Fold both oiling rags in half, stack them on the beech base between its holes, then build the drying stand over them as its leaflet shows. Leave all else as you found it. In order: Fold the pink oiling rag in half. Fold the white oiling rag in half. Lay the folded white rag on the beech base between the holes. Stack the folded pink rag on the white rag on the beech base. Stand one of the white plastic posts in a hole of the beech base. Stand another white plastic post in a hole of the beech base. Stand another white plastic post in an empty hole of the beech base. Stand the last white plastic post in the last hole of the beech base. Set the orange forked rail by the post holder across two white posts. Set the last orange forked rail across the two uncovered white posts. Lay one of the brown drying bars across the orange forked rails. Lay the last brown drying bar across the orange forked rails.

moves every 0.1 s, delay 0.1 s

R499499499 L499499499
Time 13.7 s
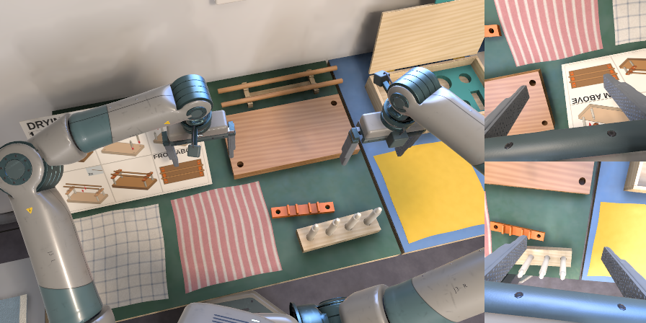C565 R577721357500600500598500518128e626652287 L475731360500600500402500482128e397676327

R499498499 L499498499
R499494499e499496502 L499495499e501497501
R499489499e499490502 L500490499e501492501
R500483498e499484502 L500484499e501485501
R500478498e500479502 L500478498e501480501
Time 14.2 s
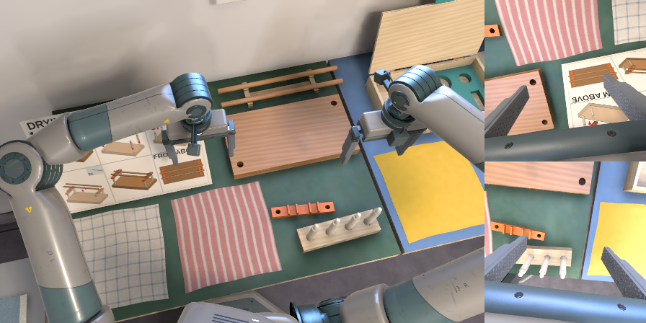C565 R577719357500600500598500518128e626650287 L475729360500600500402500482128e398673327

R500473498e499475502 L499473498e501475501
R499468499e498472502 L499468499e501472500
R499466499e498470502 L499466499e501471500
R499466499e498469502 L499466499e501471500
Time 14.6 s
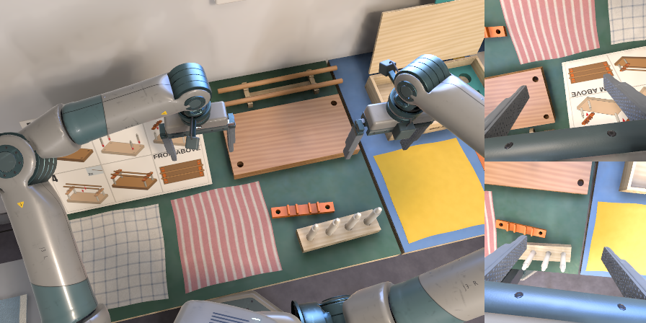C565 R577711357500600500598500518128e626644287 L475721360500600500402500482128e398667327

R499468499e499470502 L499468498e501471501
R499469499e499470502 L499469499e501472501
R499469499e499471502 L499470499e501472501
R499471499e499472502 L499471499e501473501
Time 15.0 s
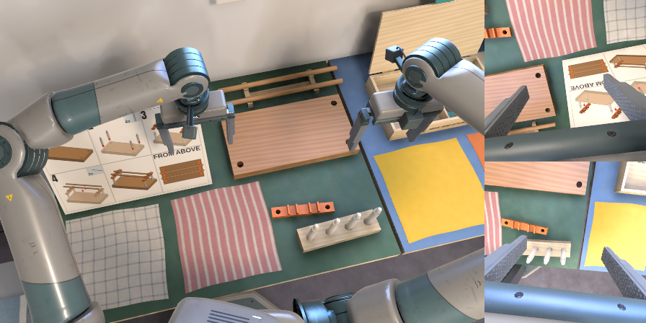C565 R577700357500600500598500518128e625632287 L475710360500600500402500482128e398656327

R499470498e499472502 L499471498e501473501
R499471498e499472502 L499471498e501473501
R499471498e499472502 L499471498e501473501
R499472499e499472503 L499472499e501474501
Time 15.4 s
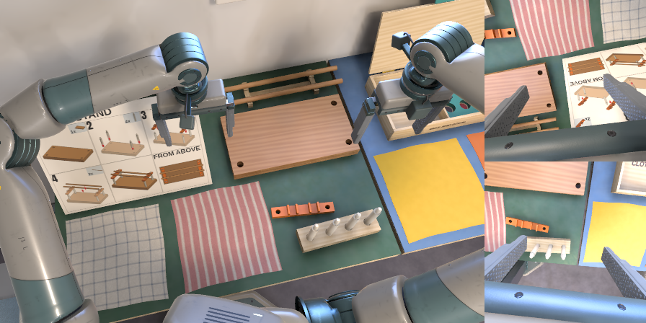C565 R577691357500600500598500518128e625624287 L475701360500600500402500482128e398647327

R499471499e499472503 L499471499e501473501
R499471499e499472503 L499471499e501473501
R499471499e499472502 L499472499e501473501
R499472498e499472502 L499472498e501474501
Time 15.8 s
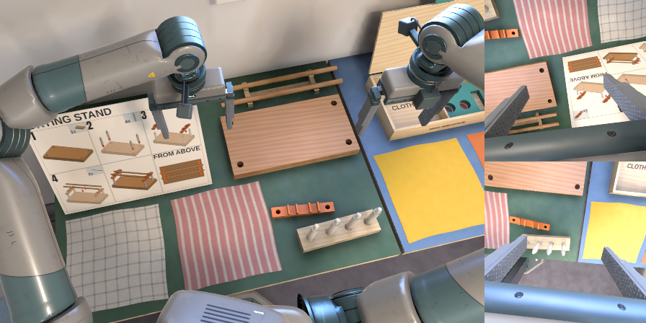C565 R577683358500600500598500518128e625615287 L475693360500600500402500482128e398638327

R499471498e499472502 L499471498e501474501
R499471498e499472503 L499472498e501474501
R499470499e499472503 L499471499e501474501
R499472499e500473503 L499473499e501474501
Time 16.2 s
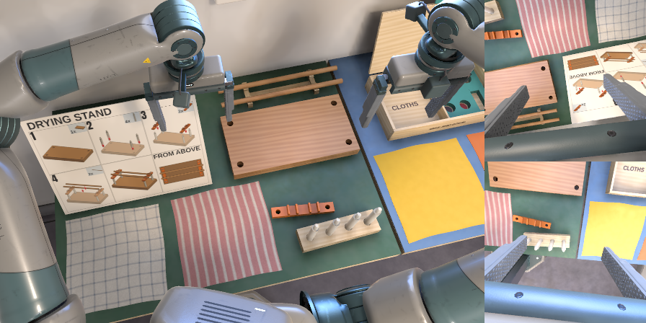C565 R577674357500600500598500518128e625606287 L475684360500600500402500482128e398630327

R499472499e500473503 L499472499e501474501
R499471498e499472502 L500471499e501473501
R499472498e499472502 L500472498e501474501
R499472498e499472502 L499472498e501474501
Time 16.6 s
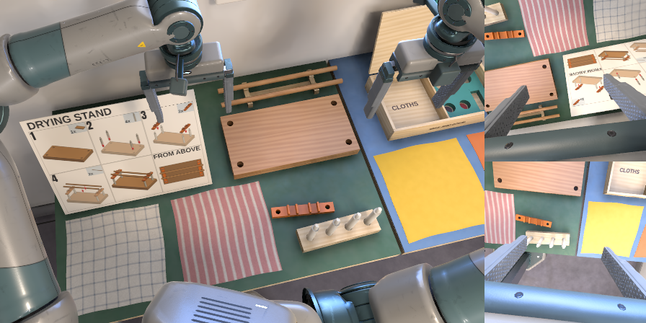C565 R577665357500600500598500518128e625598287 L475675360500600500402500482128e398621327

R499472498e499472503 L499472498e500474501
R499470499e499471503 L499471499e501473501
R499471499e499471503 L499471499e501473501
R499474499e500473503 L499474499e500474502
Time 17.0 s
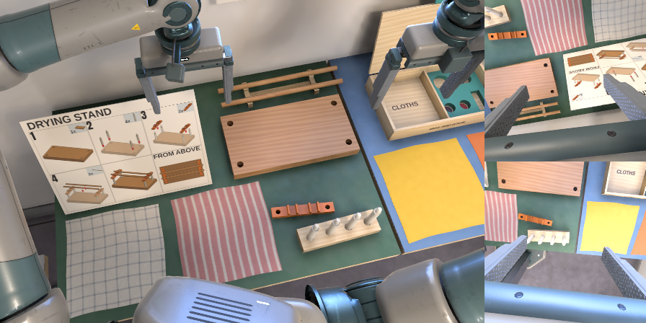C565 R577657357500600500598500518128e625589287 L475667360500600500402500482128e398612327

R499479498e501475504 L499479498e500478502
R499484498e501482504 L499485498e500484502
hold
L499495499
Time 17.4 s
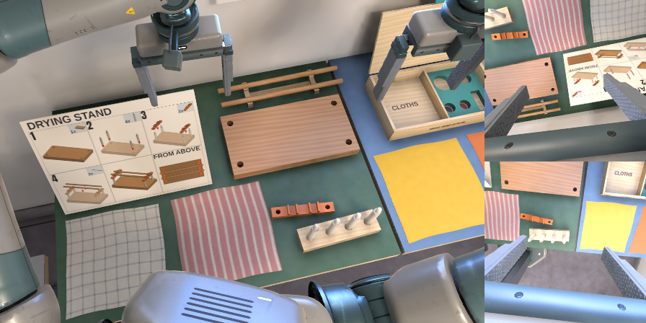C565 R577651357500600500598500518128e626583287 L475662360500600500402500482128e397606327

hold
hold
hold
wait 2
B493503500
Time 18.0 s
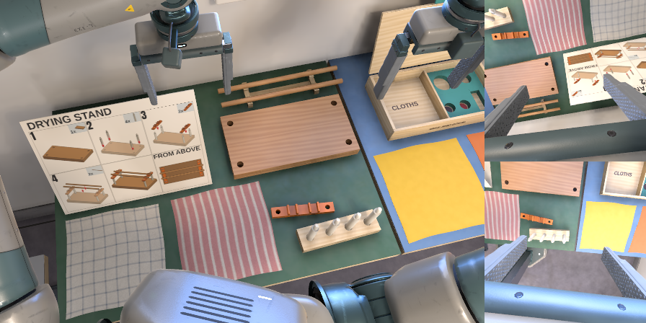C565 R577651357500600500598500518128e626582287 L475661360500600500402500482128e397606327

B481509500
B467516500
B457522501
B449525501
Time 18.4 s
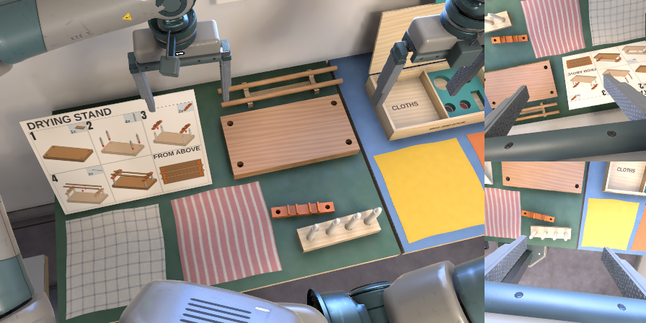C565 R575652349499600499598501518128e622582274 L472662352499600499402499482128e393605314

B447526500
B449525500
B457521501
B468516501
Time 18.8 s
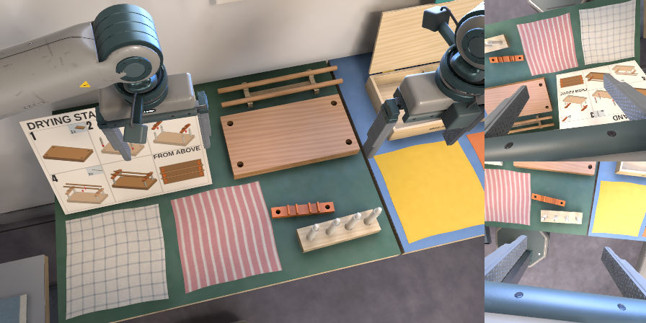C565 R567650323500600500598500518128e616582252 L465661326500600500402500482128e387606292

B482509500
hold
hold
hold
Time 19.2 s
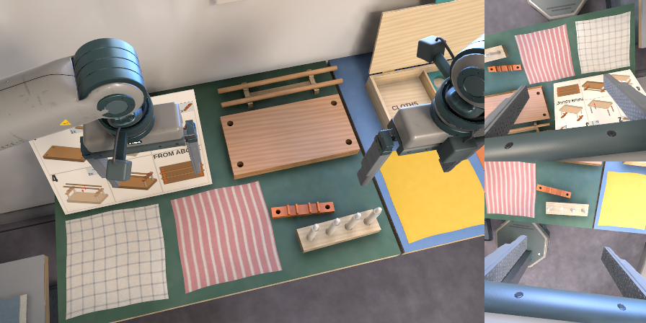C565 R565651317500600500598500518128e614582248 L463661319500600500402500482128e386606287

hold
hold
hold
hold
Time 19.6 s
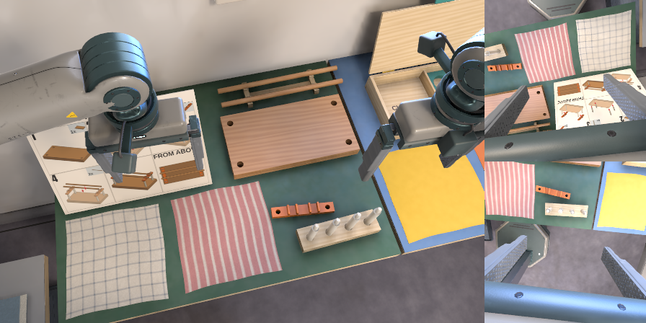C565 R566651318500600500598501518128e615582247 L463661321500600499402499482128e386606287

hold
hold
hold
hold
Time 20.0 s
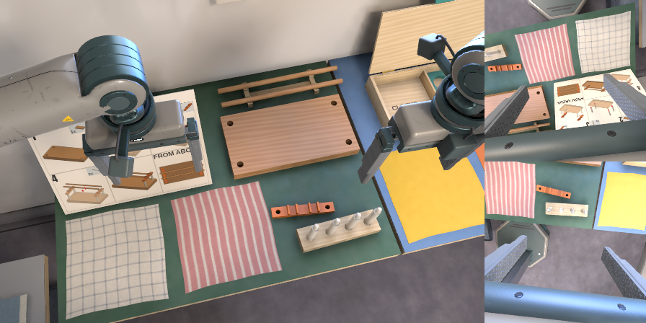C565 R566651318500600500598500518128e614582247 L463661320500600499402500482128e386606287

R499498497
hold
hold
R500500499
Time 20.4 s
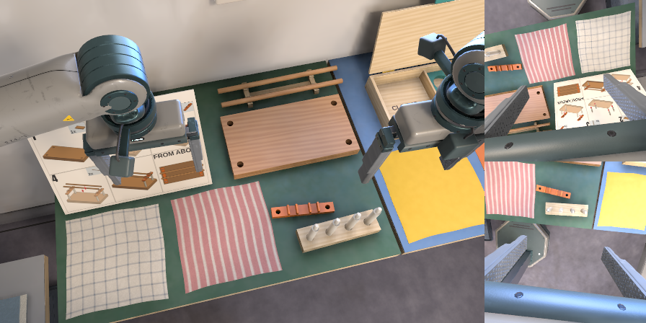C565 R566651317500600500598500518128e614582247 L463661320500600500402500482128e386606287

R504501498
R509503496500499500500
R515505494500498500500e510509494
R521508491e514513491
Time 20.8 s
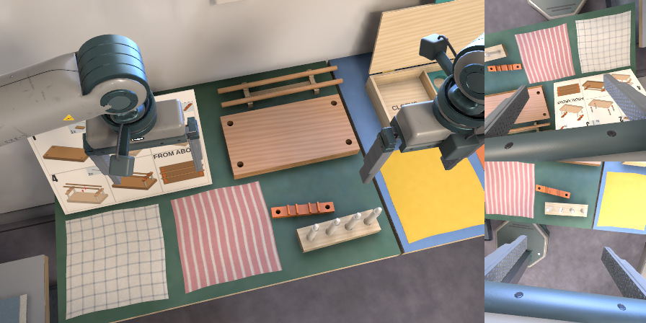C565 R567652317500600500598500519128e616584246 L463661320500600500402500482128e386606287

R527512490500497501500e519517488
R532517488500495501500e523523486
R535522486500494501500e526528484
R536528484499493502500e528534483
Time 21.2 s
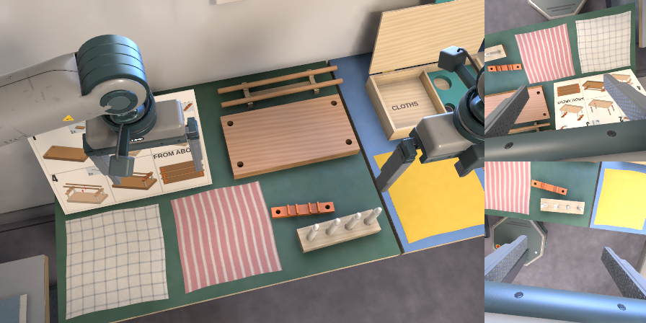C565 R576656314498600500597502522128e623591241 L463661320500600500402500482128e386606287

R535533483499491502500e530540484
R533538482499489502500e530545486
R529543482498487503500e530550488
R523549482498484503500
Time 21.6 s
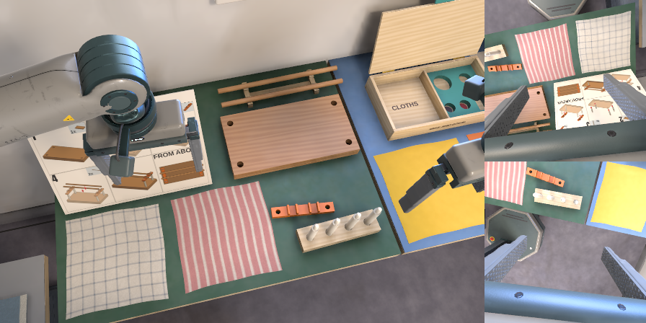C565 R587667310496600499595505532128e633604235 L463661320500600500402500482128e386606287

R516553484498482503500
R508556486498479503500e523563502
R500557488498477504500e519566509
R492557491499474504500e516570514
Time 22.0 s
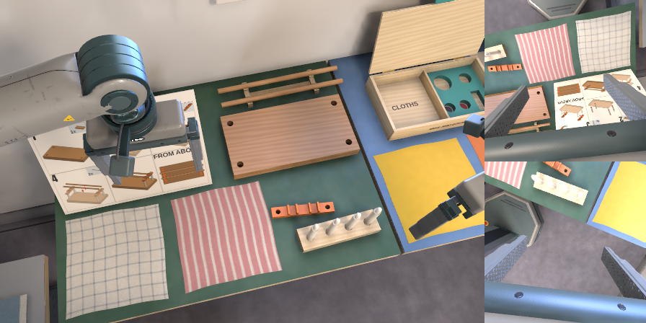C565 R593683305492600496586509549128e641623234 L463661320500600500402500482128e386606287

R484556494499472504500e511568520
R476553498500470503500e506565527
R469550501501469502500e501564535
R464545504502468502500e496561538
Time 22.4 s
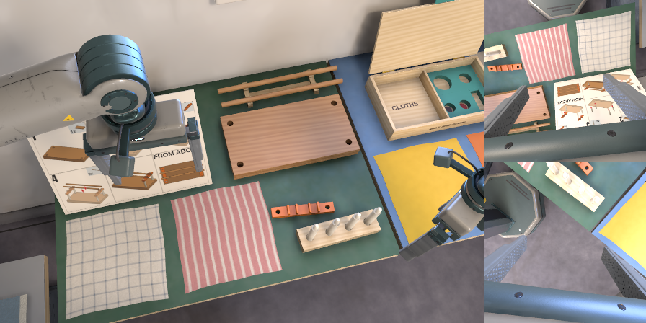C565 R588701304489599492567513573128e644643241 L463661320500600500402500482128e386606287

R460540506503467501500e491557541 Le502500501
R457534507504467501500e488550542
R456529508504467500500e484543545
R455524509505467499500e481537546
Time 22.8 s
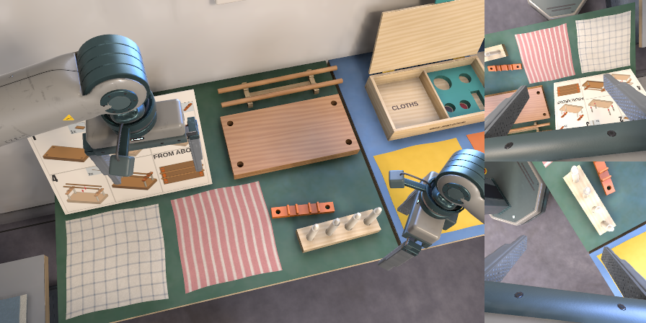C565 R576714306491599491538512592128e641659253 L463661320500600500402500482128e386606287

R458519509505469498500e479530545
R460514509505471498500e479523542
R464510508505474498500e480517538
R468507508505477498500e480511535
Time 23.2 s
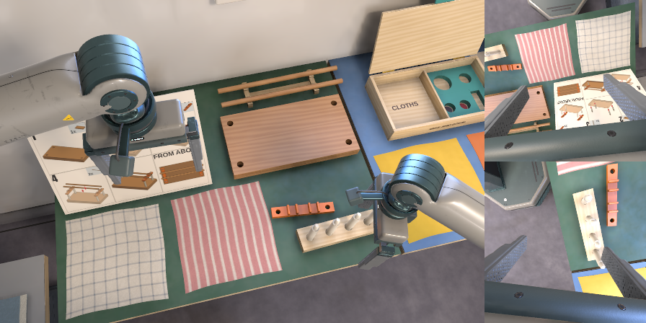C565 R563720309495600494506507600128e634667266 L463661320500600500402500482128e386605287

R472505507505480498500e482509530
R477503505504483498500e483507526
R481501504504486498500e486505521
R487500502503490498500e490503515
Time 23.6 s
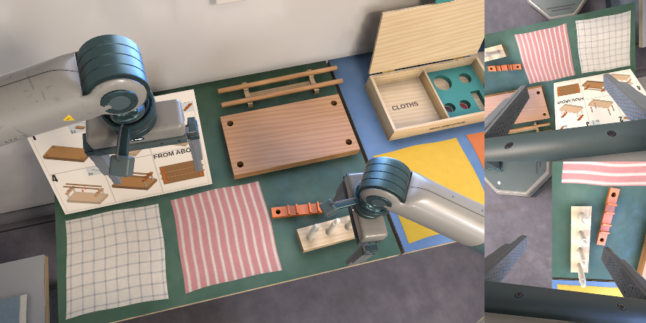C565 R555722311499600498484502599128e630670275 L463661320500600500402500482128e386606287

R491500501e495501509
hold
hold
R499499499500499500500
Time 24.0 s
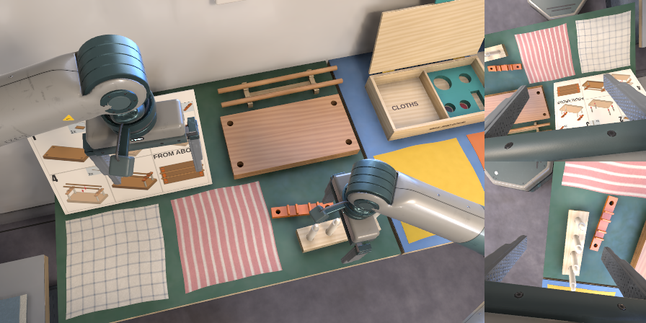C565 R552723312500600500477500597128e628670277 L463661320500600500402500482128e386606287

hold
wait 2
R494504497500500500460 L500515493500493500460
R489510495500500500460 L500531488500485500460
R483516492500500500460 L501549482500476500460
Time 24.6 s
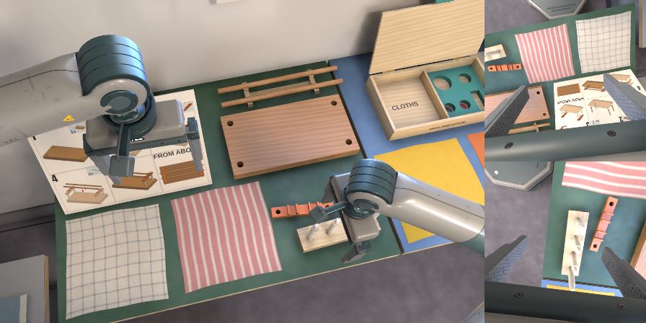C565 R552723312500600500477500597108e628670278 L463663319500600500402500479111e385607287

R479520491500500500460 L501559479500471500460
R477522491500500500466 L501564476500468500463e493519506
R477523490 L501567475500467500500e495519507
R477523490 L502567474500467499500e497521508
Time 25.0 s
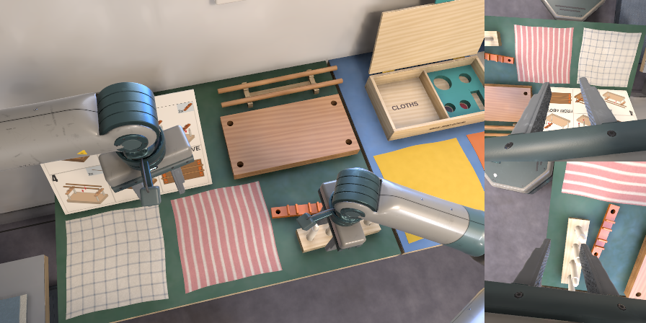C565 R546730310500600499477501597050e624675281 L464681314499600500413499450050e383612289

R477523490 L502568474500467499500e499522509
R477524490 L502568474500467499500
R477524490501500500500 L501568475500467499500
R476524490 L502567475500466500500
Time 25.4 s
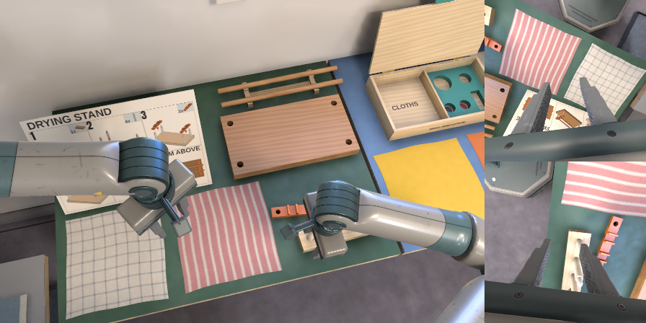C565 R539737307500600500477500597050e619681285 L465703306500600500436500423050e383619292

R477524490 L502567475500466500500
R476523490 L503567474500466500500
R477523490 L502568474500467499500e512540514
R477523490 L502568474501467499500e511542513
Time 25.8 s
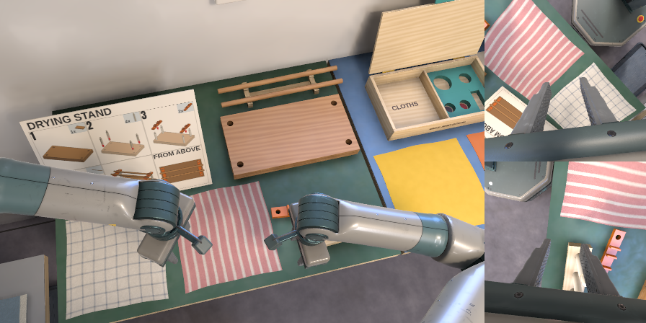C565 R532745304500600500477500597050e614688288 L465724299499600500468499405050e386630296

R477524490 L502568475501467499500e512547512
R477524490 L502568475500467499500e513551511
R478524491 L502565476500468499500e510556508
R482525492e484519502 L501558480500474500500e508552506
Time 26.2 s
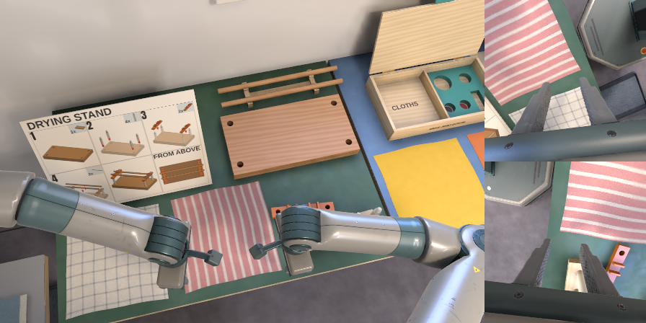C565 R525753302500600500477500597050e607695291 L466746292500600500503500400050e390644300

R488526494 L501548486500482500500e506546503
R493517497 L500530492e503529501
R497511497 L500517495e500517500
Le500506500
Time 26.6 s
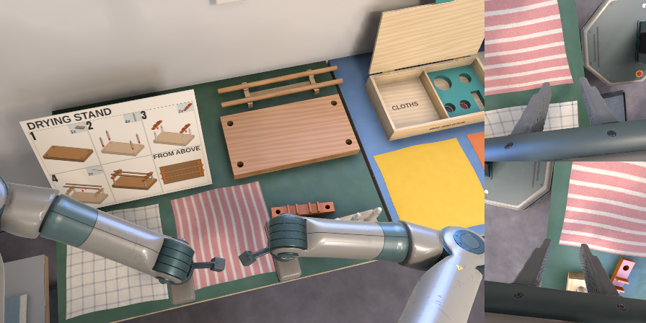C565 R521760300500600500477500597050e605699290 L467760288500600500522500402050e392656301

hold
hold
hold
hold
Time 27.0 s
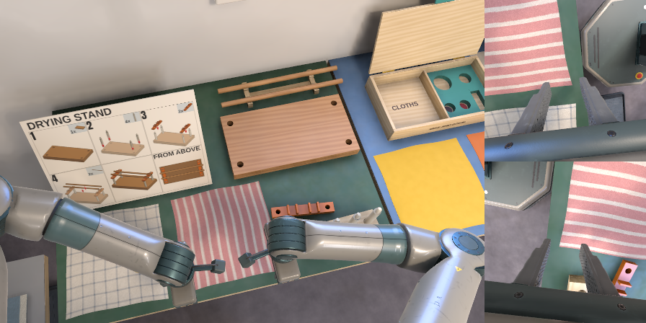C565 R521761300500600500477500597050e605700290 L467761287500600500523500403050e392656301

hold
R499498499
R498498498 L499498498
hold
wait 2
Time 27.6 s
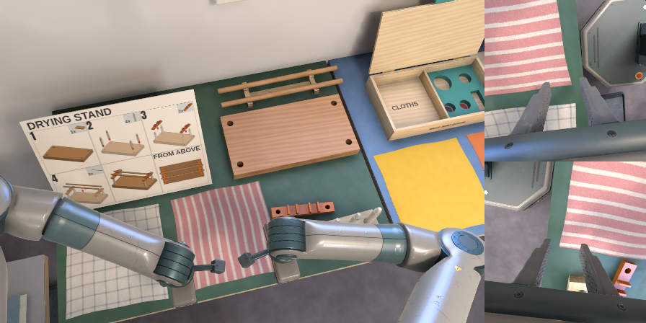C565 R521761300500600500477500597050e605700290 L467761287500600500523500403050e392656301

hold
R499510499 L499510499501499500500
R499520500 L499521499
R499529500 L499529499
R500530500 L499530499500499500500
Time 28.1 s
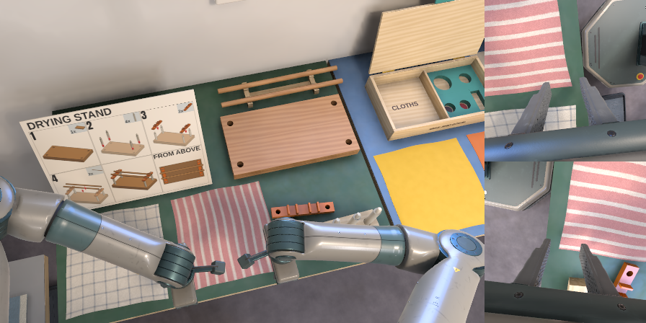C565 R521765300500600500477500597050e605702289 L466766287500600500523500403050e392660301

R500527500 L499527499
R500522499 L498523499
R499514499 L499515499e500511499
Le501503500
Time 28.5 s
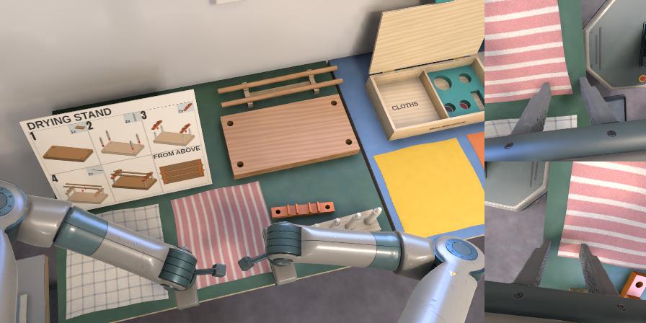C565 R521773300500600500477500597050e604705287 L466773287500600500524500403049e393666300

hold
hold
hold
R500502499499500500460 L499504499499500499460
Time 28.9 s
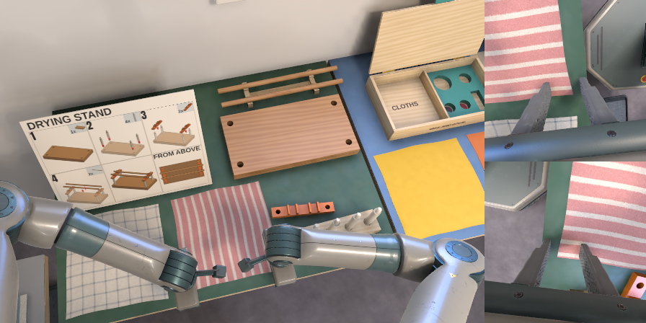C565 R521773300500600501477499597050e604705287 L466773287499600501524501403049e394666300

R500502499499500500460 L499504499499500499460
R500502498499500500460 L499504498499500499460
R501503495498499499492 L500504493498500499492
R501503495499500499495 L500504494498500500495
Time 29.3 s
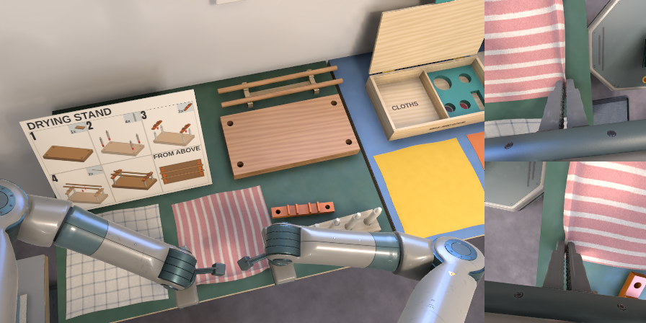C565 R520773301500600501477499597006e604705287 L466773288500600502524502403006e393665300

hold
L499504495
hold
L499504495499500499500
hold
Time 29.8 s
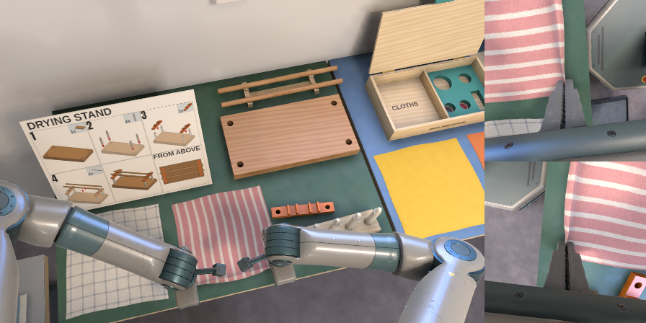C565 R520773301500600502477498597003e604705287 L466773288499600501524502403003e394665300

hold
hold
R498491505 L497492504
R496478515 L495480514
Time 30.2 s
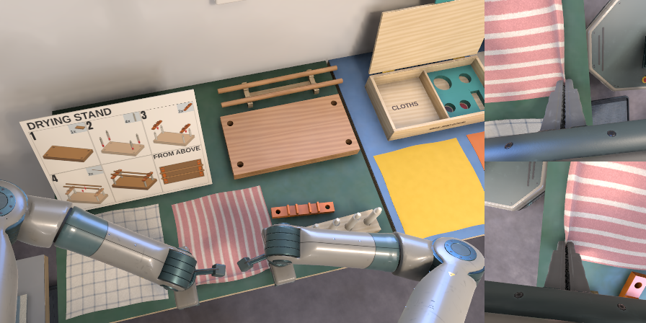C565 R520773301500600501477499597003e604705287 L466773288500600501524501403002e393665300

R493463527499500500500 L492465527
R490454536 L490455536
R488454543 L488454543
R487459549 L486459549e485464495
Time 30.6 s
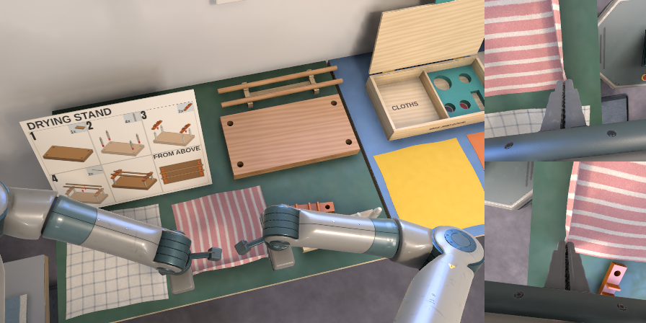C565 R518761311500600500477500597003e601699294 L464762298500600501524500403002e388655299

R486470554e477483527 L485469554e489474496
R485481559 L485480559e493485497
R484493561 L484493561e497499499
R484505562 L483505562e499509500
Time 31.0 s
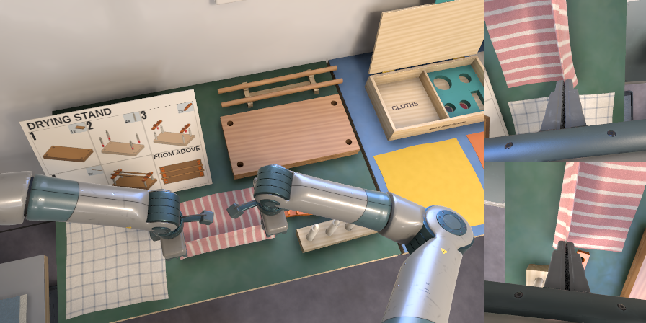C565 R514754329500600499477501597003e594695302 L459754316500600500524500403002e385649298

R485516560 L483516560e504517502
R486524557 L485524557
R488530550 L487530550
R490533542 L489532542
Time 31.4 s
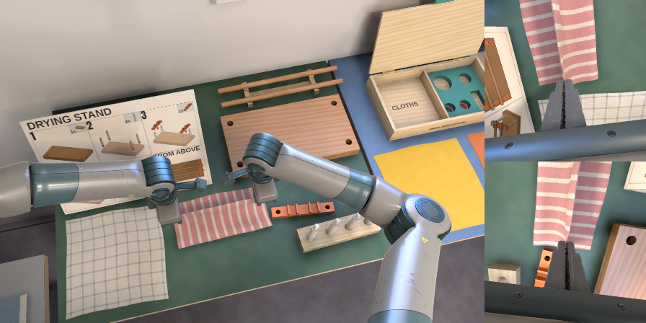C565 R509760347500600499477501597003e584696307 L455760334500600499524499403002e387654299

R492533534 L490533533
R493531526 L492530525
R496522516 L494522516
R498513508
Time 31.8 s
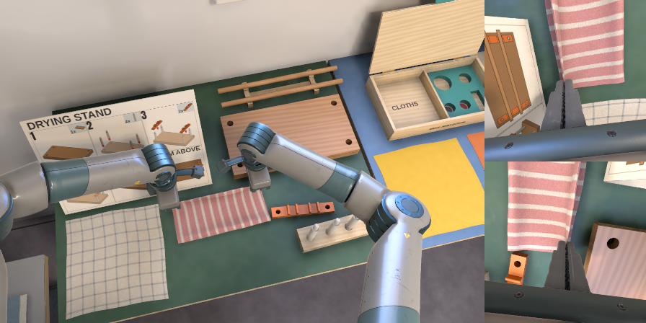C565 R507770357500600500477500597003e577699309 L452770343500600500524500403002e390663300

hold
hold
hold
hold
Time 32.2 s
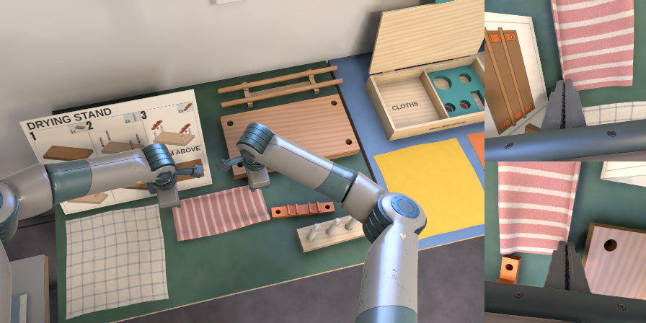C565 R507771358500600500477500597003e577700309 L452771344500600500524500403002e391664300

R500499499500500500532 L499500499500500500532
hold
hold
hold
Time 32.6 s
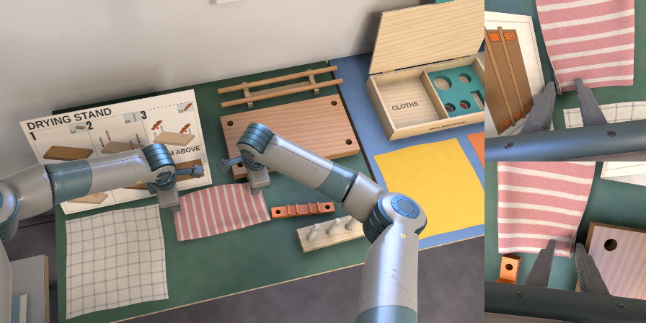C565 R507771358500600500477500597035e577700309 L452771344500600500524500403034e391664300

R498491499 L500491498
R498476498 L499476497
R491466489 L492466489
R480465474 L480465475
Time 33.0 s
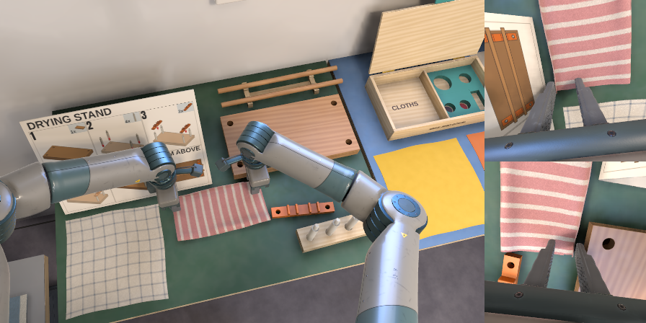C565 R506766357500600500477500597035e577698309 L452766344500600500524500403034e389660300

R468473458 L468472460500501500500
R459482448e489502503 L459482449e451478480
R455490443500501499500e477510503 L455491444
R454495441e472513503 L454495442
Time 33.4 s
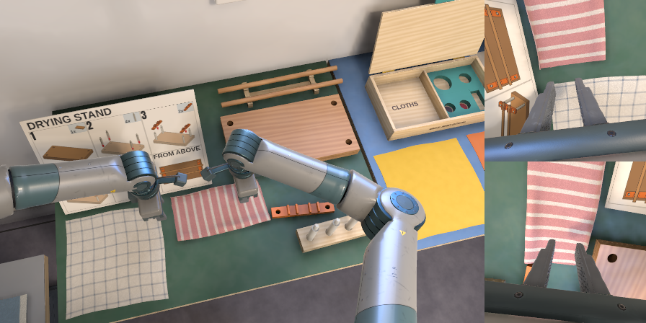C565 R495759343500600501477499597035e574698311 L441759331500600501523501403034e374652294

R454497440 L454497441499501500500
R453497440499501500500 L454497440
R453497440e463505508 L454497440
R453497440e460501509 L454497440
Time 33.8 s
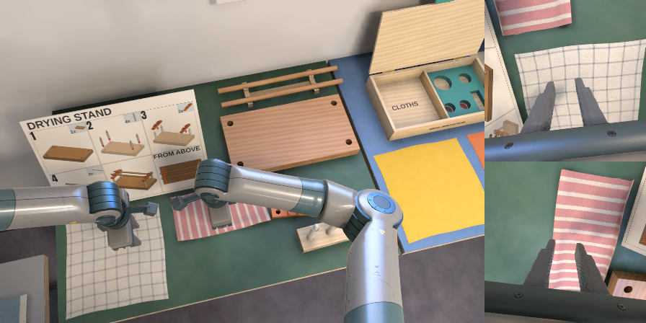C565 R481758325500600501478499598035e564703312 L426759313500600501523501403034e358649284

R454496440e458491513 L454497441499501500500
R454497439499501500500e453496510 L454498440e450504452
R455497440e449493510 L455498441e448511445
R455497439e447494508 L455498440e449514440
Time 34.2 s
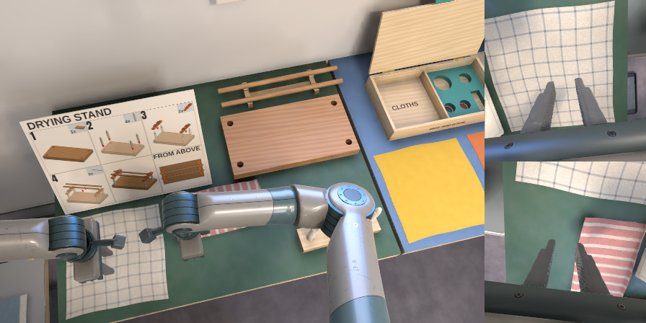C565 R466758307500600501479500598035e550701315 L412758295501600501522501402034e341650269

R455497440e442496504 L455497441e450519432
R454497440500501501500e439491503 L455497441500501501500e453516428
R460501446e445495499 L460501448
R469508458e457500496 L470509459
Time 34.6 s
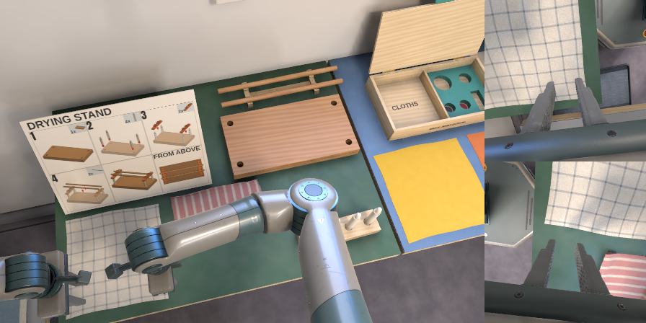C565 R452757289500600501480499598035e531699316 L397758277501600501521501402034e326655247

R481512473 L481512473e484514466
R491510486
hold
hold
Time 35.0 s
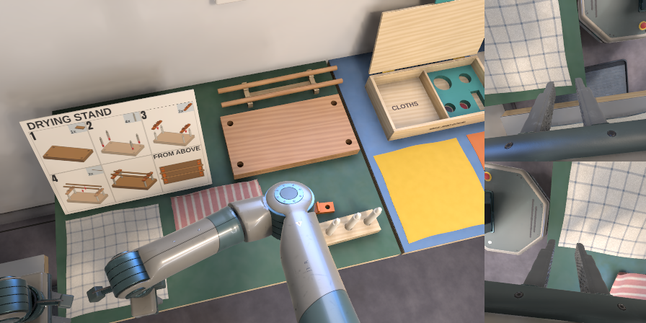C565 R447760282500600501480499598035e525700315 L393761270500600501521501402034e322658239

L500500498
hold
R501499499
hold
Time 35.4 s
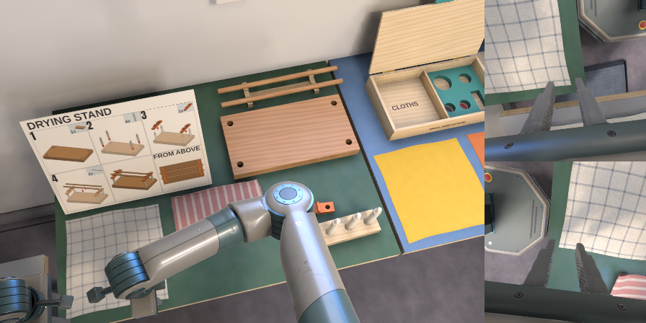C565 R447760282500600500480500598035e524700315 L392761270500600501521501402034e322658238

hold
R503500500 L503499501
R503500500
hold
R502499500
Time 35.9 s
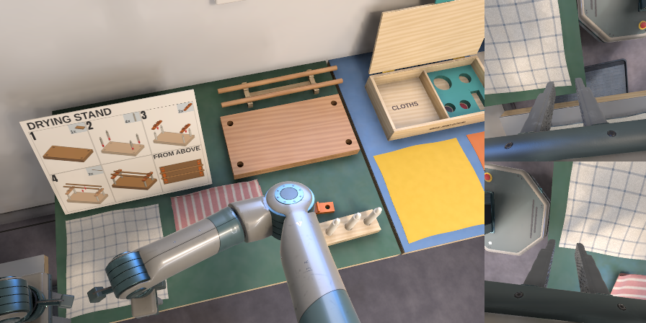C565 R447761282500600500480500598035e525701315 L393761270500600501521501402034e322658239

hold
L501499499
hold
R501500499500500500516 L501500499500500500516
R501509499 L501509499
R501520499 L500519499
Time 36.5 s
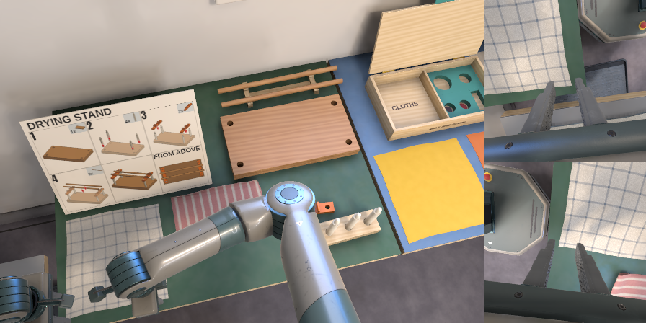C565 R447761282500600500480500598051e525701315 L393761270500600501521501402051e322659239

R500528499 L500527500
R500530500 L500529500500501500500
R501527500 L500526500
R501522500500500500500 L501522499
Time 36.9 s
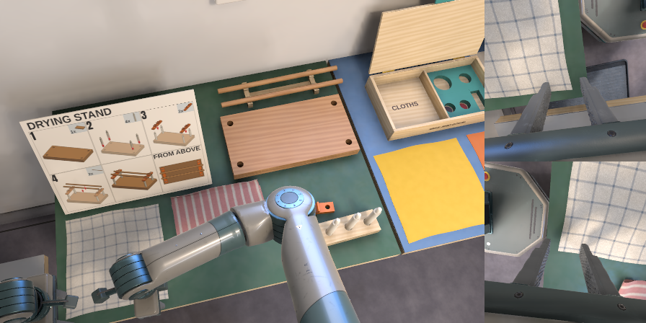C565 R447769282500600500480500598051e526705313 L392769271500600500520500402050e324664241

R501515499 L501515499500500500500
hold
hold
hold
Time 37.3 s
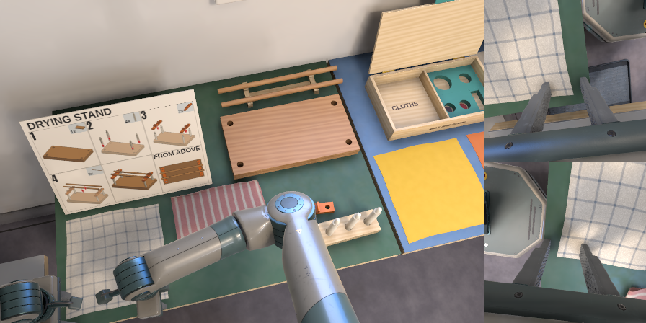C565 R447773282500600501480499598051e526707312 L392773271500600501520501402051e324665241

R501503499499500500460 L501504499499500500460
R501503499499500500460 L501504499499500499460
R501503498499500500460 L501504496498500499465
R502503494498499500492
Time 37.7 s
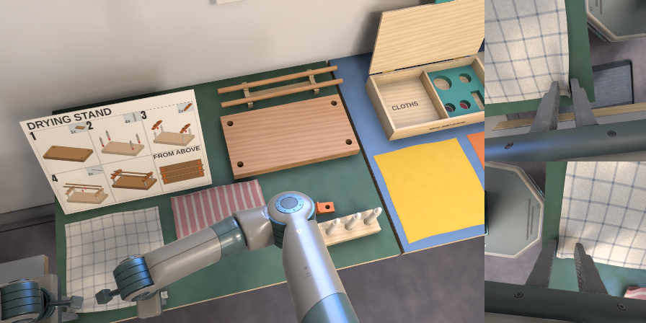C565 R447773283500600501480499598007e526706312 L392773272500600502520502402003e324665241

R502503495499499500495
hold
R501503497499500500500
hold
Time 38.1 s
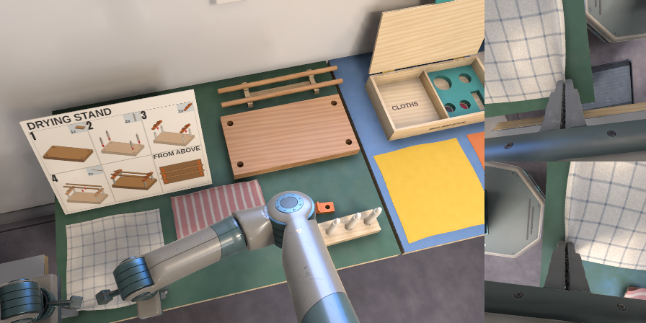C565 R447773283500600501480499598003e526706312 L392773272500600502520502402003e324665241

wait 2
R499491506 L499492503e502491505
R497479516 L497480513
R495464528 L494465527
R494455536 L493455537
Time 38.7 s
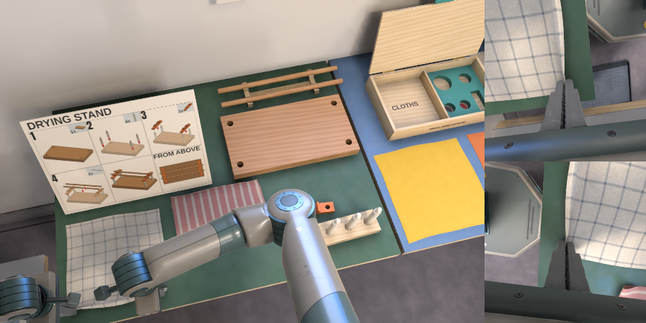C565 R446769286500600500480500598003e526703314 L391769275501600500520500402002e324662242

R492454544 L492454544
R491460550e498476511 L491459550e507472515
R489470556e497471512 L489469556
R488481560 L488480560
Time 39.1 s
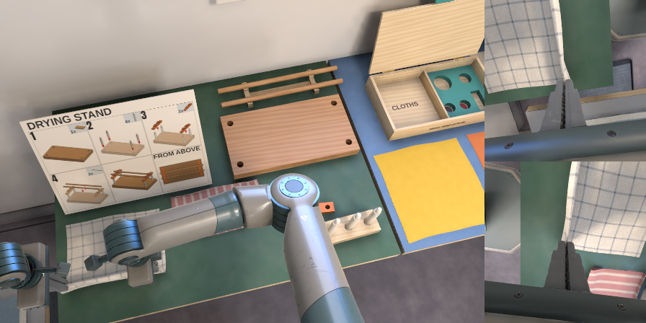C565 R443756301500600500480500598003e526694318 L388756290501600500520500402002e325653245

R488493562 L488493562
R488505562 L488504563
R489516561 L489515561
R490524558 L489524558501500501500e524514535
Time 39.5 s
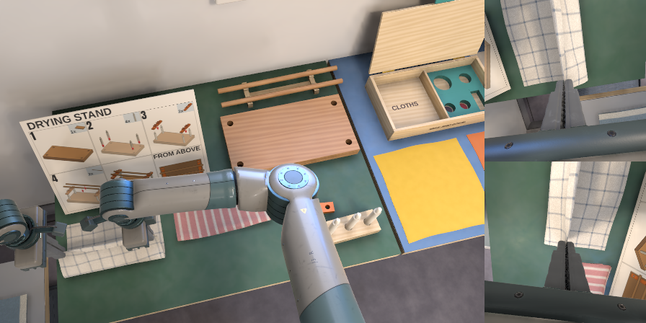C565 R439756321501600499480501598003e524688320 L384756309501600499520499402002e330652254

R491530551 L491530551e524517534
R493533543 L492532543
R494533534 L494532533
R496531526 L495529526
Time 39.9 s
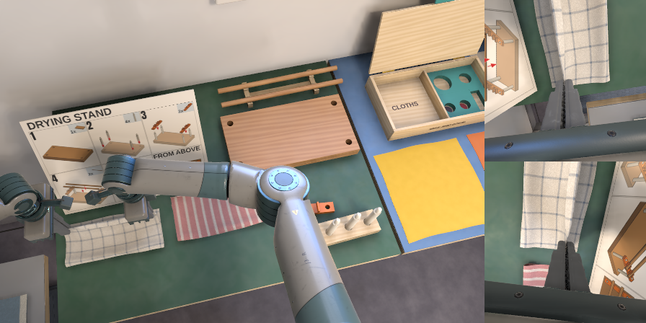C565 R436765336500600499480501598003e519690318 L381766324500600499520499402002e337658264

R498522517 L497521517
hold
hold
hold
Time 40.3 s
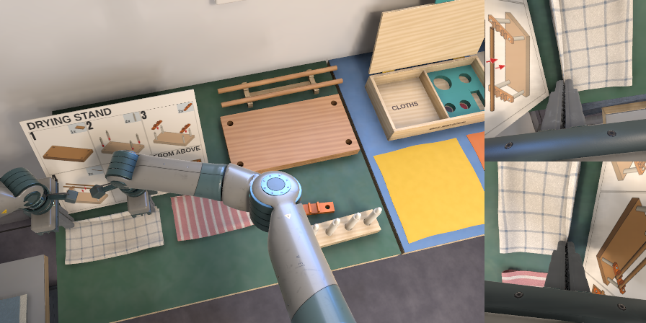C565 R435771340500600500480500598003e517693317 L380771329500600500520500402002e340661267

hold
R501500499500500500531 L501500499500500500532
hold
hold
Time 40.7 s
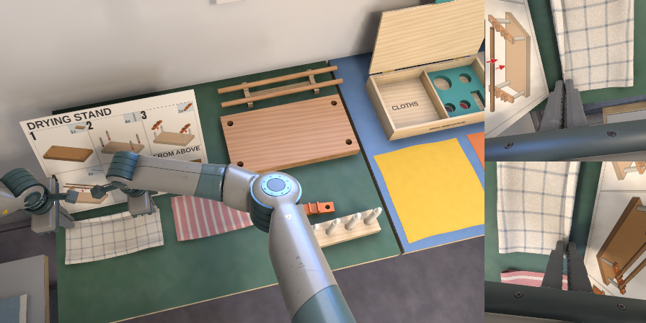C565 R435771340500600500480500598034e517693317 L380771329500600500520500402034e340661267

hold
R501496499 L501496498
R501483498 L501483498
R502469494 L502469494
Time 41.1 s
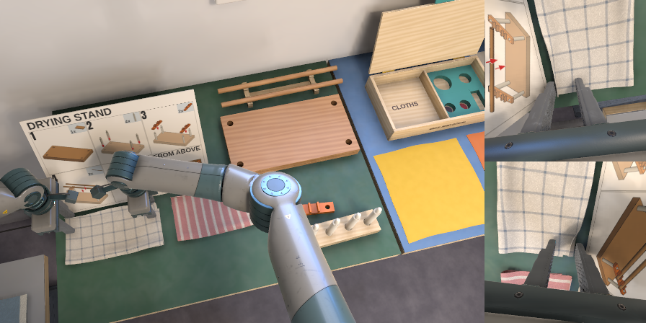C565 R435770340500600500480500598034e517692317 L380771328500600500520500402034e339661266

R505462478 L505462478
R510464459e516488508 L509464459e481478477
R513473442 L512473441e477483471
R514482434 L514482434e478489470
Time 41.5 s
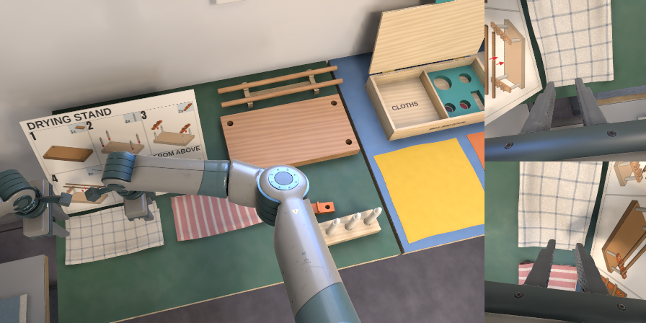C565 R437760331500600501480499598034e522688319 L382760319500600501520501402034e334654260

R513496442 L513496443e484498476
R510507456 L510506457
R507510475 L507509475
R504507488
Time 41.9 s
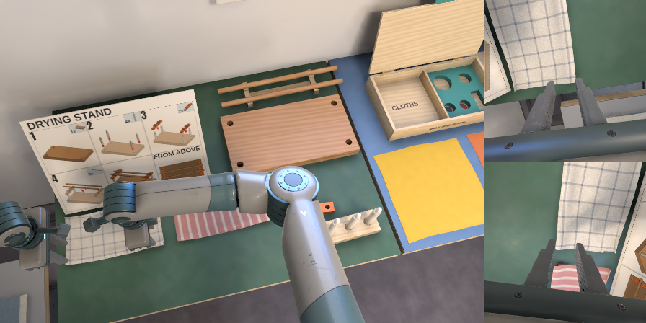C565 R440760315500600501480499598034e525691319 L385760304500600501520501402034e329654253

L503502495
hold
hold
R501499498
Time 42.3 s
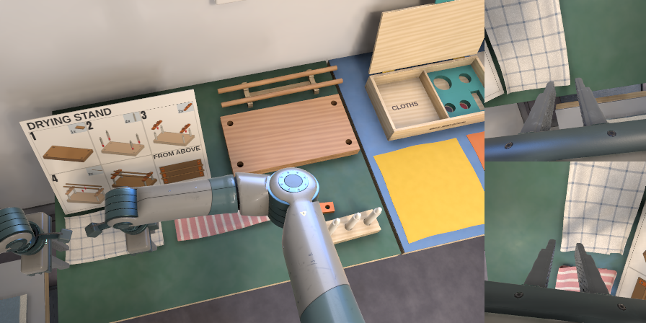C565 R440760315500600500480500598034e525692319 L386761303500600500520500402034e329654252

hold
hold
R503510501 L501510500
R504521503500499500500 L502520501500499500500
R506529504 L502528501
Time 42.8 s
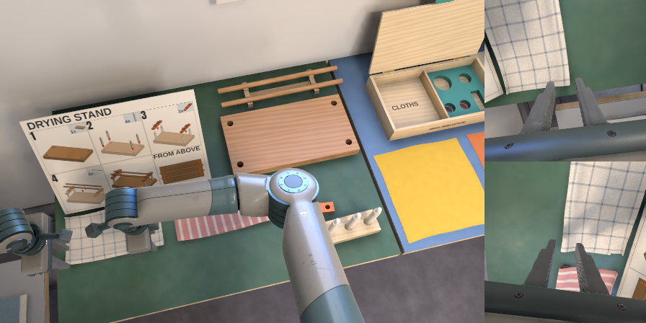C565 R441763315500600500480500598034e526693318 L386763303500600500521500402034e330656253

R505530504500498500500 L502530501500498500500
R504527503 L501527500
R503522501 L501522500
R502514500 L501514499
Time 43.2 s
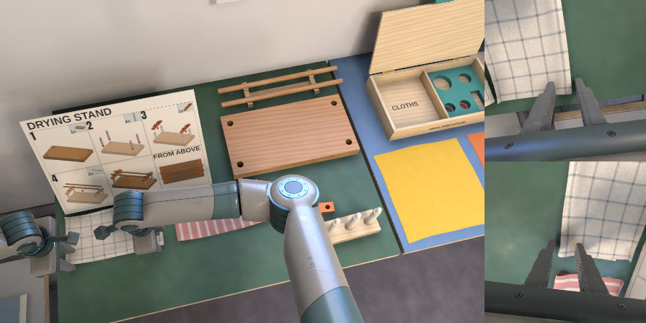C565 R442772316501600500478500598034e526698316 L386772303500600500522500402034e331661255

hold
hold
L501504499
R501503499499500500500
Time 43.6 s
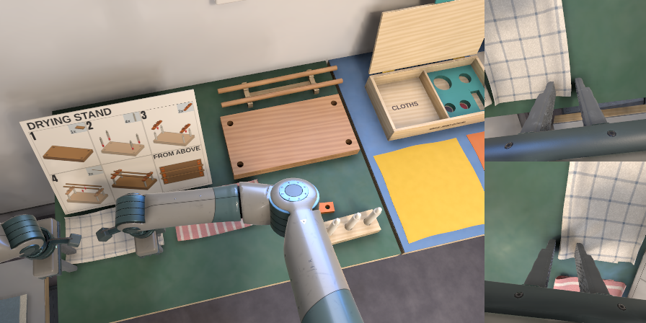C565 R442773316500600501478499598033e526698316 L386773303500600501522501403034e331662255

hold
R501503499499500500467 L501504499499500500466
hold
hold
hold
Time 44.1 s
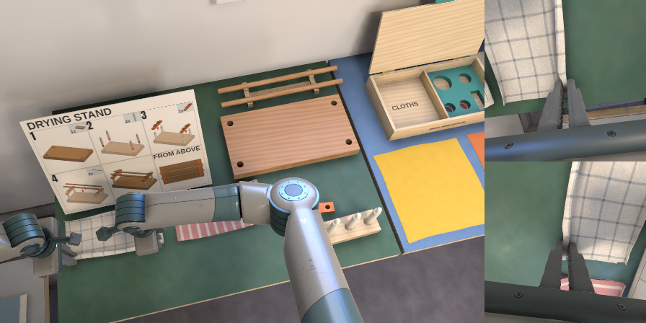C565 R442773316500600501478499598010e526698316 L386773304500600501522501403008e331662256

hold
hold
R502491499 L501492496e499492500
R501477499 L501478496
R501459499 L501459498
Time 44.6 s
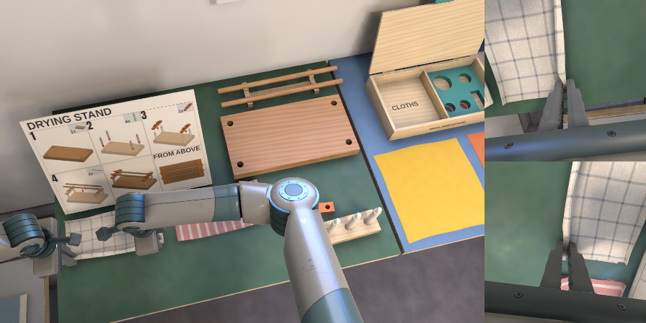C565 R442771316500600500478500598009e527697317 L386771304500600500522500403002e331660255

R501444499 L501444499
R502436498 L501436498
R502434499 L501433498e494466489
R501434499 L501433498e496466490
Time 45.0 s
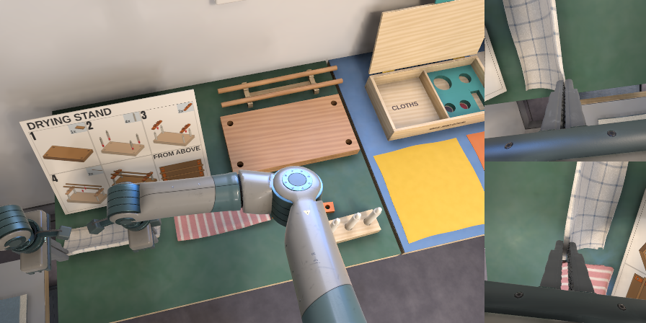C565 R442753316500600500478500598009e527688320 L386753303500600501522500403002e328651251

R501435500 L501435499e495467488
R502443499 L501444499e498473492
R502454499 L501454499
R501470498 L501470498
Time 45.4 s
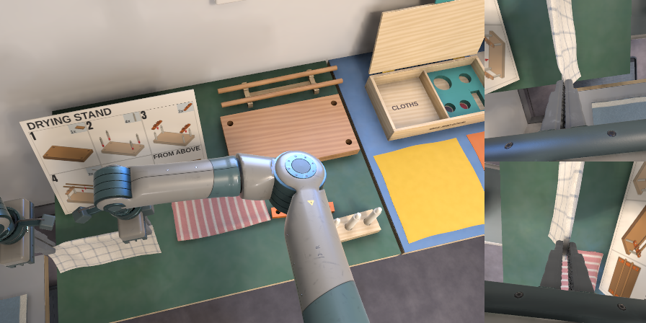C565 R442735316500600500478500598009e526678323 L386735303500600500522500403002e327642248

R501485499
hold
hold
hold
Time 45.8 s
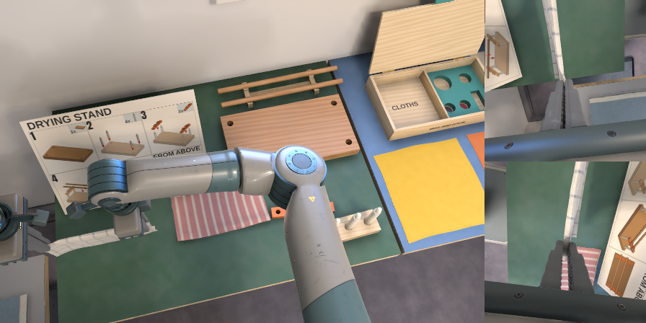C565 R441731316500600500478500598009e525676323 L386732303500600500522500403002e327640247

hold
hold
hold
hold
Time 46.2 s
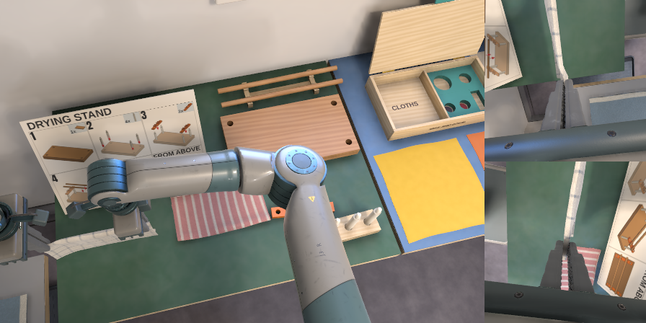C565 R441731316500600500478500598009e525676323 L386732303500600500522500403002e327640247

B500499500
B501494500
R502499499 B504484500
B506472500
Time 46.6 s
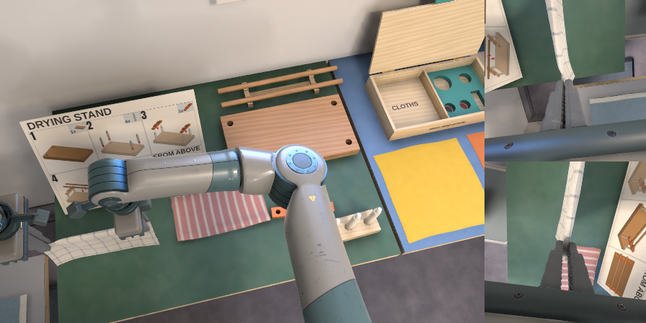C565 R443731317501600500478500598009e528676324 L388732304501600500522500403002e330640248

B509461500
B510451500
B512444500
B513439500
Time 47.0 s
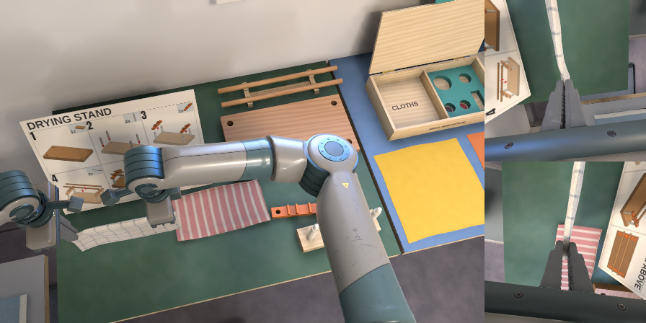C565 R463731325500600500478500598009e547676332 L407732312500600500522500403002e348640256

B514435500
B515433500
B515433499
B514436499
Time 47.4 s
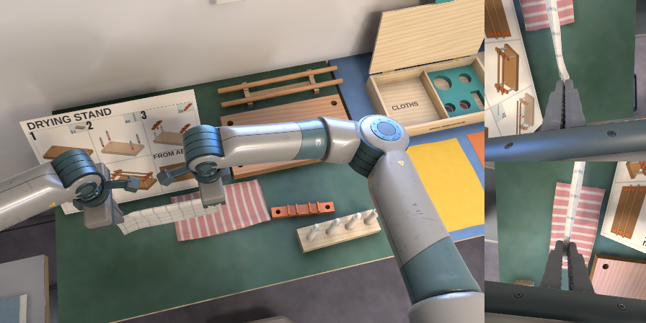C565 R489731336500600500478500598009e573676343 L433732323500600500522500403002e374640267

B513439500
B512445500
B510453500
B508463499
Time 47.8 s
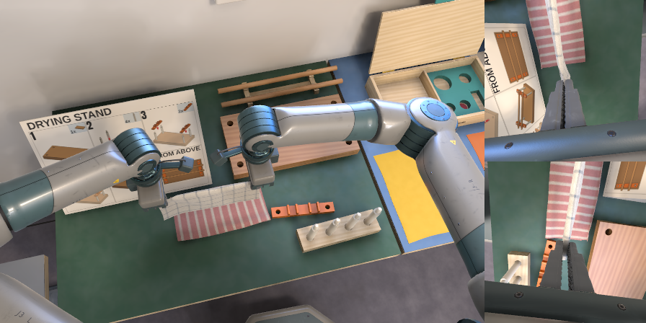C565 R511731345500600500478500598009e595676352 L456731333500600500522500403002e396640276

B506472500
B504483500
hold
hold
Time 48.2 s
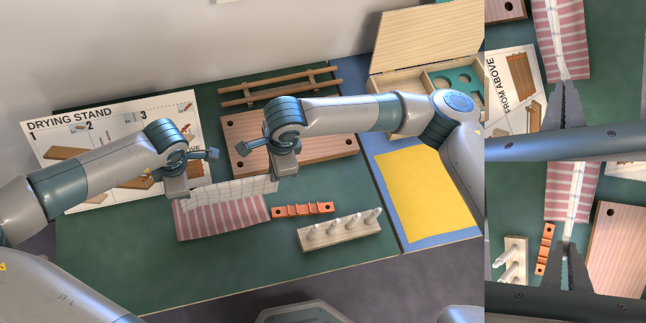C565 R519731349500600500478500598009e603676356 L464731336500600500522500402002e404640280

hold
hold
hold
hold
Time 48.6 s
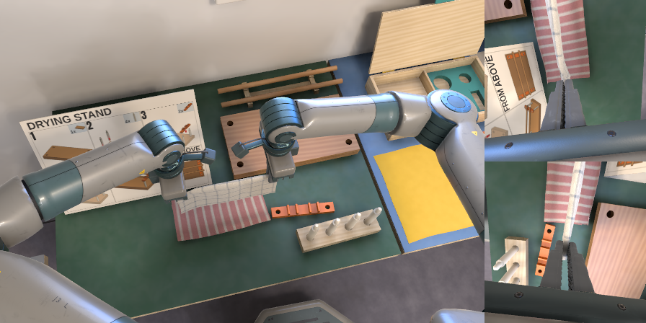C565 R518731348500600500478500598009e602676355 L462732336500600500522500403002e404640279

hold
hold
hold
L501499499
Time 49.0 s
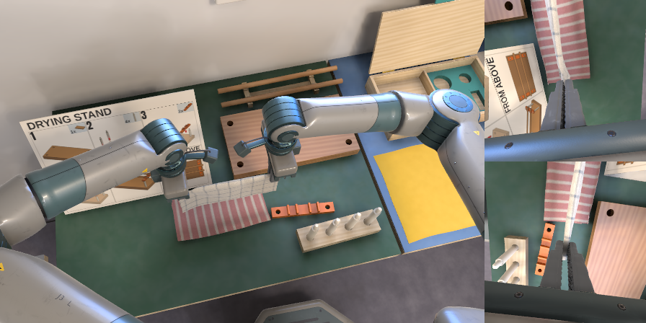C565 R518731348500600500478500598009e602676356 L463732336500600500522500402002e404640280

hold
hold
hold
hold
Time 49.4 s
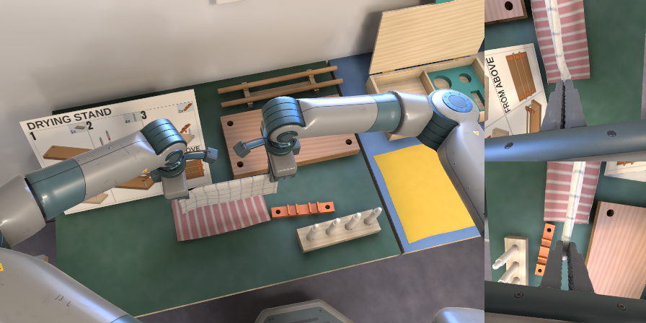C565 R519731348500600500478500598009e602676356 L463732336500600500522500402002e404640280

hold
hold
R515498508 L515498508
R530497518 L529497518
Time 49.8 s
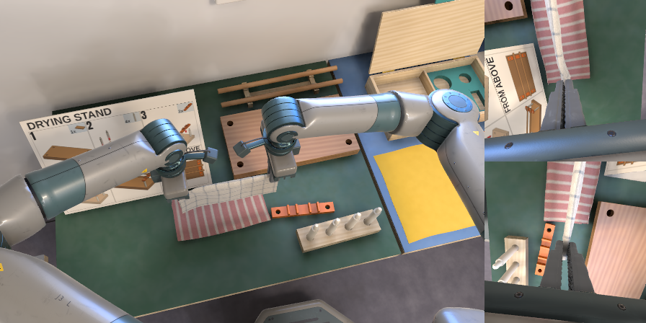C565 R519731349500600500478500598009e603676356 L463732336500600500522500403002e404640280

R547496530 L546496529
R557496537 L557495536e539495556
R563496540 L563495539e546495559
R564495541 L565495540e551494558
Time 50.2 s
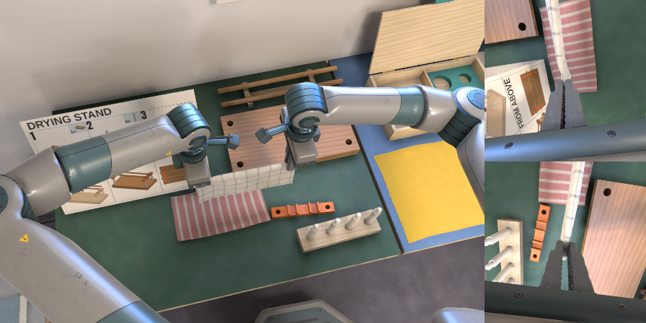C565 R534730359500600500478500598009e619675357 L479731347500600499522500403002e415638296

R564495541 L565495540
R564495541500499500500 L565495541
R563497542 L564496542
R560500543 L559500542501499500500
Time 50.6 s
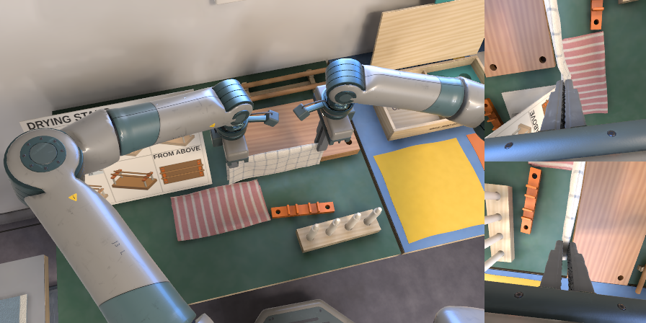C565 R554729372500600499477500597009e637673355 L498729359500600499522499403002e432638313

R546509542 L545508541
R529518539 L529518539
R512526536 L511526537
R500531535 L499532535
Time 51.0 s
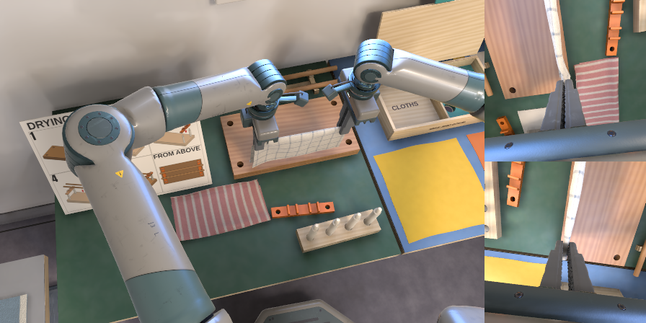C565 R566734385499600499477501597009e644674353 L510734372499600499523499403002e446642323

R494533534 L493534534
R492534534 L491534534e517526510
R492533534 L491533534e520526511
R492532534502500500500 L491532535
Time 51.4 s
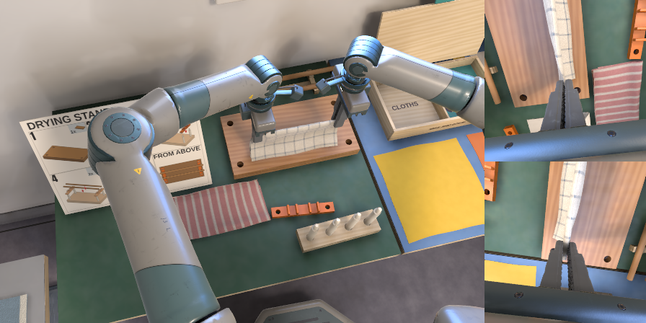C565 R564744396500600499477501597009e637678354 L508744383500600499523499403002e451650326

R492532534 L491532534
R491531534 L491532534
R492529532 L491529531
R493527528 L492528528
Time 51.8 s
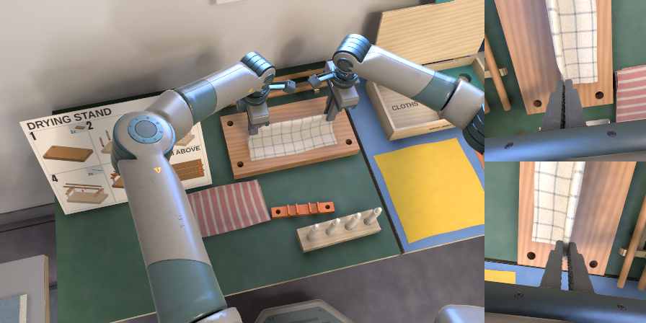C565 R561754407500600499477501597009e628681354 L506755394500600499523499403002e458658329

R494525525 L493525525
R495522521 L494522522
R497515515 L495515515
R498508508 L497508508
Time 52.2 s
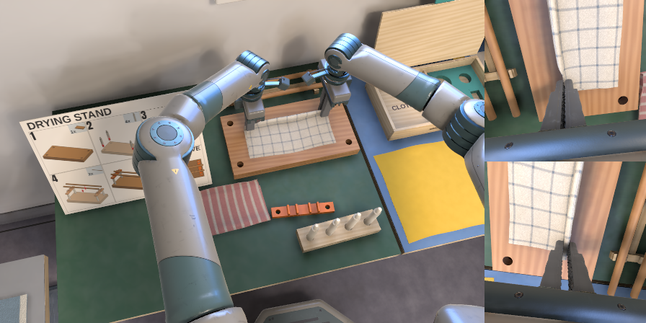C565 R559762415500600500477500597009e619684354 L504762402500600499523499403002e465665331

hold
hold
hold
hold
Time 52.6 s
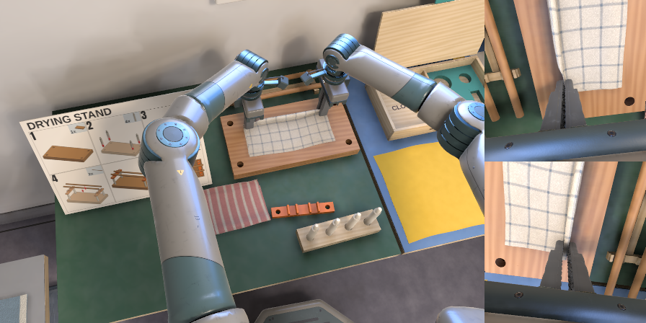C565 R559763416500600500477500597009e618684354 L504762403500600500523500403003e466666331

hold
hold
R499499498
hold
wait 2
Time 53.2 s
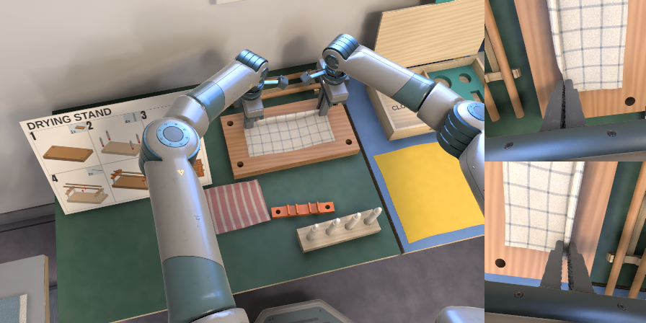C565 R559763415500600500477500597009e618684354 L504762403500600500523500403003e466666331

hold
R500499499500500500525 L500502498500500500531
hold
hold
hold
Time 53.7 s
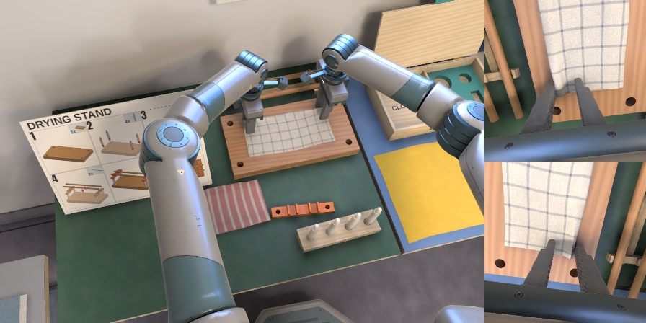C565 R559763416500600500477500597034e618684354 L503763403500600500523500403034e466666331

R500489498 L500489498
R500475498e500486504 L500475498
R495464490e505482505 L495464490
R487461475e509484504 L487461475
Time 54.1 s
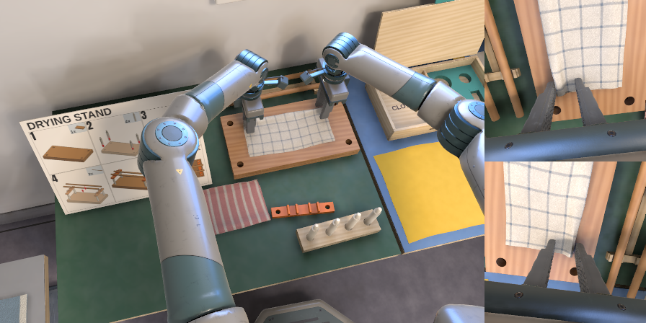C565 R559759415500600500477500597034e620681355 L504760403500600500523500403034e464663331

R478469458e509492502 L478469458
R471482445e506500500 L471483444
R466494438 L466495437
R464501434 L465502433
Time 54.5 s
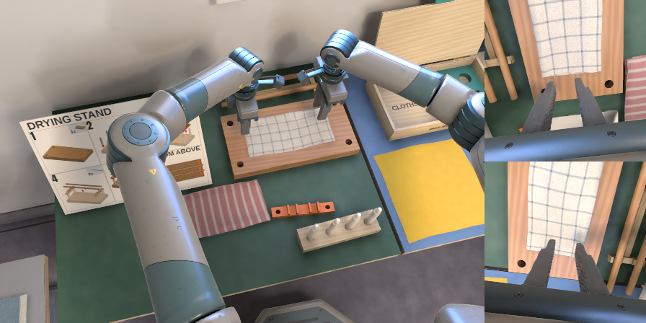C565 R552751404500600501477499597034e623680355 L497751391499600501523501403034e447655324

R464505433 L464505432e444492464
R465506432 L465506432e447493462
R465505432499499500500e488510497 L465506431e450495460
R465505432e479516496 L465507431e452498457
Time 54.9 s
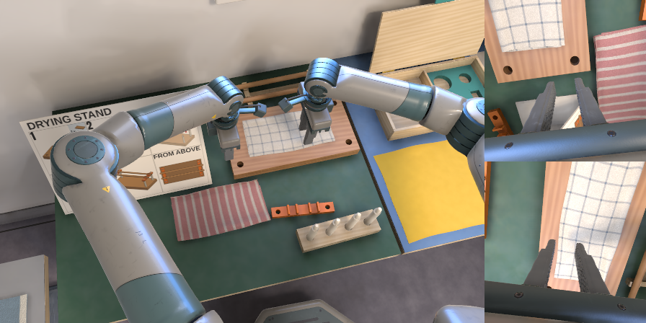C565 R541752383500600501477499597034e621683354 L486752370500600501523501403034e429652312

R465505433e475519495 L465507431e454499455
R464506433e471519494 L465506432
R464505434 L465506432
R465505433 L466506433
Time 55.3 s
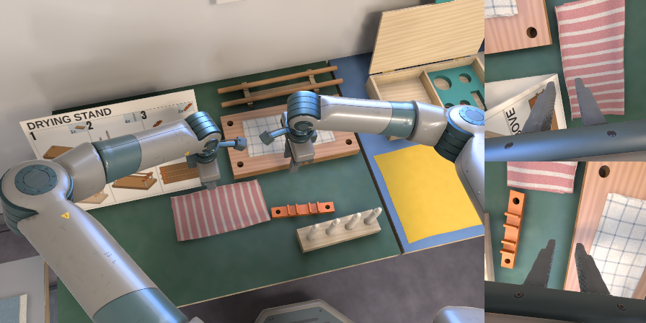C565 R529754363500600501477499597034e613689353 L474755349500600501523501403034e414651297

R465505433 L466506432
R465505433 L466505433
R469509440 L470509440e471505448
R476514453 L477514454
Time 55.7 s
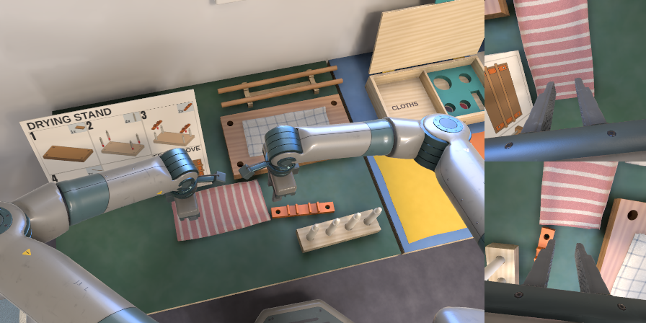C565 R518756342500600500476500597034e601694350 L463757329500600501523501403034e402653278

R485515470 L486516470
L494511484
R498506494
L500501497
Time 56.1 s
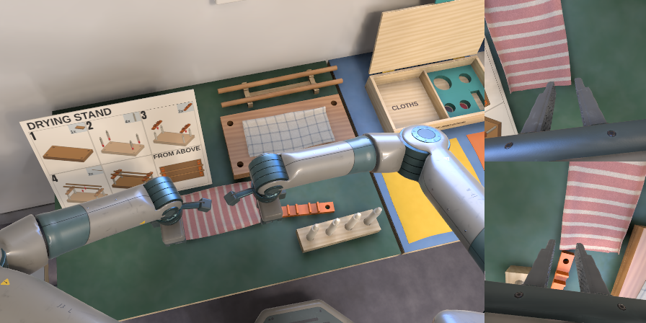C565 R513760333500600500477500597034e596697347 L458761319500600500523500403034e399655272

hold
hold
R501499499
hold
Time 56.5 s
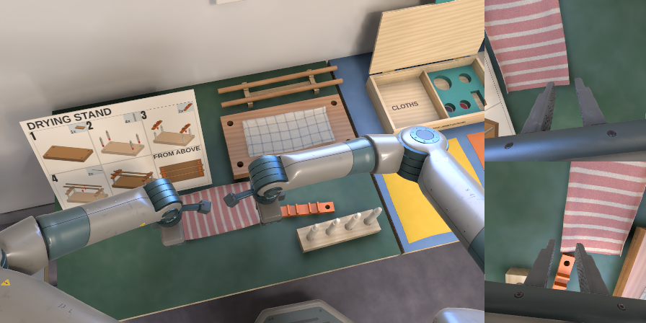C565 R513760332500600500476500597034e596698347 L458761319500600500523500403034e399655272

hold
R503499500
hold
hold
hold
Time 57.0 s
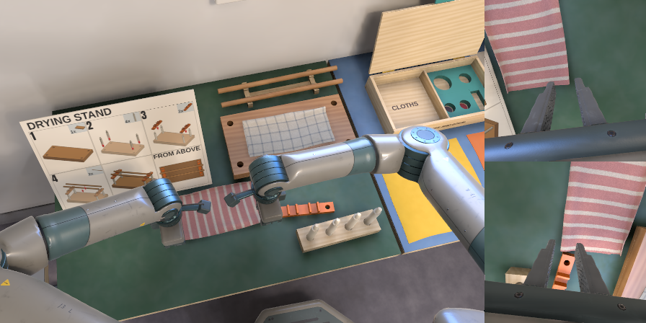C565 R513760332500600500476500597034e597698347 L458761319500600500523500403034e399655272

hold
R503510500 L502509500500499500500
R504520502 L503519501
R505529503500499500500 L503527502
R505530503 L503528503
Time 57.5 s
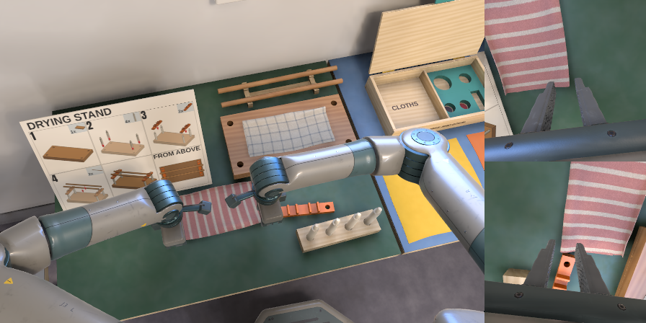C565 R514765333500600500476500597034e598700346 L459766319500600500524500403034e400657274

R504527502 L502526502
R503522501 L502521501501500500500
R502514500 L501514499e503507505
Le502501504
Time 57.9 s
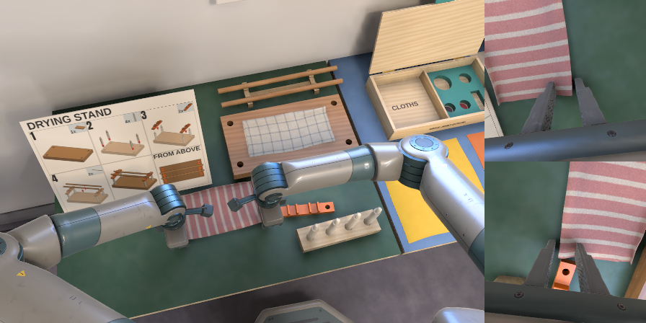C565 R515773334500600500476500597034e599703345 L459773320500600500524500403034e401661276

L501505499
hold
hold
hold
R501503500499500500466 L501504499499500499467
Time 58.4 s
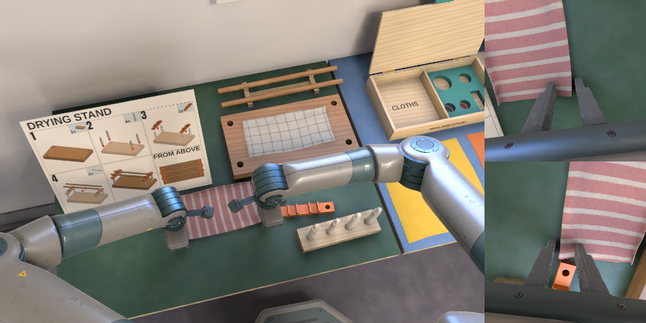C565 R515773334500600501476499597034e599703345 L459773320499600501524501403033e402660277

hold
R501503498499500500500
L501505495
hold
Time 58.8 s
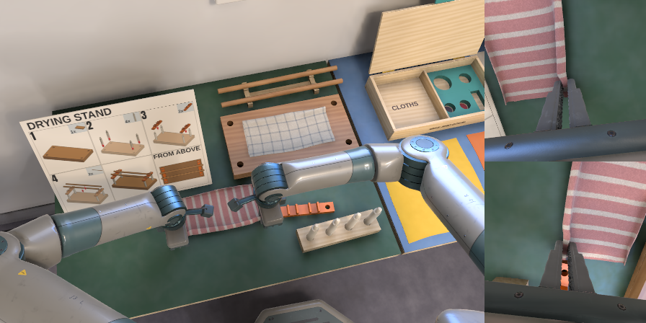C565 R514773334500600501476499597010e599703345 L459773321500600502524502403010e402660276

hold
R502488498 L501489496
R502471498 L501472496
R501450499 L501451497
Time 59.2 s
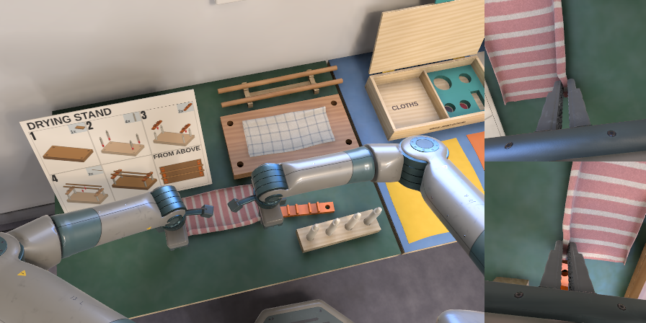C565 R515772334500600500476500597009e599703345 L459772320500600501524501403009e401659275

R501434499 L501434498
R502427498e494461516 L501427498e493465484
R502424499e494449519 L502425498
R505425502e496441520 L505425502
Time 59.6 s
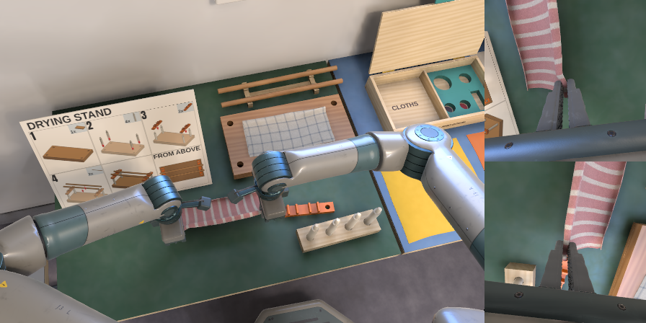C565 R514753334500600500476500597009e598691350 L459753320501600501524501403009e398649269

R510429507e505433521 L510428507
R523441518e521437519 L522441518
R536456530e537452515 L535456530
R547474540e550472510 L547474540
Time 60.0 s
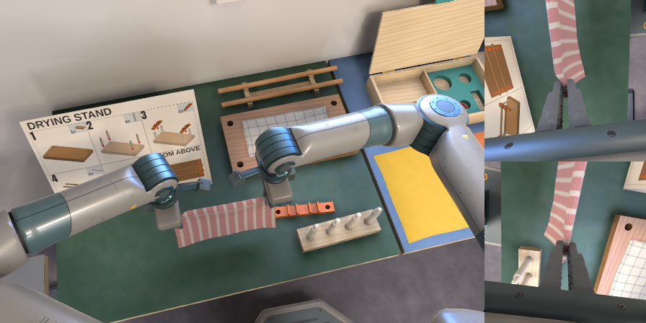C565 R518732337500600501476499597009e602672356 L462732323501600501524501403009e401640273

R553487546e558485506 L554486546
R556495548 L557494549
R557498548 L557498549
R557499548 L556499549
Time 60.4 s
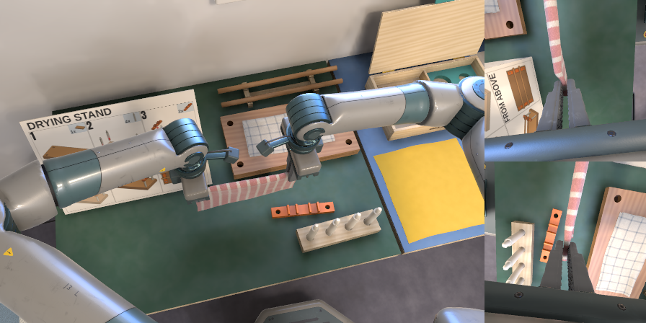C565 R534727351500600500476500597009e621668358 L478727338500600500524500403009e413636293

R557499548501501500500 L557499549
R557499549 L557499549501501500500e554500554
R556500549 L557499550e557501551
R553503549 L554502549e556504546
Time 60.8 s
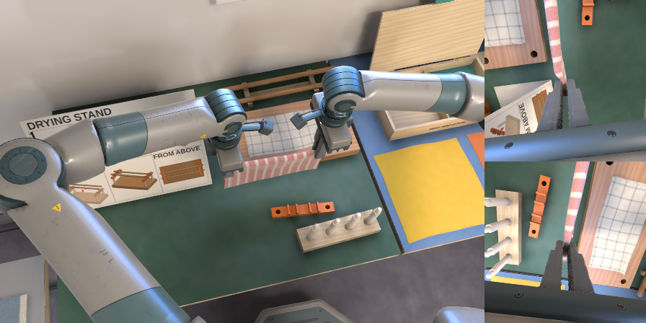C565 R551727367500600500476500597009e637667356 L495727353500600500524500403009e429636310

R547507548 L547506549e554510541
R534514545 L533514545
R519522540 L518522540
R505528536 L504529536
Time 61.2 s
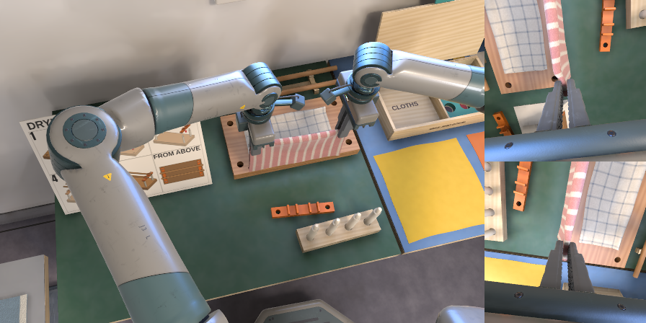C565 R565730382499600500476500597009e646668354 L509730368500600499523499403009e444639322

R496531534 L496532534
R493532533 L492533533
R492533533 L491533533
R492532533 L491532533
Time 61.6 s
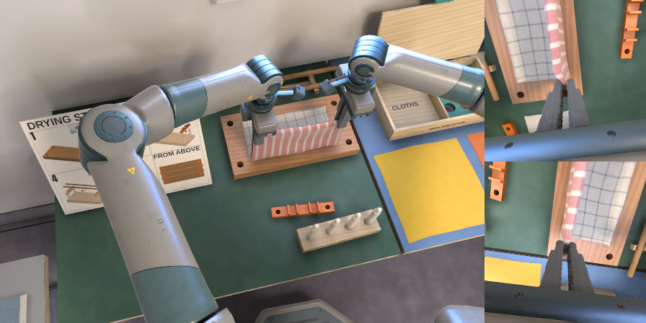C565 R564740393500600499476500597009e640672354 L509740380500600500523500403009e449647325

R492531534 L491531534
R492531533 L491531533
R492530533 L491530533
R492528530 L492528530
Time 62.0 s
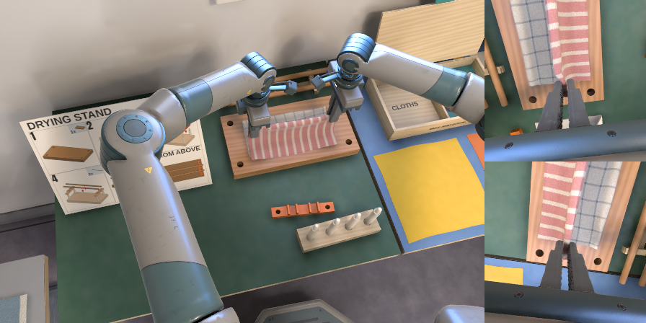C565 R562750404500600499476500597009e631677355 L506750390500600499523499403009e455656328

R493526527 L493526527
R494525524 L494524524
R495522521 L494522521
R496515514 L496515514
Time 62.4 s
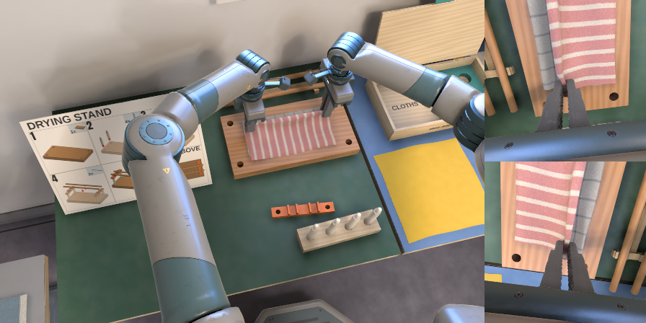C565 R560759413500600500476500597009e622680355 L504758399500600500523500403009e462663331

hold
L499502502
hold
R500499499
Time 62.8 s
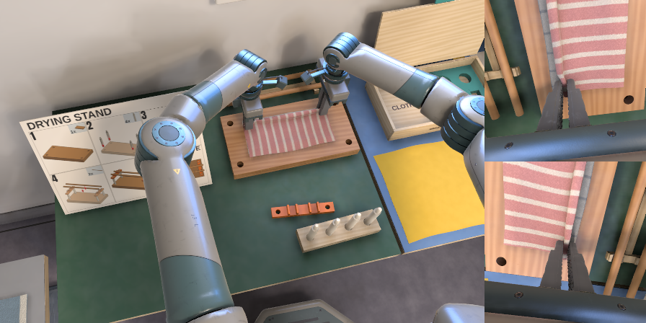C565 R559762415500600500476499597009e619681355 L503762402500600500523500403009e464665331

hold
hold
hold
hold
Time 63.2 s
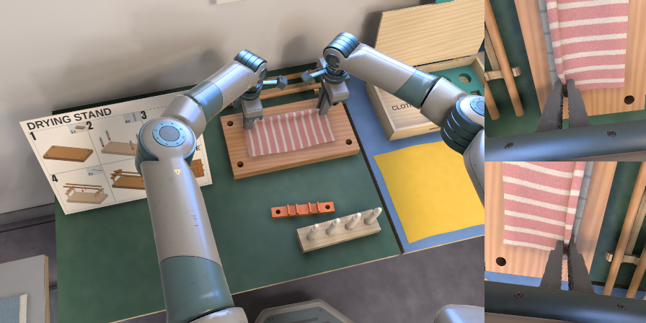C565 R559762416500600500476499597009e619681355 L503762402500600500523500403009e464665331

R500498498
R499498498
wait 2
R499499498500500500531 L500498498500500500531
hold
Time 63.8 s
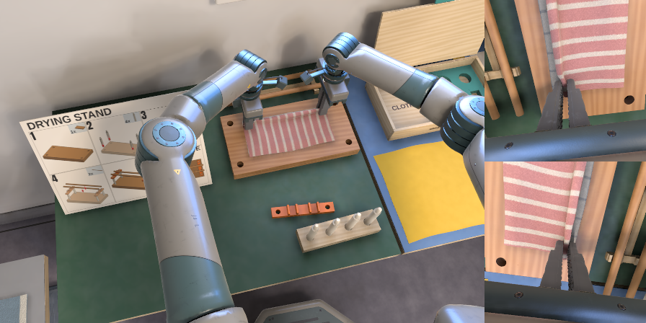C565 R559762415500600500476500597013e619681355 L503762402500600500523500403017e464665331

hold
hold
R501491499 L500491498
R501477498 L500477498
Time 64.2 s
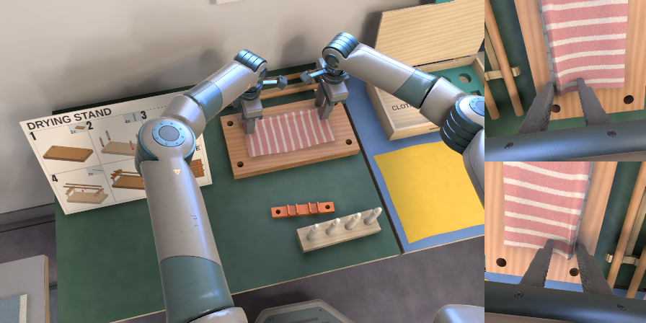C565 R558761415500600500476500597040e619681355 L503761402500600500523500403040e464665331

R504463492 L505463491
R510454480 L513455479
R518456465 L524458464e484466496
R525465451 L533469452
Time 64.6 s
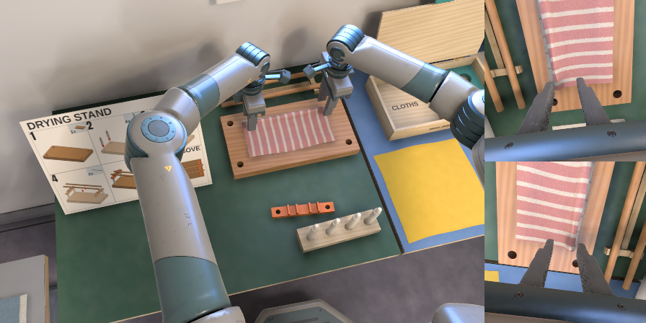C565 R561750411500600501476499597040e627676356 L506750398500600501523501403040e459656330

R530475442e558494491 L539479443
R533481438 L541486439
R534484436 L541489438
R533485435 L542490437
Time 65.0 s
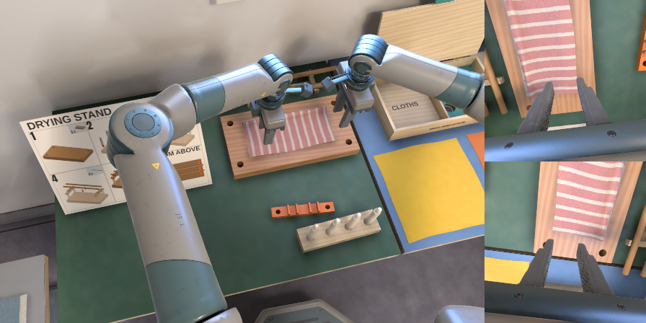C565 R570743393499600502477498597040e646674352 L518744380500600501523501403040e456648328

R533486434 L542490437
R533486434 L542489437
R533486434 L542489438e515488505
R533485435 L542489437e518488506
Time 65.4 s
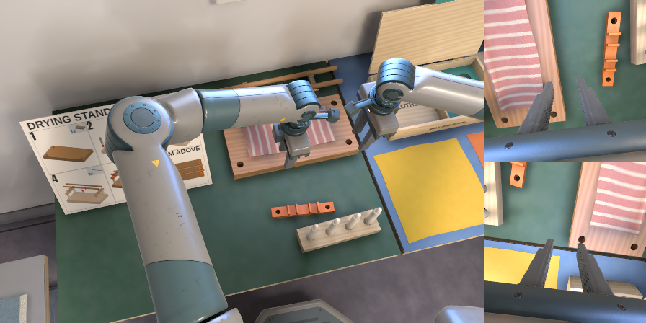C565 R580738374499600502476498597040e662674346 L531741361500600501523501403040e458644329

R533485435 L541489437e522489507
R533485435 L541489437e526490508
R532485435498500499500 L541490437
R532485435e536490478 L541490438
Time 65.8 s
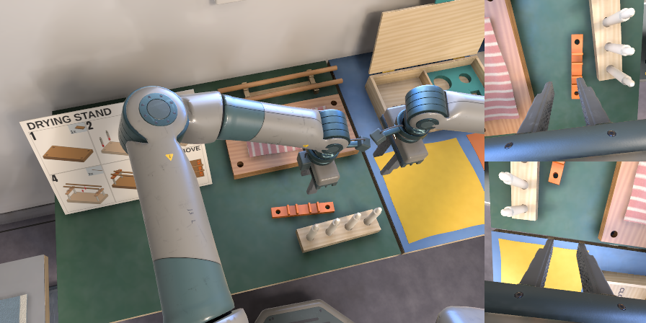C565 R591734354499600501476498597040e674672339 L545738342500600501523501403040e466640331

R531486438 L539490441
R527487444 L535491447
R521490457 L526493459
R512494473 L515495474
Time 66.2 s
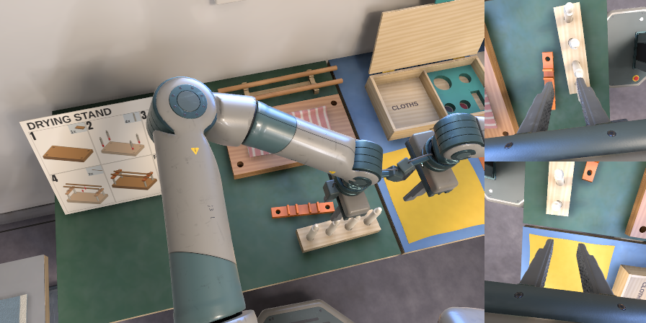C565 R600730337500600501476499597040e684669333 L556735326500600501523501403040e477638334

hold
L501499495
hold
hold
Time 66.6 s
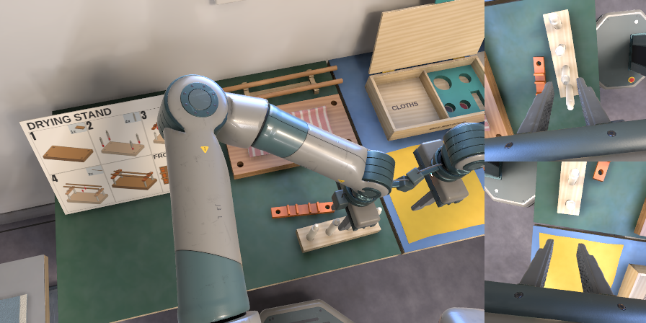C565 R601729334500600500477500597040e685669332 L558735323500600501523501403040e479638334

hold
L500510498
L499522498
L498535499
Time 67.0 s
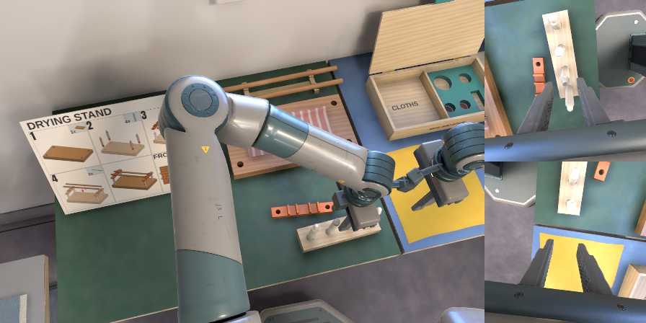C565 R601729334500600500477500597040e685669332 L558737322500600500523500403040e480640335

L498540500500501500500e505529503
L499539499e504527503
L500534499
L499523498
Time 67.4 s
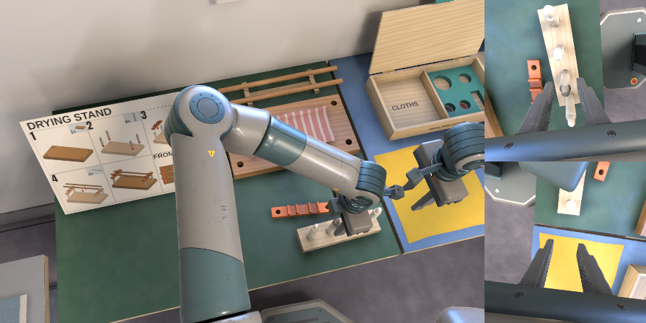C565 R601729334500600500477500597040e685669332 L558749323500600500523500403040e481649336

hold
hold
hold
hold
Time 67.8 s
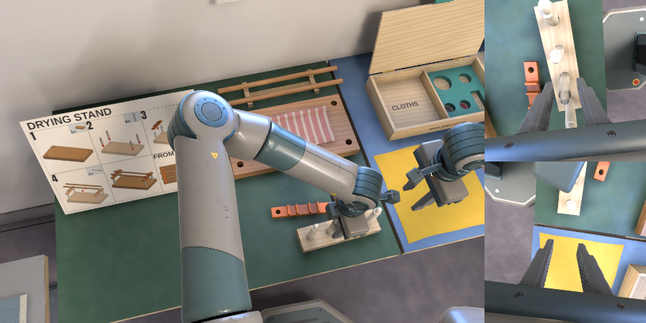C565 R601729334500600500477500597040e685669332 L558753323500600500522500403040e482651336

L500499499
L500499499500500500460
hold
hold
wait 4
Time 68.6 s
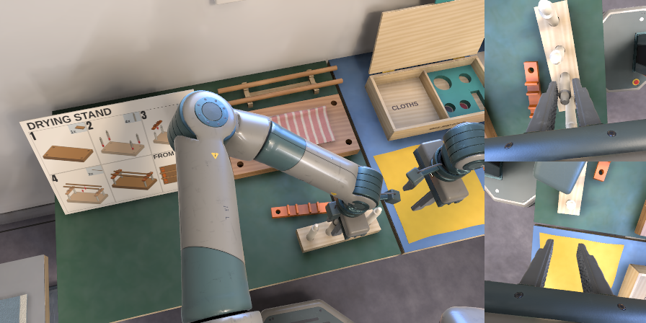C565 R601729334500600500477500597040e685669332 L558753323500600500522500403017e482651336

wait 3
L499497499
L499484499
L497470501
L489459512
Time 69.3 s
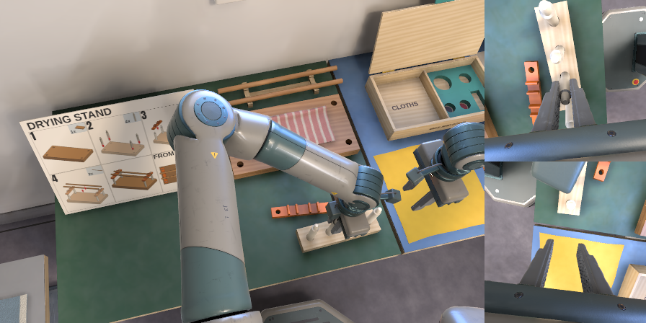C565 R601729334500600500477500597040e685669332 L558749323500600500522500403017e481649336

L478457524
L467466538
L459477547e456483487
L454486553e456490486
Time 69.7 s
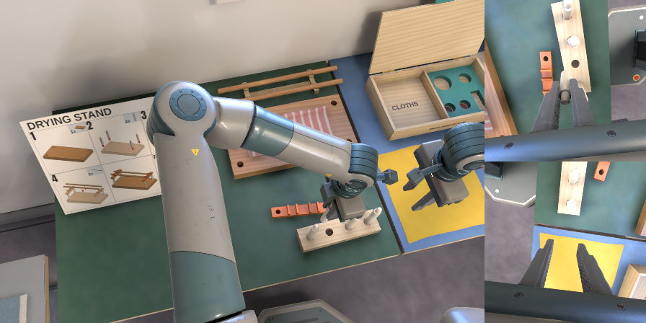C565 R601729334500600500477500597040e685669332 L550738333500600500522500403017e471641333

L452490555e460494486
L452492556e464499487
L452494556e468502488
L452496556e472504489
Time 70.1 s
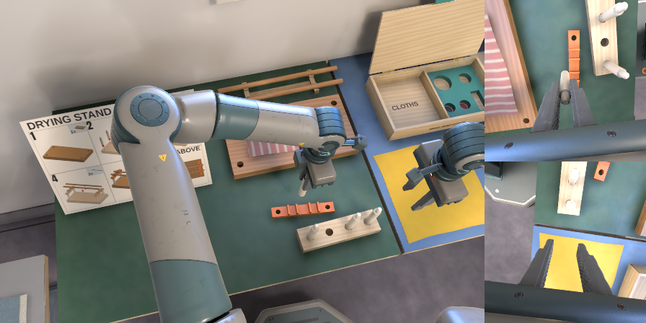C565 R601729334500600500477500597040e685669332 L535736350500600499522499403017e458639329

L451497556e477507491
L451498556e481506492
L451499557
L452501556
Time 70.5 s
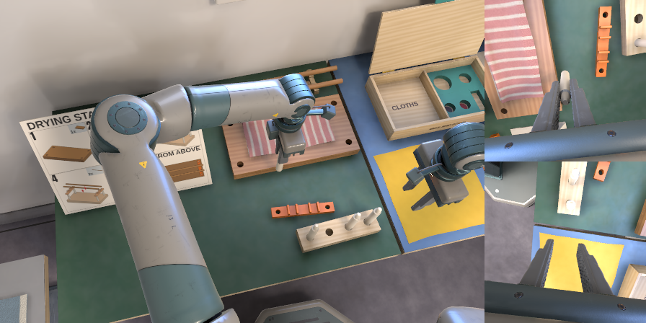C565 R601729334500600500477500597040e685669332 L521735368500600499522499403017e452641326

L452503556
L452505556
L452507556
L452508556
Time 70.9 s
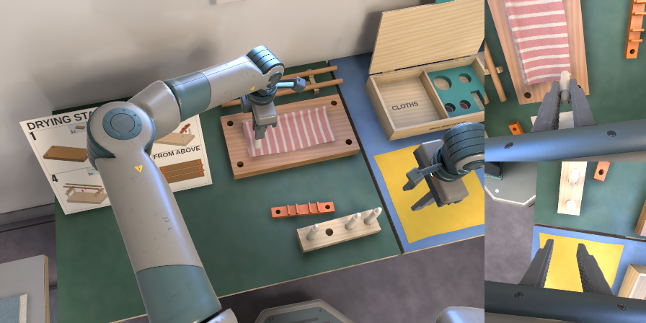C565 R601729334500600500477500597040e685669332 L506737386500600499522499403017e451645326

L453508554
L458507548
L465506540
L477503526
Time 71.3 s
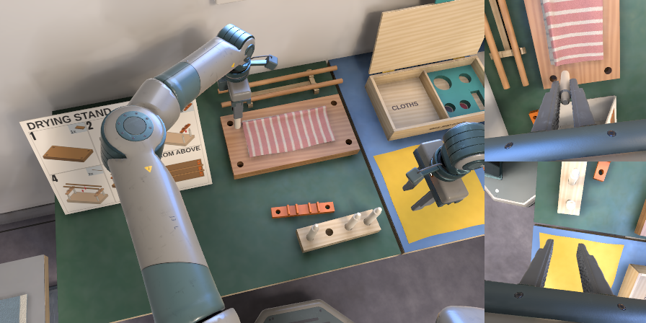C565 R601729334500600500477500597040e685669332 L492739402500600499522499403017e455651328

hold
hold
L499499500
hold
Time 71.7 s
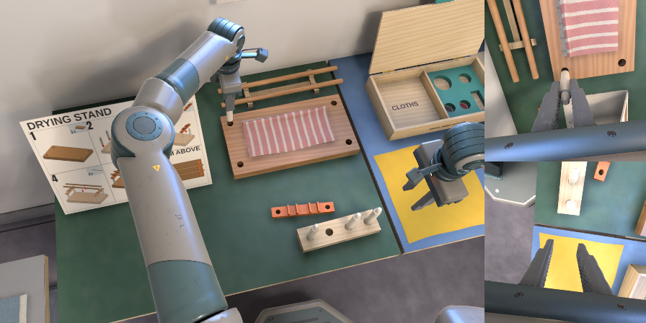C565 R601729334500600500477500597040e685669332 L490740406500600500522500403017e457653329

hold
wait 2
L500508499
L500516498
L500523498
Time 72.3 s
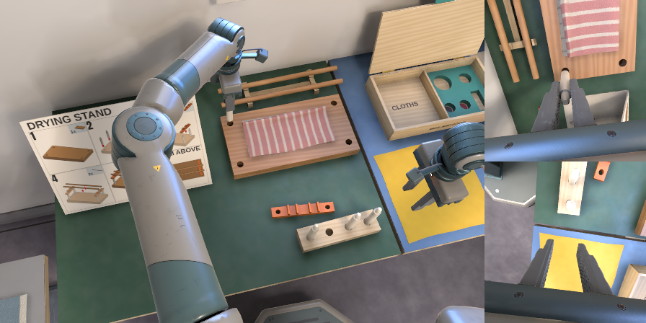C565 R601729334500600500477500597040e685669332 L490742406500600500522500403017e457654329

L499525498501499500500
L499525499
L499522499
L500515498
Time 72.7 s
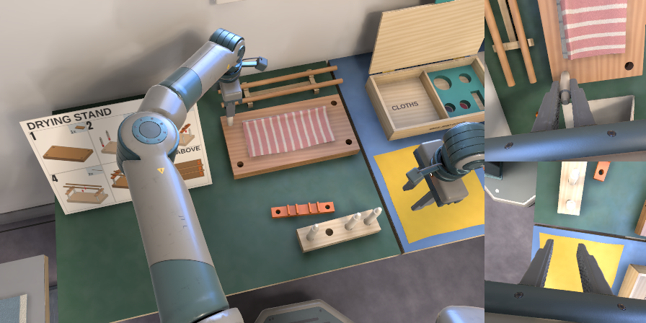C565 R601729334500600500477500597040e685669332 L490750406500600500523500403017e458659329

hold
L499503499
hold
hold
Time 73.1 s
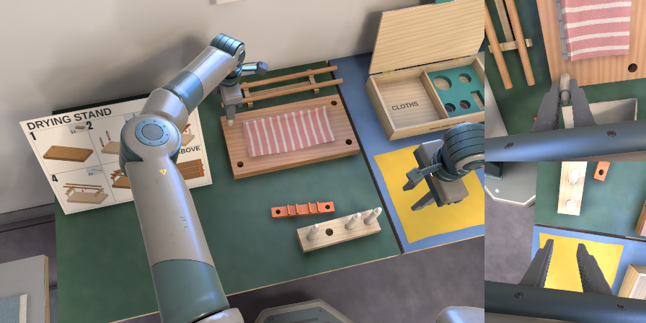C565 R601729334500600500477500597040e685669332 L490752406500600500523500403017e458660329

hold
L499501499500500500523
hold
hold
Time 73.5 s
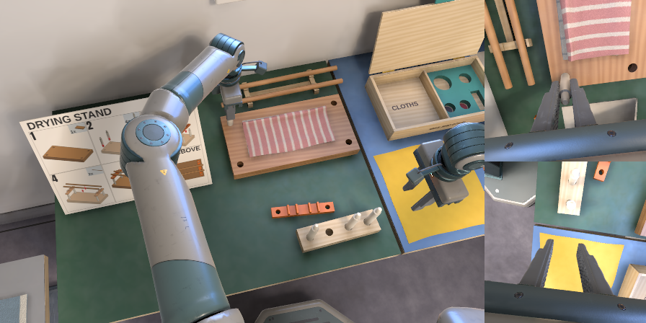C565 R601729334500600500477500597040e685669332 L490752406500600500523500403040e459660329

hold
R497499498 L500495498
R485500495 L500482498
R470501491 L500466497
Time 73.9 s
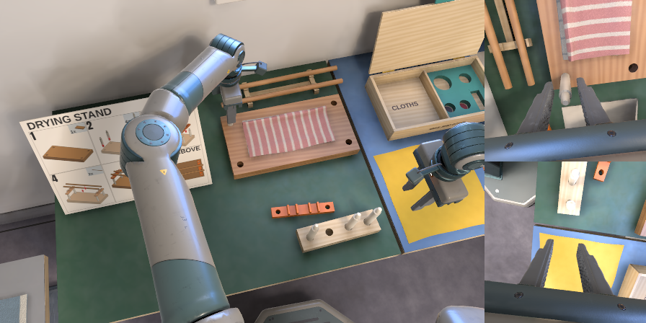C565 R600729334500600500477500597040e684669332 L490751406500600500523500403040e458660329

R453503487 L499449493
R441504484 L498441484e482461492
R434505481 L497447467e469458484
R431505480 L495460449
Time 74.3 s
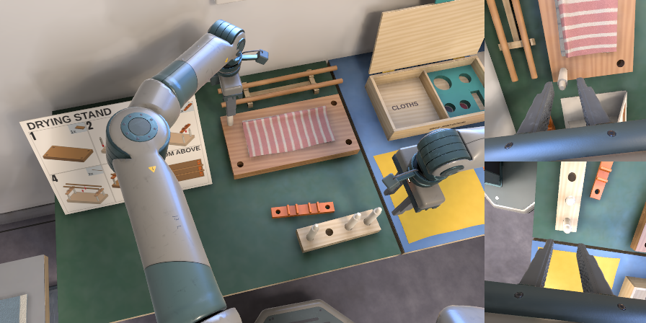C565 R584731330500600500477500597040e667673344 L490735402500600501523501403040e452648327

R431505480 L494477434
R430505480 L494488426
R430505480e419507521 L494495422
R432505480e421494518 L495499421
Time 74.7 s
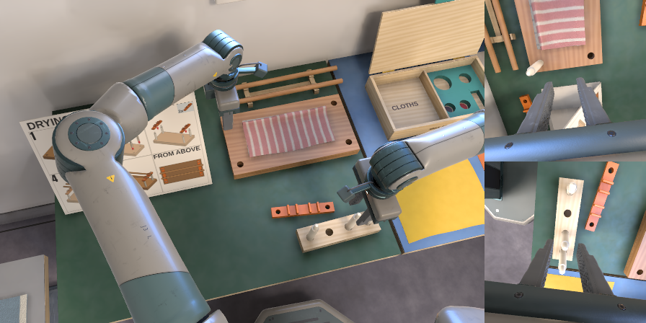C565 R563733324501600500477500597040e641677353 L488730382499600501523501403040e436640317

R440504483e431489513 L496500421
R450503485e445490509 L496500421
R468502490e466497504 L496500421
R483501494 L496500421
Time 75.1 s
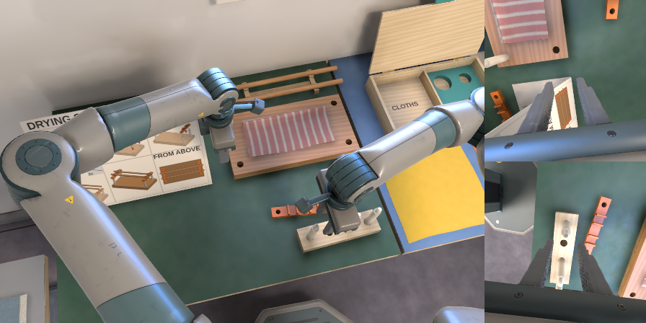C565 R546734319501600500477500597040e621674357 L486730358500600501523501403040e423637305

R494500497 L497499422
L497499422
L497500422e472502466
L496500423e474501466
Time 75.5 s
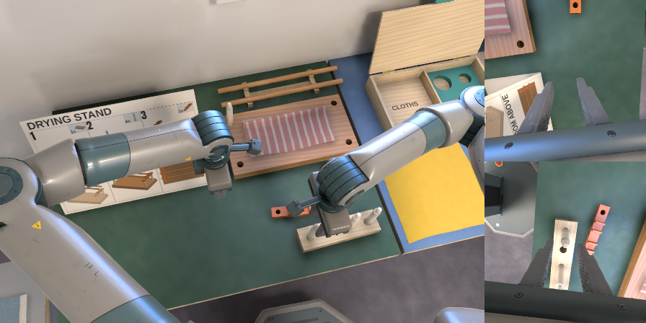C565 R544734319500600500477500597040e619675357 L484729334500600501523501403040e414637294

L496500429e479501470
L497500440e483502475
L499500458
hold
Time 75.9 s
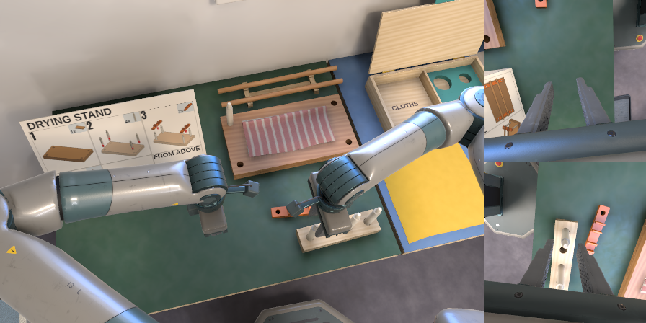C565 R544734319500600500477500597040e619675357 L483730316500600501523501403040e408637287

hold
L501499497499500500500
hold
hold
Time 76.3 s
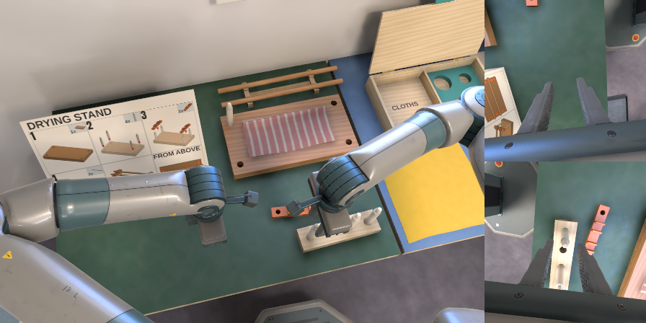C565 R544734319500600500477500597040e619675357 L483730312500600500523500403040e407638284

hold
hold
R502499499
L502500500
R502499500
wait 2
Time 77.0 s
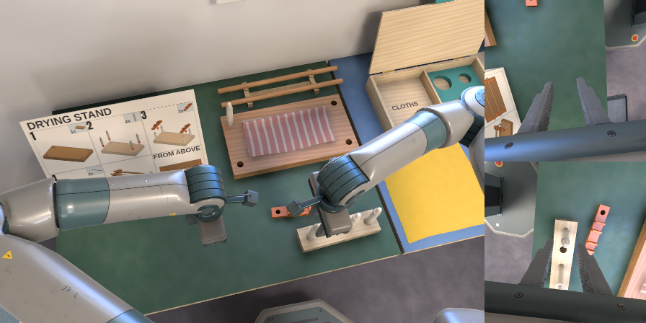C565 R544734319500600500476500597040e619675357 L483730313500600500523500403040e407638285

hold
R502511499
R502523499
R503535499
R502540499
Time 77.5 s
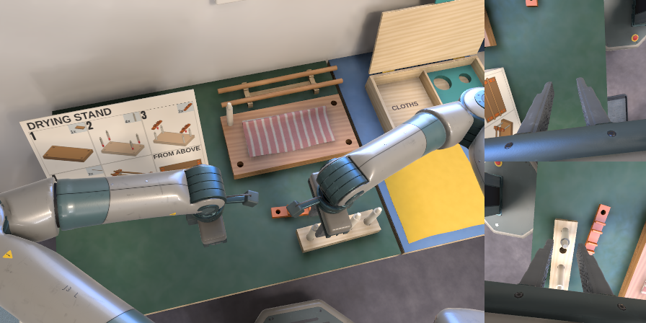C565 R544738319500600500477500597040e620678356 L483730313500600500523500403040e407638285

R502540499
R501535499
R501524499
hold
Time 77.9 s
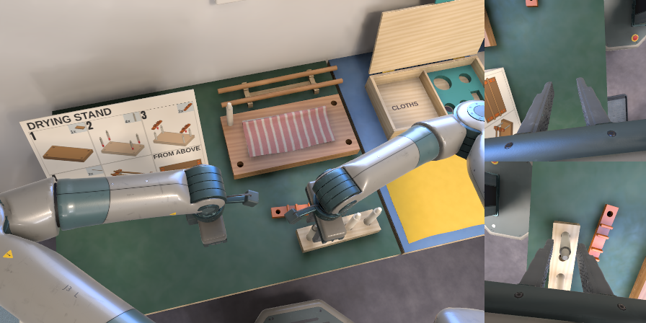C565 R545750319501600500477500597040e621686354 L483730313500600500523500403040e407638285

hold
hold
hold
hold
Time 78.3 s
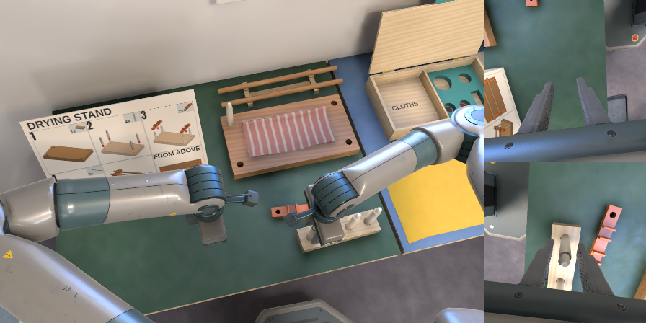C565 R544752319500600500477500597040e622687353 L483730313500600500523500403040e407638285

R501499499500500501460
hold
hold
hold
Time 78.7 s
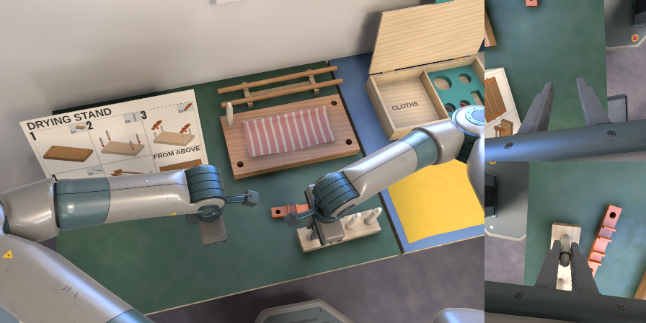C565 R544752319500600500477500597017e622687353 L483730313500600500523500403040e407638285

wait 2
R501491500
R502477500
R504464509
R507457523
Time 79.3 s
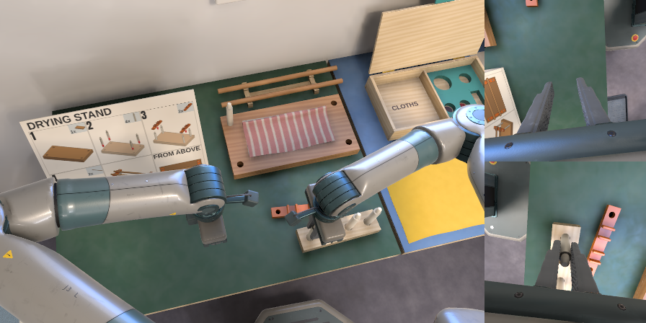C565 R545749319499600500477500597017e622684354 L483730313500600500523500403040e407638285

R511461540
R515471555
R517482565
R519488570
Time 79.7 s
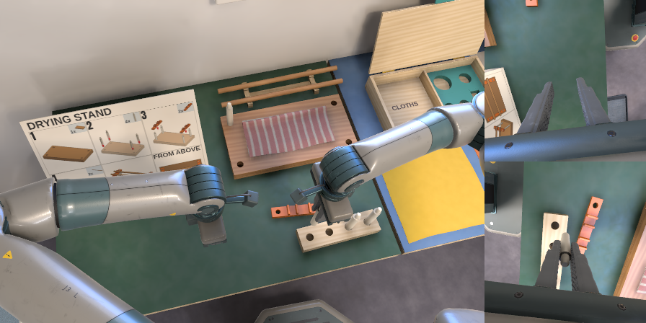C565 R548738331500600499476501597017e631674356 L483730313500600500523500403040e407638285

R519492571
R519493572
R519495572
R519496572
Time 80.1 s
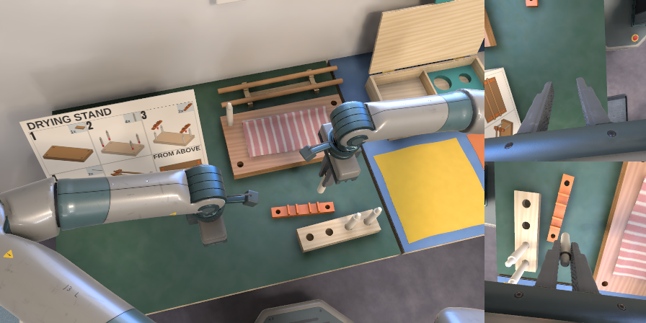C565 R553735354500600499476501597017e639670355 L483730313500600500523500403040e407638285

R519498572
R519499572
R519501572e497492502
R518502572
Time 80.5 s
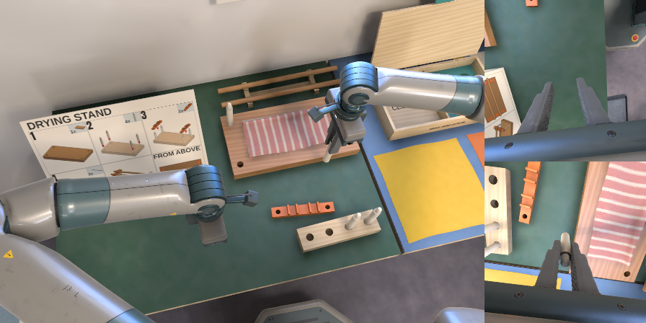C565 R559735376500600499476501597017e641669355 L483730313500600500523500403040e407638285

R518504572
R518506571
R519508571
R518508571
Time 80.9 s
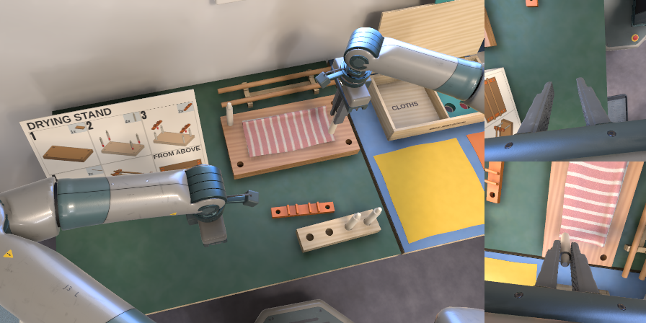C565 R564736399499600498477501597017e637667356 L483730313500600500523500403040e407638285

R517508566
R515507557
R511505542
R507503525
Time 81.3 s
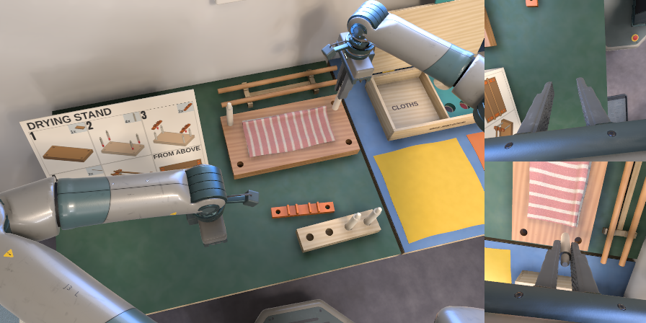C565 R569739420499600498477501597017e627667357 L483730313500600500523500403040e407638285

hold
hold
hold
hold
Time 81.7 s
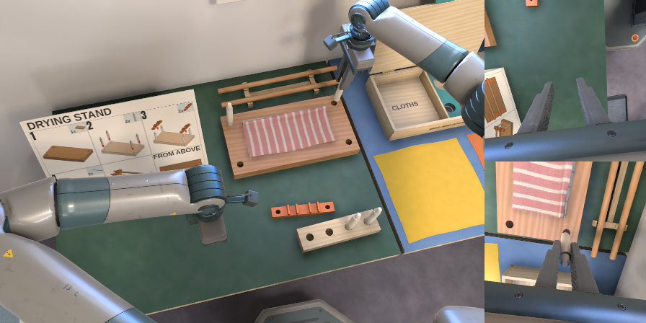C565 R570740424499600500477500597017e624667358 L483730313500600500523500403040e407638285

L501499499
hold
hold
R500499498
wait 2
R499507499
R498516500
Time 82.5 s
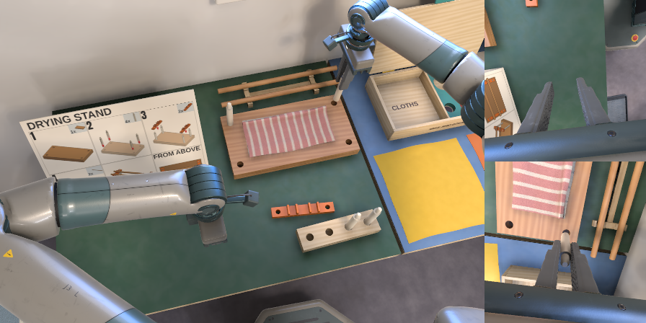C565 R570740424500600500477500597017e624668358 L483730313500600500523500403040e407638285

R499523500
R499524500501500499500e488512499
R500524500e491510498
R500522499
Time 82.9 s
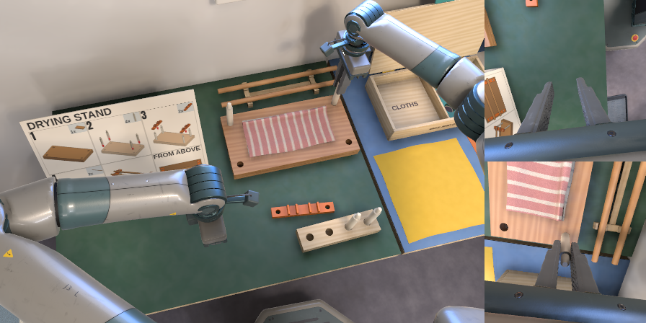C565 R569747425500600500477500597017e622671357 L483730313500600500523500403040e407638285

R501516498
hold
R501502499500500501500
R501501499
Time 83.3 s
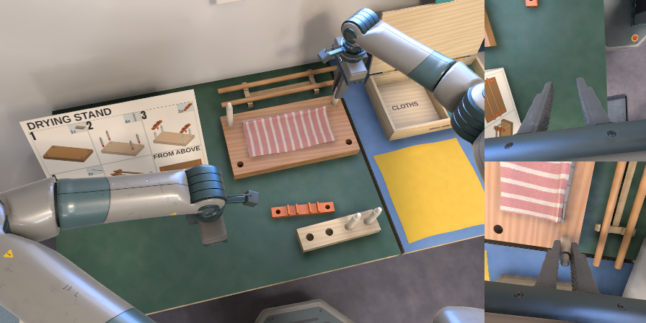C565 R569751425500600500476500597017e621673357 L483730312500600500523500403040e407638285

hold
hold
R500501499500500500523
hold
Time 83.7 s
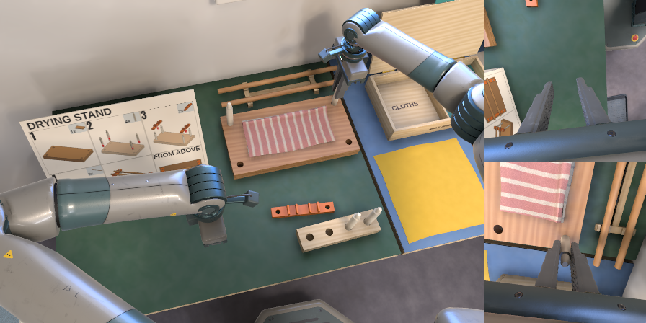C565 R569751425500600500477500597017e621673357 L483730312500600500523500403040e407638285

hold
hold
R502495498
R502481498
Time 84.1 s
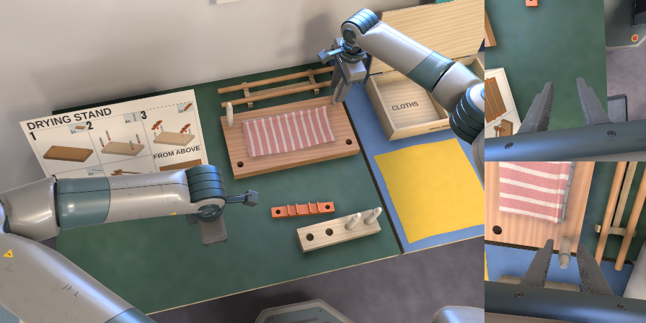C565 R569752425500600500476500597040e621673357 L483730313500600500523500403040e407638285

R501465497
R501448490
R500441478
R502450459e538477498
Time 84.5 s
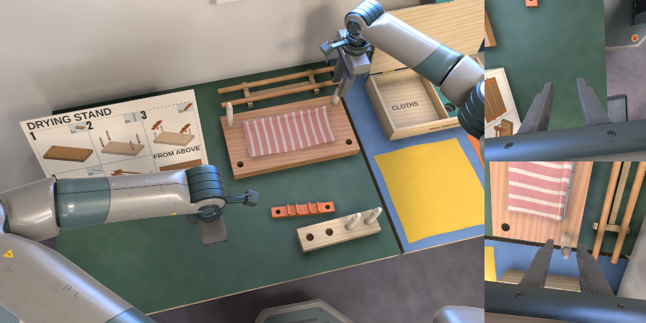C565 R569739423500600500477500597040e626667358 L483730313500600500523500403040e407638285

R502466441
R503482428
R503492421
R503497419
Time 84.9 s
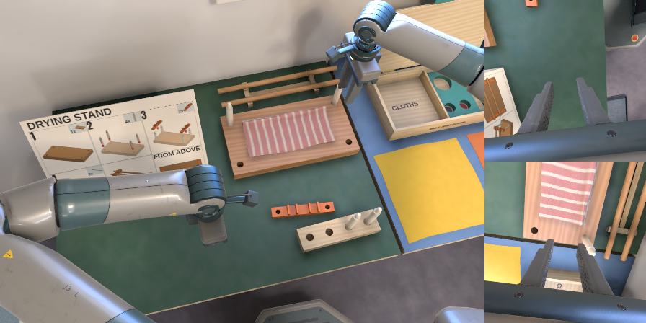C565 R569731404500600502477499597040e641664355 L483730312500600500523500403040e407638285

R503499418e534504490
R502500418
R502501418
R502502417
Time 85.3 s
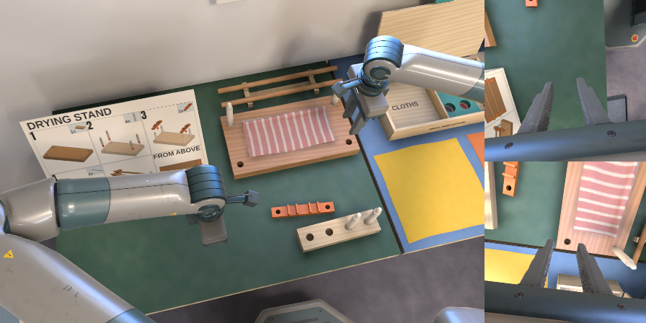C565 R570730379500600502477498597040e651665352 L483730313500600500523500403040e407638285

R502503418
R502504418
R502506418
R502507418e499509499
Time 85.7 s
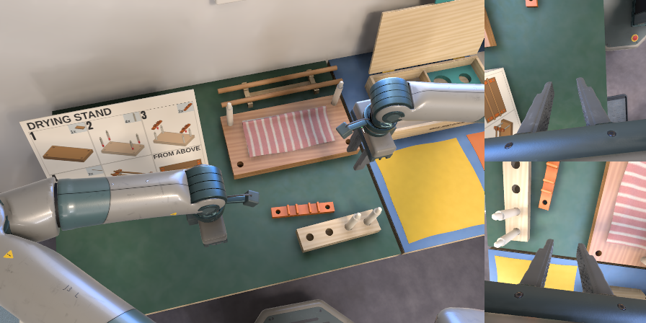C565 R570731354500600501477499597040e655668350 L483730313500600500523500403040e407638285

R502508420
R502508428
R501507439
R501505458
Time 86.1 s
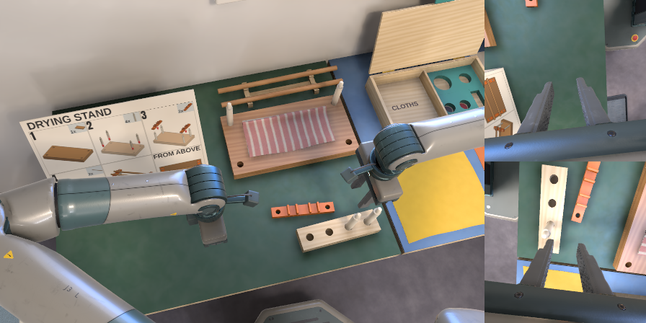C565 R571734332500600501477499597040e653671351 L483730312500600500523500403040e407638285

hold
hold
hold
hold
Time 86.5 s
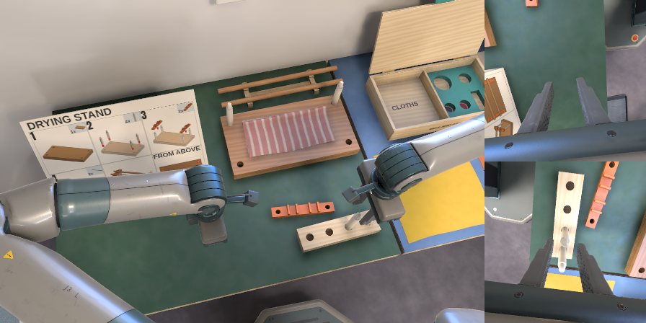C565 R571735326500600500477500597040e652672351 L483730313500600500523500403040e407638285

hold
R500510499
R500522499
R501534499
R501540499
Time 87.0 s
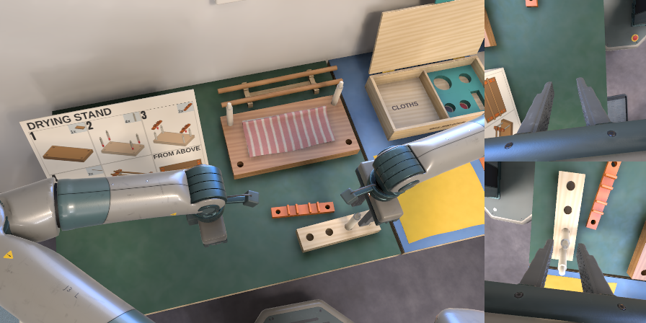C565 R571740326500600500477500597040e652676350 L483730313500600500523500403040e407638285

R501539499
R501534499
R501523499
R501513499
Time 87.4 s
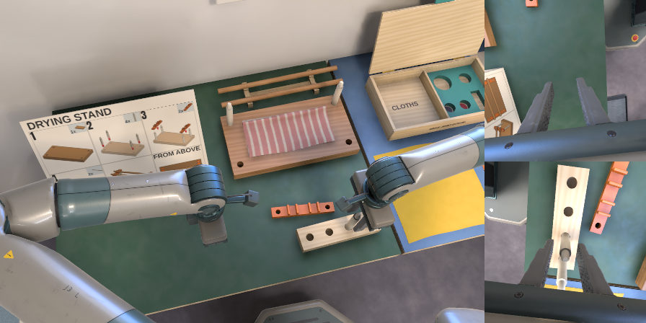C565 R571751326500600500476500597040e653683348 L483730313500600500523500403040e407638285

hold
hold
hold
R500499499
R500499499500500500460
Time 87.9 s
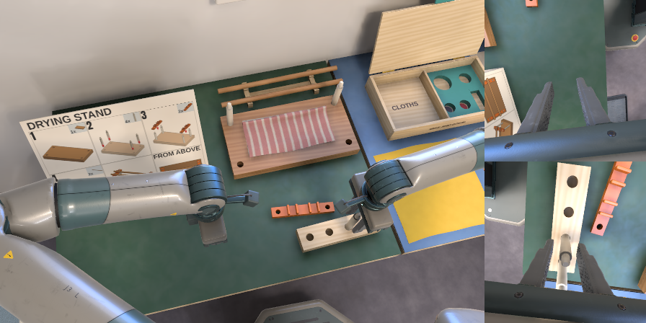C565 R571752326500600500476500597040e653684347 L483730313500600500523500403040e407638285

hold
hold
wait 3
R501497499
R500484499
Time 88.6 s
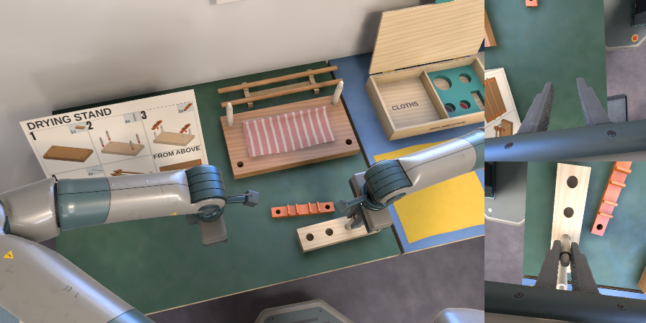C565 R571752326500600500476500597017e653684347 L483730313500600500523500403040e407638285

R498470501
R486461508
R471461517
R455472527
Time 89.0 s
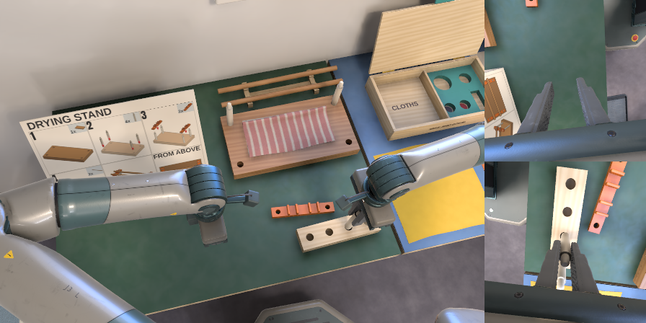C565 R569744328500600500477500597017e649678350 L483730313500600500523500403040e407638285

R445484533
R439493536
R437497538
R437499538
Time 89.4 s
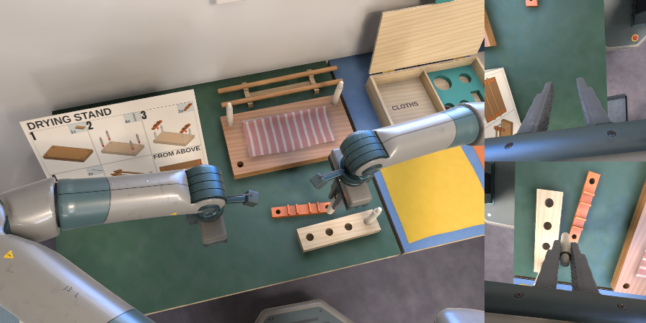C565 R552739338501600499476501597017e633675355 L483730313500600500523500403040e407638285

R437500538
R437500538
R437500539
R437500539e440492499
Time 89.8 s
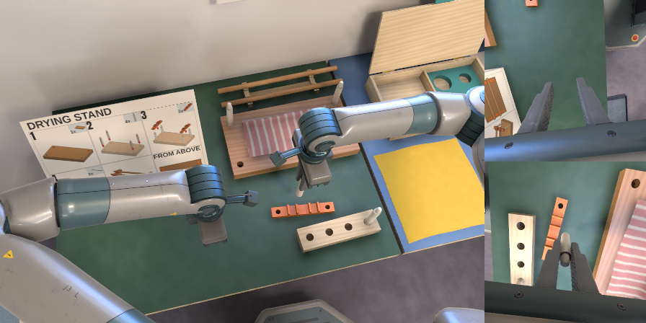C565 R532739350501600499476501597017e614674357 L483730313500600500523500403040e407638285

R437500539
R437500539
R438500539
R444500535
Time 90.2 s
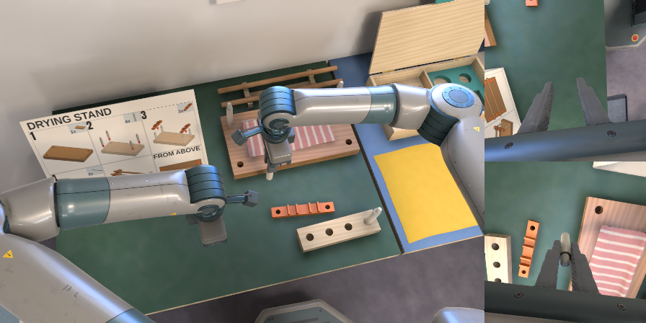C565 R512739362501600499476502597017e594672355 L483730313500600500523500403040e407638285

R453500530
R469500520
hold
R495499505
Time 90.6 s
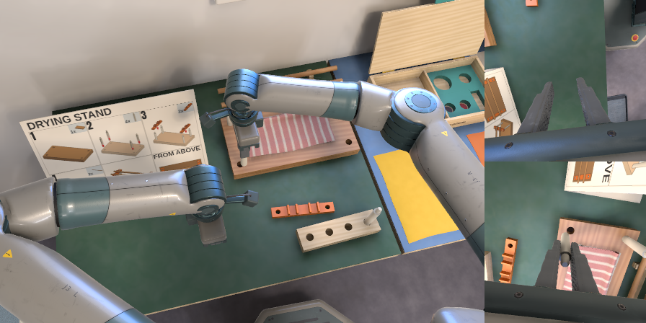C565 R498740371501600499477501597017e581670351 L483730313500600500523500403040e407638285

hold
hold
hold
hold
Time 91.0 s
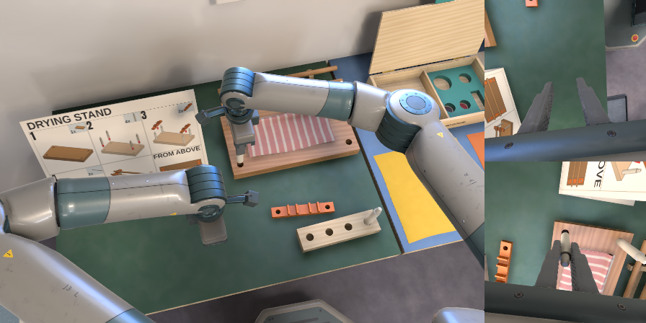C565 R497740372500600500476500597017e580670351 L483730313500600500523500403040e407638285

hold
hold
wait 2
R502508499
R502516499
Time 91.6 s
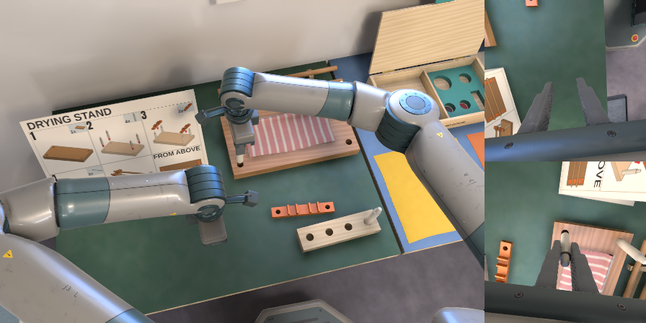C565 R497740372500600500476500597017e580670351 L483730313500600500523500403040e407638285

R502523499
R501524499
R501524499
R501522499
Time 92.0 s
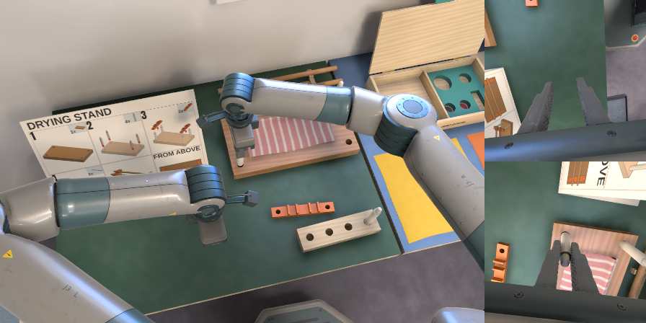C565 R497747372500600500476500597017e580675350 L483730313500600500523500403040e407638285

R501516499
hold
hold
hold
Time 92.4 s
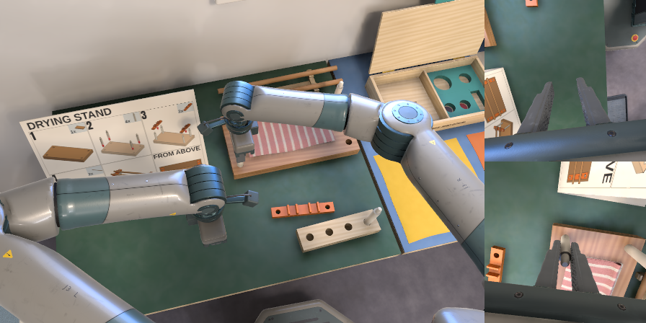C565 R497751372500600500477500597017e580677350 L483730313500600500523500403040e407638285

R501500499500500500523
hold
hold
R501499499
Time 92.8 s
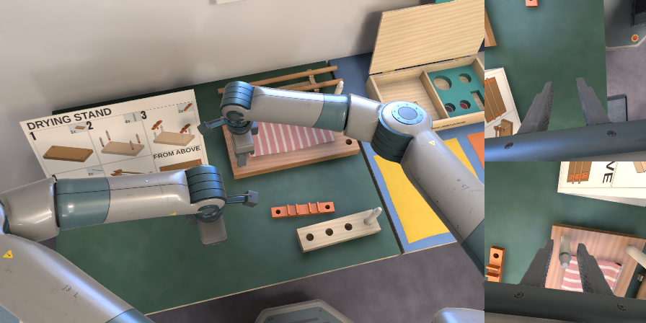C565 R497752372500600500477500597040e579678350 L483730313500600500523500403040e407638285

R502496499
R502482499e500489502
R503466499e502479505
R509449496
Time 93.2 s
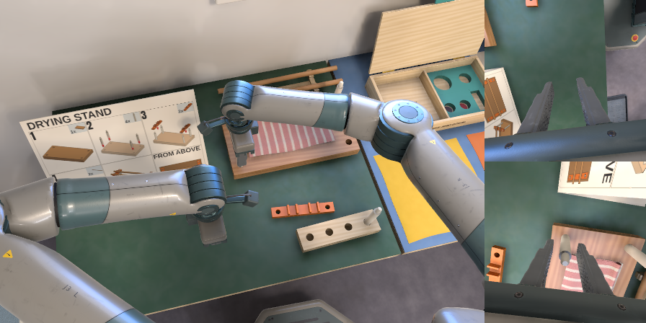C565 R497748372500600500476500597040e580675350 L483730313500600500523500403040e407638285

R519442490
R536449482
R551464474
R564481469
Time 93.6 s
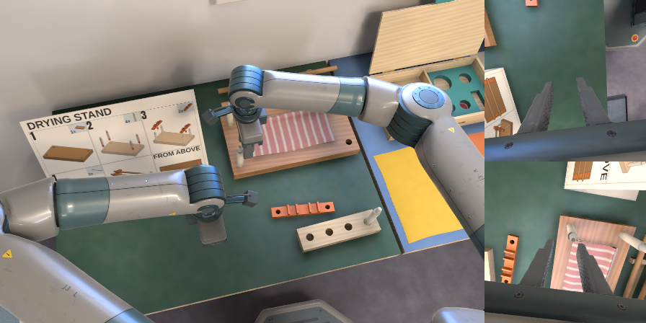C565 R505733368500600501477499597040e590667355 L483730312500600500523500403040e407638285

R570491467e569501511
R572497465
R573499464499500500500
R573501464
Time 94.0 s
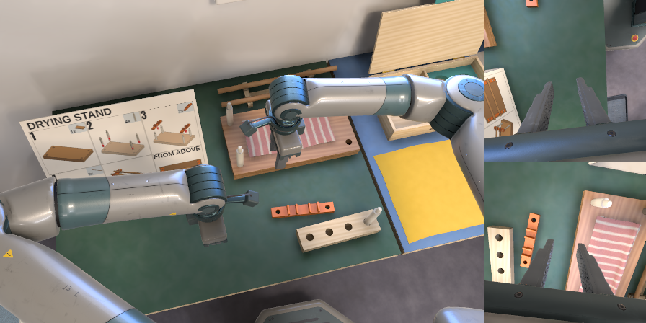C565 R527730358499600501476499597040e612668358 L483730313500600500523500403040e407638285

R573501464
R573502464
R573503464
R573504464
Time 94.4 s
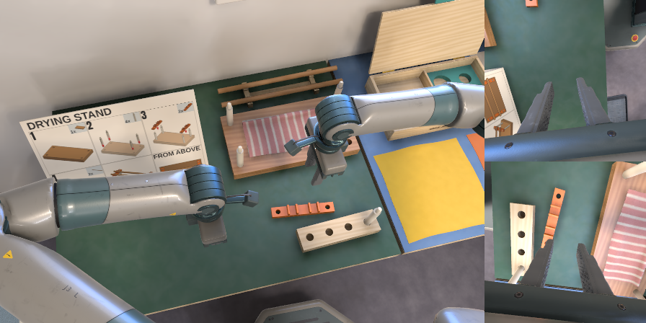C565 R549731347499600501476499597040e634670356 L483730313500600500523500403040e407638285

R572506465
R572507465
R571508465
R564508468e561500474
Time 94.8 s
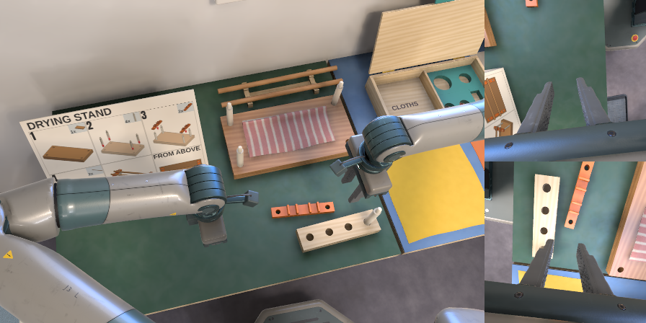C565 R571733337499600501476499597040e655671350 L483730313500600500523500403040e407638285

R553507473
R535505481
R519502489
hold
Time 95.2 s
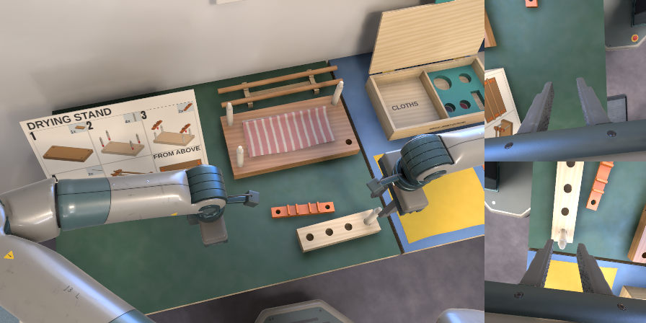C565 R584734330499600500477499597040e668671344 L483730312500600500523500403040e407638285

hold
hold
hold
R501511499
R500522500
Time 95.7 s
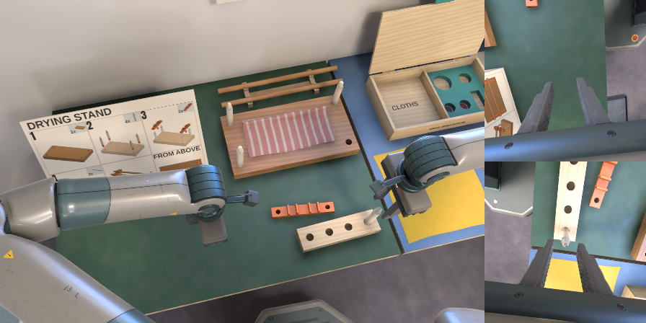C565 R585735330500600500476500597040e668671343 L483730313500600500523500403040e407638285

R500535500
R501540500
R501539499
R501534499
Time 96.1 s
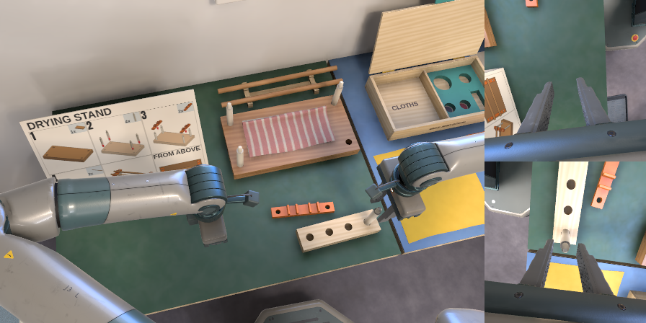C565 R585745330500600500477500597040e669679341 L483730313500600500523500403040e407638285

R501523498
hold
R500505499
hold
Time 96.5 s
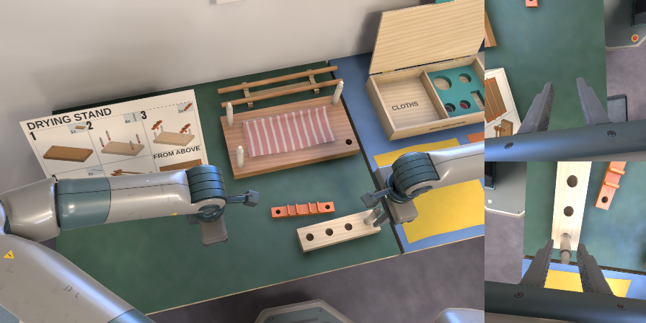C565 R585752330500600500476500597040e669682340 L483730313500600500523500403040e407638285

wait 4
R500499499
R499499499
hold
hold
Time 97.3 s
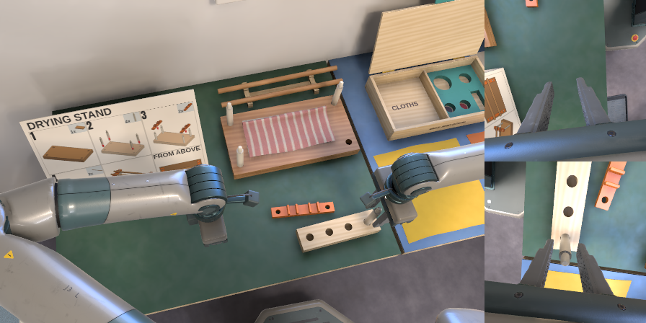C565 R584752330500600500476500597040e669682340 L483730313500600500523500403040e407638285

hold
R501499499500500500460
hold
hold
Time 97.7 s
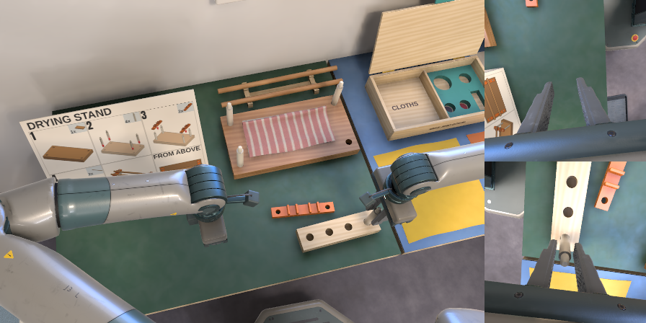C565 R584752330500600500476500597017e669682340 L483730313500600500523500403040e407638285

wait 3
R500497499
R500485499
R500471499
R500463499
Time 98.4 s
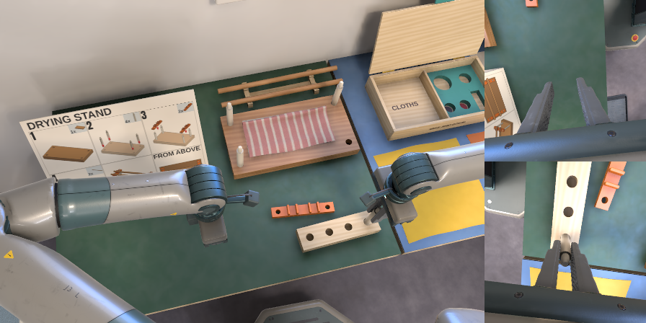C565 R584750330500600500476500597017e669680341 L483730313500600500523500403040e407638285

R500465498
R500475498
hold
R501494499
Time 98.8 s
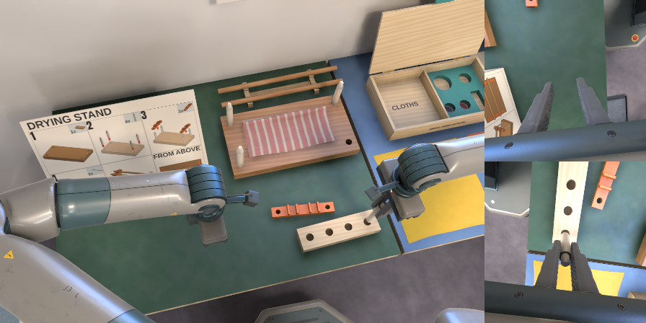C565 R584741330500600500476500597017e668675343 L483730313500600500523500403040e407638285

hold
hold
hold
R500499499
R500495499e499494501 L500494499e500495500
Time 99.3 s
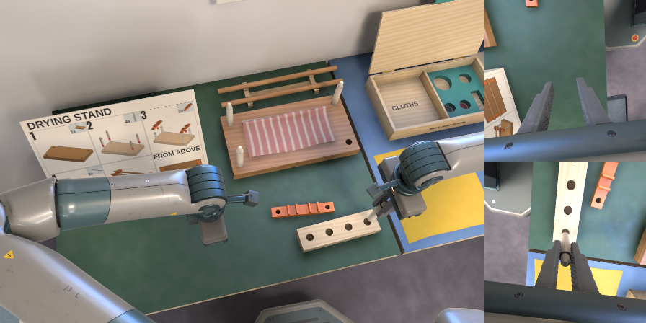C565 R584740330500600500476500597017e668675343 L483730313500600500523500403040e407638285

R500487499e498486501 L500487499e500488500
R500477499e499477501 L500477499e500479500
R500468499e499471501 L501468499e500472500
R501466499e499469501 L501466499e500470500
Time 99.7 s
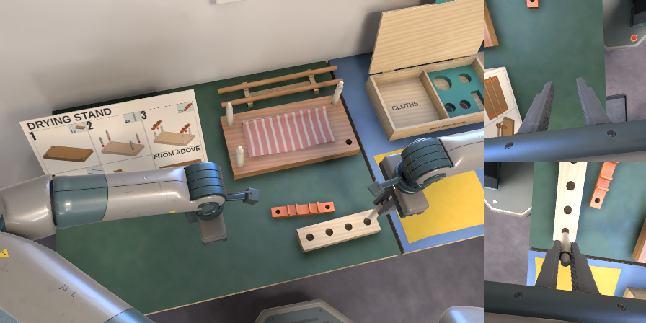C565 R584734330500600500476500597017e668669343 L483724313500600500523500403040e407632284

R501470499e499472501 L501470499e500472501
R501474499e499475500 L500474499e500476501
R500474499e499475500 L500475499e500476501
R500474499e499475500 L500474499e500475501
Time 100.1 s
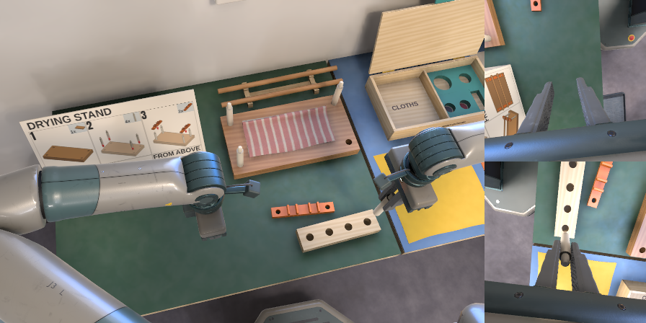C565 R584725330500600500476500597017e668661343 L483715313500600500523500403040e407624284

R500478499e499477499 L501478499e501477502
Re500485499 Le501484503
hold
hold
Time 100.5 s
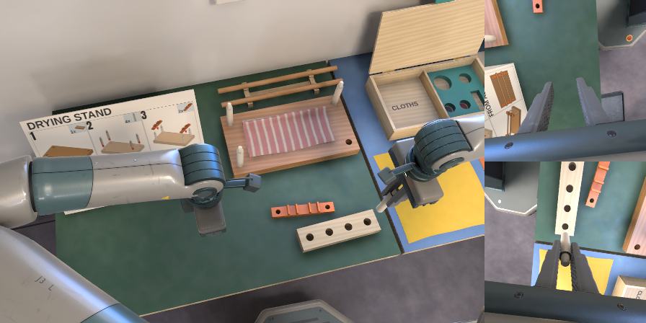C565 R584720330500600500476500597017e668655343 L483710312500600500523500403040e407618285

hold
hold
hold
hold
B503503500
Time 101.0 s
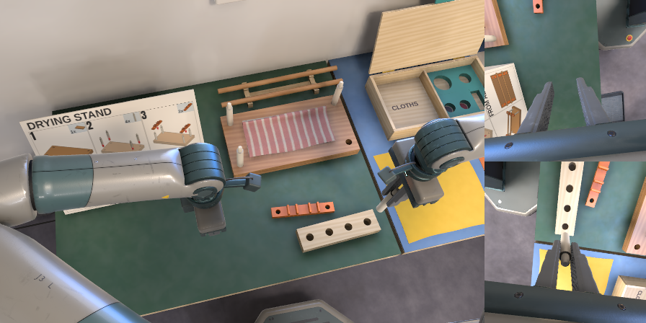C565 R584720330500600500476500597017e668655343 L483710313500600500523500403040e407618285

B511511500
B522522500
B532531500
B539538500
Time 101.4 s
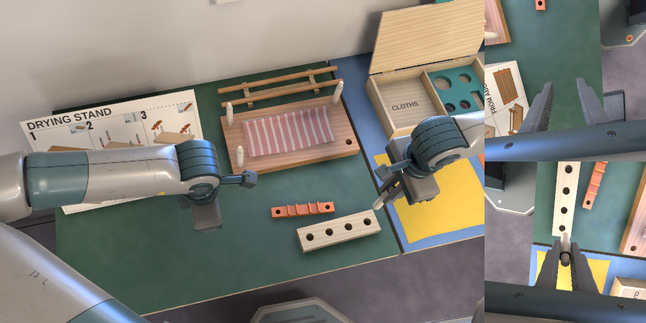C565 R579720334499600500477500597017e659655349 L478709317499600501523501403040e398618291

R496499501500500499500 B543542500
B543543500
B540539500
R503498496 B533532500
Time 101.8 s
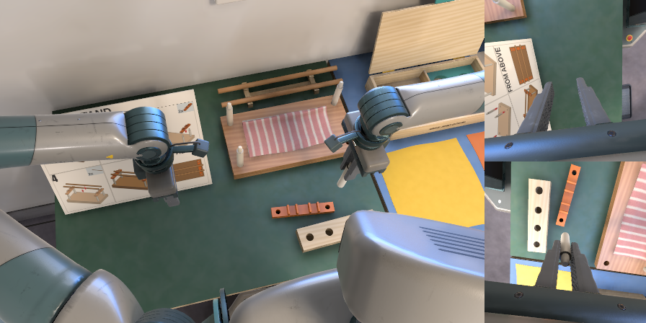C565 R556720350500600500477500597017e638655364 L455710332500600500523500403040e378618306

B524523500
B513513500
L504497497
hold
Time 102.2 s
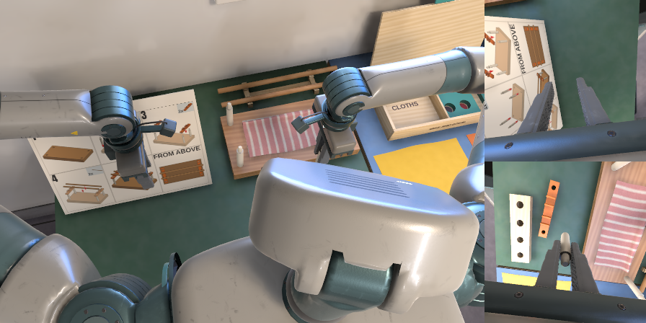C565 R546720357500600500477500597017e631655369 L445710339500600500523500403040e370618311

hold
hold
hold
hold
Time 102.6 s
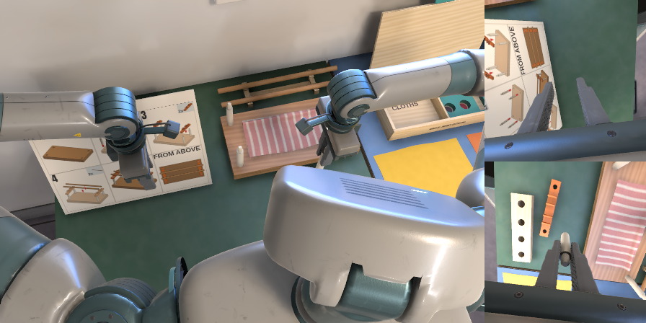C565 R548720356500600500477500597017e631655369 L447710338500600500523500403040e370618311

hold
hold
hold
R511505509
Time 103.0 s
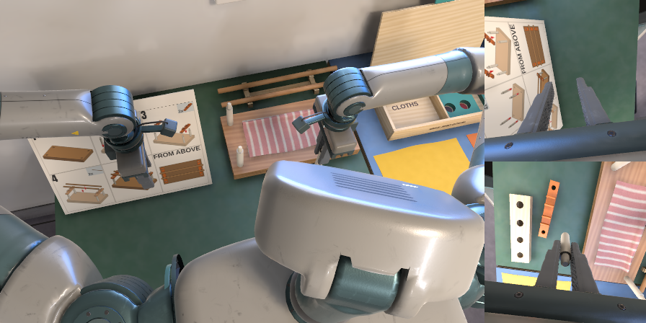C565 R547720356500600500477500597017e631655369 L446710339500600500523500403040e370618311

R520512522
R532520535
R540524543
R545527547
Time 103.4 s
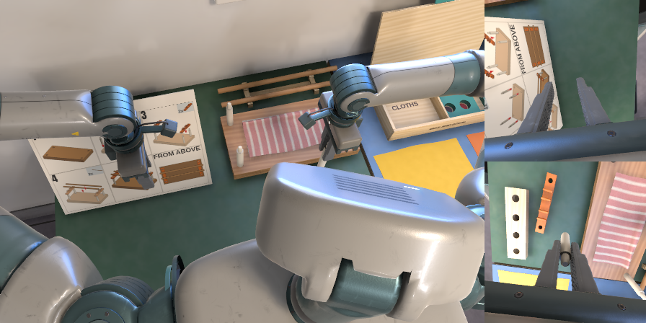C565 R553724363500600499477501597017e640655363 L446710339500600500523500403040e370618311

R547528549
R547528550
R546527549
R542524544
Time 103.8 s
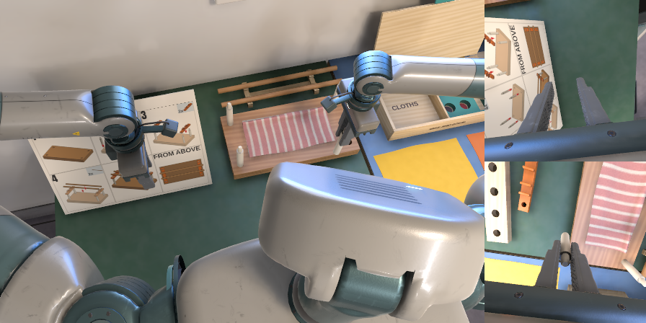C565 R567733378500600499476501597017e649655355 L446710339500600500523500403040e370618311

R535520536
R523513523
R513506512
hold
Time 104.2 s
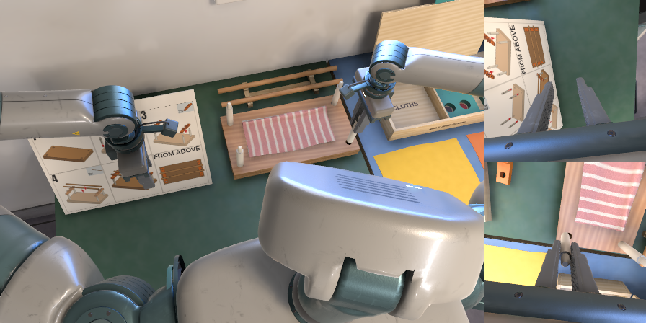C565 R578739389500600499477500597017e653656352 L446710339500600500523500403040e370618311

hold
hold
hold
R498508500
R497517500
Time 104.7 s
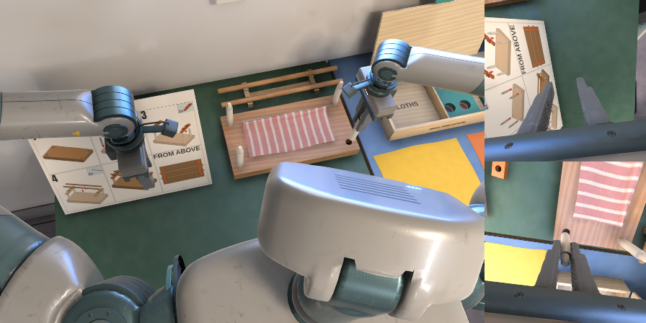C565 R578739390500600500477500597017e653656352 L446710339500600500523500403040e370618311

R497524500e493509504
R499525499
R499524499
R500522499
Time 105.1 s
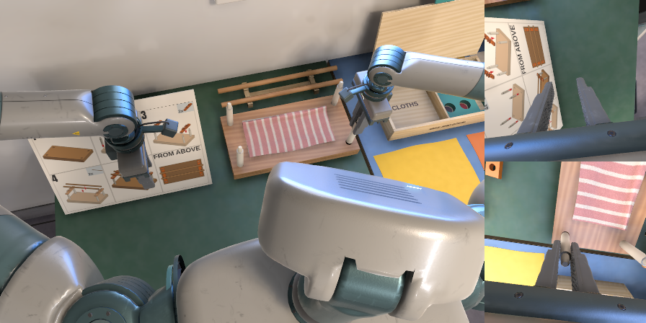C565 R577747391500600500477500597017e651659353 L446710339500600500523500403040e370618311

R500517499
hold
hold
hold
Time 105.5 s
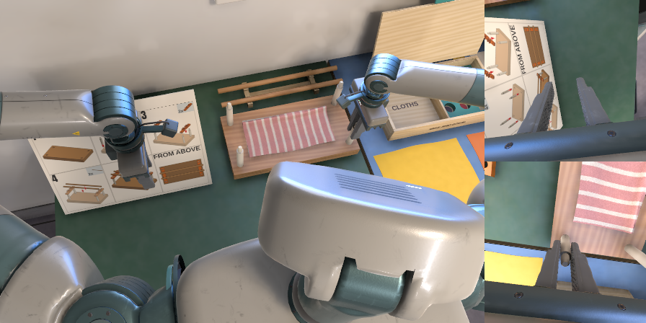C565 R578751391500600500477500597017e650661353 L446710339500600500523500403040e370618311

R500501499500500500528
hold
hold
hold
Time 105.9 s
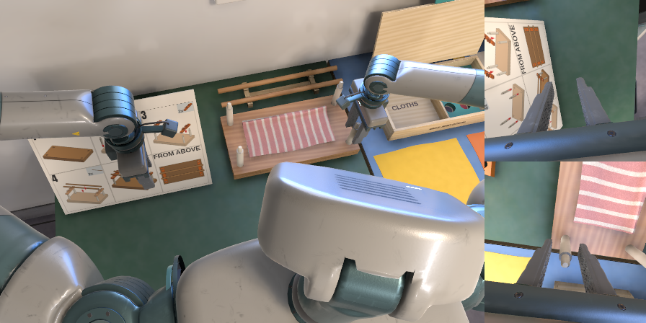C565 R578752391500600500477500597045e650661353 L446710339500600500523500403040e370618311

R500496499
R500484499
R498471498
R487463491501501500500
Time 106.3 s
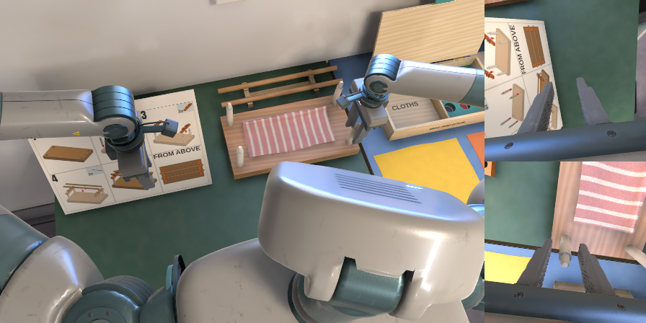C565 R578750391500600500477500597045e651659353 L446710339500600500523500403040e370618311

R473465483500502500500
R458480476500503500500
R448497470500503500500
R443511466500503500500e461520525
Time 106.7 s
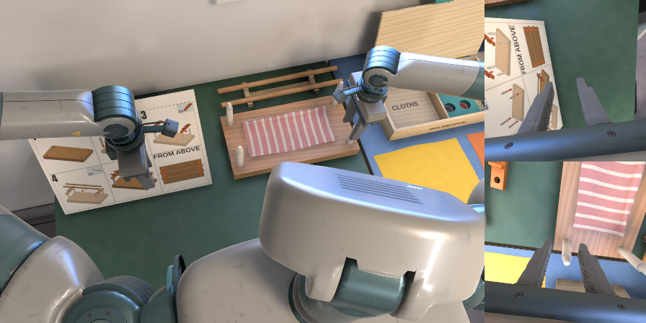C565 R569741386500600501479499598045e646659357 L446710339500600500523500403040e370618311

R443518462500503500500e457524524
R449520456500504500500
R456521449500504500500
R467521441500504500500
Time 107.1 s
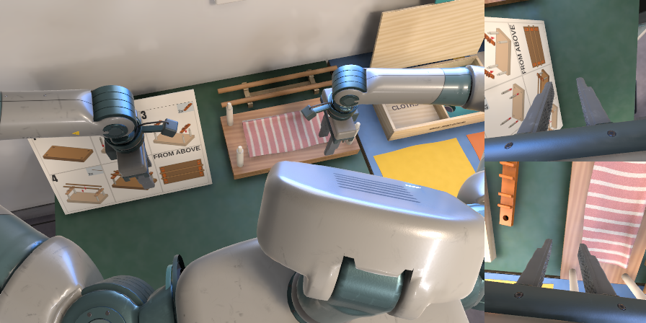C565 R552746374500600501482499598045e634667363 L446710339500600500523500403040e370618311

R476521437500504501500
R483521433500504501500
R487520433
R490517440499503500500
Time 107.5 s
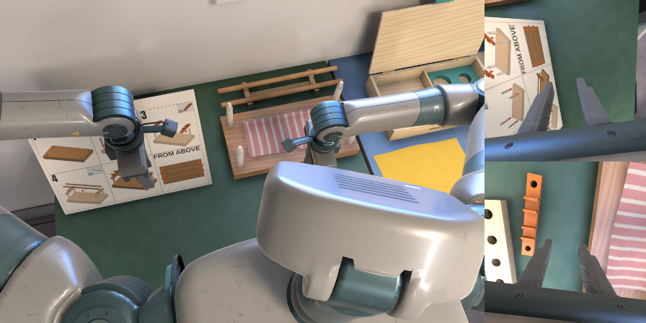C565 R544753355500600501487499599045e627678362 L446710339500600500523500403040e370618311

R492514451
R495509467499502500500
hold
hold
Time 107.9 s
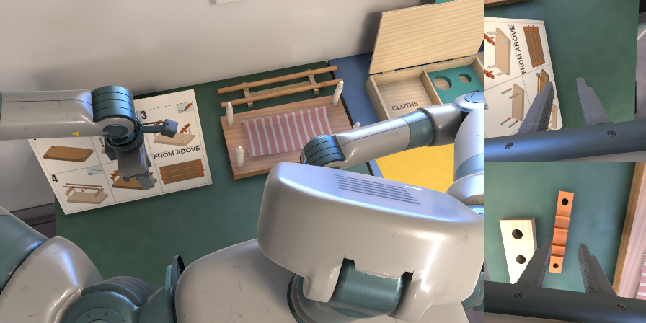C565 R542757341500600500489500599045e624685360 L446710339500600500523500403040e370618311

hold
hold
R500499499
R500501499
R500510499
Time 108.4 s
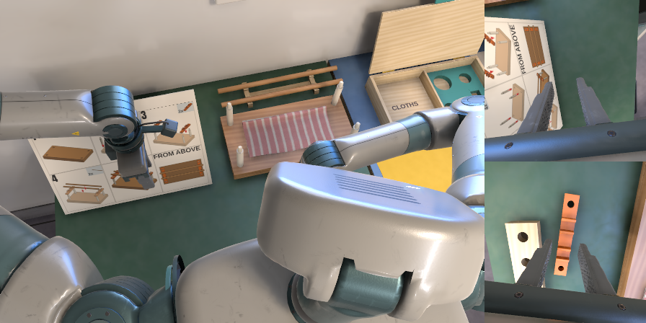C565 R542758340500600500489500599045e624686360 L446710339500600500523500403040e370618311

R500521499
R500529499e500510494
R500532500
R501530500
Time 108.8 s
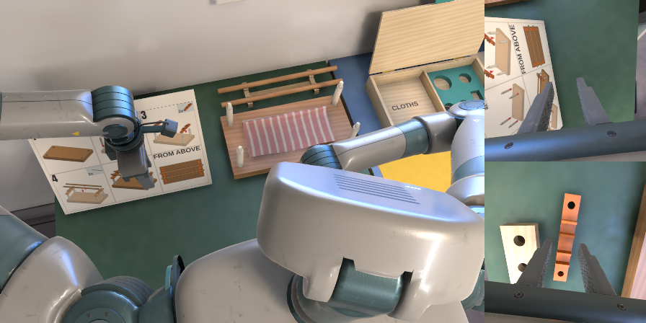C565 R541765340500600500489500599045e623689358 L446710339500600500523500403040e370618311

R501527500
R501518499
R501510499
hold
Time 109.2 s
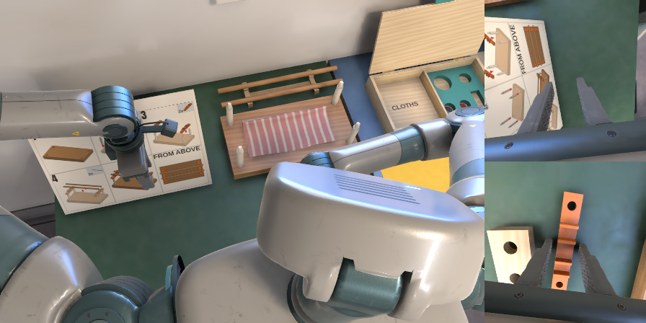C565 R541772340500600500489500599045e623691356 L446710339500600500523500403040e370618311

hold
hold
hold
R500499499500500500460
R500499499500500500460
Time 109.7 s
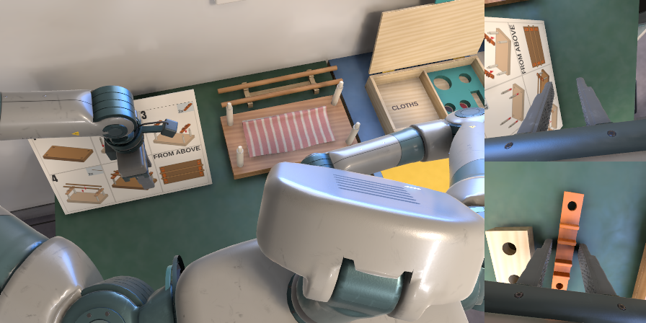C565 R541773340500600500489500599044e623691356 L446710339500600500523500403040e370618311

R500499499500500500460
R500499499500500500490
R501499499501500500490
R501499499501500500490
R501492500
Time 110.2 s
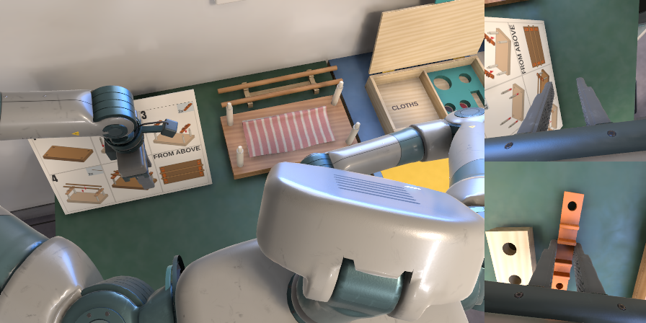C565 R541773340500600500489500599027e623691356 L446710339500600500523500403040e370618311

R502478503500502500500
R505462511500507501500
R511451521500514500500
R516445531500519500500
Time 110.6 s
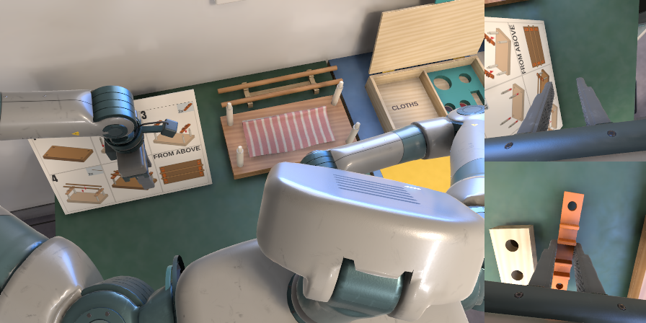C565 R542766342500600501493499600027e626687358 L446710339500600500523500403040e370618311

R519442537500523500500
R520442540500525500500e524458509
R521442542500526500500
R523447546500528500500
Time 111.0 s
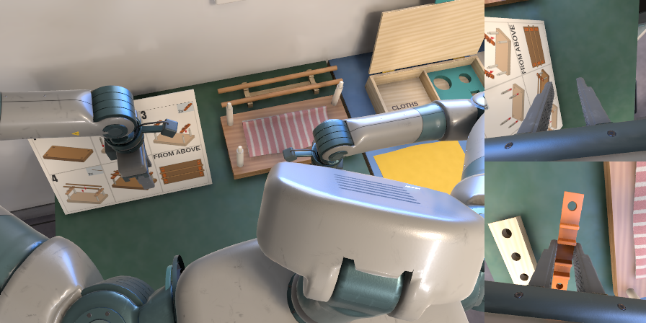C565 R548748353500600501517499598027e633675360 L446710339500600500523500403040e370618311

R525455551500532500500
R527467556500535500500
R530480561500538500500
R532490564500540500500
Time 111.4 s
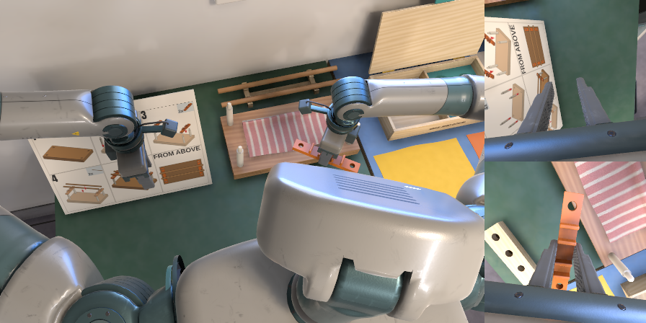C565 R555735369500600500550500587027e641666359 L446710339500600500523500403040e370618311

R532495566501541500500
R532498567501541500500
R532498566501541500500
R530499561501538500500
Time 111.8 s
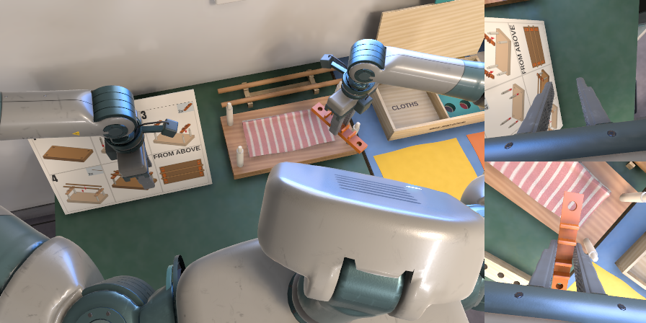C565 R565734390500600499582501558027e644663358 L446710339500600500523500403040e370618311

R527499553501533500500
R520499538501524500500
R512499523501515500500
hold
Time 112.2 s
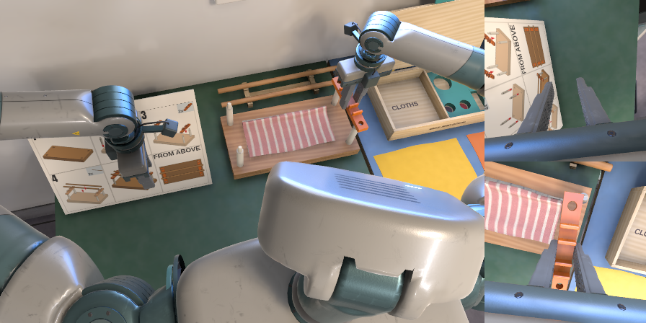C565 R573734406499600500596501527027e644663358 L446710339500600500523500403040e370618311

hold
hold
hold
hold
hold
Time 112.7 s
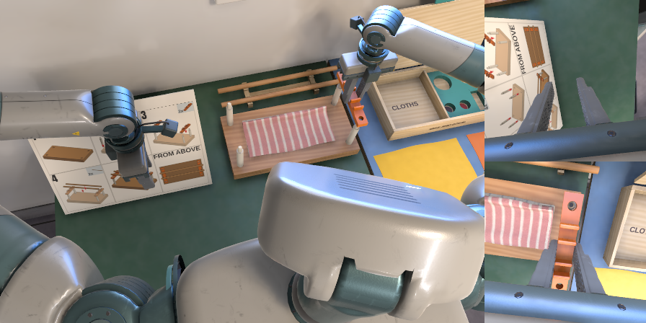C565 R574734408499600500597500523027e644663358 L446710339500600500523500403040e370618311

R500503499e497498503
R500508499500499499500
R500514499
R499517499
R500519499
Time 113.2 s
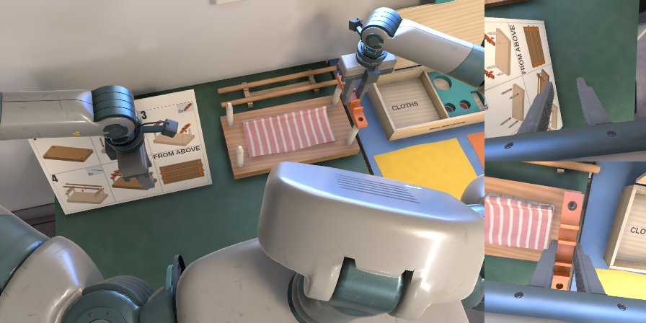C565 R574736408500600500597500523027e643663358 L446710339500600500523500403040e370618311

R500519499
R500514499
hold
hold
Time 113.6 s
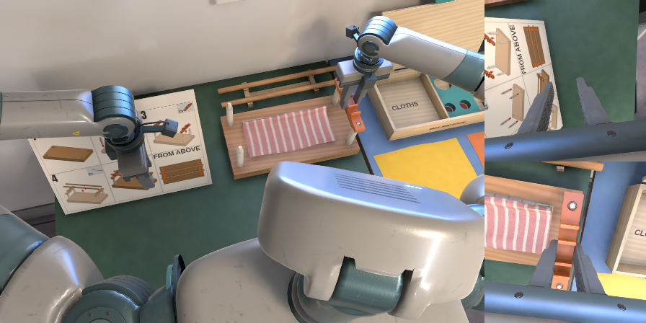C565 R574742408500600500597500523027e642666358 L446710339500600500523500403040e370618311

hold
R500501499500500500518 L500500499500500500505
hold
hold
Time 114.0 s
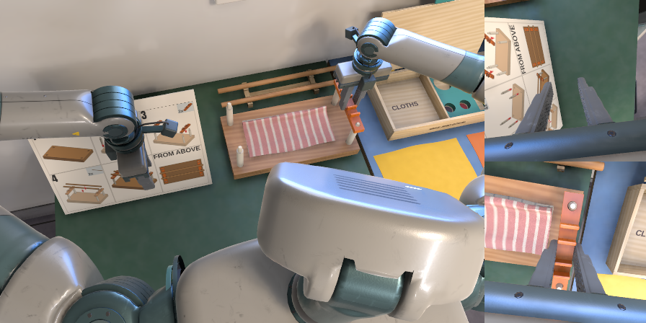C565 R574742408500600500597500523043e642666358 L446710339500600500523500403045e370618311

hold
R500496498 L500498501
R500485497 L497495513500499500500
R499472493 L494491528500498500500
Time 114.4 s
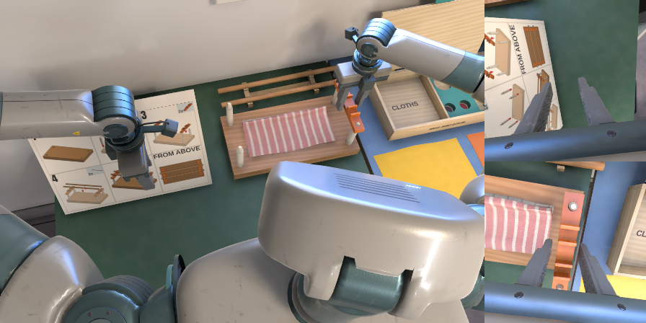C565 R574742408500600500597500523045e642666358 L446710339500600500523500403045e370618311

R496466479 L491486546500497500500
R492467461 L489483558500497500500e511490514
R490474446 L488483565501496500500e514490518
R488481436 L487484569501496500500e517491522
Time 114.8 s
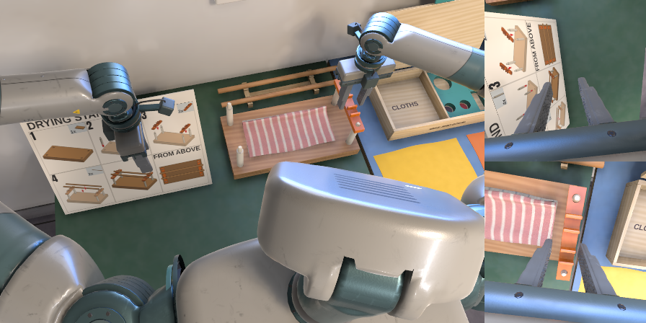C565 R572733401500600500597500523045e646662356 L443706353500600499526499403045e373615314

R487489432 L487488570501496500500e519496525
R486494430 L486492571501496500500e521500528
R486497430 L486495571501496500500e523503530
R486499431 L486497572501496500500e526504532
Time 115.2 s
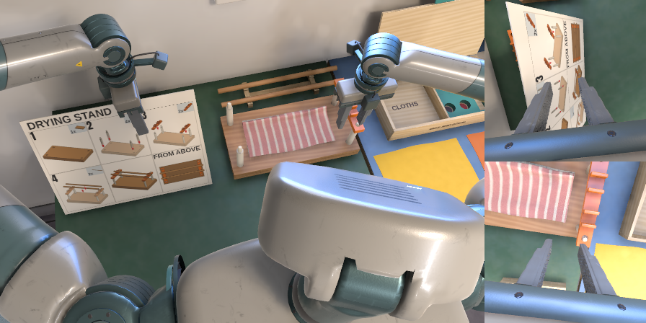C565 R568729381500600501597499523045e649663353 L439703375500600499530499405045e378614322

R488500438 L486498572501496501500
R491500449 L487500571501496501500
R494499467 L492504566501496501500
L497511558502496501500
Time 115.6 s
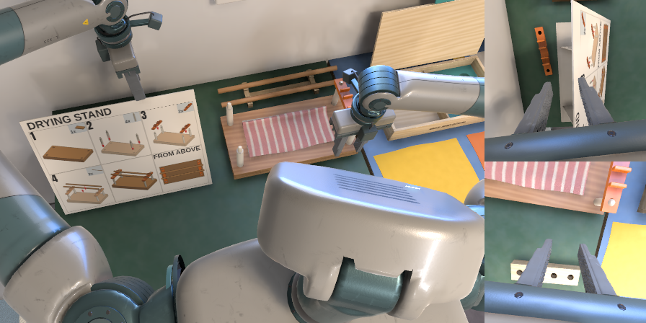C565 R565729363500600501597499523045e648666353 L435702398500600499534499406045e387616332

L502530540
L505549522
L506564509501499500500e515537517
R499499498 L506571502e513540514
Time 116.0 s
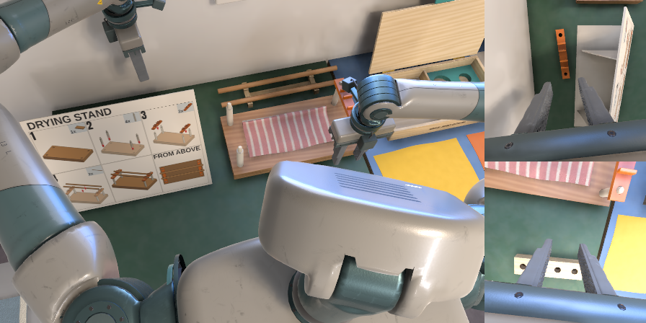C565 R564729360500600500597500523045e648666353 L436712411500600500537500407045e394624340

L506573500e514540513
L506574500
L507573500
L506571500501499500500
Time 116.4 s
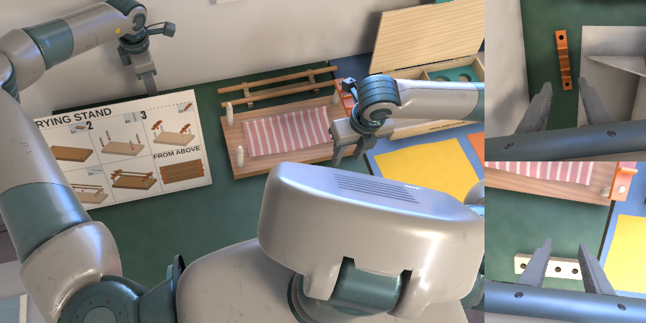C565 R564729360500600500597500523045e648666353 L438735411500600499538500407045e398637343

L506564500
L505553500
L503535500
hold
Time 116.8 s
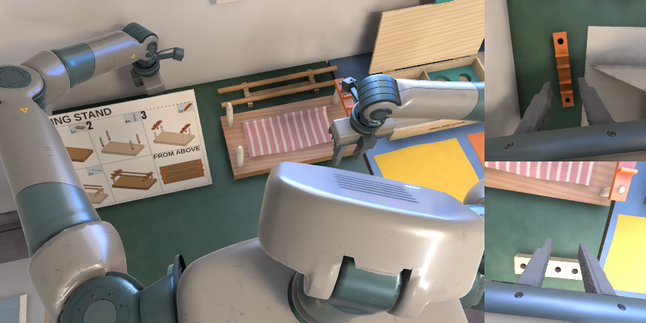C565 R564729360500600500597500523045e648666353 L439754412500600500538500408045e403648345

L500507499
hold
hold
hold
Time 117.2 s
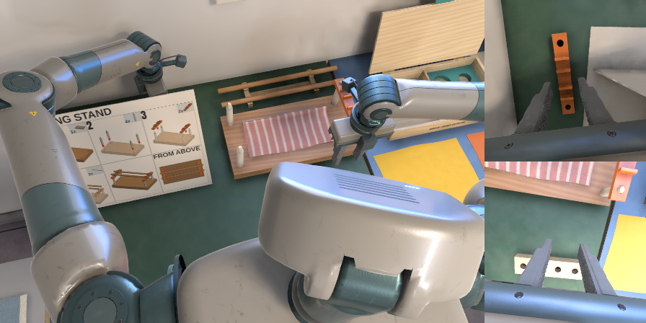C565 R564729360500600500597500523045e648666353 L440758412500600500538500408045e403650345

hold
hold
L499498498
R499500499 L498498498
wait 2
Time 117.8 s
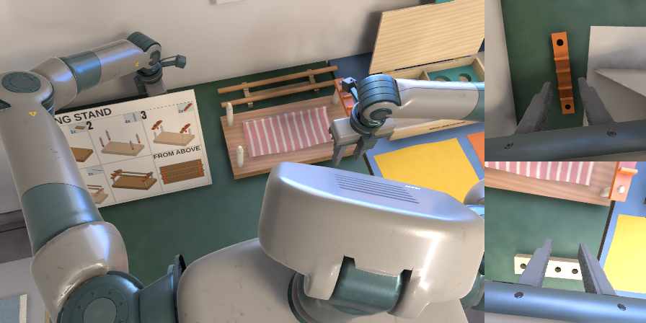C565 R564729360500600500597500523045e648667353 L439757412500600500538500408045e403649345

R499499499
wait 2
L500510499500501500500
L500521500500502500500
L500531500500503500500
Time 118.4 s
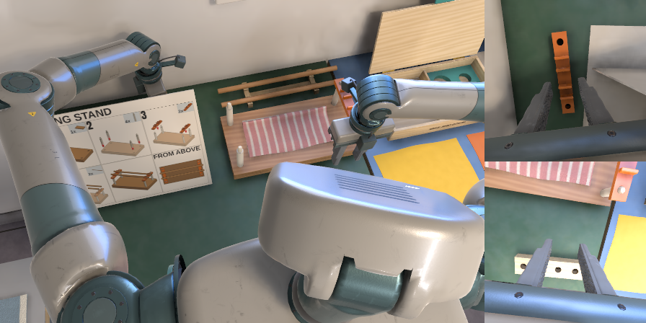C565 R564729360500600500597500523045e648667353 L439759412500600500538500408045e404651345

L500534501
L500532500500502500500
L499527499
L499518499
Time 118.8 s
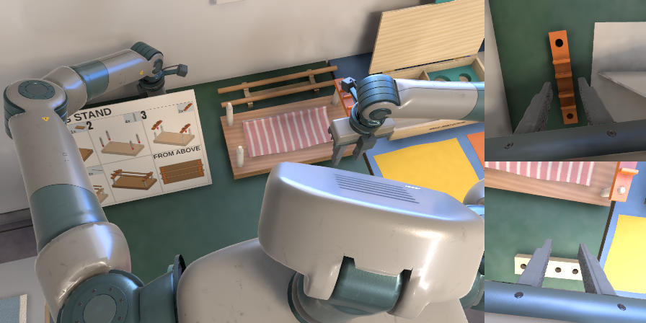C565 R564729360500600500597500523045e648667353 L439769412500600500536500407045e408659346

L500509499
hold
hold
hold
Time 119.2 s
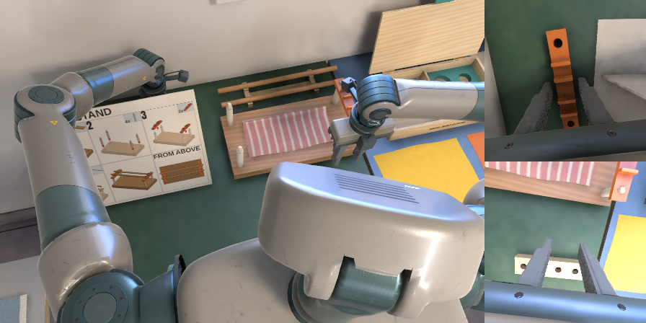C565 R564729360500600500597500523045e648667353 L439773412500600500535500406045e409660346

L500499499501500500460
L500499499501500500460
L500499499500500500469
hold
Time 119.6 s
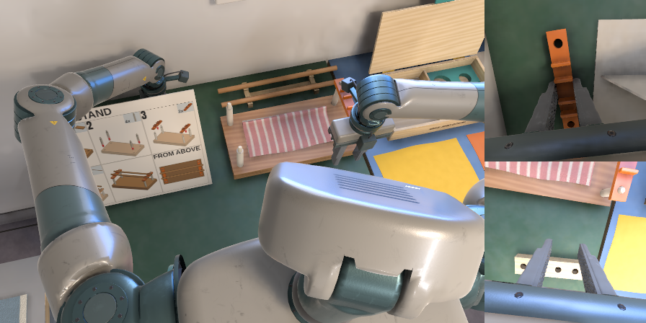C565 R564729360500600500597500523045e648667353 L439773412500600500535500407027e408660346

hold
hold
L500496499
L502483499500499500500
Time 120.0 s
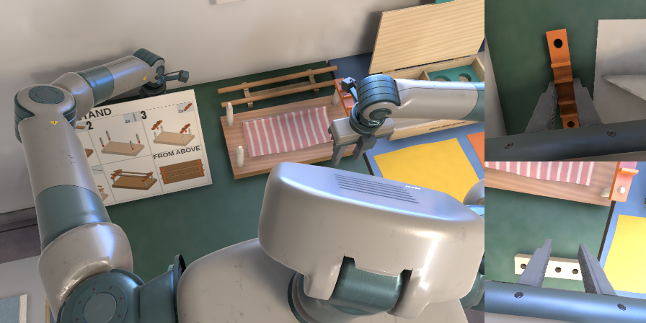C565 R564729360500600500597500523045e648667353 L439773412500600500535500406027e409660346

L506466501501497500500
L516450505501491500500e500468508
R500499498 L527440509500486500500
L535435512499482500500
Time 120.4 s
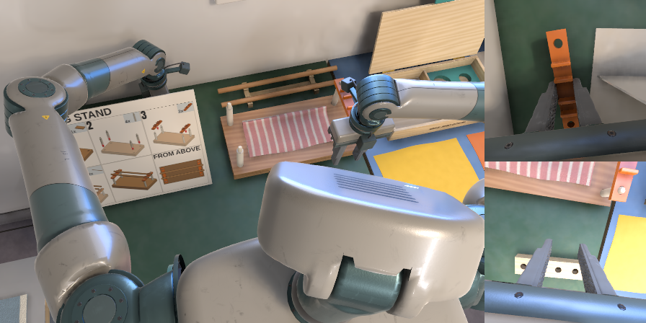C565 R564729360500600500597500523045e648666353 L443761414500600501542501409027e407652347

L539433514499480500500
L540432515500479500500
L540432515500478500500
L541433515500478500500
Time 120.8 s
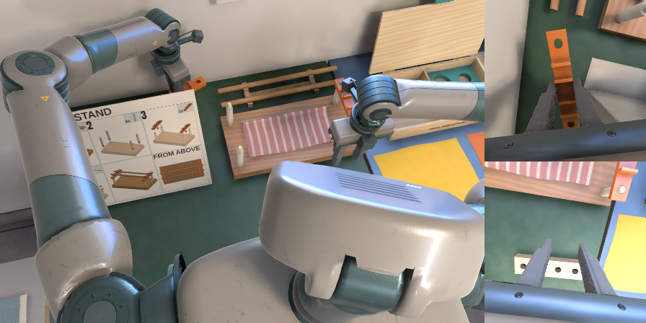C565 R564730360500600500597500523045e648666353 L455740419500600500561500421027e413640352

L543437515500477500500
L550449517500473500500
L557466513500468500500
L556482494500463500500e536486512
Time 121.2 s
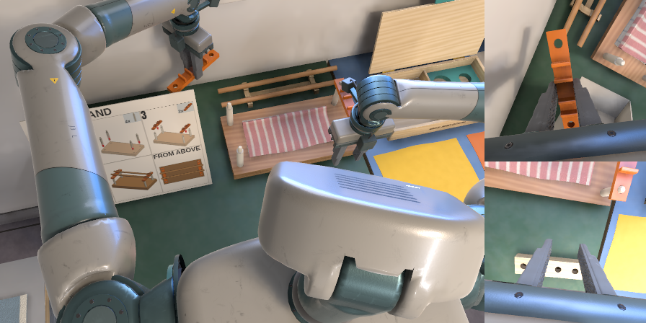C565 R564729360500600500597500523045e648666353 L470723424500600500581500441027e424631357

L549494470501461500500e516485505
L539506448501461499500e498485499
L530516435500462499500
L526523431500462499500
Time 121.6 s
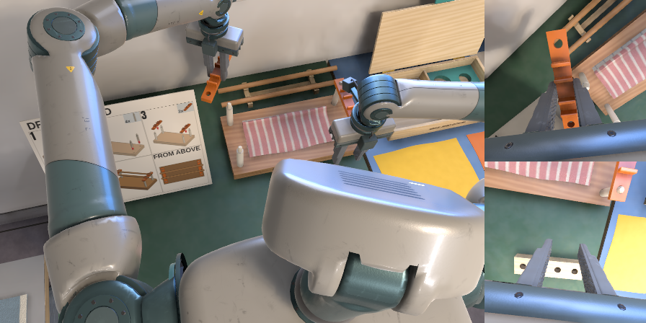C565 R564729360500600500597500523045e648666353 L484724413499600501598501478027e426626357

L525527431499464499500
L524526438499468499500
L520522448499473499500
L512514464499482499500
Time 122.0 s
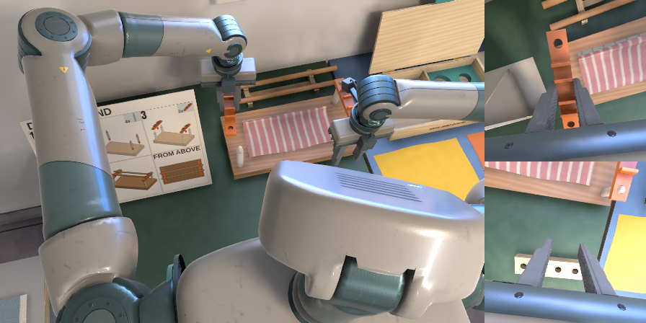C565 R564730360500600500597500523045e648666353 L492732394499600501599500514027e425626357

hold
L501502491
L500500496500498500500
hold
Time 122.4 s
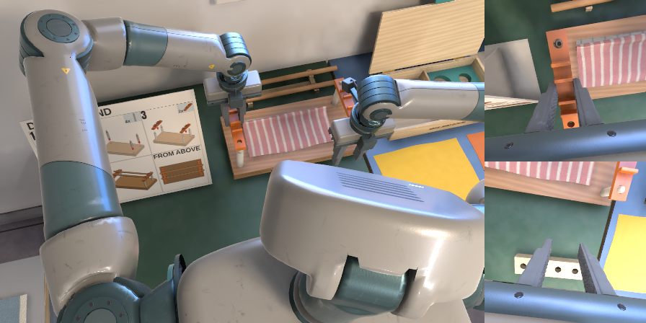C565 R564729360500600500597500523045e648666353 L493734389500600500597500522027e425627357

L500499499
hold
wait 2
L499504498
L500508498
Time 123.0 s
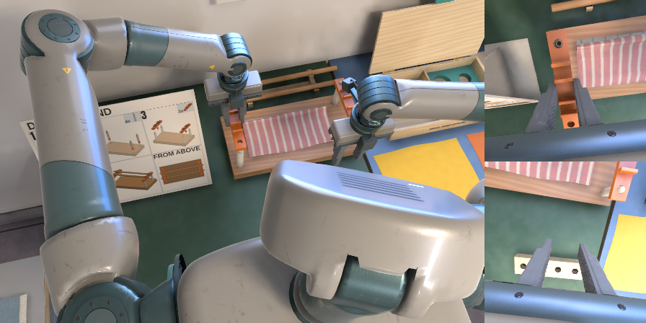C565 R564730360500600500597500523045e648666353 L493734389500600500597500523027e425627357

L500514498
L500517499
L499519499
L499519499
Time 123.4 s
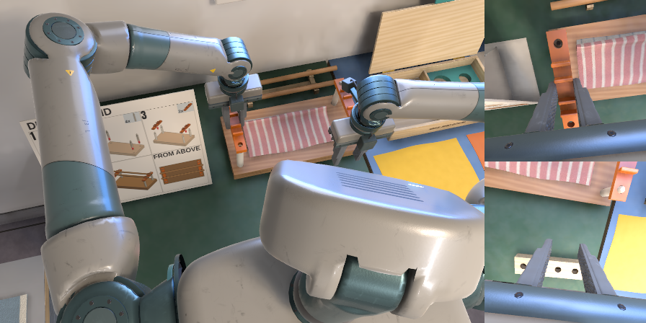C565 R564730360500600500597500523045e648666353 L494738389500600500597500523027e426631357

L499514498
hold
hold
hold
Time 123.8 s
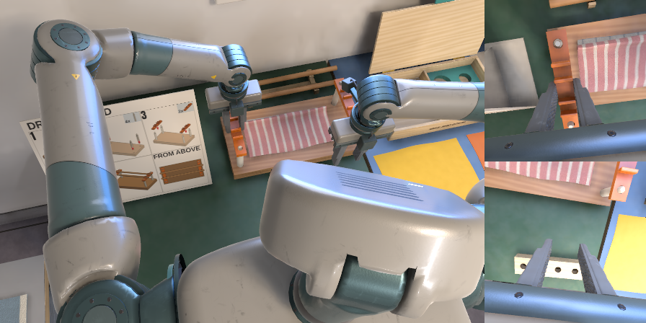C565 R564729360500600500597500523045e648666353 L494742389500600500597500523027e426633358

R499499499500500500493 L499501499500500500518
hold
hold
hold
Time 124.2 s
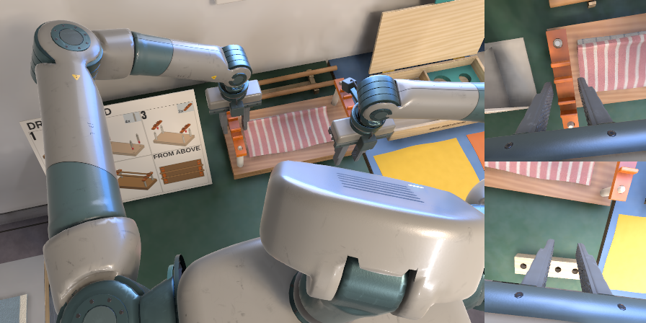C565 R564730360500600500597500523038e648666353 L494743389500600500597500523045e426634358

R498499501501499500500 L499497498
R492500513501492500500 L498485497e498488499
R484501528500483500500 L495473495
R475502544500473500500 L485465485
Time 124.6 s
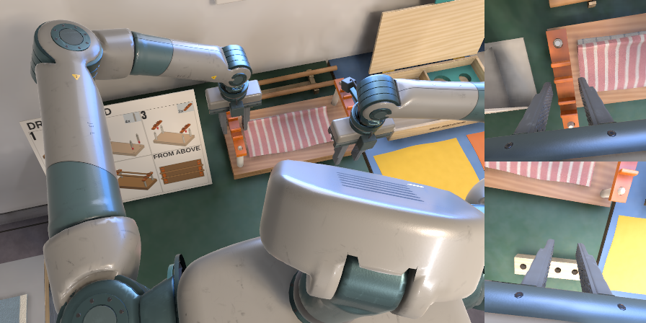C565 R563730362500600500596500527038e646666354 L493741388500600500597500523045e426631357

R470503554500467500500e467495528 L474464472
R466503560500463500500 L463469461
R465503563501461500500 L457473454
R465503564501460500500 L454479450
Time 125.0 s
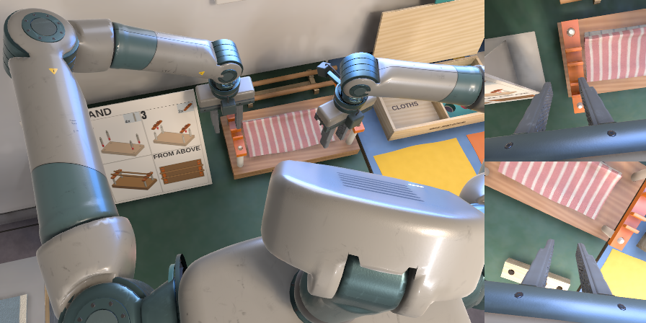C565 R554731378500600499581500558038e636665363 L486731381500600501597500523045e414622352

R465503565501460500500 L453484449e450484469
R466503565501460500500 L452491448e451489467
R465503565501460500500 L452496448e452493465
R465504564501460500500 L452501448e450499462
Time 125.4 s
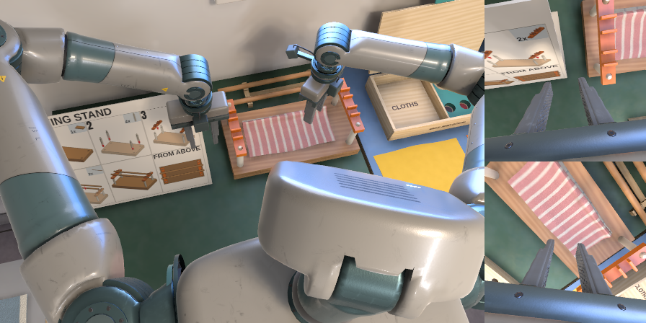C565 R543732399500600499549501587038e621663372 L471726365500600501597500523045e398617342

R465503565502460500500 L452504447e447512457
R465503565502460501500 L452506447e445519452
R466503564502461501500 L453508448e449522450
R470503558501464500500 L459507455e456523452
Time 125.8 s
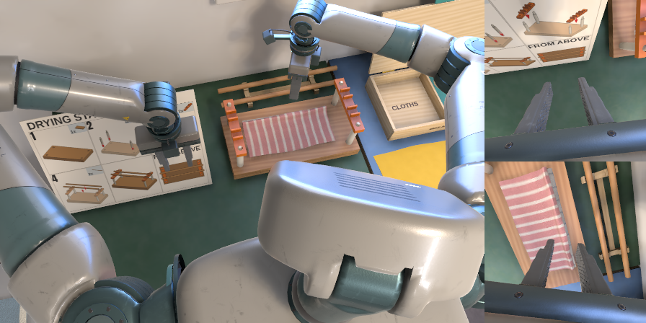C565 R532734419500600499509501600038e604660378 L456727349500600501597500523045e381621327

R475503549502469500500 L468507464e463524457
R484502532502479500500 L480504476
L490502487
hold
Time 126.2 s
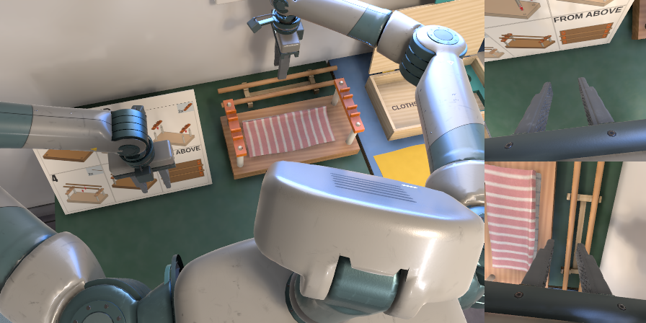C565 R524735434500600499477501597038e591658381 L446730339500600500597500523045e372627316

hold
hold
R501499500
L500499499
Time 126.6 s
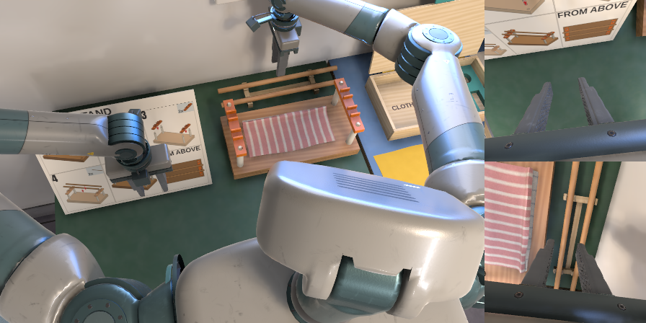C565 R524735435500600500475500597038e591658381 L446730338500600500597500523045e372628315

hold
R501501499
R501512499
R501526499
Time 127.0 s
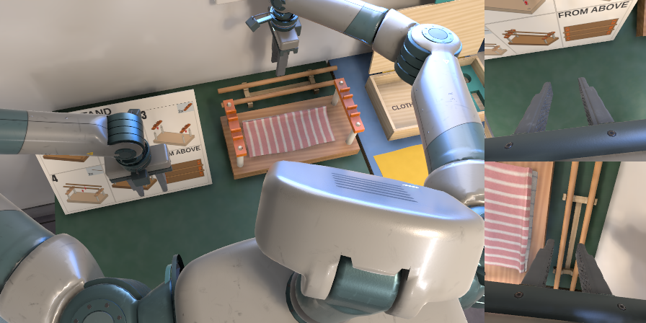C565 R524735435500600501475499597038e591659381 L445730338500600500597500523045e372627315

R501539499
R501547499
R501552499
R501553499500500500500
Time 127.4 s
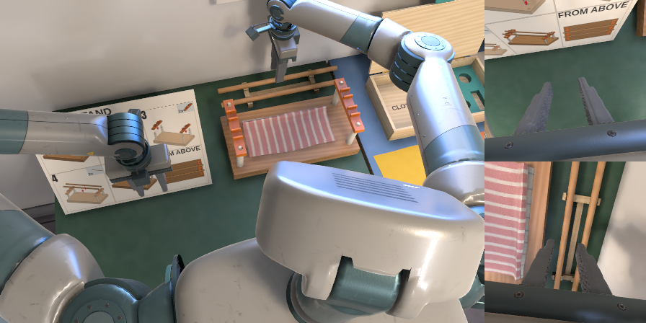C565 R524747435500600500475500597038e588666380 L445730338500600500597500523045e372627315

R501551499
R501546499e481521493
R501539499
R501532499
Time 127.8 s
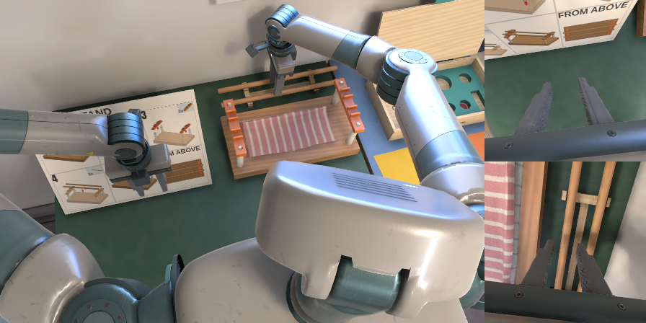C565 R524763435500600500475501597038e583673377 L445730338500600500597500523045e372628315

R501520499
R501511499
hold
hold
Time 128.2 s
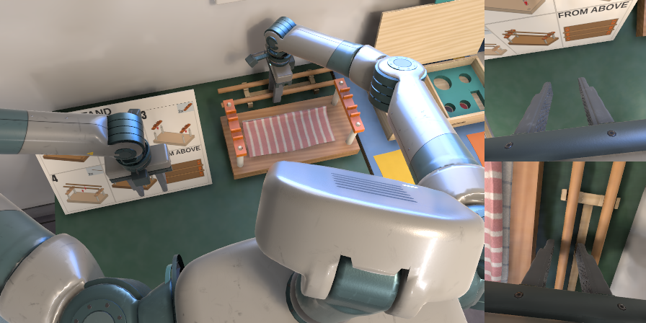C565 R524770435500600500476500597038e581676376 L445730338500600500597500523045e372628315

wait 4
R502498499
hold
hold
hold
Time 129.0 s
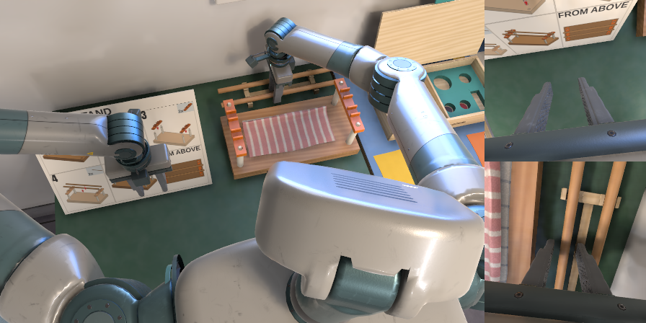C565 R524770435500600500476500597038e581676376 L445730338500600500597500523045e372628315

R501499499500500500462
hold
hold
hold
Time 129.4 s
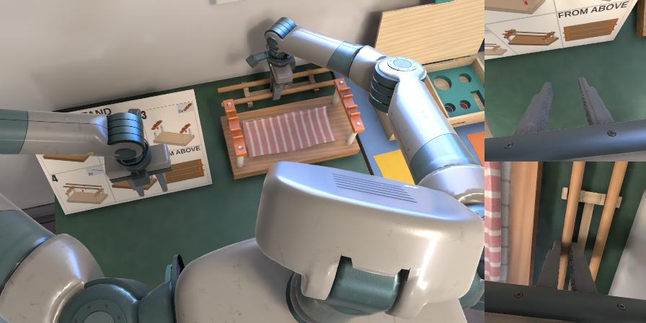C565 R525770435500600500476500597015e581676376 L445730338500600500597500523045e372628315

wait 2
R501496498
R501485498
R501470497
R502453493
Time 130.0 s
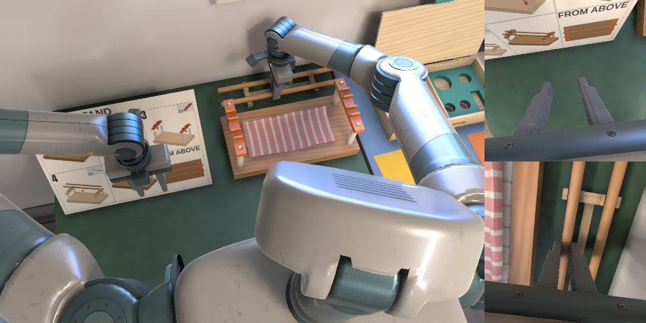C565 R525767435500600500476500597015e583674377 L445730338500600500597500523045e372628315

R502442486
R502435480e527470508
R502434475e528470506
R502437468499501500500e528472504
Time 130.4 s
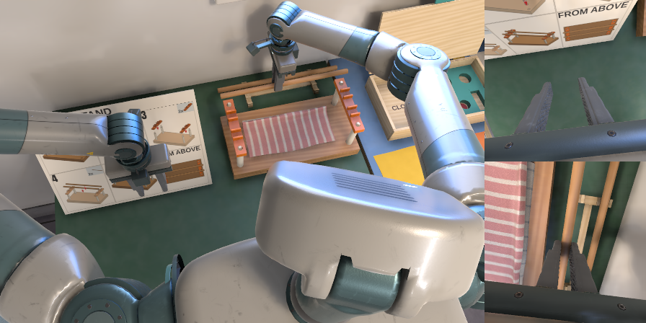C565 R525748430500600501476499597015e592666379 L445730338500600500597500523045e372627315

R503443459e529476502
R503457448e529483499
R504470441
R504484442
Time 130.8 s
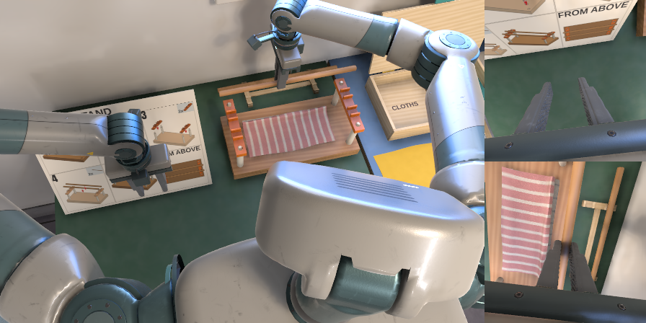C565 R525733417500600501477499597015e602660379 L445730338500600500597500523045e372627315

R504492450499501500500
R503497466
hold
R501500492499500500500
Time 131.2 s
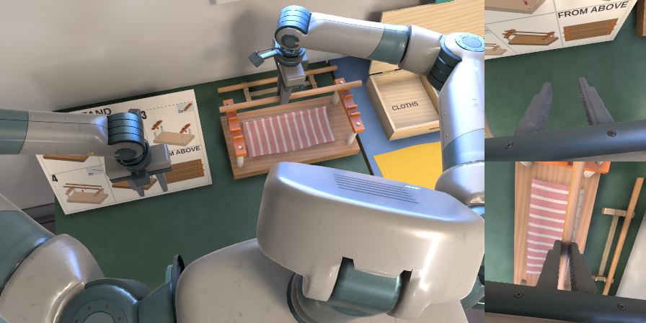C565 R526731405500600501477499597015e607660378 L445730338500600500597500523045e372627315

hold
hold
hold
R500506499
R499514499
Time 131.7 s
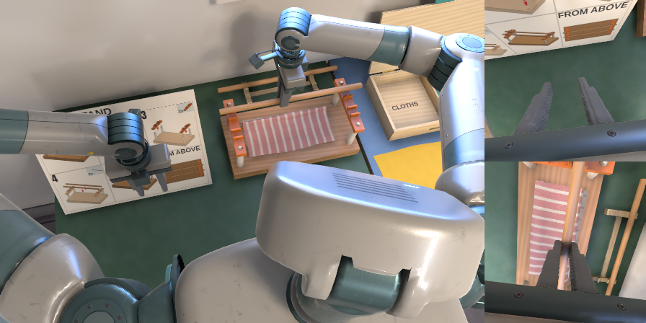C565 R526732404500600500477500597015e607661378 L445730338500600500597500523045e372627315

R499520499
R500521499
R501516499
R501509499
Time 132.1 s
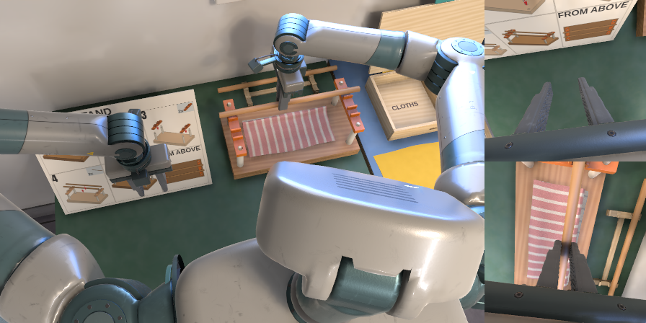C565 R526738404500600500477500597015e606664377 L445730338500600500597500523045e372627315

hold
hold
hold
hold
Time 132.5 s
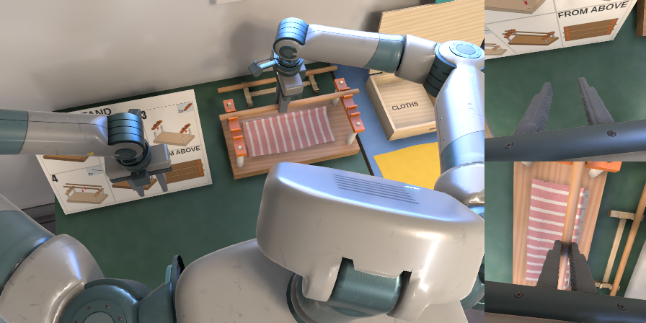C565 R526739404500600500477500597015e606664377 L445730338500600500597500523045e372627315

R501501499500500500523
hold
hold
hold
R500492500
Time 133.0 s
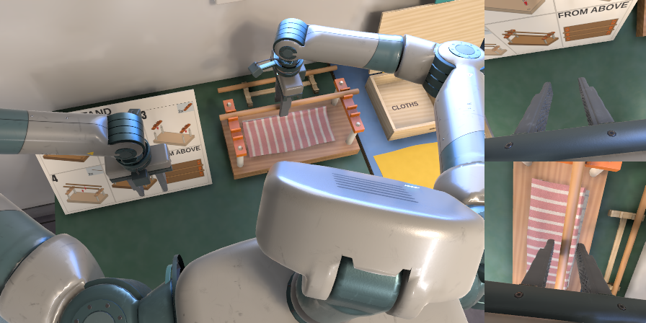C565 R526739404500600500477500597038e606665377 L445730338500600500597500523045e372627315

R500481503501500501500
R499476515502500501500
R498481534504500501500
R497491550506500501500
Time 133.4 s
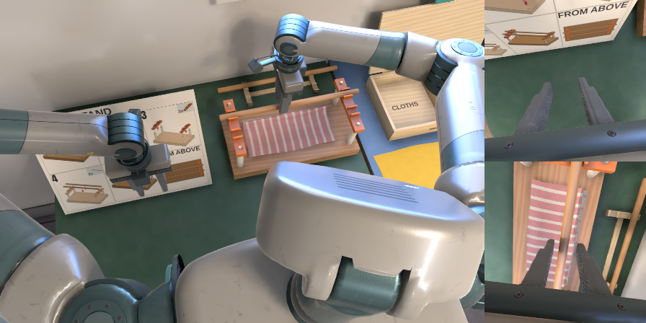C565 R526735406500600501477499597038e606662378 L445730338500600500597500523045e372627315

R495498561507499502500e480492507
R495501565508499502500
R495503567509499502500
R496503562508499502500
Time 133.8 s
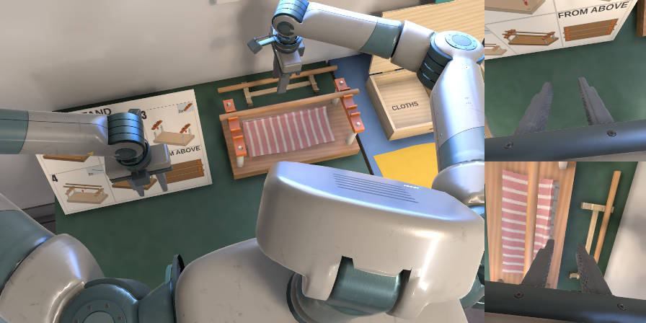C565 R524734425498600507476492597038e600660380 L445730338500600500597500523045e372627315

R497502553508500502500
R498501539
R499500523
hold
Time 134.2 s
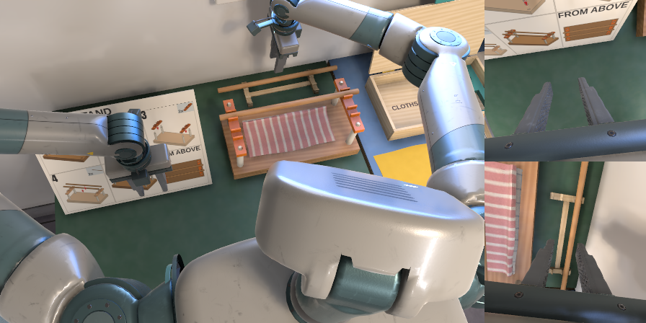C565 R523735441496599514476486596038e593660381 L445730338500600500597500523045e372627315

hold
hold
hold
R500512501
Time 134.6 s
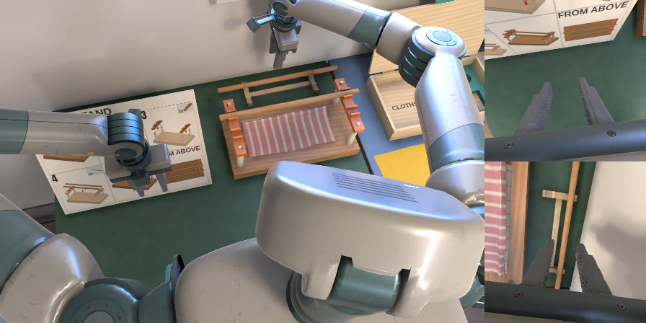C565 R523735443496599515477484596038e593660381 L445730338500600500597500523045e372627315

R500526504
R499540506
R499548508
R498551508501500500500
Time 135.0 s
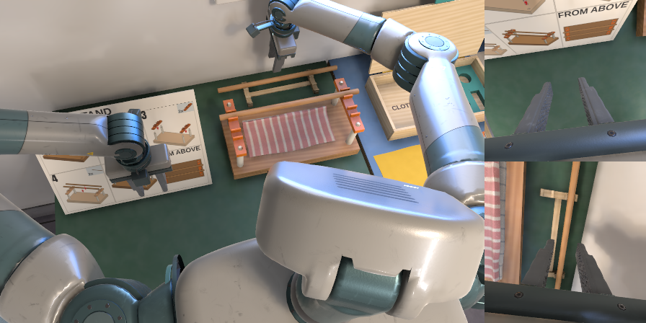C565 R522743444496599515477485596038e591663380 L445730338500600500597500523045e372627315

R499552508e473524494
R498549507
R499546507
R499539506
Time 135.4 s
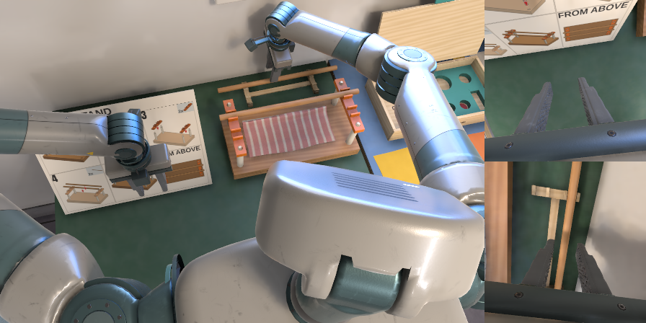C565 R521761448496599515477484596038e582672378 L445730338500600500597500523045e372627315

R500532504
R501520503
hold
hold
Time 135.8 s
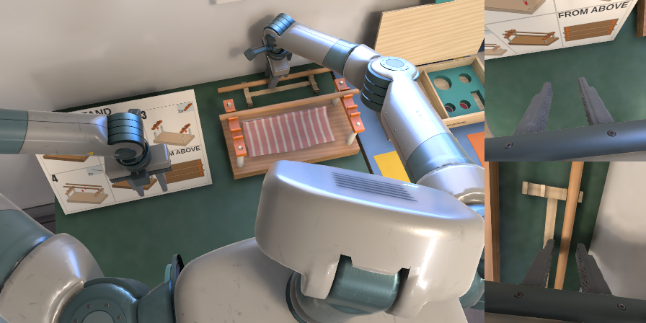C565 R521770449496599515477484596038e577676376 L445730338500600500597500523045e372627315

hold
hold
R500499498500500500462
hold
hold
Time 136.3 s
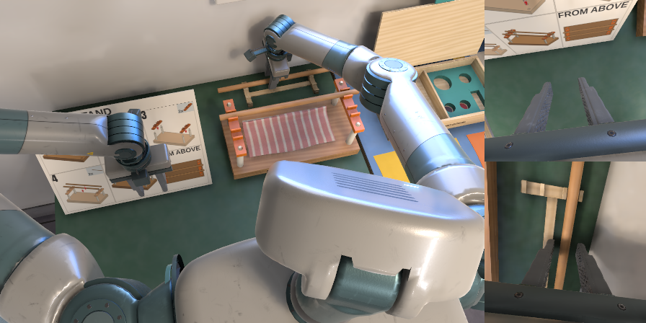C565 R521770449496599516476484596038e576676376 L445730338500600500597500523045e372627315

R501499499
hold
hold
hold
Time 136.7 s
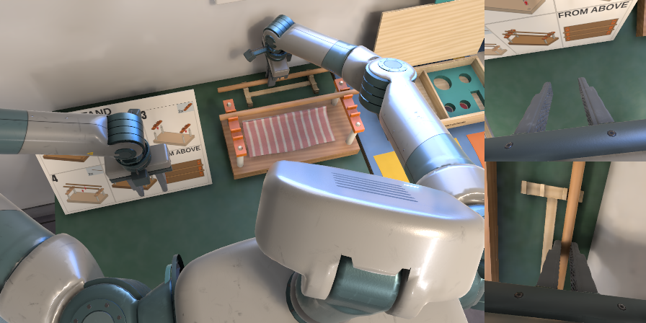C565 R521770449496599516476484596015e576676376 L445730338500600500597500523045e372627315

hold
R501496498
R502485496
R503470492
R504455484
R505445474498500500500e536475508
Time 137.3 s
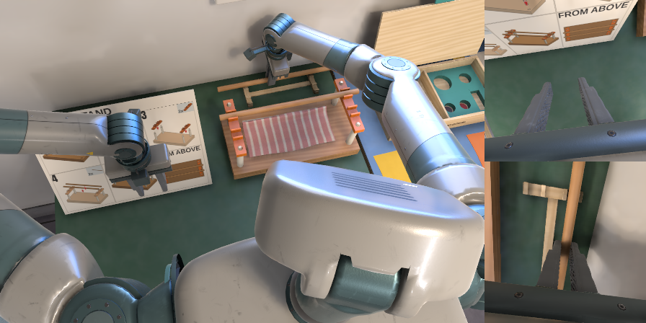C565 R521765448496599516477484596015e582674377 L445730338500600500597500523045e372627315

R506441465e538473508
R507440461496500499500e536471506
R507441457496500499500e533473504
R507444454495500499500e530475502
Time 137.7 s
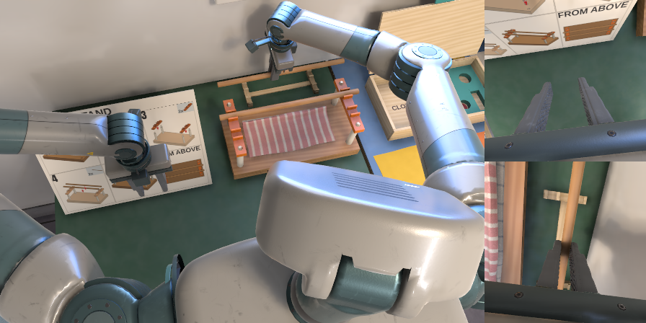C565 R523748438497599515477485596015e595665379 L445730338500600500597500523045e372628315

R508452447495500499500e529480500
R509465439494500499500e529487497
R510478433494500499500
R511489429493500498500
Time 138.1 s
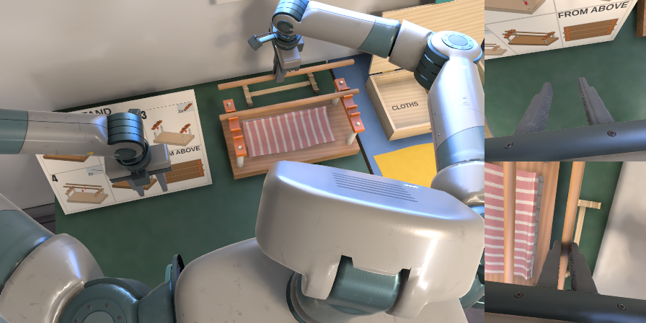C565 R525733422497599510477489597015e605660378 L445730338500600500597500523045e372627315

R512496427493500498500
R511499427493500498500
R510500435494500499500
R508500447495501499500
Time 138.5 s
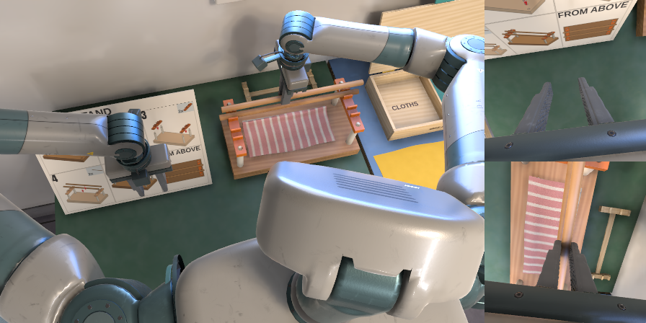C565 R528732401499600504476496597015e612661376 L445730338500600500597500523045e372627315

R505500465
R503500480
hold
hold
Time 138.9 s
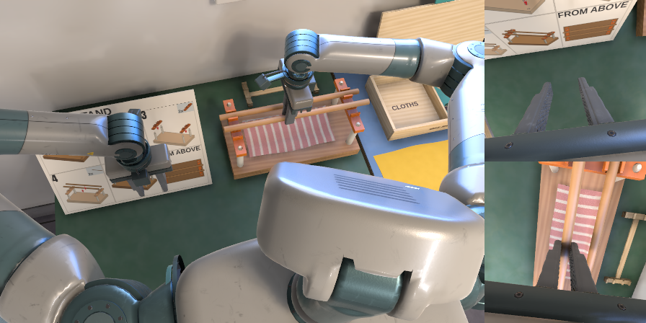C565 R529732390500600501477499597015e614663375 L445730338500600500597500523045e372627315

hold
hold
R501506499
R500514499
R500520499
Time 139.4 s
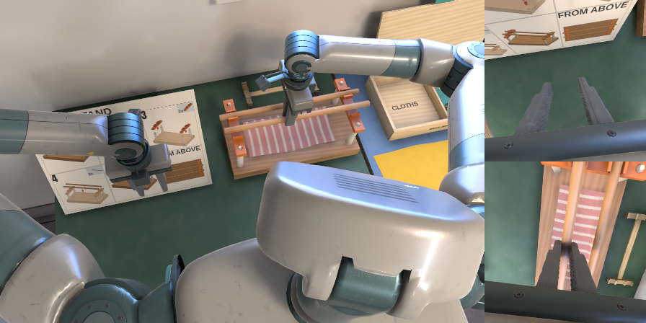C565 R530733389500600501477499597015e614664375 L445730338500600500597500523045e372627315

R500521499500499500500
R501516499
hold
R501502499500500500500
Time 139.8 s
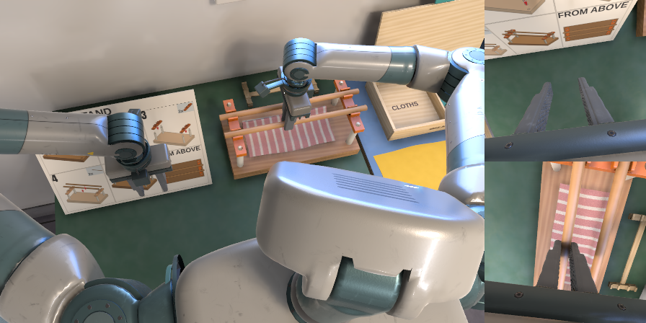C565 R529739390500600500477500597015e613667374 L445730338500600500597500523045e372627315

hold
hold
R501501499500500500530
hold
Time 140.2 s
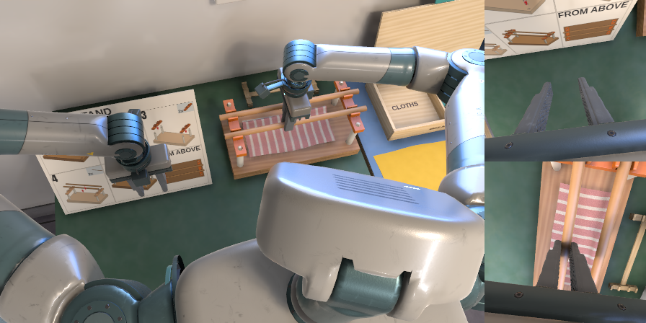C565 R529739389500600500477500597022e613667374 L445730338500600500597500523045e372627315

hold
hold
R500497498
R500487497e499491503
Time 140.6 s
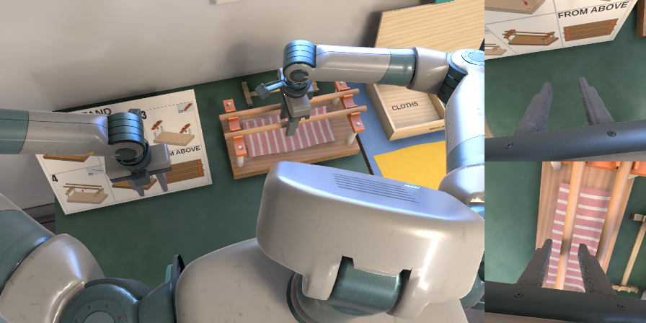C565 R530739389500600500477500597045e613667374 L445730338500600500597500523045e372627315

R501476494
R505466483
R508463469
R511463456
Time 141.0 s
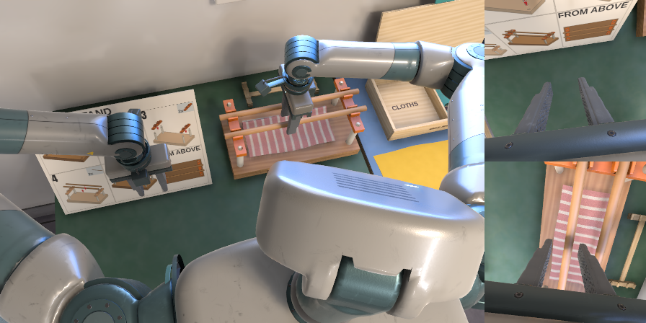C565 R530731386500600501477499597045e615662374 L445730338500600500597500523045e372627315

R512464450
R514466447
R514467448
R512471453
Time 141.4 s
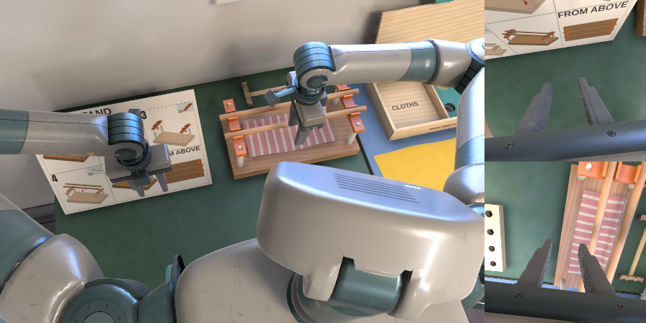C565 R534720370499600501477499597045e619659374 L445730338500600500597500523045e372627315

R510477462
R507485474
hold
hold
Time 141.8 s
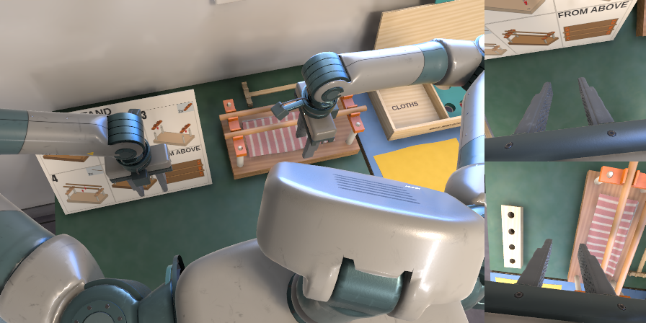C565 R536715361500600501477499597045e620656374 L445730338500600500597500523045e372627315

hold
hold
hold
hold
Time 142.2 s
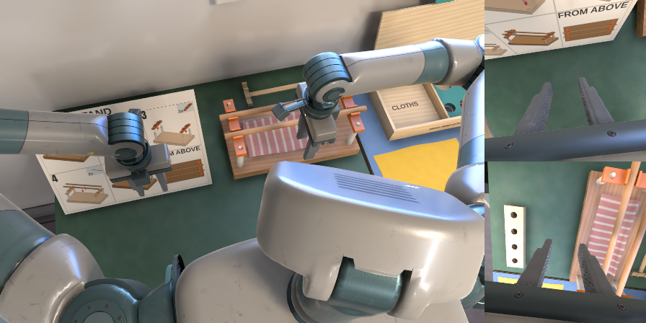C565 R537714360500600500477500597045e620656374 L445730338500600500597500523045e372627315

hold
hold
hold
hold
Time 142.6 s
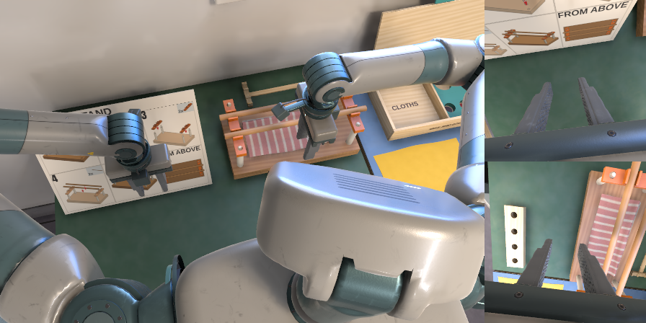C565 R537714360500600500477500597045e620656374 L445730338500600500597500523045e372627315

done
